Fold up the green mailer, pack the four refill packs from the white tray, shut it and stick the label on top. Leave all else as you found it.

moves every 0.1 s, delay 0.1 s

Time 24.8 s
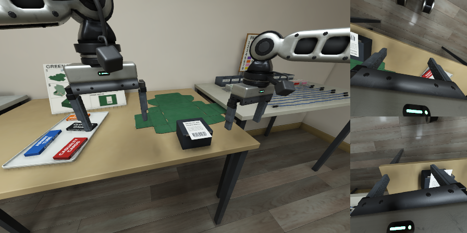C529 R553553335500600500407500463110e606500285 L466538312500600500407500463110e414496263 E479529

hold
R500497500 L500497500
R500491500e500491500 L500491500e500491500
R500482500e500482500 L500482500e500482500
R500476500e500477500 L500476500e500477500
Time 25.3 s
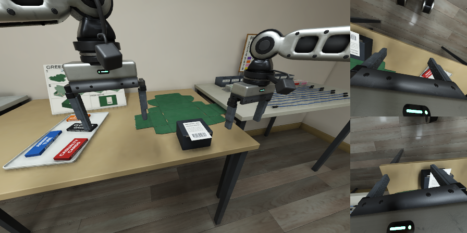C529 R553553335500600500407500463110e605501285 L466538312500600500407500463110e415497263 E479529

R500474500e499477499 L500474500e501477500
R500476500e499478499 L500476500e501478500
R500479500e500479500 L500479500e500479500
R500485500e501481501 L500485500e499481501
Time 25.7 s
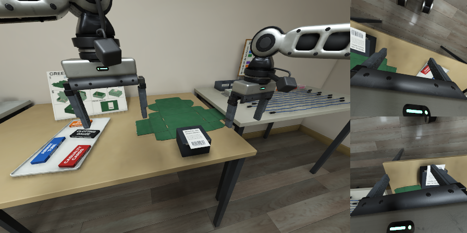C529 R553552335500600500407500463110e605500285 L466536312500600500407500463110e415496263 E479529

R500493500e501488501 L500493500e498488501
hold
hold
hold
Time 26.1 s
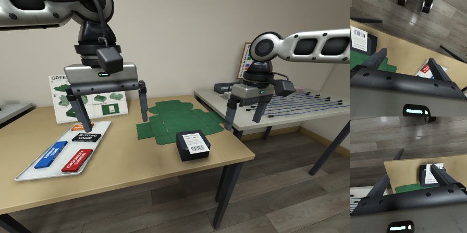C529 R553554335500600500407500463110e606500285 L466539312500600500407500463110e414496263 E479529

hold
hold
B501500495
B504500486
B507500474
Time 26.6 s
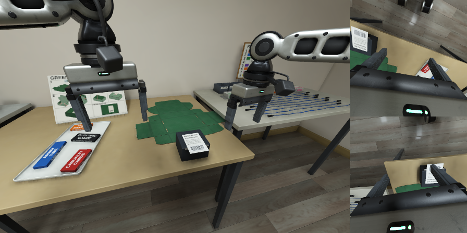C529 R553554335500600500407500463110e605500286 L466538312500600500407500463110e414496263 E479529

R501500500 L501500501 B510500463
B513499452
B515499444
B517499436
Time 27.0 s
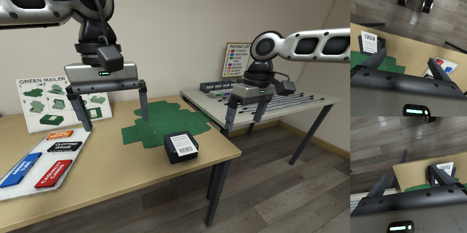C529 R554553335500600500407500463110e606500285 L466538312500600500407500463110e415496263 E479529

R501500500 B519499430
B521499425
L501500501 B521498421
B521498419
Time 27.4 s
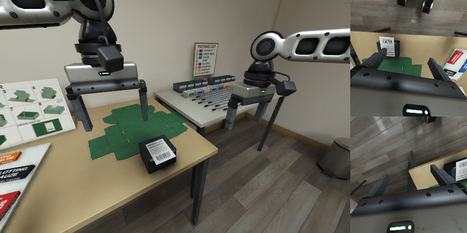C529 R554554335500600500407500463110e604500287 L466538312500600500407500463110e414496259 E479529

B521498420
B521499422
B520499425
B519499430
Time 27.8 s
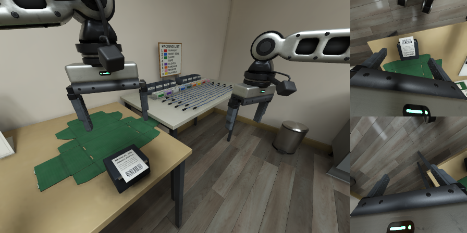C529 R554553335500600500407500463110e605500287 L467538312500600500407500463110e414496260 E479529

L500500499 B517499437
B515499445
B512499454
R499500500 B510500463
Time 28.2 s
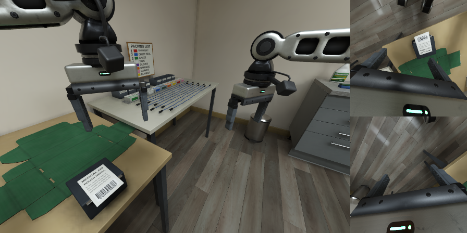C529 R554553335500600500407500463110e605500286 L466538312500600500407500463110e414496261 E479529

B507500474
L499500500 B504500486
R499500500 L499500499 B502500498
B505500511
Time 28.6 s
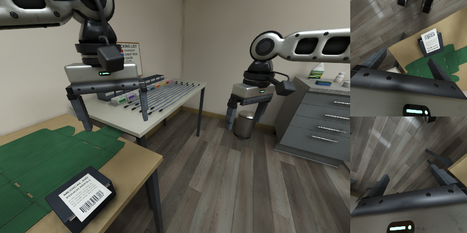C529 R554554335500600500407500463110e606500285 L466538312500600500407500463110e415496263 E479529

L499500500 B512500524
R499500501 B519501537
L498500501 B526501548
L498500500 B531501558
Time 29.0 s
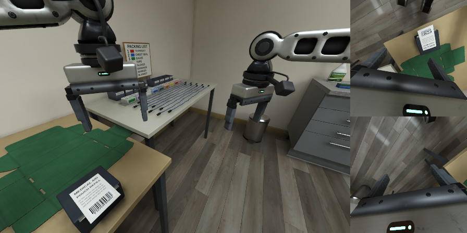C529 R553554335500600500407500463110e607500282 L466538312500600500407500463110e416496263 E478529

R499500501 B535502566
B538503573
B540503576
R499500500 L499500500 B541503578
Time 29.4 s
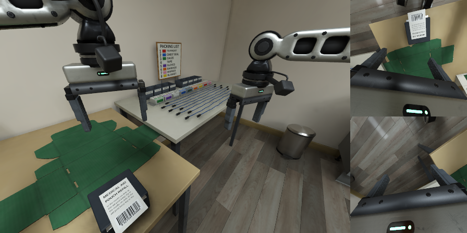C529 R553553335500600500407500463110e608499280 L466538312500600500407500463110e416496264 E478529

B540503576
B538503573
B534502567
B530502560
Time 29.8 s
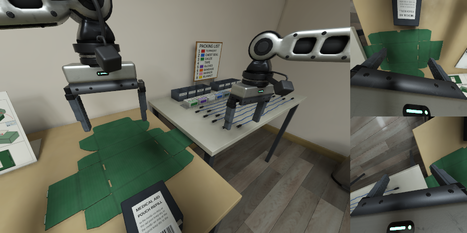C529 R553553335500600500407500463110e608499281 L466538312500600500407500463110e416496263 E479529

B526501550
B520501538
R501500500 L501500500 B513500526
B506500513
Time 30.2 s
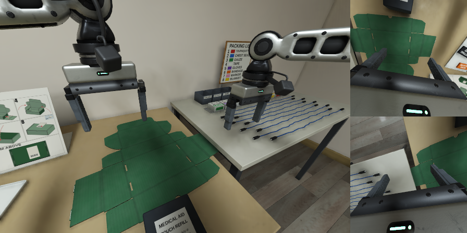C529 R553554335500600500407500463110e605499285 L466538312500600500407500463110e414496263 E479529

R502499499 L502499499
R502500499
hold
hold
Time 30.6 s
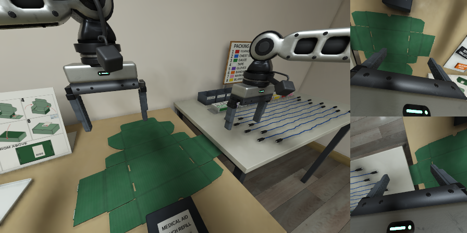C529 R553554335500600500407500463110e605500285 L466538312500600500407500463110e414496263 E479529

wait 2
E504502
E524513
E554530
E587548
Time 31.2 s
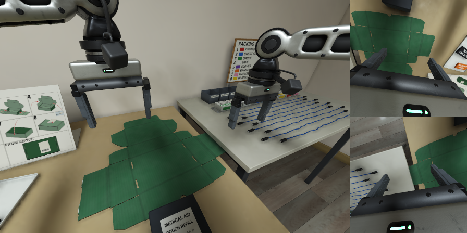C530 R559553333500600500406500467110e608499280 L470537313500600500405500468110e416495267 E481530

E607559
E609560
E591550
E559532
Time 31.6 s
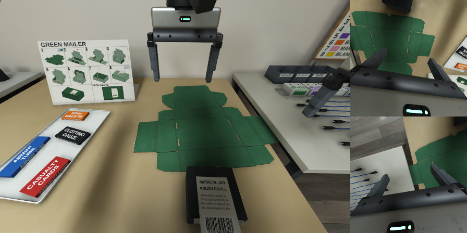C542 R593549306500600500400500504110e620495239 L503533320500600500400500504110e436491297 E503542

hold
hold
hold
hold
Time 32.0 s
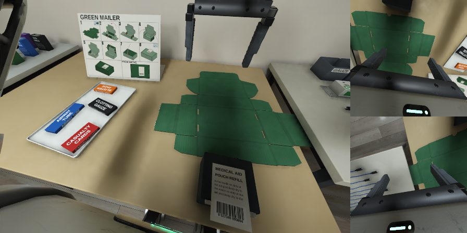C549 R606546287500600500403500524110e619493216 L522531319500600500403500524110e451488310 E514549

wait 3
R501501500
R503502500501501499500
R505503500502503499500
R507504500502504499500
R510506500503505498500e500502495
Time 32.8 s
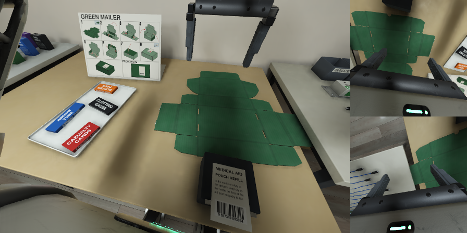C549 R608547287501600501403501526110e620493215 L522531319500600500403500524110e451488310 E514549

R512509501504507497500e500502493
R514510501505508497500e501504492
R516512501506508497500e503508491
R517514503507508496500e504510490
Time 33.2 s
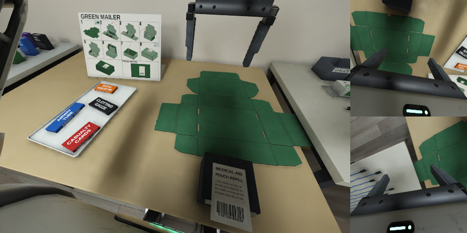C549 R612550287505600506406502535110e620495212 L522531319500600500403500524110e451488310 E514549

R517517507510506496500e504512490
R516519514513502496500e505516489
R513519522517497496500e505518490
R508518528519491496500e506521492
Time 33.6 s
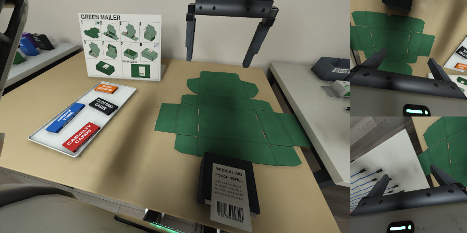C549 R620558290511597520410501543110e622500208 L522531319500600500403500524110e451489310 E514549

R502515532520487495500e506522494
R496511534521484494500e506523496
R490507536523481494500e505523497
R483503537524478493500
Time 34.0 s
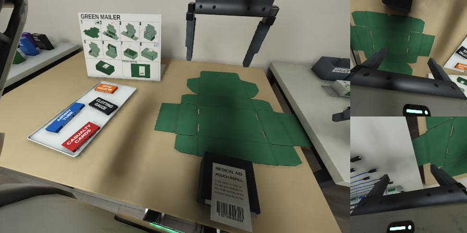C549 R621564303511586549404497526110e625509205 L522531319500600500403500524110e451488310 E514549

R477498536526476491500
R472489535528475488500
R470478534531473482500
R471465533535471473500
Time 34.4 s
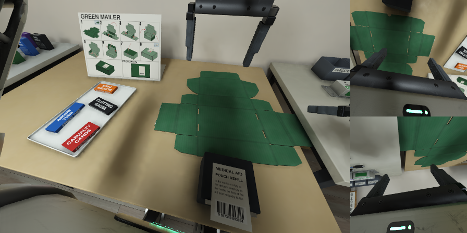C549 R612563319498561579401507492110e627520205 L522531319500600500403500524110e451488310 E514549

R475452529539471462500
R478444523541473454500e501522508 Le499500500
R475444515542476448500
R467443509547477441500
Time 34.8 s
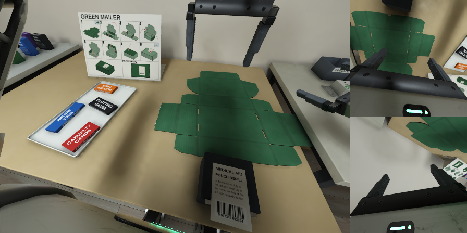C549 R601546330480519596426561473110e627530207 L522531319500600500403500524110e451488310 E514549

R460454500546479441500
R457467493544481444500e501511518
R453479487544481444500e501508518
R451490483544481445500e500507522
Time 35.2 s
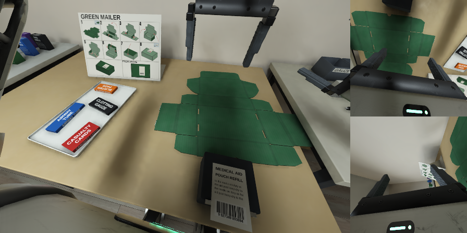C549 R585526331450485585504598520110e628537214 L522531319500600500403500524110e451488310 E514549

R452503480544480447500e500505522
R457514478544479448500e500501521
R463525478543478450500e499499522
R472533480541476452500e499497522
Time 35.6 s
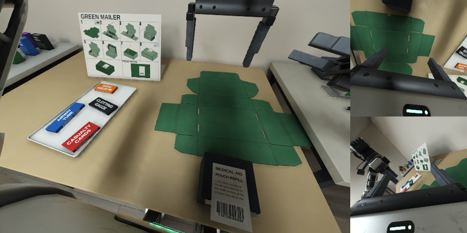C549 R567525324420488559546550573110e628538223 L522531319500600500403500524110e451488310 E514549

R482538483538474454500e498496524
R492540485535473456500e498493522
R502541488531472458500e497491522
R512539491527472460500e497489520
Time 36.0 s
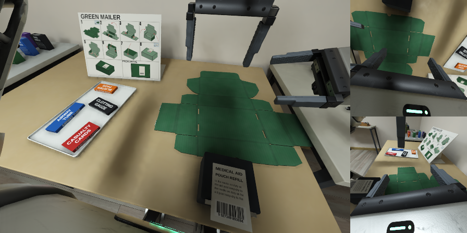C549 R556539316407524529522470593110e627536232 L522531319500600500403500524110e451488310 E514549

R520535494523472462500e497487518
R526530497519473464500e497485516
R531524499516474466500e496487516
R534517501512476468500e497488514
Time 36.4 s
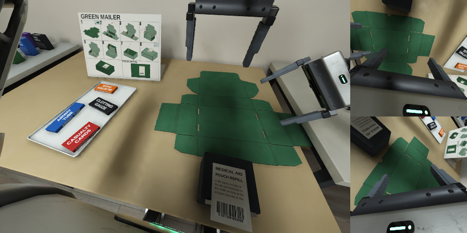C549 R564556312430570510452443566110e626531240 L522531319500600500403500524110e451488310 E514549

R535511501508478471500e496488512
R535506502506480473500e496486511
R533502502504483476500e496488510
R531498501502485479500e497487506
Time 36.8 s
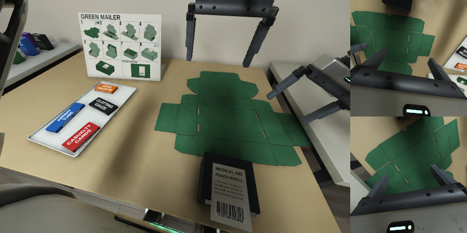C549 R579562313464593503413465536110e624526245 L522531319500600500403500524110e451488310 E514549

R527496501500488482500
R523495501500490485500
R519495500500492488500
R514495500499495491500
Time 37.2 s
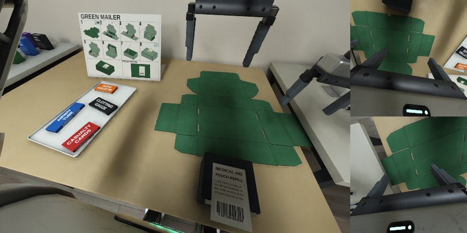C549 R591560314490600501402490517110e623522248 L522531319500600500403500524110e451488310 E514549

R509496500499497494500
R504499500500498497500
R502500500
hold
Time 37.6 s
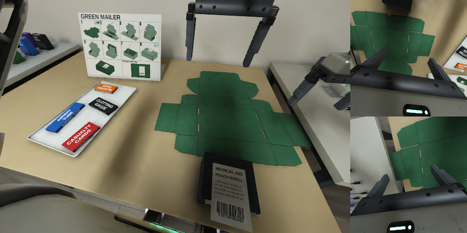C549 R595559314500600500401500511110e622520249 L522531319500600500403500524110e451488310 E514549

hold
hold
R498513505500500500481 L496524507500498499484
R496526510500500501462 L492548513500497499467
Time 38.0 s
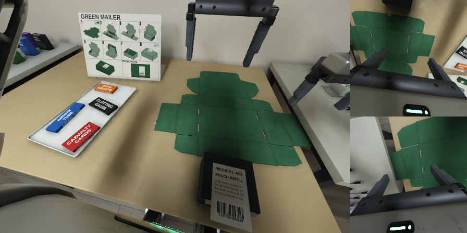C549 R595559314500600500401500511110e622520249 L522531319500600500403500524110e451488310 E514549

R495532513500501502500 L489559517499496499500
R496531513500501502480 L490557516500496498484e485525512
R497530512500500502500 L489557516500496498500e486526511
R496531512501500502491 L489558516500496498484e488526510
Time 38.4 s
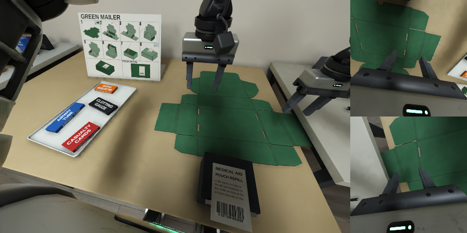C549 R593571318498600500401498512053e621525252 L518553325502600500402502519061e445499315 E514549

R497531510 L490558516499496498500e491528509
R498532507500500501496 L491557515500497499495e493527507
R498533505500500501500 L493558511500498499500
R499532503 L496555507500498499500
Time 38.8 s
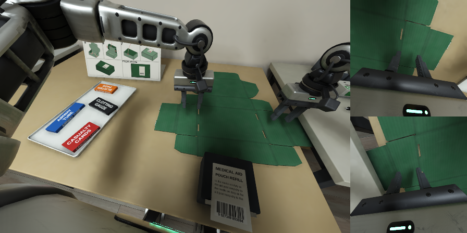C549 R592586323495600500401495512040e620530255 L513581332504600499401504514040e441510319 E514549

R500523502 L498538503
R500513501 L499519501
R500508500 L500508500
R500507500 L500507500
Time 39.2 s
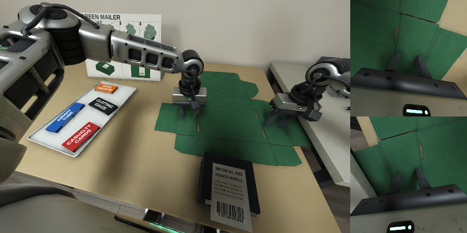C549 R592595324495600501401495512040e619534256 L513595334505600499401505512040e442519321 E514549

hold
hold
R496506499499501501500 L497506501499501500500
R492506499 L493506503499502500500
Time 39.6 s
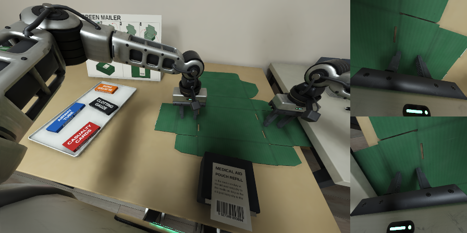C548 R592595324496600501401496513040e619534256 L513595334505600500401505512040e442520321 E514549

R484506497499502501500 L485506506500503500500
R477506496499504501500 L479506509500504500500
R473506496499504502500e497500505 L475506510500504500500
R472506496499504502500 L475506510499504500500
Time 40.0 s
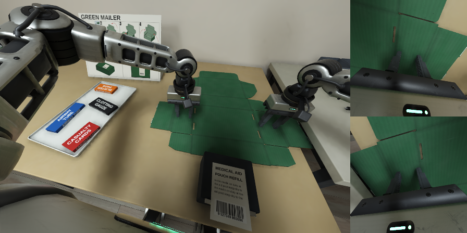C549 R586595323497600501402497517041e618534258 L507595336505600500402505517039e438520321 E514549

R475506496499504502500 L478506509499504500500
R480506497499503502500 L482506507499503501500
R486506498 L487506504500502501500
R491505499500501503500 L492505503
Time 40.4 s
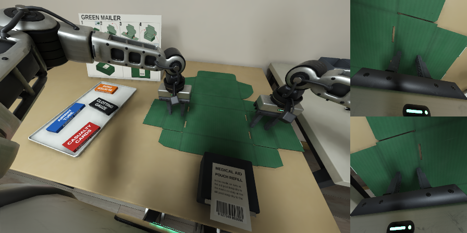C549 R578595322497600501402497522041e617534260 L500595339505600499402505521039e431520320 E514549

R494498499 L495499502
R497492502 L497492504499500500500
R506489516500500502500 L499489519499500498500
R515490531500500502500 L501489535
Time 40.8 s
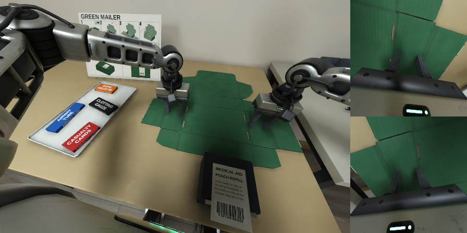C549 R577593323495600501403495522040e617533260 L498593341505600499403505522040e430519319 E514549

R519493540500500503500 L501493543499500498500
R519493542501500503500 L501493545500500497500
R519492540501500502500 L500493545
R518493537501500502500 L501493542500500498500
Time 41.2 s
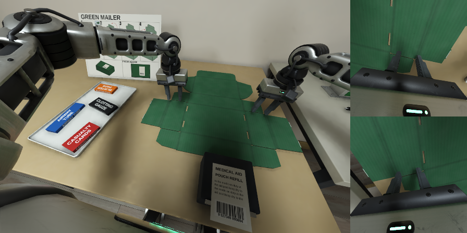C549 R584590339491600501403491522040e611533268 L498590359509600498403509522040e434521320 E514549

R511495524 L501496526
R504498509 L500499509
hold
hold
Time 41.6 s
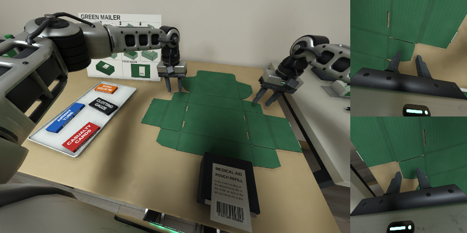C549 R588588348489599502403489522040e604532275 L499588368510599497403510522040e440523321 E514549

R503512502 L502511503
R504521504 L504521504e510507501
R503522503 L503522503e508509501
R501514501 L501514501e502507500
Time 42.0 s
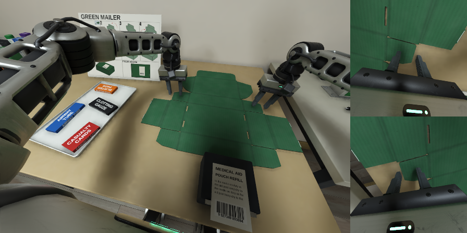C549 R589592348490599502403490522040e603534276 L499592369510599497403510522040e442525321 E514549

R500507500 L500507500e501503500
hold
hold
hold
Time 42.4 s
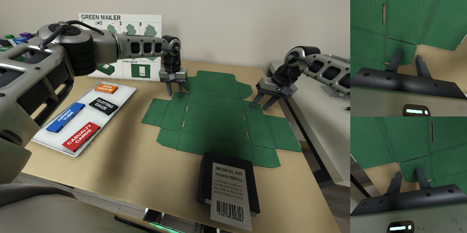C549 R590595349490599502403490522039e603535276 L500595369510600498403510522040e443526322 E514549

R497504500 L503504498
R494503500 L506503497
R491502500 L508502495
R490501500500499501500 L509501494
R493497500 L506497496
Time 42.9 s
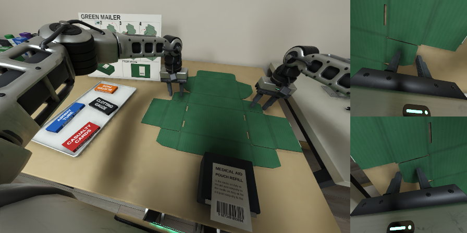C549 R588595349491600502403491522041e603535276 L501595369509600498403509522040e444526321 E514549

R493493500 L506493496
R493487502500500503500 L507487497499500497500
R491484502501500504500 L508484497499500496500
R489482503502499506500 L510482497499500494500
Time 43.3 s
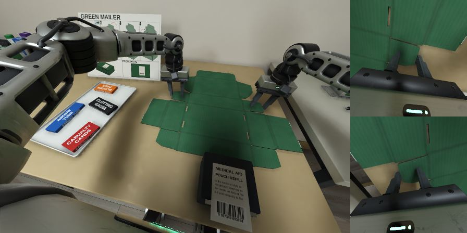C549 R588593348492600502403491522042e603534276 L501593368508600498403509521042e444524321 E514549

R486480503502499508500 L513480496498500492500
R483479504502501510500 L516479496497499490500
R481480505501503512500 L519481496497497489500
R478483506501505513500 L522483495496495488500
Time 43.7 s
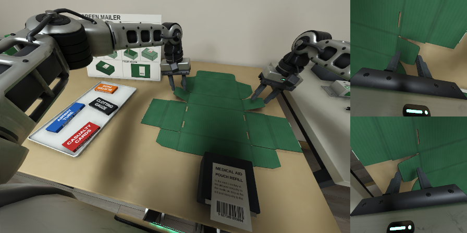C549 R585584349483599504404483523042e604531276 L504584367517598496404517520042e442522321 E514549

R475486507501507513500 L525485495495493487500
R471489508501508514500 L529489494494493487500
R467494509500507514500 L533494493494493488500
R465502509499505511500 L536501492495494491500
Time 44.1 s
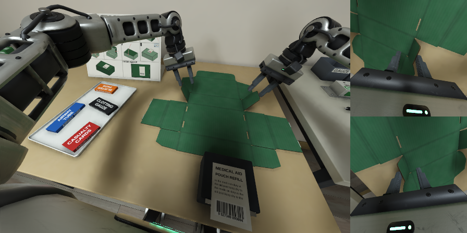C548 R577576352467594508411467531040e603531277 L513576366533594494406534510040e442522321 E514549

R465510509499504507500 L535510492496496494500
R470521507 L530521493
R476530506500501502500 L524531495
R485532503 L515532496500500499500
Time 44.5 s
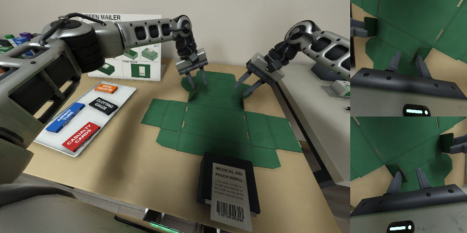C549 R563578355458590509417458537040e599534279 L526578363542590491409542502040e449525321 E514549

R494534501e496513502 L506534498
R499524500 L501524500
R502508500500499499500 L498508501
R509486498500497495500 L491486502502503504500
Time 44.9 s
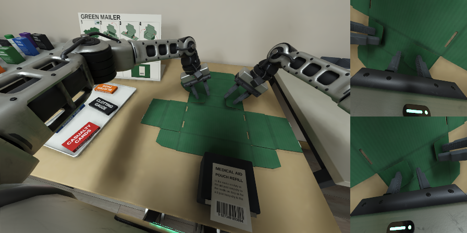C549 R559590356457590509417457536039e597539280 L531590362543590491410543502039e452532321 E514549

R518468495500494490500 L482468504504506510500
R529455492500491484500 L471455505507510514500
R535458486500489481500 L462457502508511517500e492461498
R531474470498491482500 L458474487506508517500
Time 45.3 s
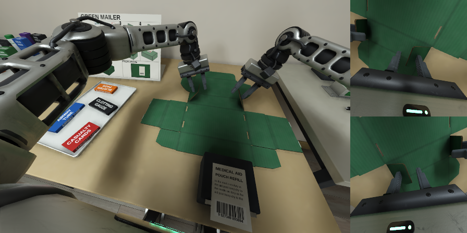C549 R566579354469595506409469529040e598531280 L523579363531595493406531512040e451523321 E514549

R523492453497495486500 L460492468504504514500
R515504443498499491500 L463504454502502509500
R508509439 L467509448
R504512437 L469512445
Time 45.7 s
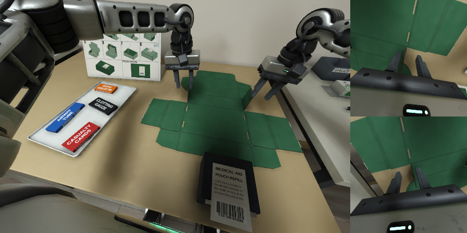C549 R576573337490599503403489521040e610525269 L507573352511599498403511522040e437512319 E514549

R503513437 L470513444e459497488
R502515439 L472514445e463498487
R501519442 L474518447e469503488
R498531451 L480531455e479510493
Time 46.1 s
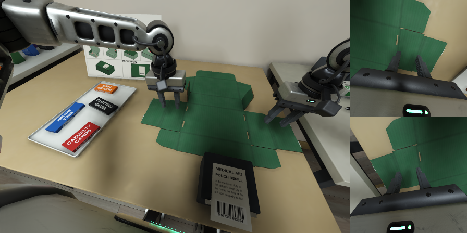C549 R578579310491600503403490522040e623528248 L494579329510599499403510522040e419511314 E514549

R496543461 L487543464
R496538477 L494538478
R498523491 L498522491
R500509499 L500509499
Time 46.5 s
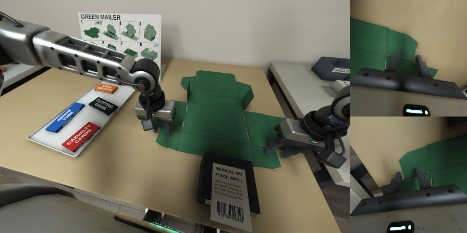C549 R577593294490599502403490522040e627533235 L488593314510599498403511522040e413517313 E514549

hold
R500503500 L500503500
hold
hold
R498503500 L502503499
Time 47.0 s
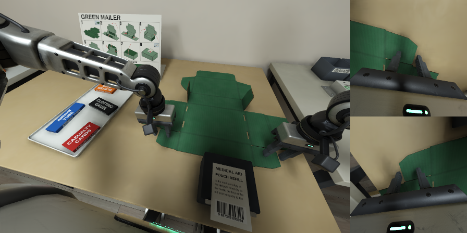C549 R577595293490600503403490522039e627533236 L488595313510599498403510522040e414518313 E514549

R495502500 L505502498
R492502500 L507502496
R490501500 L508501495
R492498500e499495505 L507498496499499499500
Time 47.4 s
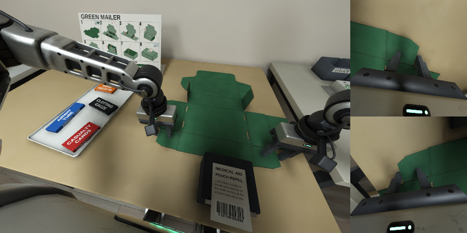C549 R576595293491600502403491522041e627533237 L489595313509600498403509522041e415517314 E514549

R493494501500499502500e499495504 L506494497
R493488502501499503500 L507488498499500497500
R492485502501500504500 L508484498499501495500
R490482502501500506500 L510482498499500493507
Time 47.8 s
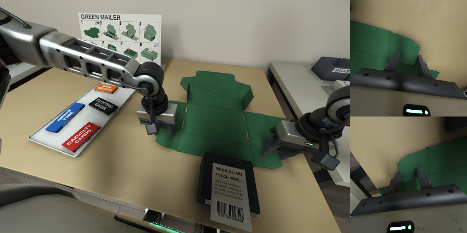C549 R575592293491600502403491522043e626532237 L489592312509600498403509521043e416516314 E514549

R488480503502499508500 L512480498498500492500
R485480504502501510507 L515479497498499490500
R482481505502503512500 L518480497497497488500
R479482506502505513500 L521482497496495487500
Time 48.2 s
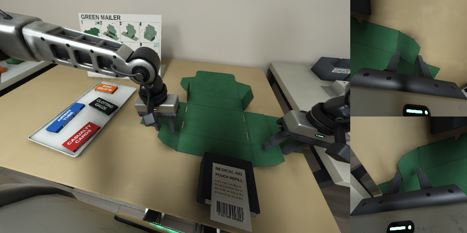C549 R573585294485599503404484522042e627530236 L492585312515599497403516520043e413514312 E514549

R476484507501507514500 L524484497495493487500e497499498
R472488508501507515500 L529487496494492486500
R468492509500507515500 L533492495494492487500
R465500510500506512510 L536500494495494489510
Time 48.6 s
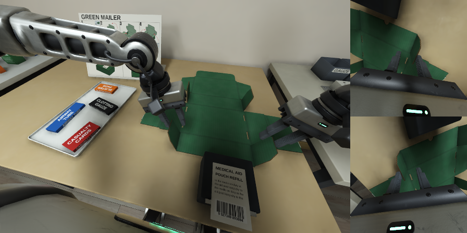C549 R565576296469595507410468530040e627529237 L500576311532595493406532510040e411513311 E514549

R465508509499505509500e496503517 L536507493496496492500
R469520508499503505495 L531521494497498496491
R475532506 L526532495
R483531504 L518531496
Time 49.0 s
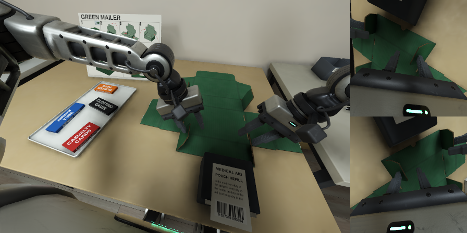C549 R550580300458590508417458537040e625531243 L515580307542590490409542502040e419516315 E514549

R492534501 L507534498
R498526501 L501526500e506510502
R501511500
R508489499501497496500e502491498 L493489502502502504500
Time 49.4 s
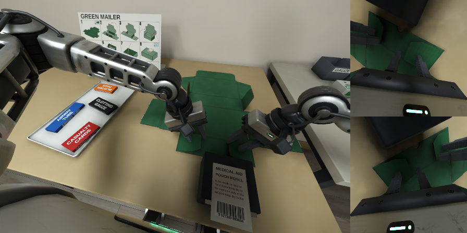C549 R546590300457590509417457536039e623536247 L518590307543590491410543502040e426521318 E514549

R516471496500494491500e502480499 L485471503504505508500
R526458493500491485500e502474500 L474457505507509513500
R534457489499489481479 L465457506508512517514
R526469480497490482500 L486471515506509518500
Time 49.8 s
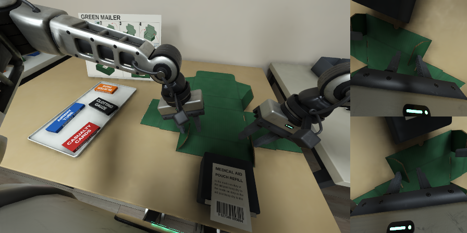C549 R555578298471596506408471528040e624530247 L510578308529596494405530513040e424512316 E514549

R511486469494495485482 L517488527504504516521
R503501468493498488500 L537500533503502514500
R500509473494499490493 L539505533503501513515
R499515479495499492500 L534517529502501509500
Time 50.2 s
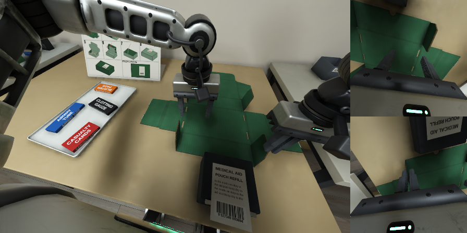C549 R560574286492600497403492522000e623524247 L517573319507600498402507521082e439506317 E514549

R500521485496499495500 L528531525502500505516
R500528492498500497500 L523542521
R500532497 L521546519
R500523499 L514541513
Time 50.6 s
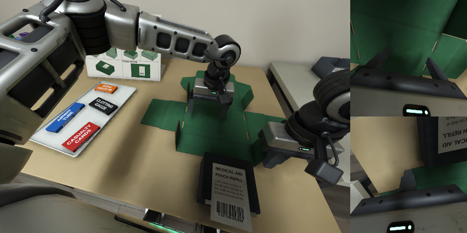C549 R560584281499600493402500522000e623527249 L528587329499600500402499521100e458513319 E514549

R500510500 L505533505e509516500
Re500497500 L501519501
L499513500500500500500
hold
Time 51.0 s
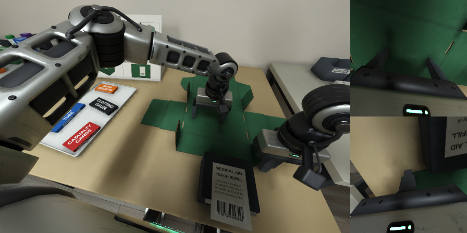C548 R560588281499600493402500522000e623530249 L531595332500600501402500521099e464520320 E514549

hold
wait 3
R501500502
hold
hold
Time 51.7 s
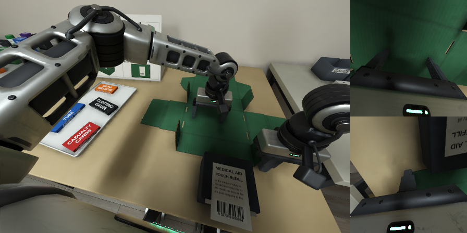C548 R560588281499600493402500522000e623529249 L531595332500600501402500521099e464519319 E514549

hold
R502497507
R503493512
R503486516
R504480519
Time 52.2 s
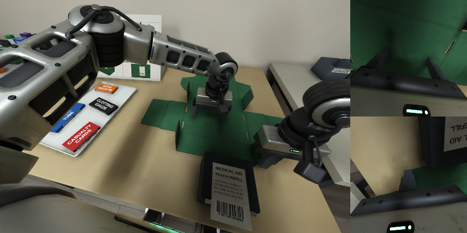C548 R560586283499600493402500522000e623528250 L531595332500600501402500521099e463519319 E514549

R506477525
R507478531
R508483536
R508489539
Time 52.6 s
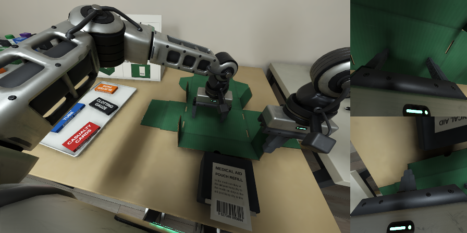C548 R562577292499600492402500522000e621525254 L531595333500600501402500520099e464519319 E514549

R509497539
R509505537
R508511532e491500514
R506514526
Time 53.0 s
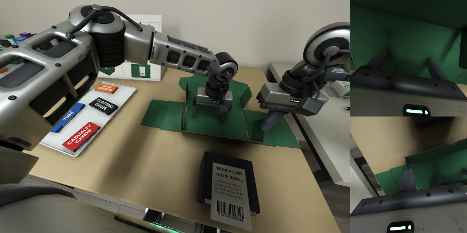C548 R565574307498600493402500522000e617524260 L532595333500600501402500520099e464519319 E514549

R505512517
R504507513
R505493520504499499500
R508481533508500498500
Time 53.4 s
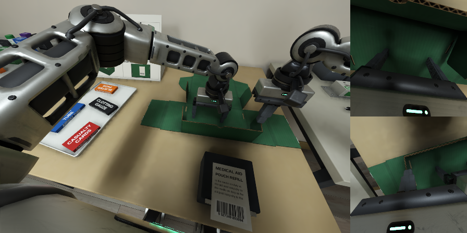C549 R567576315499600493402500522000e614524264 L532595332500600501402500520099e464519319 E514549

R510483545508500498500
R512494553505500499500
R513501557504500499500
R512503557504500499500
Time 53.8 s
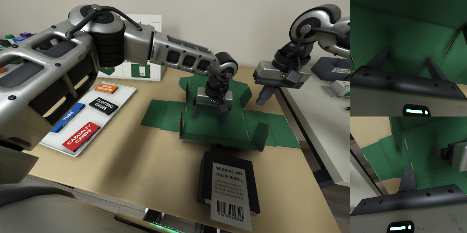C549 R571571332501600503402500522000e609522270 L531595332500600501402500520099e464519319 E514549

R512503555504500499500
R512503554503500499500
R511509549503500499500
R508519540503499499500
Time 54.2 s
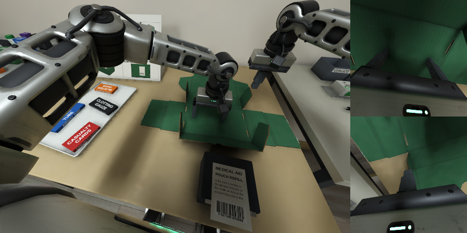C549 R575571353502600507402500522000e595522283 L531595332500600501402500520099e464519319 E514549

R505535524
R502547509
R500534498501500500500
R498509491
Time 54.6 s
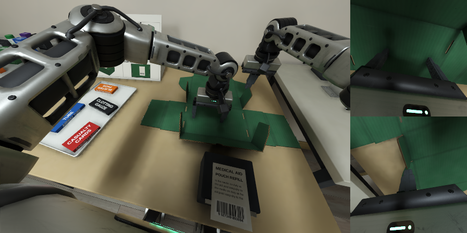C549 R578581366502600509402500521000e582529289 L532595332500600501402500520099e464519319 E514549

R497490485502500500500
R496482482502500499500
R495478477502500499500
R493478471502500500500
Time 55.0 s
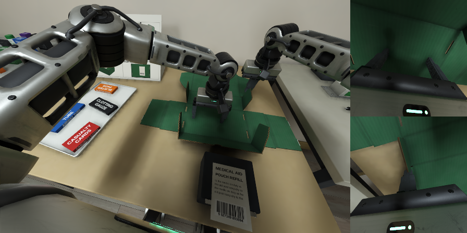C549 R577582361503599513402500521000e593528284 L531595332500600500402500521099e463519319 E514549

R492482466503500500500
R492488463503500500500
R492496464502500500500
R492503466502500500500
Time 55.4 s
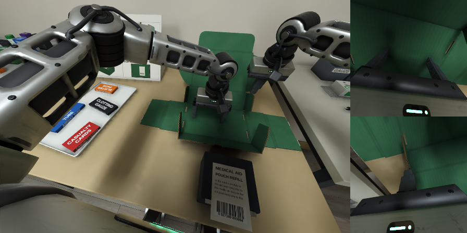C549 R574574348504598520402500522000e606524274 L531595332500600500402500521099e464519319 E514549

R493508470502500499500e517499480
R495512475501500499500
R496513483500500500500
R498512490
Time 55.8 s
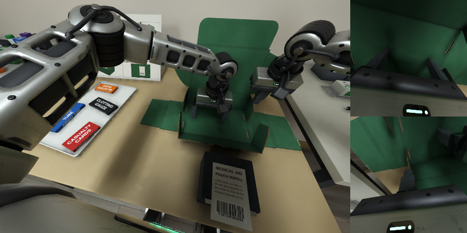C548 R571576335506597524402500522000e613524266 L531595332500600501402500521099e464519319 E514549

R499508496
R500507498
R500507499
hold
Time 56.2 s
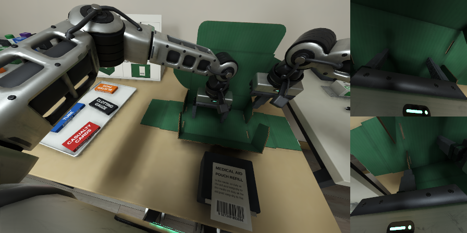C548 R571577333506597525402500522000e614524264 L531595332500600501402500521099e464519319 E514549

L498510500500500500467
L493491499507499499500
L488467498514499497460
L483449499519499495474
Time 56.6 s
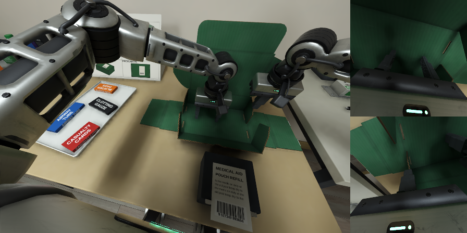C549 R570577332505597524402500522000e614524264 L529592331501600507402499521052e462517319 E514549

L476450500519499496500
L462466504517499497500
L451484506516499497500
L457508497513500497500
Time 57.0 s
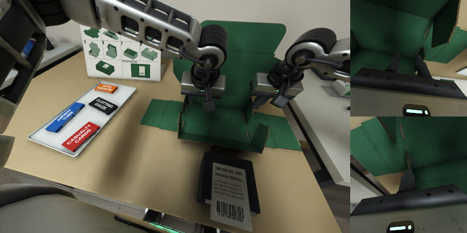C549 R570577332505597524402500522000e614524264 L519575332506595531402500520040e447500316 E514549

L473527484510500498500
L485541475507500499500
L492545472506500499500e520519509
L498530488504500500500
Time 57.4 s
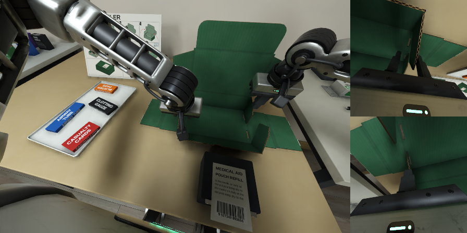C549 R571577332505597524402500522000e614524264 L505586325510588547402500519040e439501316 E514549

L503509510
L505498525
L506498530
L506502530
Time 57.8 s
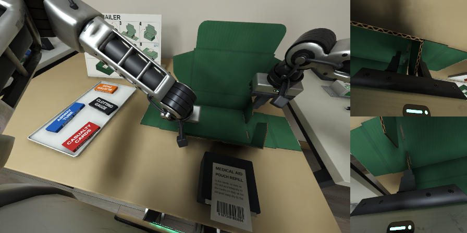C549 R571578332505597524402500522000e614524264 L506590327509587549402500519040e442505318 E514549

L506505529
L505508524
L504510518500500500460
L502508510
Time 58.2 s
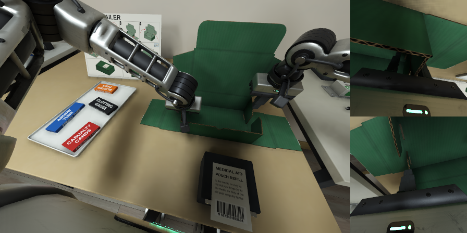C549 R571578332505597524402500522000e614524264 L509592340509587549402500519038e442507318 E514549

hold
hold
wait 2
R486506503 L485505504
R474506506 L473505506
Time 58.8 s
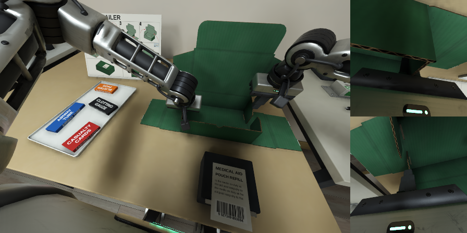C549 R571578332505597524402500522000e614524264 L509592342510587549402500520003e442508319 E514549

R477506505 L476505506e481499498
R494503501499499501500 Le494498499
R514490492499498508500
R531477484498498515500
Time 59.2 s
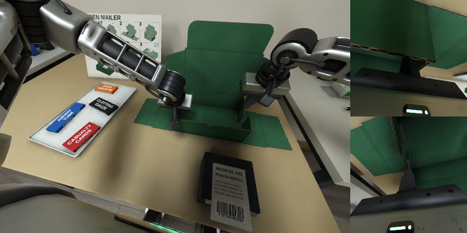C549 R563578334505597524402499522000e611524268 L502592343510587549402500520003e435507318 E514549

R546477485499502520500
R554490487498507522500
R558498489498510522500
R558499489498510521500 L498505500500499499500
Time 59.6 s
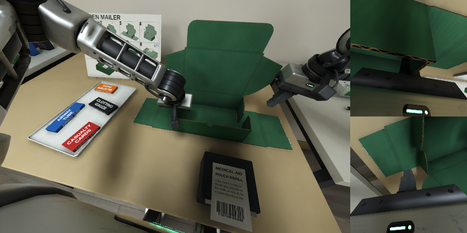C549 R581570327480596522406475525000e622526250 L502592343510587549402500520003e435507318 E514549

R553504490499509520500 L498504501499499495500
R545514492499507519500 L498504501498500490500
R528533495500503516500e502511492 L497504501497500487500
R508548499502500513500 L498504500498500488500
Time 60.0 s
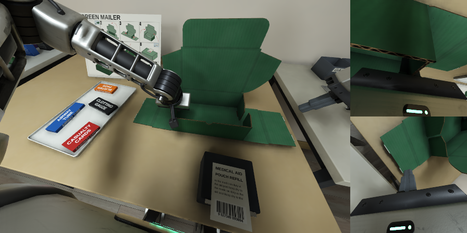C549 R603572323455586524422449537000e626531238 L502592343516586548402507520003e431508317 E514549

R480539505502499509500 L498504500498499493500
R459519509501499505500
R457497510502499503500 L499505500501500504500
R467483508504499503500 L500506500502500510500
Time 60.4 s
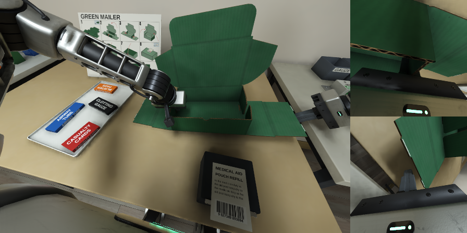C549 R600586323443578525430438535000e626536238 L501592343525585546404518519003e424510316 E514549

R473472507505500500500 L500507500503500513500
R472467507505500496500 L500508500502499513500
R469467508508498488500 L499508499501499509500
R466472510511495481500
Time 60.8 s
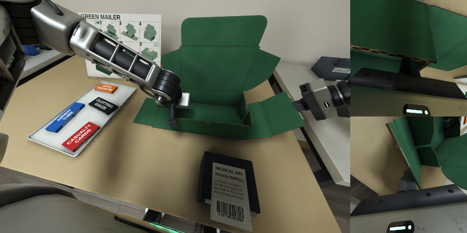C549 R584577327443576530430436531000e626534239 L502592344513586549402504520003e433508318 E514549

R469481509510495480500
R476489507508496482500e496487516
R480494506506496483500e494487517
R478494506506496483510
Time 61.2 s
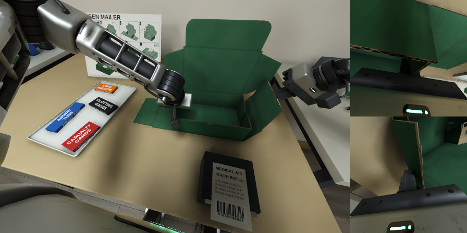C549 R572568330463584539413454518000e624529245 L502592343511586549402501520003e434507318 E514549

R474494507505497482500
R472494508503499481531
R478500507501502483500
R487508504499504486532
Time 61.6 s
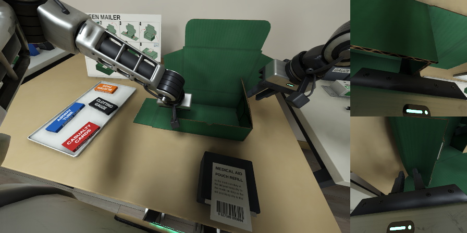C549 R562565333485589544403478512038e619523256 L502592344511586549402501520003e434507318 E514549

R496516501497505489500
R499520500497505491507
R500521500498504494500
R499521500498502496500
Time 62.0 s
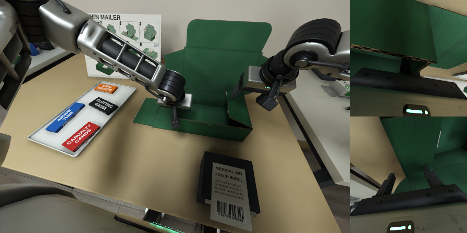C549 R558570333504590543402496518075e613521265 L502592344510586550402500519003e435507318 E514549

R500523500499501497500
R502526500500500498480
R504528501502500499500
R504528502504500499466
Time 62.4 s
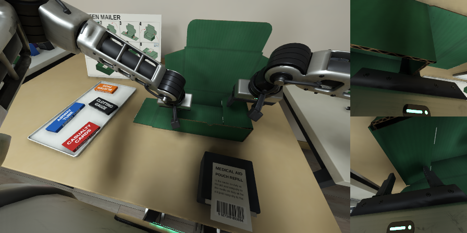C549 R558579333509590542402500520071e612525268 L502592343510586550402500519003e435507318 E514549

R504525501505500499500
R504519501505500499497
R504511500
R505504500500500499465
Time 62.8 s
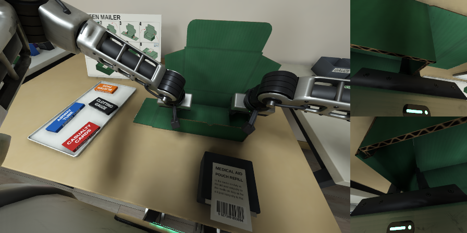C549 R559589334510587548402500520035e613530266 L502592344510586550402500519003e435507318 E514549

R506500500
R508499500
R506500500
R502502500
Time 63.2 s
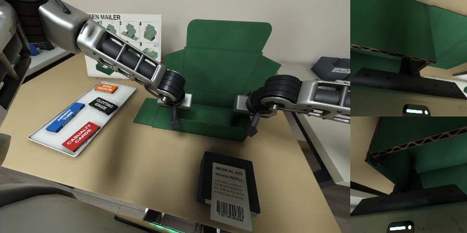C549 R561589333509587549402499520018e614530264 L502592344510586549402500519003e435507318 E514549

R500506501
R500512501500501500500
R500517501
R501522500
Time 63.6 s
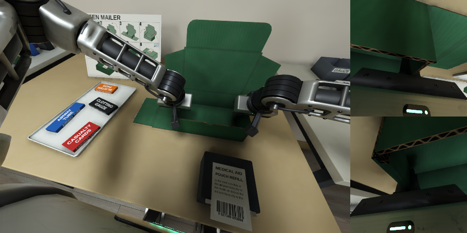C548 R562589333510586549402500520009e614531265 L502592344510586549402500519003e435507318 E514549

R501522500
hold
hold
L500502502
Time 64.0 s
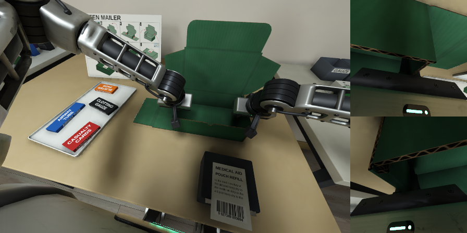C548 R562591334510586550402500519009e614532265 L502592344510586549402500519003e435507318 E514549

hold
hold
hold
hold
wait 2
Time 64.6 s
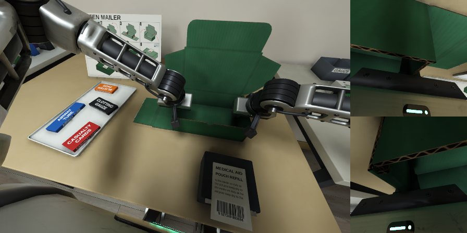C548 R562591334510586550402500520009e614532265 L502592344510586549402500520003e435507318 E514549

hold
R500515500 L501501501500500500527
R500509500
R500502500 L500498500499500500500
R500501500 L497482490495501499500
L494463479491502497500
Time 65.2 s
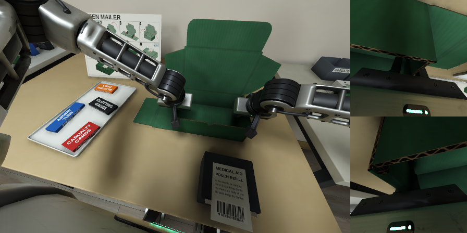C549 R562591333510586550402500520009e614531264 L502592343510587549402500520030e435507317 E514549

R500501499 L491453477489503496500
L486456483489502495492
L472471498488499491500
L458488513486496487492
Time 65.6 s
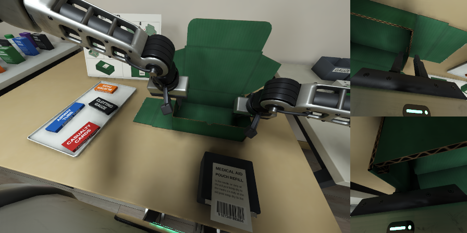C549 R562591333510586550402499520009e614531264 L498574335516592536403509522021e421499311 E514549

L450497521485494485500
L449498523486494485494e449528470
L449497524486494485500e461525472
L450499523486494486495e471522476
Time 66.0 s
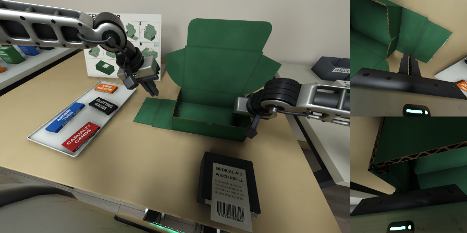C549 R562591333510586549402500520009e614531264 L481571341531593521405529512005e397509299 E514549

R501501500500500505500 L455506520488495486500
R502500500501500510500 L464515516490497487500
R502500500502500513500 L478533510493499488500
R502500500502500512500 L495546504496501489500
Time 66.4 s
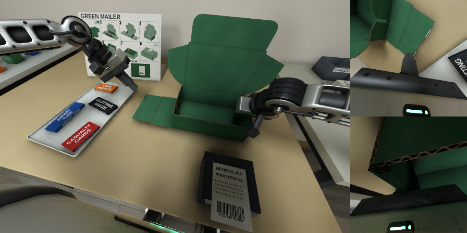C549 R563590333504586550402493520009e616532261 L459573351552585506415552496000e387518291 E514549

R501501500502500508500 L521537496498501492500
L542517491499501494500e512502515
R499501500499500496500 L543497491501501495500
R498502501497500490500 L533484494502501496500
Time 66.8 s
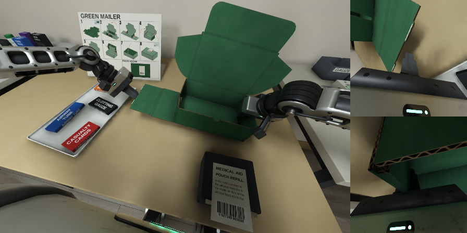C549 R563590333494585553404481520009e619533256 L466586350563578501422563495000e389523295 E514549

R497503501497500487500 L527472495504500499500
R498504500497500488500 L528466496507500502500
R500503499497500492500 L532467495513502508500
L534472494518505513500e522466513
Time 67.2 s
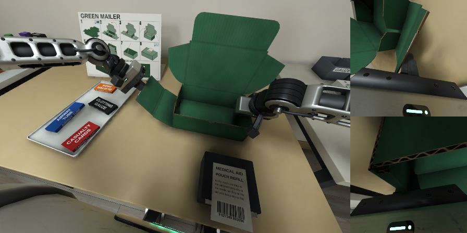C549 R562590333507586550402496520009e615532263 L479576348564576506424564499000e392519297 E514549

L531480495518505514500
L525488496515504513500
R500503500 L521494497512503512500
L522494497512503513510
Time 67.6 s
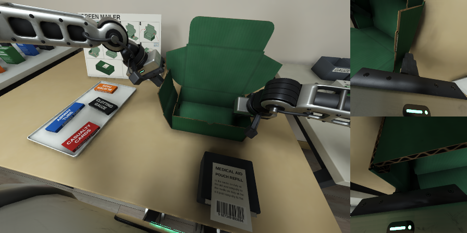C549 R562591333509586550402499520009e614532264 L492568346549584522413546518000e402506302 E514549

L526493496512503515500
L529494495511501517540
L522501496507498516500e551474508
L513508498504496513532
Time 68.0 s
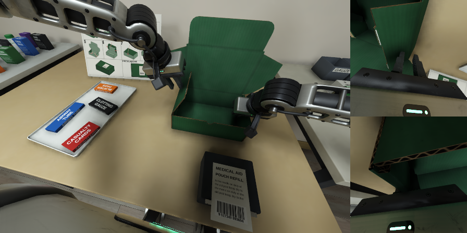C549 R562591333509586550402499520009e615532264 L502565344531588535406522527038e419494307 E514549

L504515500502495510500
L501519500501496508507
L500521500501496507500
L500521500500497505500
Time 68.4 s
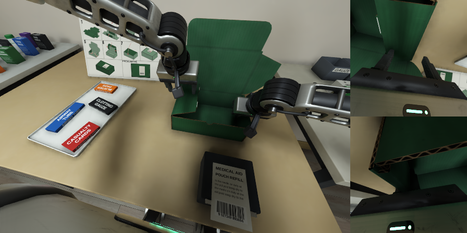C549 R562591333510586550402500520009e614532264 L506570344514590541403505523075e433490310 E514549

L499522500500499503500
L498525500500500501480e505515509
L498528501503500500500e500522511
L495529503505499500480e498526512
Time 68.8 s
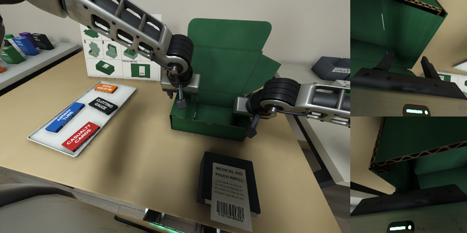C549 R562591333510586550402500520009e614532264 L506578344509590542402500520071e438494313 E514549

L497525503505500499500
L497517502505500499500
L496511501
L496505502501500500463
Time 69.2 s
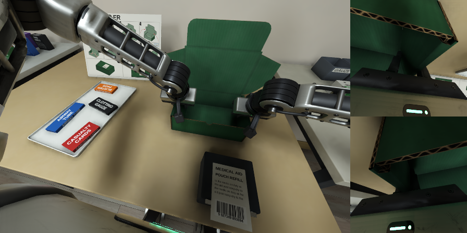C549 R562591333510586550402500520009e614532264 L505589344510587548402500520037e438502316 E514549

L495500502e493503500
L493498502e491504500
Le495503500
L498501501
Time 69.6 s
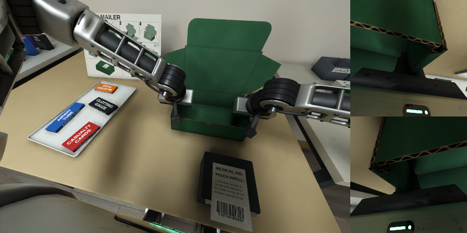C549 R562591333510586550402500520009e614532264 L503589345512586549402502520014e435504317 E514549

L501506500
L501511500e501511504
L500517500e501515505
L500521500
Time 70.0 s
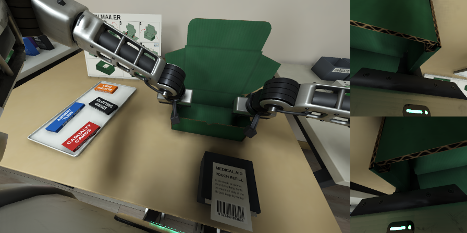C549 R562591333510586550402500520009e614532265 L502589345510586550402500520009e435505317 E514549

L500520500
L500517500
hold
hold
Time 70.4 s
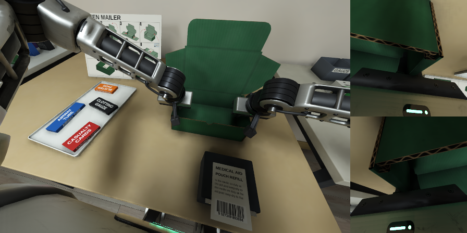C548 R562591334510586550402500520009e614532265 L502591345510586550402500520009e435507318 E514549

L500509500
R501502502 L500503503499500500500
R500501515499501500500 L500501518499501500500
R500501530499503500500 L501501536499502500500
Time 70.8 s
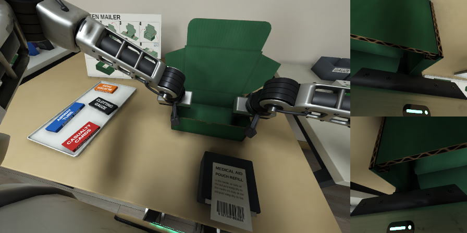C549 R562591333510586550402500520009e614532264 L502591345510586550402500520009e434507318 E514549

R499501537499503500500 L500501544499502500500
R499502534500503500521 L500501541500502500521
R499502521 L500501526
R500501508 L500501510
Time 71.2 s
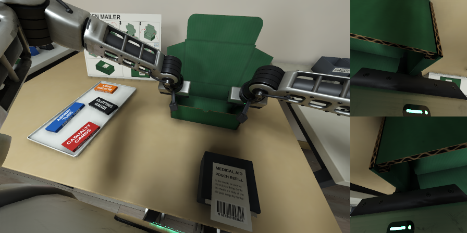C549 R561591347512587548403500524017e608532272 L502591361513587548403500525010e434509318 E514549

hold
R500497499499500500500 L500497499499500501500
R499478492494500501500 L498478493495500502500
R498455485490501503503 L495456486490499502500
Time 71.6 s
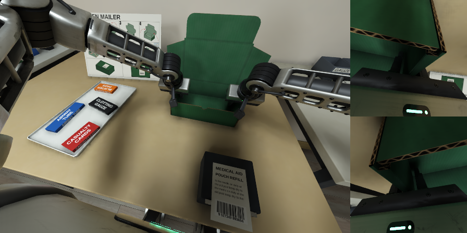C549 R561590348512587547403500525030e606532273 L502590363512587547403500525030e434509318 E514549

R503449476488504504500 L489452481489495501500
R511458469488508505509 L484464480490490500503e486479489
R524471462489515507500 L478481482493481498500e485485490
R534480455490521508509 L473492483496473496503e483490490
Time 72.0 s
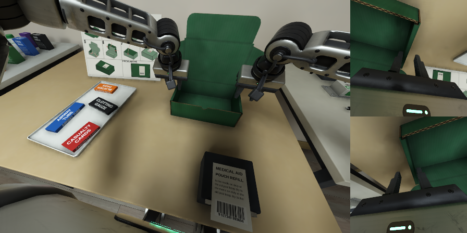C549 R563572339509594533405499530042e609523270 L498574356508593535402502517033e429500314 E514549

R538486452491524508500 L469500484497469495500e481495491
R539487451491524508509 L468502484498468495503e479497491
R539488451491524507500 L467503483498468495500e479498490
R536488454491523507500 L467503483498468495500e478501490
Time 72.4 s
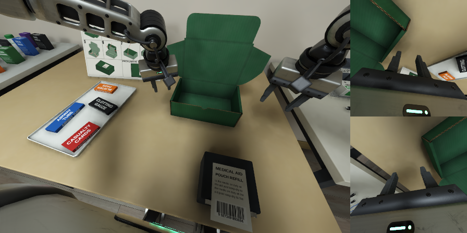C549 R578565320506598517420494559060e620521254 L485572349500595533404509475039e420497309 E514549

R523493471494515505500 L468503483498467495500e475510492
R509498489 L468503483498467495505
L468504483498468494500
L468503483498468495503
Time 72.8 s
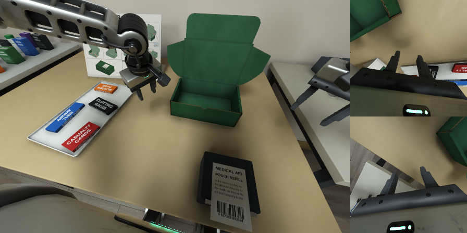C549 R588561307501600508435495575060e625521242 L471573342493596528427514433044e409500305 E514549

L468503483497468495500e472516486
L468503483498468495503e472518484
L468503482498468495500
L469502482498468495500
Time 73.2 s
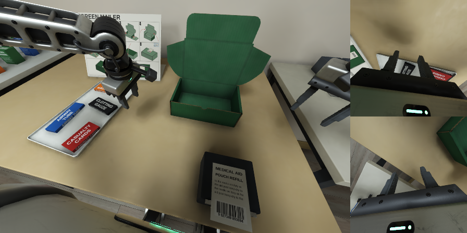C549 R588562307502600508435495576060e625521242 L458574334489597521467516407050e397506298 E514549

L470503482498468495500e472523477
L469503482498468495505
L469503483498469495500
L470502483498469495503
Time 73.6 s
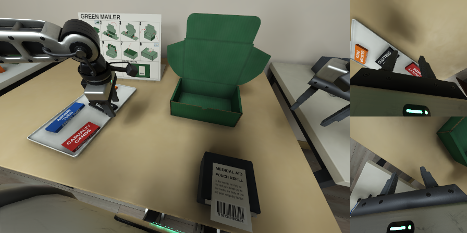C549 R588562307502600508435495576060e625521242 L444576326489599513514514402055e386514288 E514549

L470502483498468495500
L470502482498468495500
L470503482497468495500
L470503483497468495505
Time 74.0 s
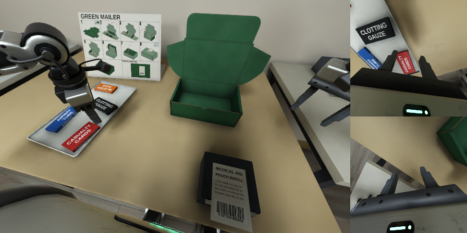C549 R588562307502600508435495576060e625521242 L431576319493600506558509419058e377525274 E514549

L470502484498469495500
L472502484498471496500
L482502490499481498500
hold
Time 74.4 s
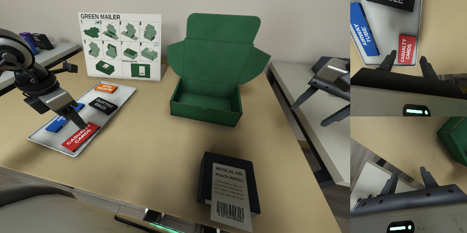C549 R588562307502600508435495576060e625521242 L419577312500600500589501453063e373536258 E514549

L500500500
hold
hold
hold
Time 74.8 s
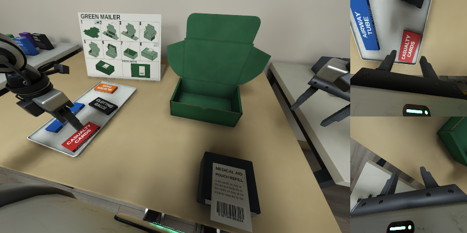C549 R588562307502600508435495576060e625521242 L417577311500600500591500459063e373537256 E514549

hold
R499500499
hold
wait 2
L496511495
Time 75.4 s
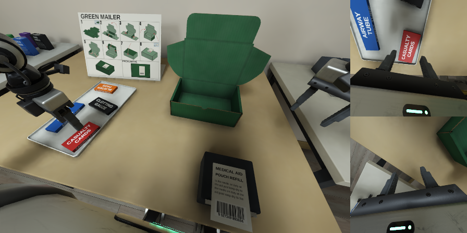C549 R588562307502600508435495575060e625521242 L417577311500600500591500459063e373537256 E514549

L492522489500501500500
L490527486500502500500
L491525488
L495519493500501500500
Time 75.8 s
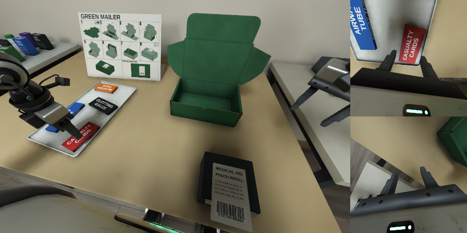C549 R588562307502600508435495576060e625521242 L414586306500600500590500457063e373540249 E514549

L498512497
L500511499
L500512500500500500496
L500508501
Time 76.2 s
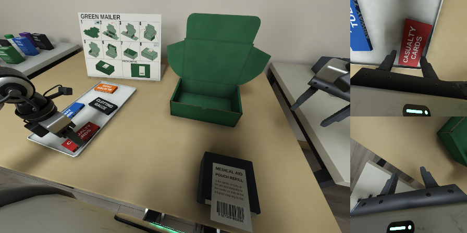C549 R588562307502600508435495576060e625521242 L413592305500600500590500457063e373541245 E514549

L500503500500500500494
L500501500
L500501500500500500494
hold
L500496500
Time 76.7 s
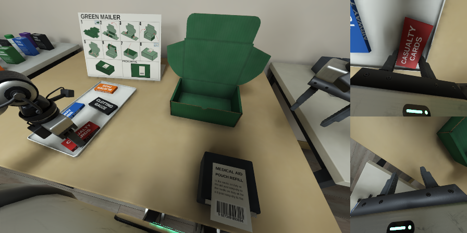C549 R588562307502600508435495576060e625521242 L413594305500600500590500457055e373541246 E514549

L500475500
L502453501e500500509
L507447503e500496519
L515454506499503500500e499488528
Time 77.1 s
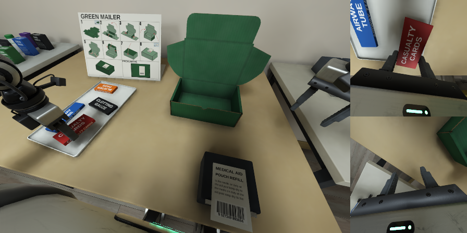C549 R588562307502600508435495576060e625521242 L414581305500600501590500457055e373541247 E514549

L528468511499510500500
L541482516500516500500
L550493520500519500500
L555499522500521499500
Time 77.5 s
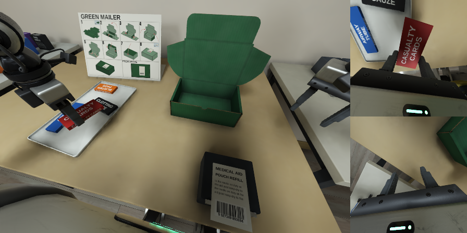C549 R588562307502600508435495576060e625521242 L427569311499600500582501442055e373532262 E514549

L557501523500521499500
L557501523500521499500
L558501523501520499500e540471551
L558501523501520499500e546475547
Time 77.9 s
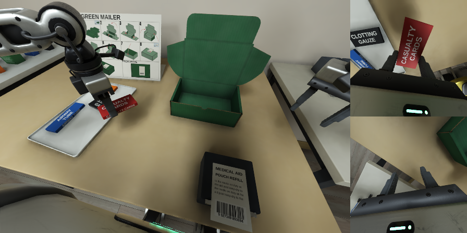C549 R588562307502600508435495576060e625521242 L451569320499600499560500420055e384517287 E514549

L557500524501521499500e549481542
L557500524500521499500e551488538
L558501524500521499500e552492533
L558501524500521499500e555496529
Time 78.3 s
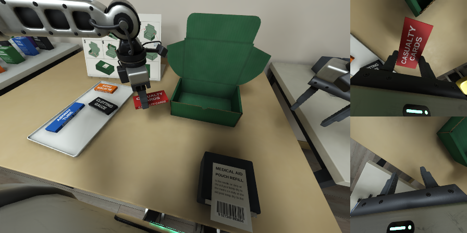C549 R588561307502600508435495576060e625521242 L475569330499600499534500406055e405508306 E514549

L557501524501520499500e556499524
L557500524501520499500
L557500524501521499500
L557501524501521499500
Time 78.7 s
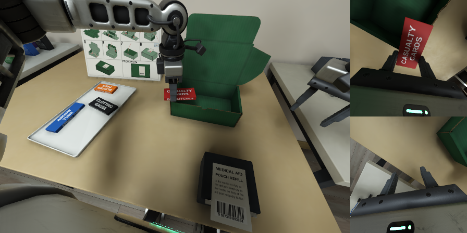C549 R588562307502600508435495576060e625521242 L497570339500600499509499400055e429507316 E514549

L557501525501521499500
L553501523501519500500
L534500515501512500500
hold
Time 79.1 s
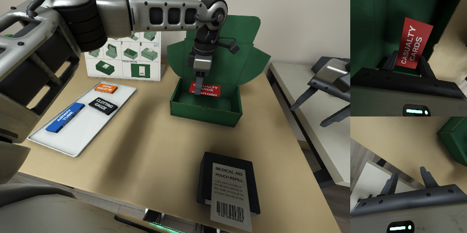C549 R588562307502600508435495576060e625521242 L521570348500600499479499402055e455512319 E514549

hold
L499500501
L500503501500500500490
L500520501
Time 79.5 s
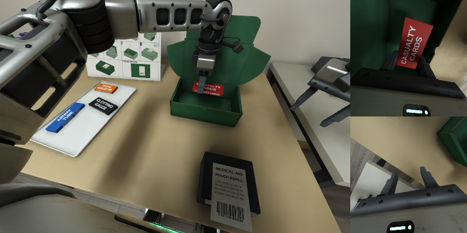C549 R588562307502600508435495576060e625521242 L524570350500600500475500403055e459512319 E514549

L500538501
L500547501
L500545500
L499534500
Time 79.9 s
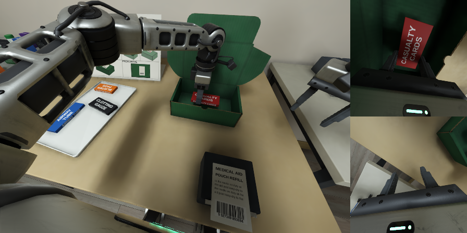C549 R588562307502600508435495576060e625521242 L524583350500600500475500403054e459519320 E514549

L499522500
L500511500
L500505500500500500522
L500501500
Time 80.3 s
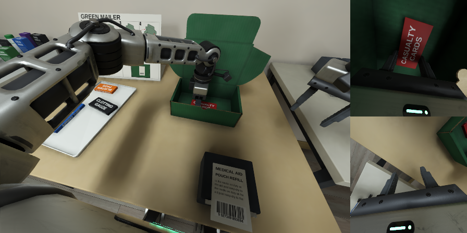C549 R588562307502600508435495576060e625521242 L524594350500600500475500403054e460525320 E514549

hold
hold
L500495500
L500475500
L500453500
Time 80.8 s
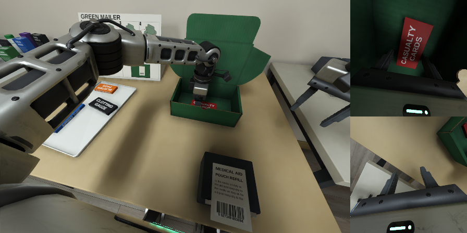C549 R588562307502600508435495576060e625521242 L524594350500600500475500403076e460525320 E514549

L496445500e493470497
L489452500e488472497
L473470500500502500500e471481499
L458487499500504500500e457490501
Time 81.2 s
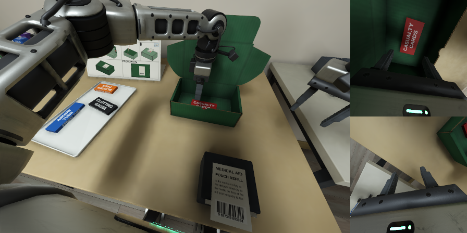C549 R588562307502600508435495576060e625521242 L522576350500600500475500403076e456513319 E514549

L446499499499504500500e447496499
L442504499499504500497
L441506499500504500500
L440506499500505500500
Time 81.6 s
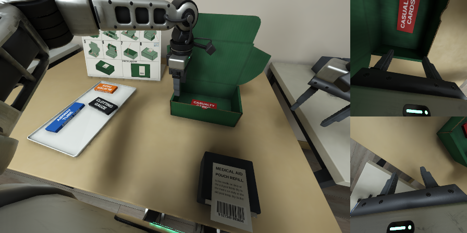C549 R588561307502600508435495576060e625521242 L501571349500600500470500405074e435511319 E514549

L440506499499505501500
L440507499499504501500
L441506499500504500500
L441506499500504500497e457505475
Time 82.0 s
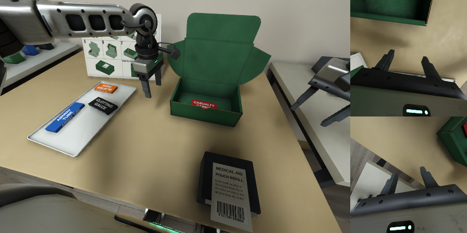C549 R588561307502600508435495576060e625521242 L475573349500600500463500407073e413513312 E514549

L441506499500504501500
L441506499500504501500
L440506499500505500500
L440506499500505500500
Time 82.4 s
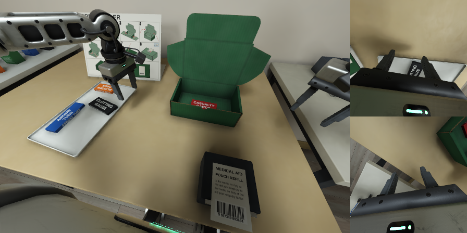C549 R588562307502600508435495576060e625521242 L450576348500600500458500409070e396517300 E514549

L441506499499504501500
L445506499499504501500
L465504499
L487501500
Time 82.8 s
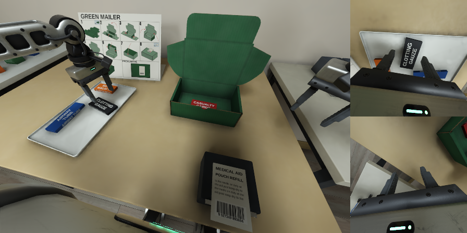C549 R588562307502600508435495576060e625521242 L425579348500600500452500413070e384522288 E514549

hold
hold
hold
hold
L498519503
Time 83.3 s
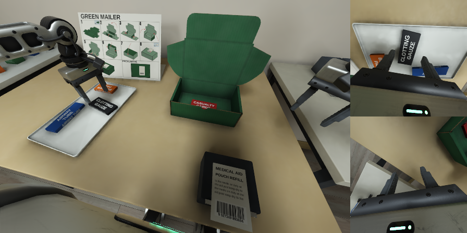C549 R588562307502600508435495576060e625521242 L422579348500600499451500413070e383523287 E514549

L496537505
L496538503e502504503
L499526501501500500494
L501513501
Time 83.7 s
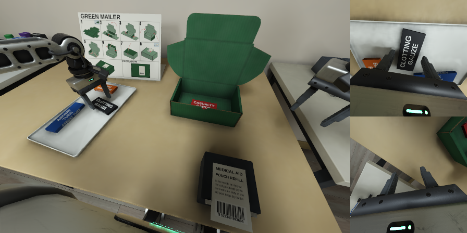C549 R588562307502600508435495576060e625521242 L420590349500600499451499413070e384524288 E514549

L500506500500500500494
L500501500
L500500500500500500494
hold
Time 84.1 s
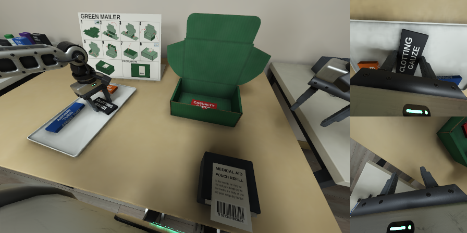C549 R588562307502600508435495576060e625521242 L420594349500600500451500413058e384525288 E514549

L500500500500500500494
hold
L500495500500500500494
L500474500
L502451500
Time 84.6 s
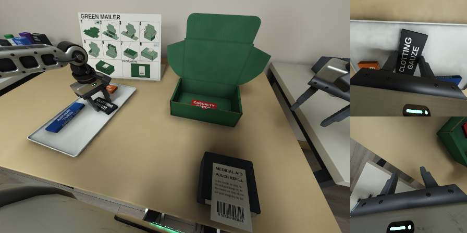C549 R588562307502600508435495576060e625521242 L421593349500600500451500413053e384525288 E514549

L508446500500499500500
L517454499
L532470500500498500500
L547483500500497500500e518486521
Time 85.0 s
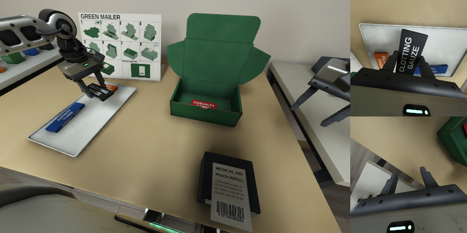C549 R588562307502600508435495576060e625521242 L424573349500600500452500412053e385521288 E514549

L556494500500496500500e525486527
L561499499500496500500e530486529
L562501499500496500500
L563501499500496499500
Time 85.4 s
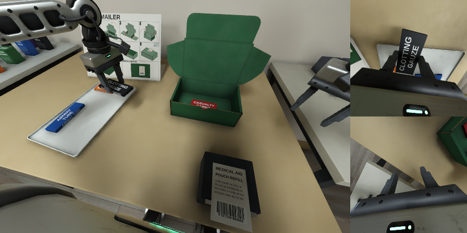C549 R588562307502600508435495576060e625521242 L446569349499600500457500410053e395515299 E514549

L563501500500495499500
L563501500500495499500
L563500500500496500500
L562500499500496500500e551493519
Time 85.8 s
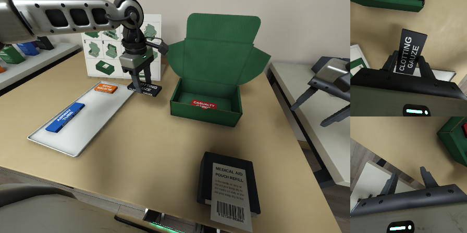C549 R588562307502600508435495576060e625521242 L473569349500600500463500407053e412512311 E514549

L562500499500496499500e552494515
L562500499501496499500e555497512
L563501499501496500500
L563501500501496500500
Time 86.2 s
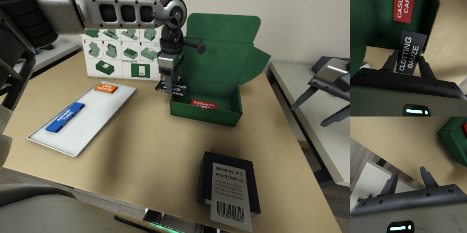C549 R588561307502600508435495576060e625521242 L497569349500600499468499405053e435510318 E514549

L563500500500496499500
L558500499500496499500
L536501499
L513500500
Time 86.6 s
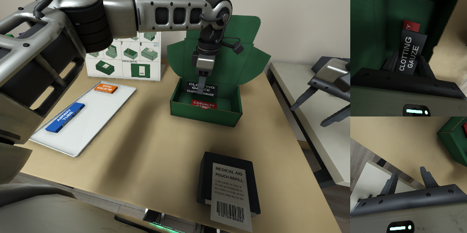C549 R588562307502600508435495576060e625521242 L526570348500600499474499403053e461512318 E514549

hold
hold
hold
hold
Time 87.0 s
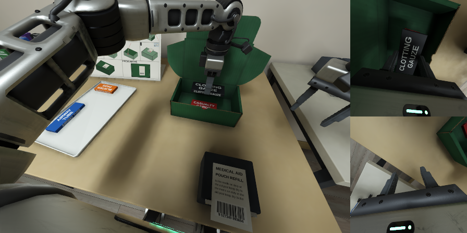C549 R588562307502600508435495576060e625521242 L530570348500600500475500403053e464513318 E514549

L499516501500500500490
L499533500
L499542500
L500539500
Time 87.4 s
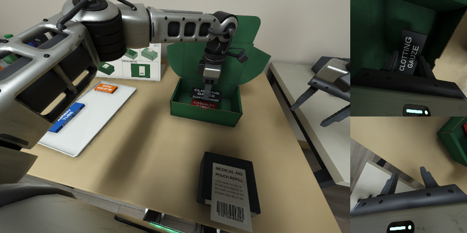C549 R588562307502600508435495576060e625521242 L529579348500600500475500403053e464516318 E514549

L501531500
L500521500
L500511500
L500504500500500500522
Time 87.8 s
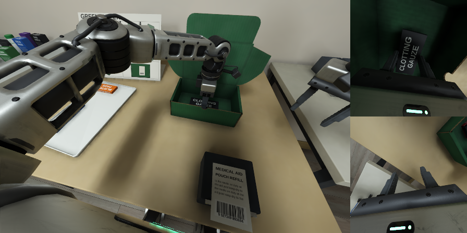C549 R588562307502600508435495576060e625521242 L530590349500600500475500403053e465523319 E514549

hold
hold
hold
L500495500
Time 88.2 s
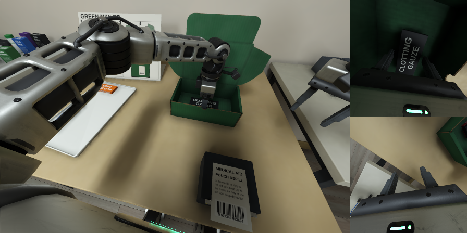C549 R588562307502600508435495576060e625521242 L530591348500600500475500403075e465524319 E514549

L500474501
L498451500
L490447499500497500500
L479459497500493500497e477473500
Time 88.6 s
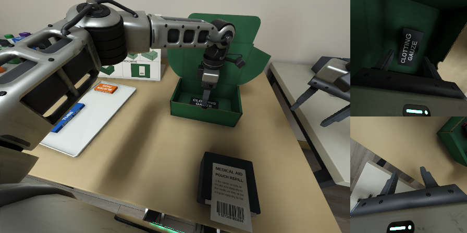C549 R588562307502600508435495576060e625521242 L529581349500600500475500403075e464518319 E514549

L461479496500487500500e460478502
L447494495500482500500e445487502
L439503494499479500500
L437505493499479500500
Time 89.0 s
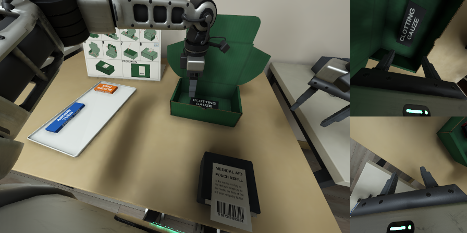C549 R588562307502600508435495576060e625521242 L511570347501600501496501400072e448509319 E514549

L437505493499479501500
L437505493500479501496
L437505493500479501500
L437505493499479500500e448503476
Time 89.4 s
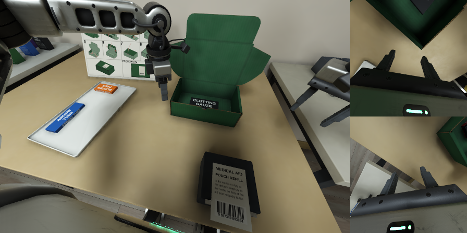C549 R588562307502600508435495576060e625521242 L484572343500600501527500404068e422509315 E514549

L437505494499478500500
L438505494500479500500
L437505493500479501500
L437505493500479501496
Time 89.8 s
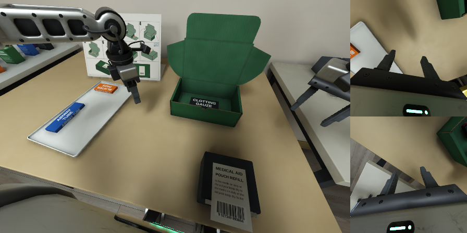C549 R588561307502600508435495576060e625521242 L458574340501600500556500417068e399512303 E514549

L438505493499479501500
L438504494499479500500
L437504494500479500500
L437505493500479501497
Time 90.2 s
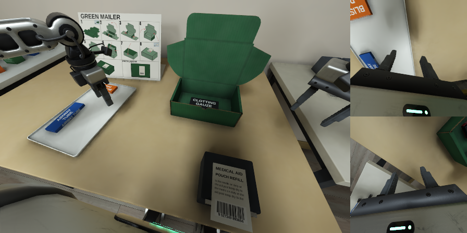C549 R588561307502600508435495576060e625521242 L431576337501600500579499438064e383520286 E514549

L437505493500479501500
L438504494500479501500
L438505494500479501500
L442505494500481501500
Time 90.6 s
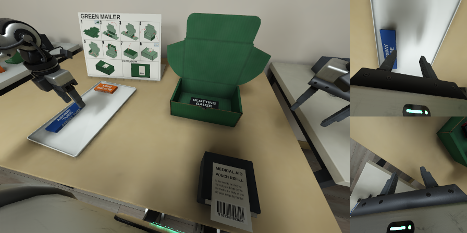C549 R588561307502600508435495576060e625521242 L404578334500600500594500466061e375528270 E514549

L463503496500488500500
hold
hold
L501500500
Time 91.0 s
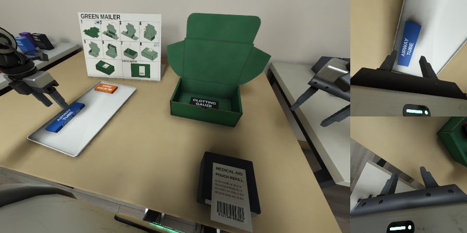C549 R588561307502600508435495576060e625521242 L391579333501600500598499480061e373531263 E514549

L499501500500500501497
L496509498
Re500500501 L493518495e499508493
L491524493
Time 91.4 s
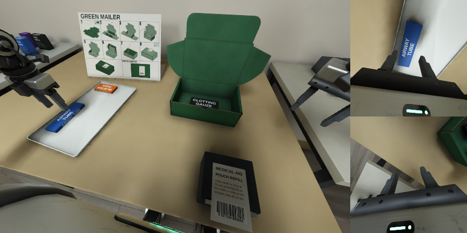C549 R588561307502600508435495576060e625521242 L390581332499600500598501480058e373531263 E514549

L492523494
L495517496
L498511499
L499511500500500500497
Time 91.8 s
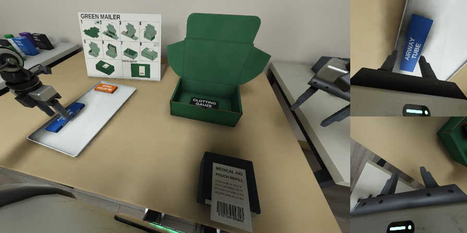C549 R588561307502600508435495576060e625521242 L387589330500600500598500480058e373534259 E514549

L500512500500500500494
L500509500500500500494
L499509500499500500494
hold
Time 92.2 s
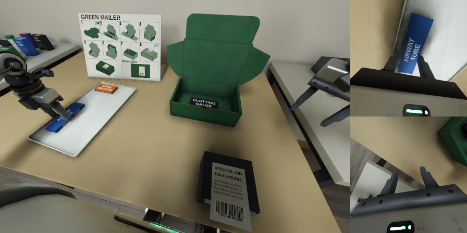C549 R588562307502600508435495576060e624521243 L388592330501600500598499480047e373534260 E514549

L497509500500499501494
hold
L497508500500499502494
hold
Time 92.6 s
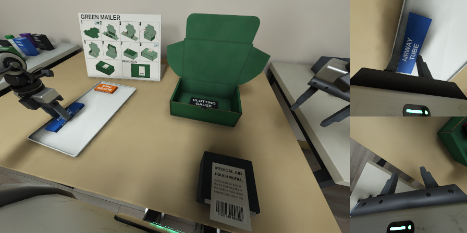C549 R588562307502600508435495576060e624521243 L388592331502600500598498480043e373534260 E514549

L497509499
hold
L497509499499500502494
hold
hold
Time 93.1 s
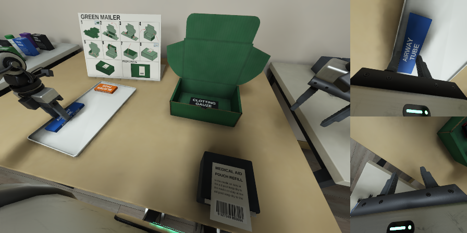C549 R588562307502600508435495576060e624521243 L388592331501600500598499479041e373534260 E514549

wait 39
L498505499
L498484499
L500461499500499501494
L506449501501500500500
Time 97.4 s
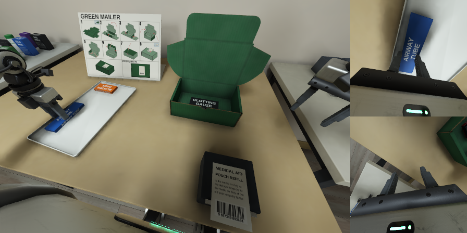C549 R588561307502600508435495576060e625521242 L387591330500600500598500480035e373533260 E514549

L515454502500502500494
L528468504499509500500
L541482506500516500494
L551492507500519500500
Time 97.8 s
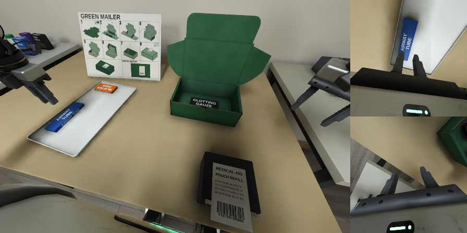C549 R588561307502600508435495576060e625521242 L394571331500600500597500475024e374531263 E514549

L556498507500520500494
L559501508500520500500
L559501508500520500496e516478533
L559501508500519499500
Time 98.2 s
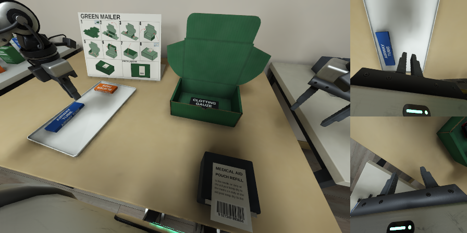C549 R588561307502600508435495576060e625521242 L417569334500600500585501448012e377525275 E514549

L559500508500519499497
L559502507500520499500
L559500508500520500500
L559500508500520500500
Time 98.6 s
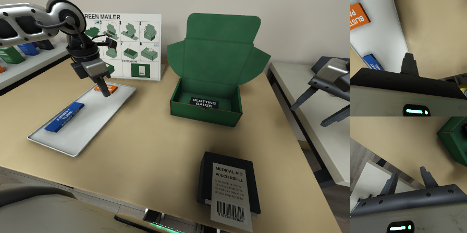C549 R588561307502600508435495576060e625521242 L442569338500600500567500426000e387516291 E514549

L559501508500520499500e541485534
L559501508500519499500
L559500508500519499500
L559500508500520499500
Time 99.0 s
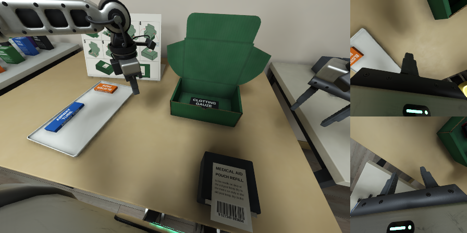C549 R588561307502600508435495576060e625521242 L467569341499600500542500409000e405509306 E514549

L559500508501520499500
L559501508501519500500
L559501508500519500500
L559500508500520500500e557501510
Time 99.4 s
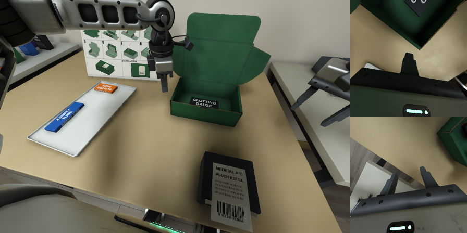C549 R588561307502600508435495576060e625521242 L489569344500600500518500402000e427509316 E514549

L558500508501520499500
L558500508501520499500
L554501508500518500500
L535501505500511500500
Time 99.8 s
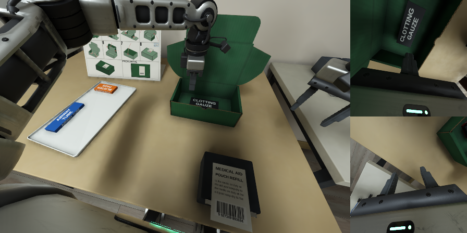C549 R588562307502600508435495576060e625521242 L518570348500600500485500401000e452511319 E514549

hold
L499499502
hold
hold
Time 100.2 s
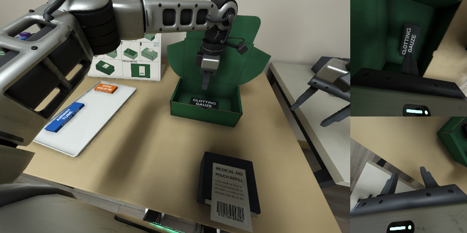C549 R588561307502600508435495576060e625521242 L527570349500600499475499403000e462513318 E514549

hold
L476501498500492500508
L452503495500484500511
L439503495500480500500
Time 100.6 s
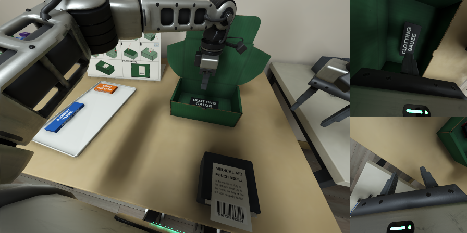C549 R588562307502600508435495576060e625521242 L526570349500600500476500403000e458512319 E514549

L441503494500480500505
L442504494500480500500e444494492
L441504494500480500505
L441503494499480500500
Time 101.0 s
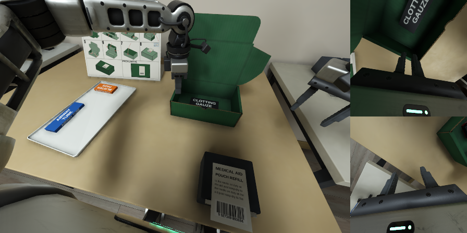C549 R588562307502600508435495576060e625521242 L502571346500600500505500400016e432510318 E514549

L441503494499480501505
L442503493500480501500
L442503493500481501506
L442503494499481500500
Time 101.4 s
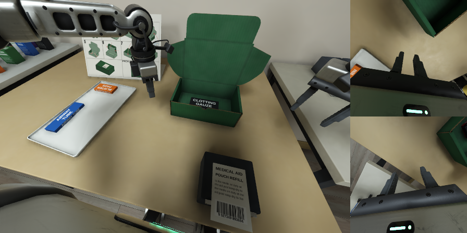C549 R588562307502600508435495576060e625521242 L476573344500600500534500406026e410511309 E514549

L442504495499480500505e459507468
L442504494500480501500
L442503493500481501505
L442503494500481500500
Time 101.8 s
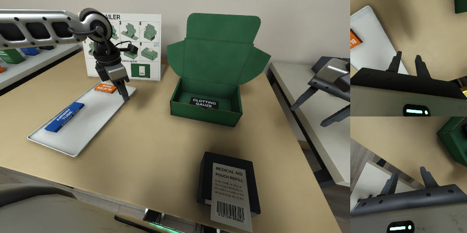C549 R588562307502600508435495576060e625521242 L449574341500600500562500422037e392514296 E514549

L442503494500480500505
L442503494500480501500
L442503494500480501506
L442504494499481500500
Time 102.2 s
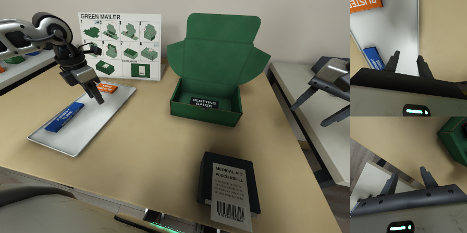C549 R588561307502600508435495576060e625521242 L424576338500600500582500443047e380522280 E514549

L442504494499481500505
L442503494500480501500
L447503494500481501500
L466504497500489501500
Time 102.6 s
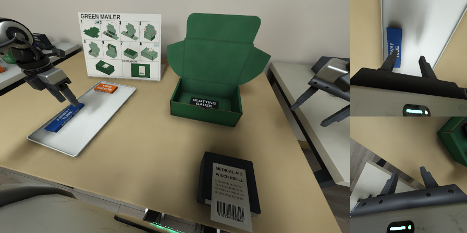C549 R588561307502600508435495576060e625521242 L399577335501600500595499469058e375529267 E514549

L488506499
hold
L501501500500500500500
hold
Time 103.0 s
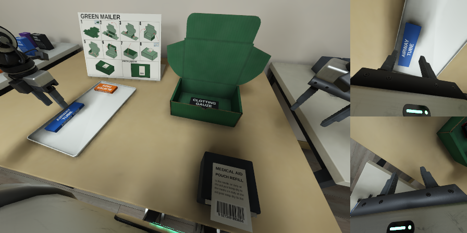C549 R588561307502600508435495576060e625521242 L390579334500600500598500479058e374531264 E514549

hold
L500510501
L499519500500501500500
L498524500500502500500
L498522500
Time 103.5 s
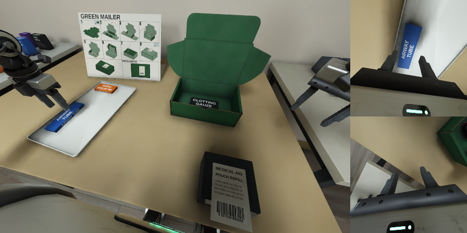C549 R588561307502600508435495576060e625521242 L390583334500600500598500479058e374531264 E514549

L499517500500501500500
L500512500
L500511500
L500512500500500500497
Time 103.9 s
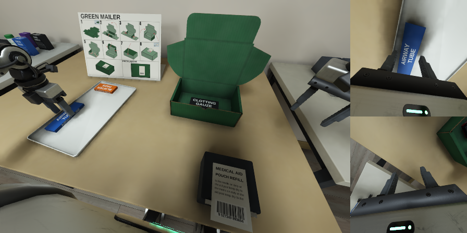C549 R588561307502600508435495576060e625521242 L390590334500600500597500477058e374531264 E514549

L500508500
L500503500500500500494
hold
L500500500500500500494
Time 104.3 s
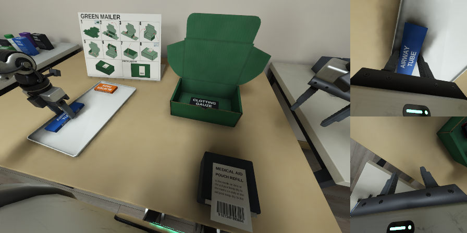C549 R588561307502600508435495576060e625521242 L390594334500600500597500477049e374531264 E514549

hold
L500500500500500500494
hold
L500496500500500500494
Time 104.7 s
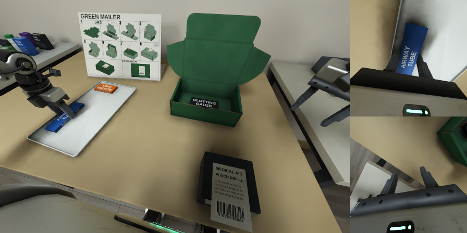C549 R588561307502600508435495576060e625521242 L390594334500600500597500477044e374531264 E514549

L500476500
L501454500
L506448501
L515454502500502500500
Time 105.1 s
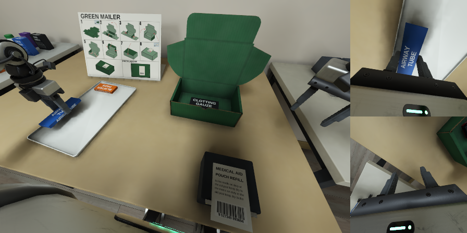C549 R588561307502600508435495576060e625521242 L390584334500600500597500477043e374530264 E514549

L529468503500509500500
L541482504500515500500
L551493505500519500500
Re499500500 L557498506500520500500e511484527
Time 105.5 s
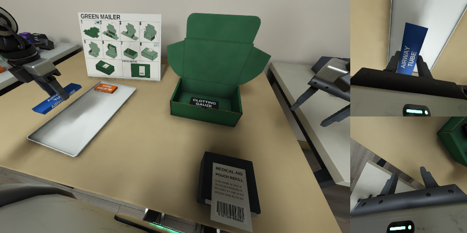C549 R588561307502600508435495576060e625521242 L398570335500600500595500469043e375528269 E514549

L559500506500519500500e514481530
L559500506500519500500e517481532
L559501505500519499500e521481533
Re500497499 L560501505500520499500
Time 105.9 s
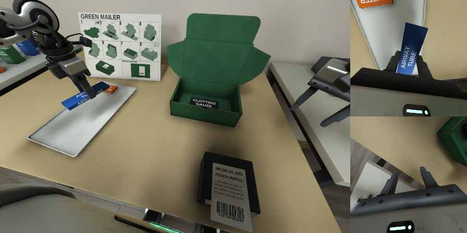C549 R588562307502600508435495576060e625521242 L425569338499600500580501440043e381520282 E514549

L560500506500520499500
L559501506500519500500
L559500506500519500500
L559500506500519499500
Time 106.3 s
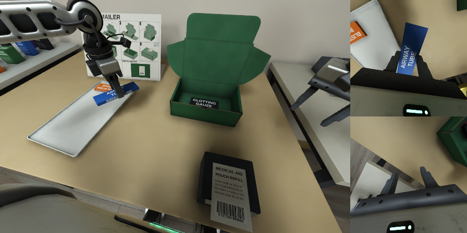C549 R588561307502600508435495576060e625520242 L451569340499600500560500420043e393513297 E514549

L560500506500519499500
L559501506500519499500
L559500506500519500500
L559500506500519500500e552495520
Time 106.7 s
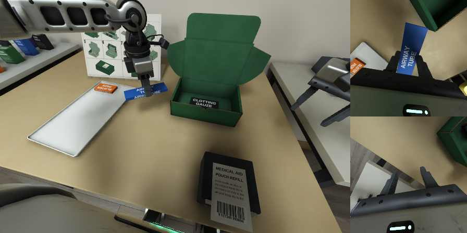C549 R588561307502600508435495576060e625520242 L473569343500600500538500408043e412509310 E514549

L560500506501520499500
L559500506501520499500
R500500500 L559501506500519500500
L559500506500519500500
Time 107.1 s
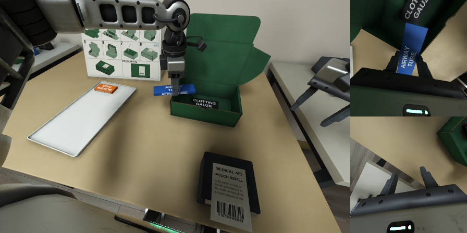C549 R588562307502600508435495576060e625520242 L502570346500600500506500400043e435509318 E514549

L559500506501519499500
L555500506501518499500
L534500504501511500500
L512500502500504500500
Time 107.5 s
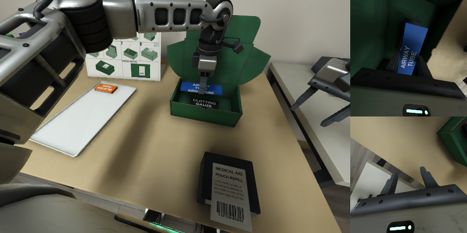C549 R588562307502600508435495576060e625520242 L526570348500600500479500402043e461513318 E514549

hold
hold
L499500500
hold
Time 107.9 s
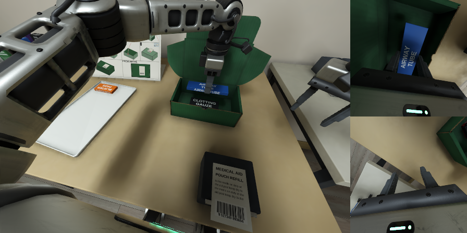C549 R588562307502600508435495576060e625520242 L530570348500600499475499403043e465513318 E514549

L499514501501500500490
L500541501
L500551500500500500500
L500537499
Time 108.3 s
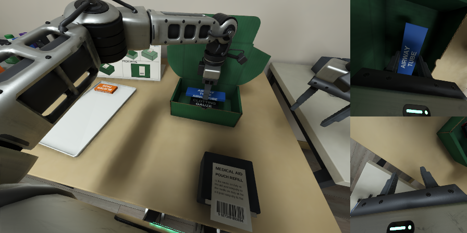C549 R588562307502600508435495576060e625520242 L529578349500600500475500403043e464517319 E514549

L500518500
L500507500
L500502500500500500522
hold
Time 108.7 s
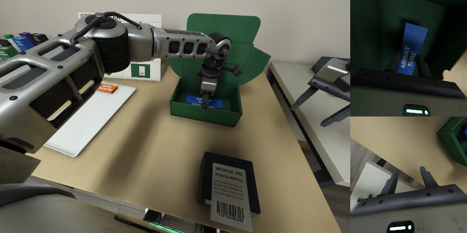C549 R588562307502600508435495576060e625520242 L529588349500600500475500403043e465522319 E514549

hold
hold
L500487500
L500463500
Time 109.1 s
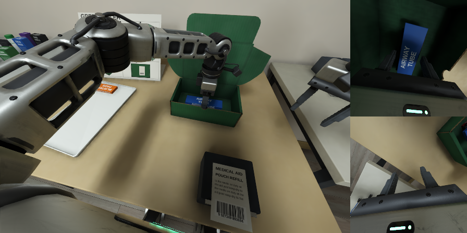C549 R588562307502600508435495576060e625520242 L529588348500600500475500403065e464522319 E514549

L493452502
L482459505e483474499
L468476510e472483502
L454491513
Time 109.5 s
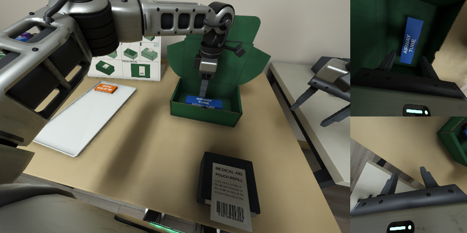C549 R588562307502600508435495576060e625520242 L524571350500600500475501403065e461514319 E514549

L445501515
L442504516500501500500
L443505517
L443505516
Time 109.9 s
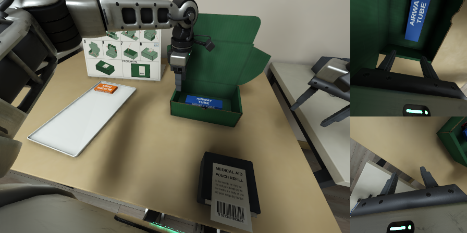C549 R588562307502600508435495576060e625520242 L501571356500600501474501403065e442512320 E514549

L442505516
L442504516
L443504516499501501500e468502490
L443505516
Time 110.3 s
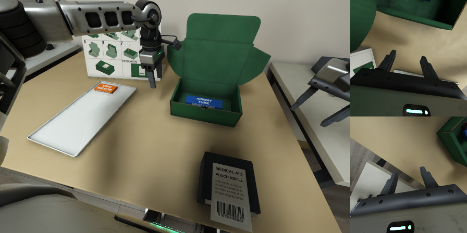C549 R588562307502600508435495576060e625520242 L480572362501600500474501403065e424514317 E514549

L442504517
L442505517500500500500
L443505516
L443505516500501500500
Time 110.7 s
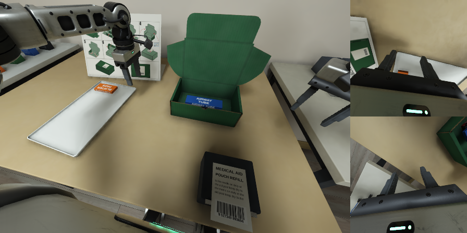C549 R588561307502600508435495576060e625520242 L452575370500600500473500404065e412516312 E514549

L443504516
L442504517
L442504517
L443505516
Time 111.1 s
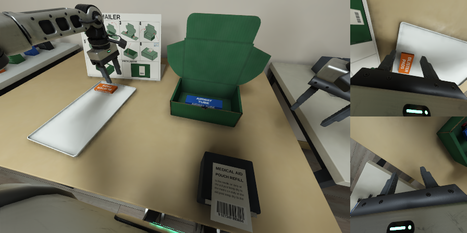C549 R588561307502600508435495576060e625520242 L427576377501600499472500404065e405519309 E514549

L456505512501501501500
L479505506
L496504502
L501502501500500500500
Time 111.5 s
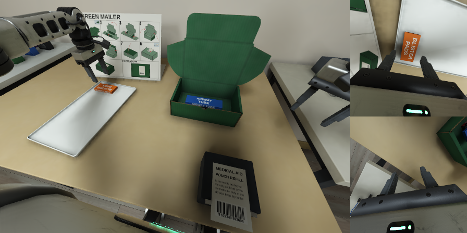C549 R588561307502600508435495576060e625520242 L413578381500600500472500404065e405522309 E514549

hold
hold
hold
L500510499
L499519498500499500500e498503499
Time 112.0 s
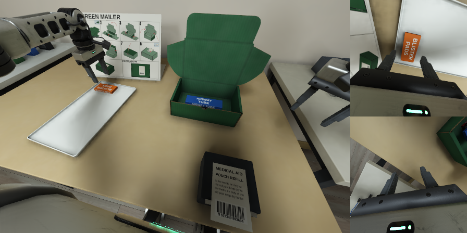C549 R588561307502600508435495576060e625520242 L413579381500600500472500404065e406522309 E514549

L498524498500498500500
L499522499
L499518499
L499512500
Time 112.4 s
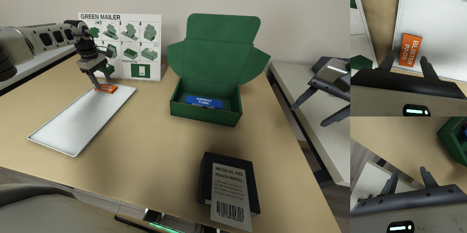C549 R588562307502600508435495576060e625520242 L412587380500600500473500404065e405525309 E514549

L500510500
L500511500500500500496
L500509500
L500504500500500500494
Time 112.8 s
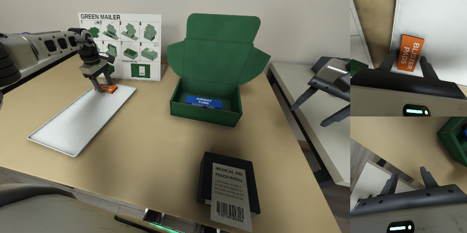C549 R588562307502600508435495576060e625520242 L412593380500600500473500404061e405527309 E514549

hold
L500500500500500500494
hold
L500500500500500500494
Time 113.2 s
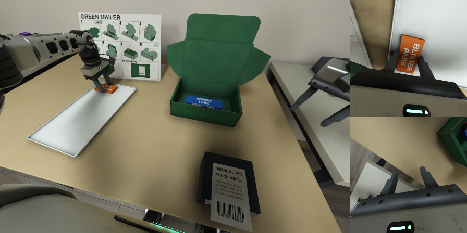C549 R588562307502600508435495576060e625520242 L412594380500600500473500404050e405527309 E514549

hold
L500496500500500500494
L500474500
L502451500
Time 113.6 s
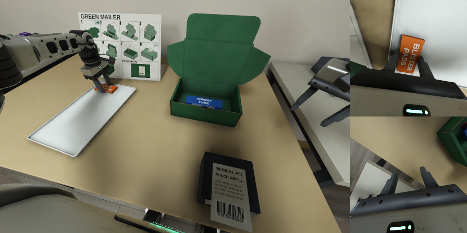C549 R588562307502600508435495576060e625520242 L412594380500600500473500404048e405527309 E514549

L508446498
L516455495
L530470492
L544483488
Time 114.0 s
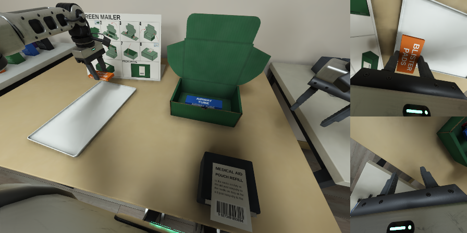C549 R588562307502600508435495576060e625520242 L415574379500600500473500404048e404519308 E514549

L554494485
L558499484500499500500e508493504
L560501484
L561500483
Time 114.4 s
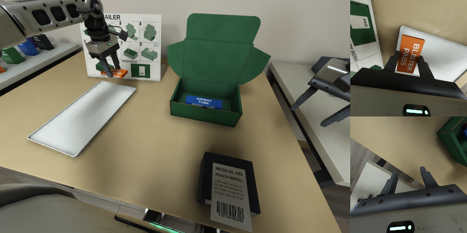C549 R588562307502600508435495576060e625520242 L437569374500600500474500403048e406516308 E514549

L560501483
L560501483
L560500484
L560500484e533494512
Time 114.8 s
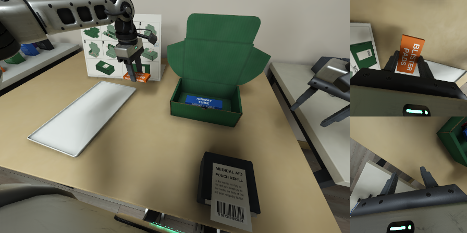C549 R588562307502600508435495576060e625520242 L459569367499600500474500403048e414514313 E514549

L560501484e536494511
L560501483e539496510
L560500483e541498508
L560500484e545498506
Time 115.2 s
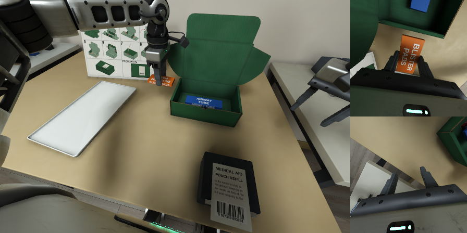C549 R588562307502600508435495576060e625520242 L488570360499600500474500403048e430512318 E514549

L560500484
L560501484
L560501483500499499500
L556500484
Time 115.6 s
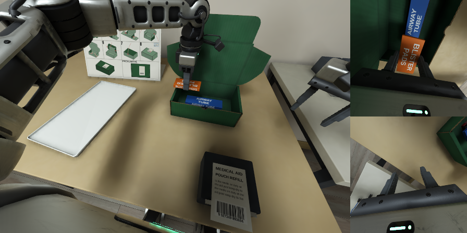C549 R588561307502600508435495576060e625520242 L514570353499600500474500403048e450512319 E514549

L535500490
L512500497
L500500501
hold
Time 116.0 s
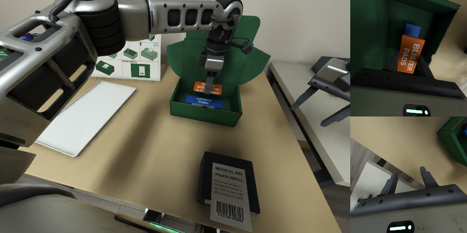C549 R588562307502600508435495575060e625520242 L530570348500600500475500403048e464513318 E514549

L500504500500500500490
L499522500
L499539500
L500537500
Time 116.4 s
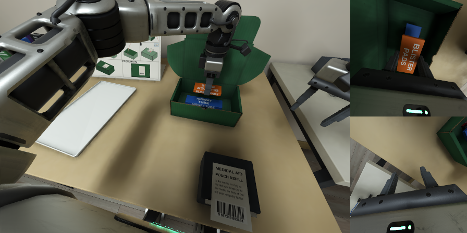C549 R588561307502600508435495576060e625520242 L530571349501600500475500403048e464515318 E514549

L500524500
L500511500
L500505500500500500522
hold
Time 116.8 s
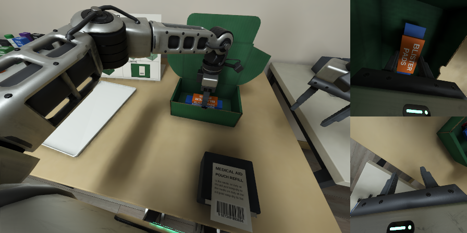C549 R588561307502600508435495576060e625520242 L530585348500600500475500403048e464521319 E514549

hold
hold
L500495500
L499475500
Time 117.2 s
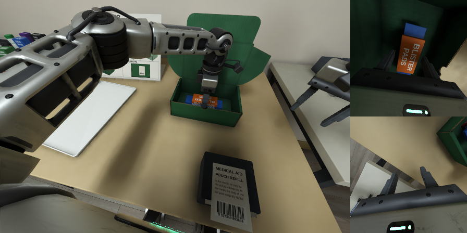C549 R588561307502600508435495576060e625520242 L530585348500600500475500403070e464521319 E514549

L496455500
L485450499500500499500
R499498502500502501500 L473457497501500498500
R495491513499512506500 L461464498501500496500e452477500
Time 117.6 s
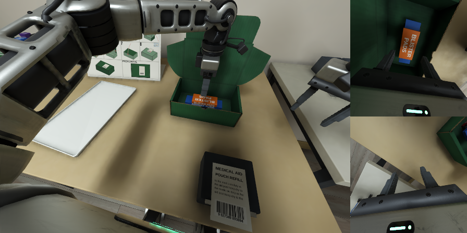C549 R588562307502600508435495576060e625520242 L525568348501600500475501403070e460513319 E514549

R491482524498523511500 L455469499500501495500
R488478530498529514500 L452472504500501492500
R488477531498529515500 L452473509499500489500
R488477531498529515500 L453474515499500487500
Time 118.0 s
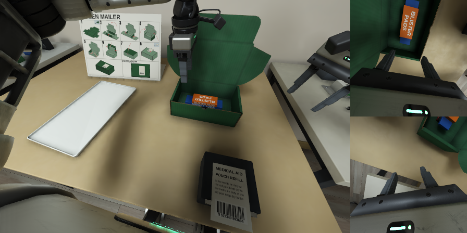C549 R585555315490599507459490591060e622518249 L509556348509600502475504403070e438506317 E514549

R489477531498529514500 L455476520498501486500
R491480532498529514500 L460478524498501486500
R493482534499528514496 L465481528498501486491
R498487541501520513500e487495519 L478487535499501487500
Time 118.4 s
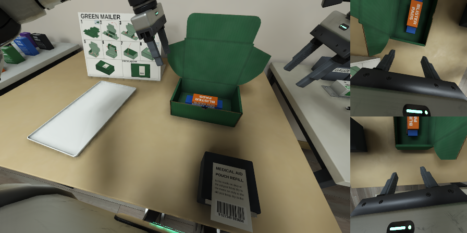C549 R580546328473595511504489599060e617516257 L490545356529596500475507403070e418508313 E514549

R502491548503510512491 L490493542500501488489
R507497549505504509500 L503499545501501490500
R510502547506500508500 L510503544501501492500
R509504538505499506500 L512504536501501494500
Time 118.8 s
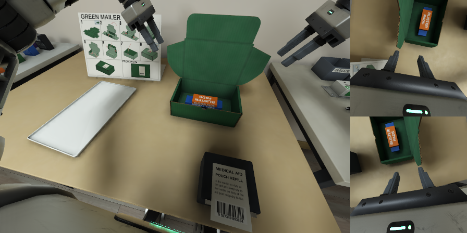C549 R581542350458588521525489596050e610515268 L485542375548588498475512404050e421512315 E514549

R503507521 L509506519501500496500
R499506507 L505505505
L502502499
hold
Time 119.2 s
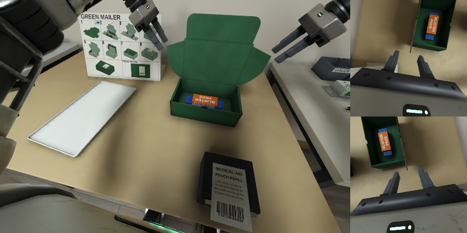C549 R582544358454586524525487596050e602516276 L488544382552585499475513404050e431514318 E514549

hold
hold
R491517502500500500490 L510517498500500501490
R482531504 L518531495
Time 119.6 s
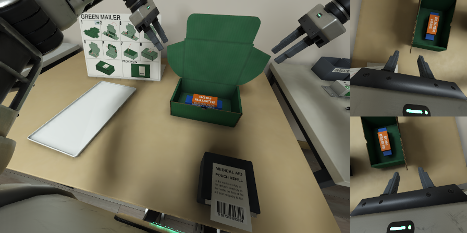C549 R582544358454586524525487596049e602517276 L488544382552586499476514404049e431514318 E514549

R483529498500500500500 L514529490500500500500
R489514490501500500460 L504514486500500499460
R494504490 L500504489
R498501496 L501501496
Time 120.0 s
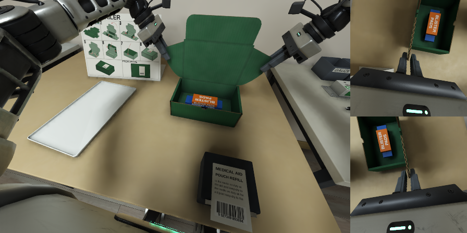C549 R576554356455586524525486596003e606522273 L493554377551586499475514404003e427519318 E514549

hold
R499500499500502500500 L501500498500498500500
R497501495500513502500 L500501494500487498500e480495493
R494502489501525504500 L500502488499475497500e465496486
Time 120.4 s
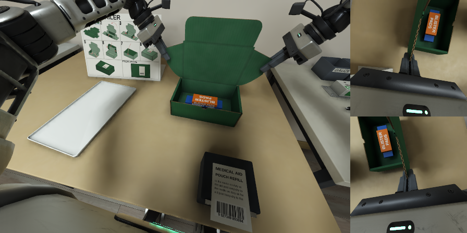C549 R575554355455585526529486595002e608522271 L493554377552586501479514403002e425519318 E514549

R491503486501531504500 L501502483499468496500e463496484
R490503487501532505500 L502502483499467496500e470492484
R488502488501533505500 L504502484498468495500
R487502489501533505500e507492487 L506502485498468495500
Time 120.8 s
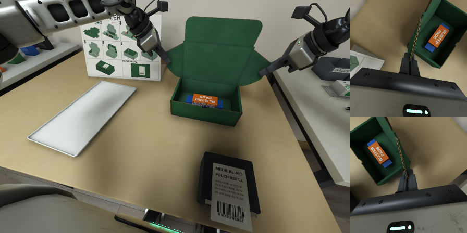C549 R572555350466582546568487572002e617523260 L493555370551582524525513404002e411516311 E514549

R485503491501532505500e503490493 L508502485499467495500
R484503492502532505500 L509503485500467495500
R483504493504532504500 L511503486501468494500
R483504494505532504500 L512504487502468494500
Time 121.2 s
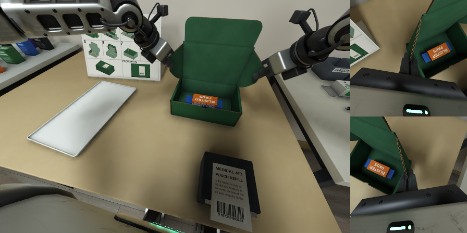C549 R566556346487578561595491531002e619519256 L496556364541578547567509427002e407512308 E514549

R483505495506531505500 L512504488503469493500
R484507496508529505500 L512506489505470492500
R485511495513527504500 L511510488510473490500
R486514493518522502500 L508514488515478489500
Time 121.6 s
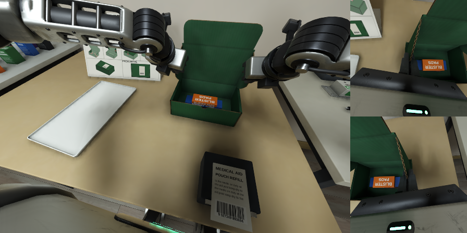C549 R560558344509572569600496491002e614519263 L500558359526572564591504459002e415509312 E514549

R491515493518512500500e491513513 L503514490516488491500
R497514494516502497500 L499513494515497495500
R500513494514498495500e503512498 L497512495515502498500
R500513493513497495524e497493504 L497512495514503498500e504509501
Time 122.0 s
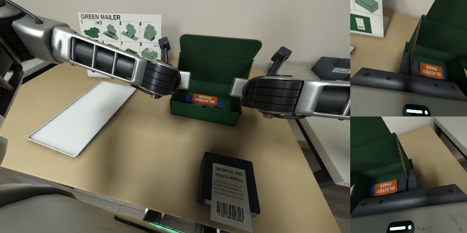C549 R556563341523552582596502472002e610525269 L502564355520552583598498478002e422515316 E514549

R501509495508498496500e495481504 L498507496509502499500
R501500496502498498500e498483500 L500502499
R498485484493498500500e505480491
R495467469486497500500e508468482
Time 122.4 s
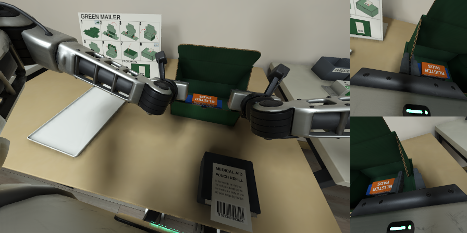C549 R556566337522541589597499476026e609520269 L501566353523540589597500475002e423517317 E514549

R492458466482495498500e507462479
R492459471479491496505e505462476
R493460482478486492500 L500500500
R493461491477482489509
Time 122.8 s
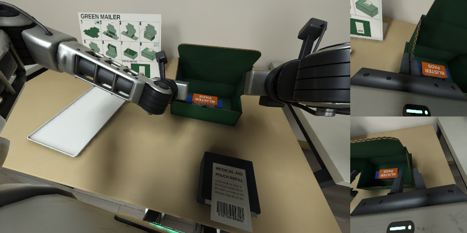C549 R554551326517560579599492485026e612506261 L501566353523540589597500475002e423517317 E514549

R493461497477480487500
R493461498477479487504
R493465500477478487500
R491470504477478488505
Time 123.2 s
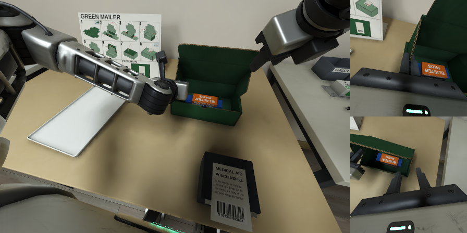C549 R551532323510582556594473523039e609495257 L501566353523540589597500475002e423518317 E514549

R487478517482475488500
R482486531487472488505
R478495543490470489500
R476501549492469490505
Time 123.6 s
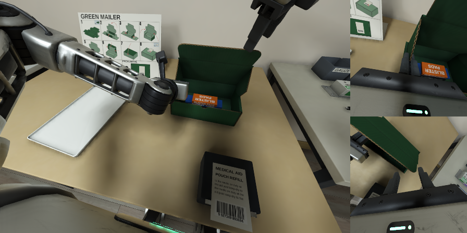C549 R544524332508592537572468562049e597490267 L501566353523540589597500475002e423517317 E514549

R477504550493471490500
R478504547494473491500
R480510531493477493500
R483520507491484497500
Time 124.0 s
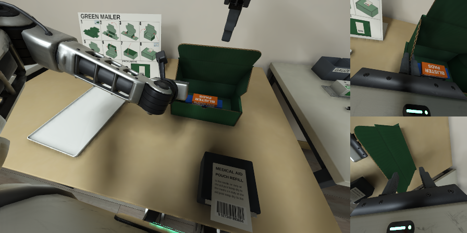C549 R535525350507595530540470586054e577492281 L501566353523540589597500475002e423517317 E514549

R487524489491491499500
R491521483492496501500
R495517483494499502500
R496519485493500502503
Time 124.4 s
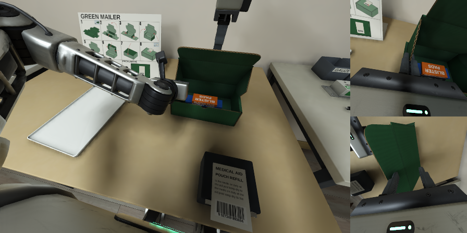C549 R529534348504598518525482595054e572497285 L501567353523540589597500475002e423518317 E514549

R497522489493500502500
R498526493493500502500
R499527497494500501500
R500525500
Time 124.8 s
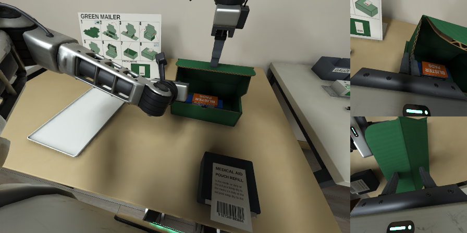C549 R528542344502600508525492596056e574501286 L501567353524540589597500474002e423518317 E514549

R501522503501500499489
R502519504505500499500
R503515506513501497492e513498495
R503513506520501494500
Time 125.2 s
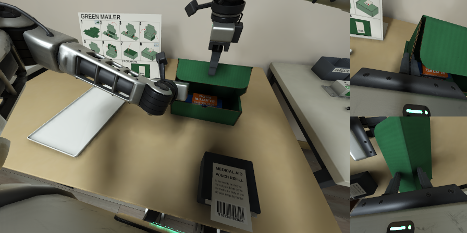C549 R528549345502599512525488596040e576504287 L501567353523540589597501475002e423518317 E514549

R503513505524500493490
R503511506524500493500
R502510504522500494490
R502508505520500495500
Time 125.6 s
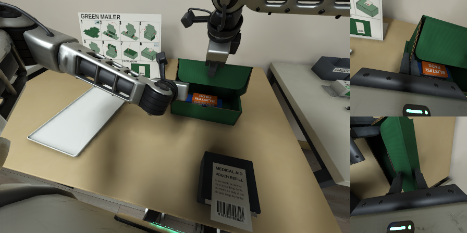C549 R529550348512588546522452585026e582500283 L501567353523540589597501475002e423518317 E514549

R501508503514500497500
hold
hold
R501506500499500500496
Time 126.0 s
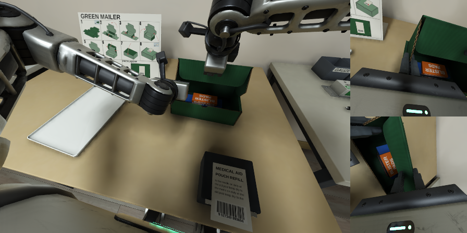C549 R529551348515578561520437575025e584498281 L501567353523540589597501475002e423518317 E514549

R501506500499500500508
hold
R501506501 L500499502499501500522
R501506502 L499499506497503502500
R501505503 L494504499493505504500
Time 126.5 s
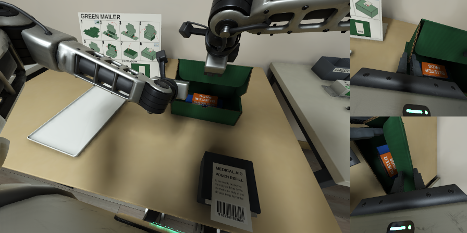C549 R529551348515578560520438576025e584499281 L501566354523540589597501475010e423517317 E514549

R501504505499501500500 L488510483491505506500
R500503505 L481509477490508504500e470493486
R500502504 L474501485489513498500
R500502504 L470494492489516493500
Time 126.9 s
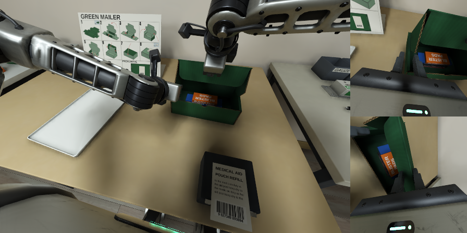C549 R529552349515579559520439576024e583499282 L495569348530553579593502463024e414515313 E514549

R500501504 L469492494489518491500e432512445
R500505500503501499510 L471503487484515492500e448515449
R499511493508501498500 L473525476476509495500
R498517488514500496500 L478534469471504493503
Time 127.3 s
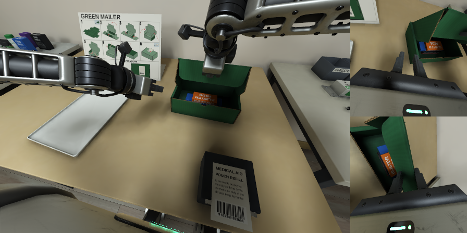C549 R529553349517577562520436574035e583499282 L482569343552563558582482446024e388518292 E514549

R497521487519500495490 L483526472472500486500e481521471
R497523487522500494500 L489510481476496479500
R497524489522500494500 L496497490479494474500
R497522491520500495497 L502486499482492472503
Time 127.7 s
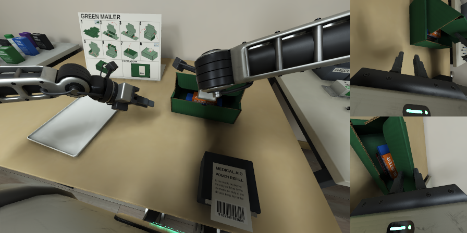C549 R528561344522555580514417553027e581501284 L476577333567566534573445460027e379526279 E514549

R498518494516500496500 L506480505483491472500
R499513496511500497500 L511476508484489472500
R499507498506500499500 L514475511484487473500
R499505498497500501509 L517476514483484476503
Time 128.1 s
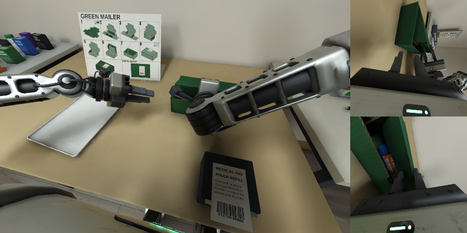C549 R527567341524536590510407535026e574507289 L479568335585541532547413487030e377528274 E514549

R499504496487500503500 L521477517481482478500
R499503496482500505515e512490493 L522481515482483482500
R499503496484500505500 L519487513486484488500
R499503497487500504500 L515491511489485492500e514478522
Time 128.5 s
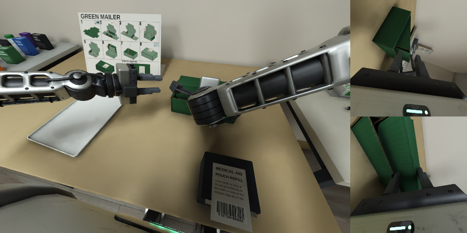C549 R526569340522553582514415551046e577506287 L487559342585526545519404519033e380527281 E514549

R499503496487500504516 L513494510489487494500e514487519
R499506493479500505500 L508497506492492497500e510495512
R498509489471500508500 Le505496505
R496511488468500509500 L500499501500499500500
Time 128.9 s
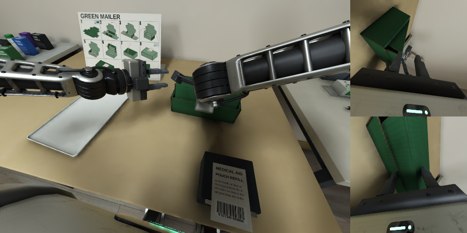C549 R526570337518574565519432571063e581505285 L492557346579527555508406533033e385520289 E514549

R496514488468500509500
R497515492471500508500
R499515495477500507500
R500513497486500504500
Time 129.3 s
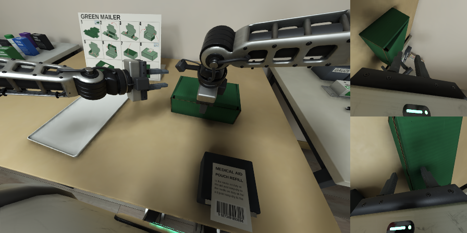C549 R525576334507596528525471592062e584509285 L492557346579526555508406533033e385519289 E514549

R500506499494500501487
R503484503495500501500
R508461509493500502484
R518453517493500502500
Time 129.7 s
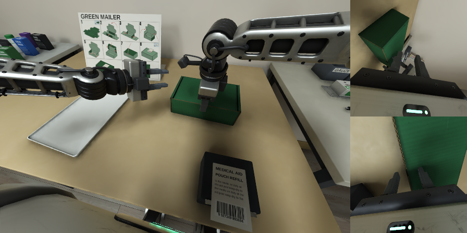C549 R525573334504599516526484595043e583511286 L492557346579526555508406533033e385519289 E514549

R528458523494500501492
R535462526494500501500
R537463527494500502493
R535465526495500502500
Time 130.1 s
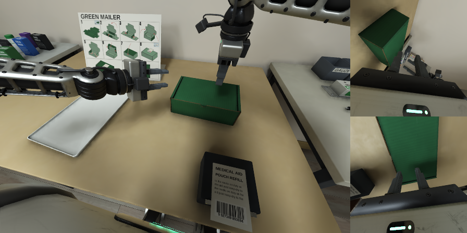C549 R537555344501600506526494596028e583506285 L492557346579526555508406533033e385519289 E514549

R532468525495500501500
R524477518496500500500
R511489508
hold
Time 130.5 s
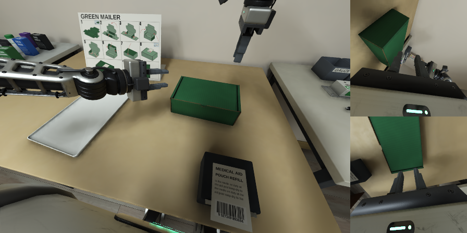C549 R548544352499600500526501597028e576504287 L492557346579526555508406533033e385519289 E514549

hold
hold
B497500500
B489500500
L500500499 B478500500
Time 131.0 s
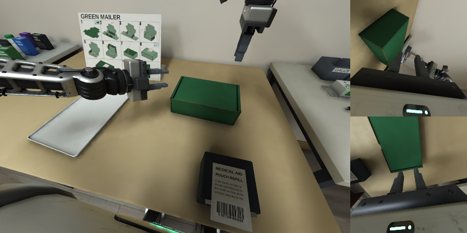C549 R549544353500600500526500597028e575504287 L492557346579526555508406533033e385519289 E514549

B467500500
B458500499
B450500499
B443500500
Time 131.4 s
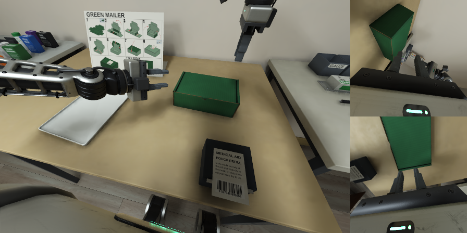C549 R549544353500600500526500597028e575504287 L492557346579526555508406533033e385519289 E514549

B437500500
B433500499
B431500499
B432500499
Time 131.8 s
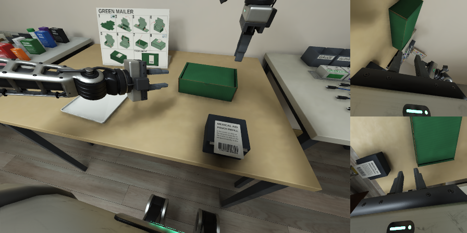C549 R549544353500600500526500597028e575504287 L492557346579526555508406533033e385519289 E514549

B434500500
B437500500
B442500499
B449500499
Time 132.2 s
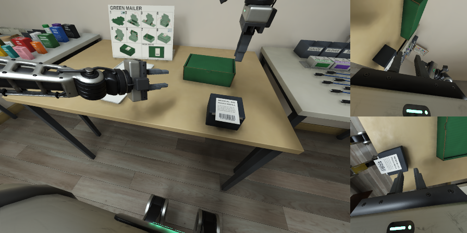C549 R549543353500600500526500597028e575504287 L492557346579526555508406533033e385519289 E514549

B457500500
B467500500
B477500500
B488500500
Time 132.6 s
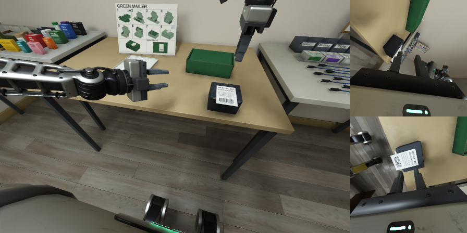C549 R549543353500600500526500597028e575504287 L492557346579526555508406533033e385519289 E514549

hold
hold
hold
hold
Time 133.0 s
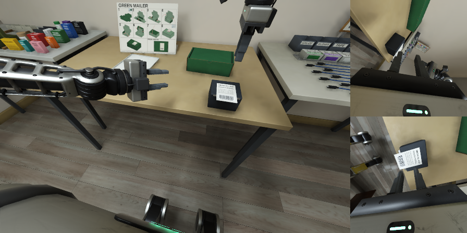C549 R549543353500600500526500597028e575504287 L492557346579526555508406533033e385519289 E514549

hold
hold
L522503494
L543507488e531500537
L554509485e544500545
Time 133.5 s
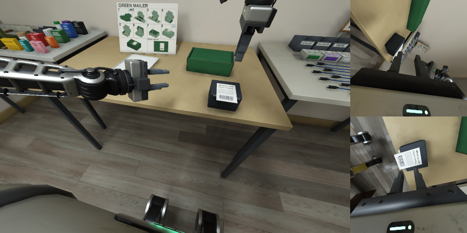C549 R549543353500600500526500597028e575504287 L495558345579526555508406533033e388519292 E514549

L552509485e548500542
L552507485e553500538
L552507485e557501533
L552506485e560502527
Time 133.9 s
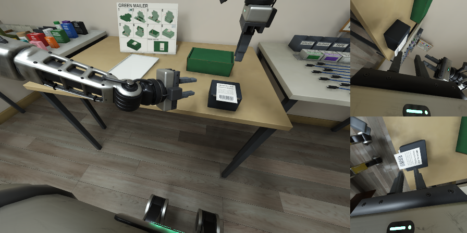C549 R549543353500600500526500597028e575504287 L518561339579526555508406533033e408519310 E514549

L549505485e555503521
L531506491e537505511
L511505497
hold
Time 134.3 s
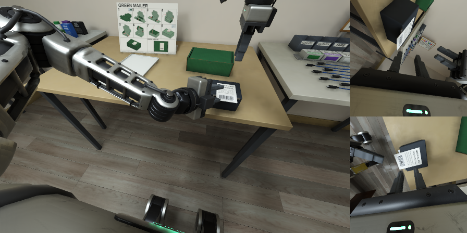C549 R549543353500600500526500597028e575504287 L537564333579526555508406533033e429520319 E514549

hold
L499500500
hold
hold
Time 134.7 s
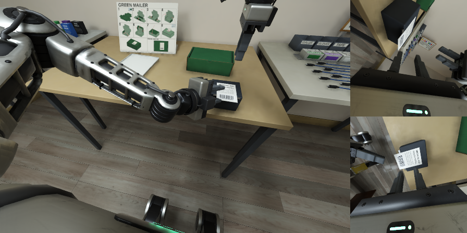C549 R549543353500600500526500597028e575504287 L537564333579526555508406533033e429520319 E514549

hold
L517520499505500498500
Re501500500 L532536500508500497500e538540508
L529531511506501498500
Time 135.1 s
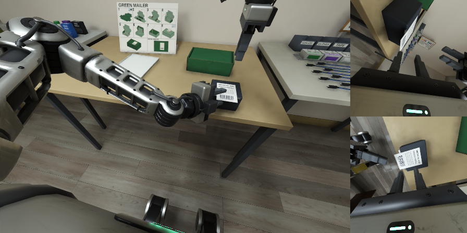C549 R549543353500600500526500597028e575504287 L541570333579523556507405529033e432524320 E514549

L515513523
L505504520501500500500
L502501510500500500467
hold
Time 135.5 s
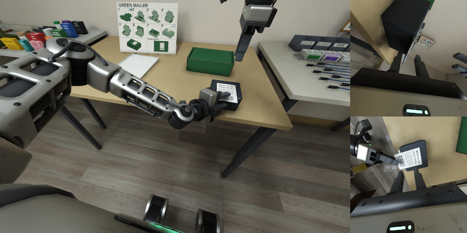C549 R549543353500600500526500597028e575504287 L547575340580519557506403525033e440532321 E514549

hold
hold
L500501499
L499490497
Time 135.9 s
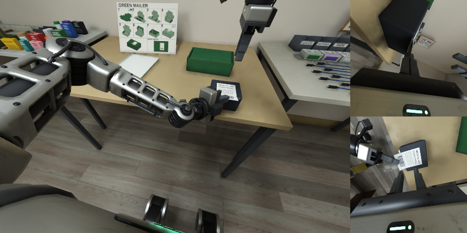C549 R549543353500600500526500597028e575504287 L547575341580519557506403525000e440532321 E514549

Re500500501 L498478494e499479500
L496470493e498474499
Re500499500 L495471495e493477498
L487474501e481479497
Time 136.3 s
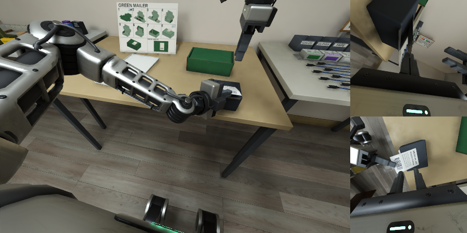C549 R549543353500600500526500597028e575504287 L546565339580520557506403525000e439525321 E514549

L478475506500502500500
L467481513500503500500
L463484518500504500500
L474491513
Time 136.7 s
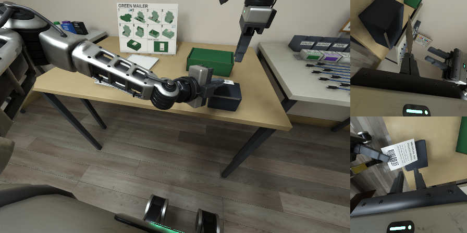C549 R549544353500600500526500597028e575504287 L538558341581520555506403525000e427519318 E514549

hold
L500500500
hold
hold
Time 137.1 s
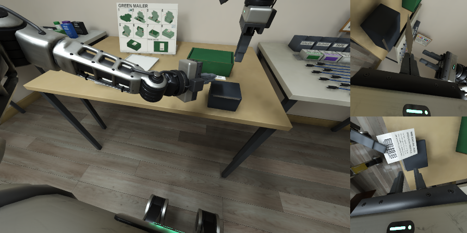C549 R549544353500600500526500597028e575504287 L531555344583520553507403525000e418518315 E514549

hold
L500500501
hold
hold
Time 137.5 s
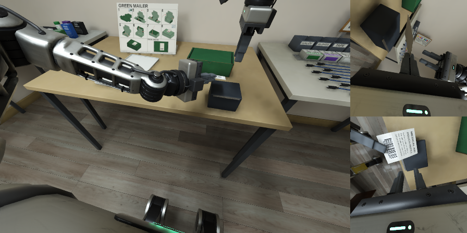C549 R549544353500600500526500597028e575504287 L531555344582520553507403525000e419518315 E514549

hold
B503500500
B510500500
L501501501 B521500500
B533500500
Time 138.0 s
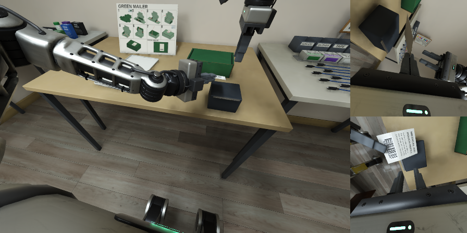C549 R549544353500600500526500597028e575504286 L531555345582520553507403525000e418518315 E514549

B543500500
B551500500
B558500500
B563500500
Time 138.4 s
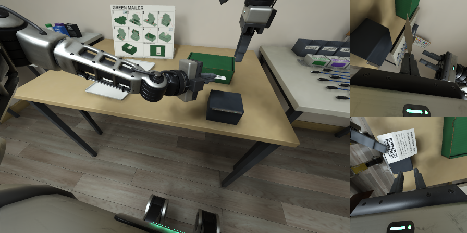C549 R549544353500600500526500597028e575504287 L531555345582520553507403525000e419518316 E514549

B566500500
B568500501
B567500501
B565500500
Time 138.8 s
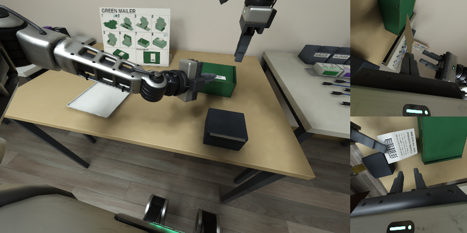C549 R549544353500600500526500597028e574504284 L531555345582520553507403525000e418518312 E514549

B560500500
B554500500
B546500500
B537500500
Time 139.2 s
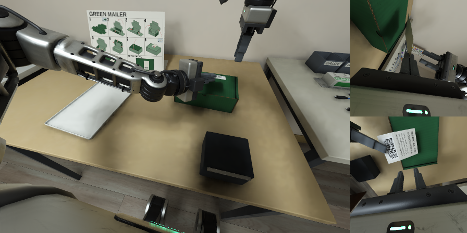C549 R549544353500600500526500597028e575504287 L531555345582520553507403525000e419518315 E514549

B527500500
B516500500
hold
hold
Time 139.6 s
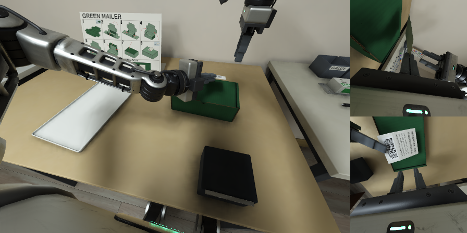C549 R549544353500600500526500597028e575504287 L531555345582520553507403525000e419518315 E514549

R500516500 L500512499 B500500500
R501534502500501500500 L501525500
R502543504500502500500 L502532501
R498538504 L502529500
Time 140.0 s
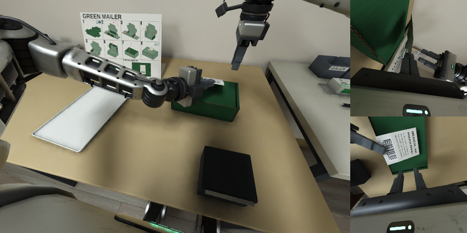C549 R549553353500600500527500596028e577507287 L531562345582520553507403525000e419522316 E514549

R482529511 L501525498e504517502
R467524519 L500521499
R467527517 L499512499
R479533511
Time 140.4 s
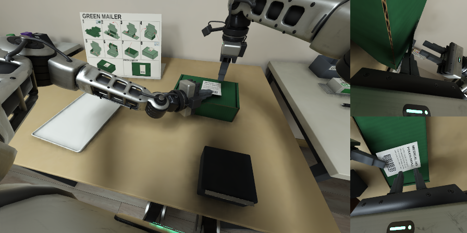C549 R540565359500600500528500596028e570514291 L532572344583520553507403525000e421530317 E514549

R491531506 L500500500
R497524502
R500513500500501500500
R500509500 L501497500501500500514
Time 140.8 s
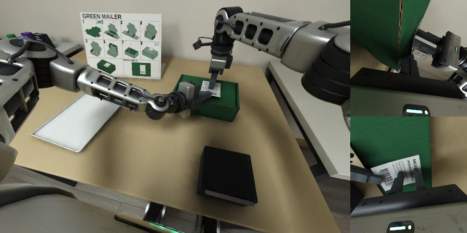C549 R536576361500600500528500596028e563521294 L532573344582520553507404526000e421532317 E514549

R500508500499500500500 L501495500
R500508500 L498494498
L483494491
R500508500500500500500 L468491485500500500524
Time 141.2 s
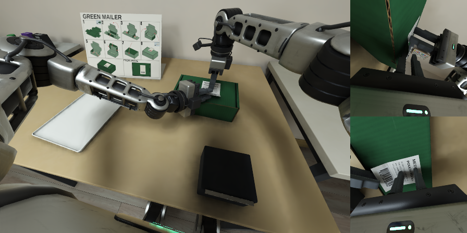C549 R537576361500600500528500596027e562522294 L531571344582520553507403525014e421531317 E514549

R500507500501500500500 L456487496500498500500
R500507499501500500500 L451484513500496500524e453488472
L448482521500496500500e452487466
R500506499500500500500 L448483522500496500524e456490463
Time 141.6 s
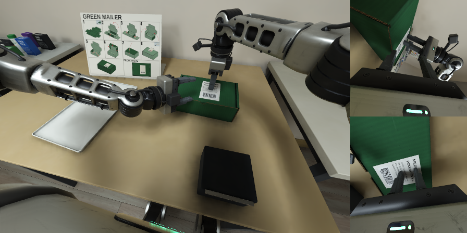C549 R537577361500600503529497596028e565521294 L512565344580520556506403525062e404527308 E514549

R499497495499500500500 L448482522499495500500
R497489489497500500500 L448482522499495500523
R494489480 L448481521500495500500
R492497473 L451483519501496500500
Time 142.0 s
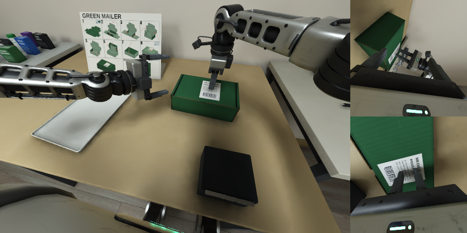C549 R536573358501600501529499596028e567519293 L489557352576520561505403526110e387524291 E514549

R495509479501500500500 L470489512
R498515491502500500500 L489496505500499500500
R499513498
R500506500501500500500
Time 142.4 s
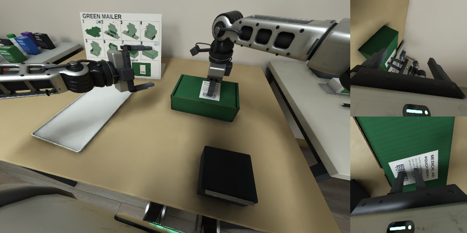C549 R534576351501600503528497596027e575519291 L478553356575520564504403525110e380525281 E514549

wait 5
R500507500
hold
hold
hold
R500503499
R500485497499500500500
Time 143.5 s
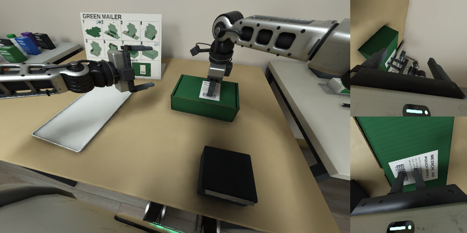C549 R534576351501600503528497596027e576519291 L479553356574520564504403525110e380525281 E514549

R503464493498499501518
R512456487501498502500
R523465479504496502532
R533474472506494503500
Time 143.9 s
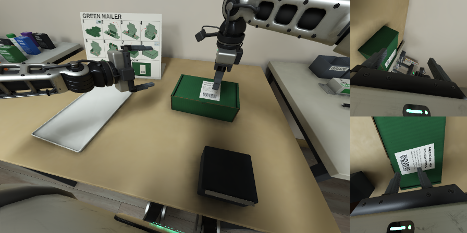C549 R537563346499600504526497596059e579513288 L479553356574520564504403525110e380525281 E514549

R537479469507493504521e554488464
R539481467507493504500
R539481467507493503522
R540481467508493503500
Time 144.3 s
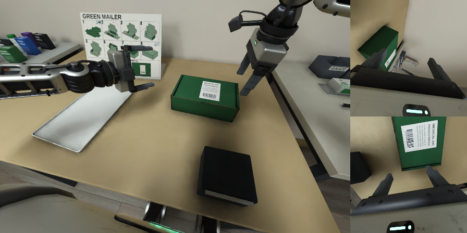C549 R551555335494599513518489598088e601508274 L479553356575520564504403525110e380525281 E514549

R537483469507494503500
R523489480504496502500
R508497493
hold
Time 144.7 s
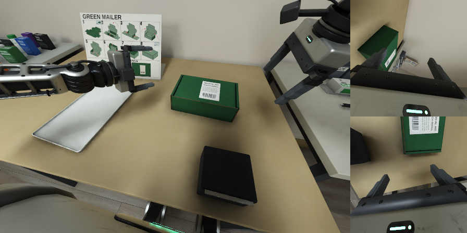C549 R565548323488597522511479597110e616510257 L478553356574520564504403525110e380525281 E514549

hold
hold
hold
hold
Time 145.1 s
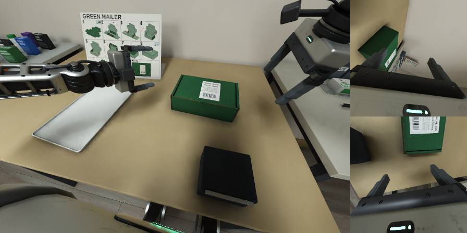C549 R565548323489597522511480597110e616510256 L478553356574520564504403525110e380525281 E514549

hold
hold
hold
hold
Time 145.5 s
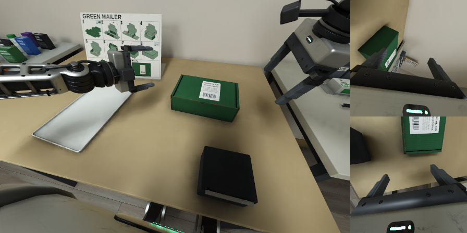C549 R565548323489597521511480597110e616510257 L479553356574520564504403525110e380525281 E514549

done
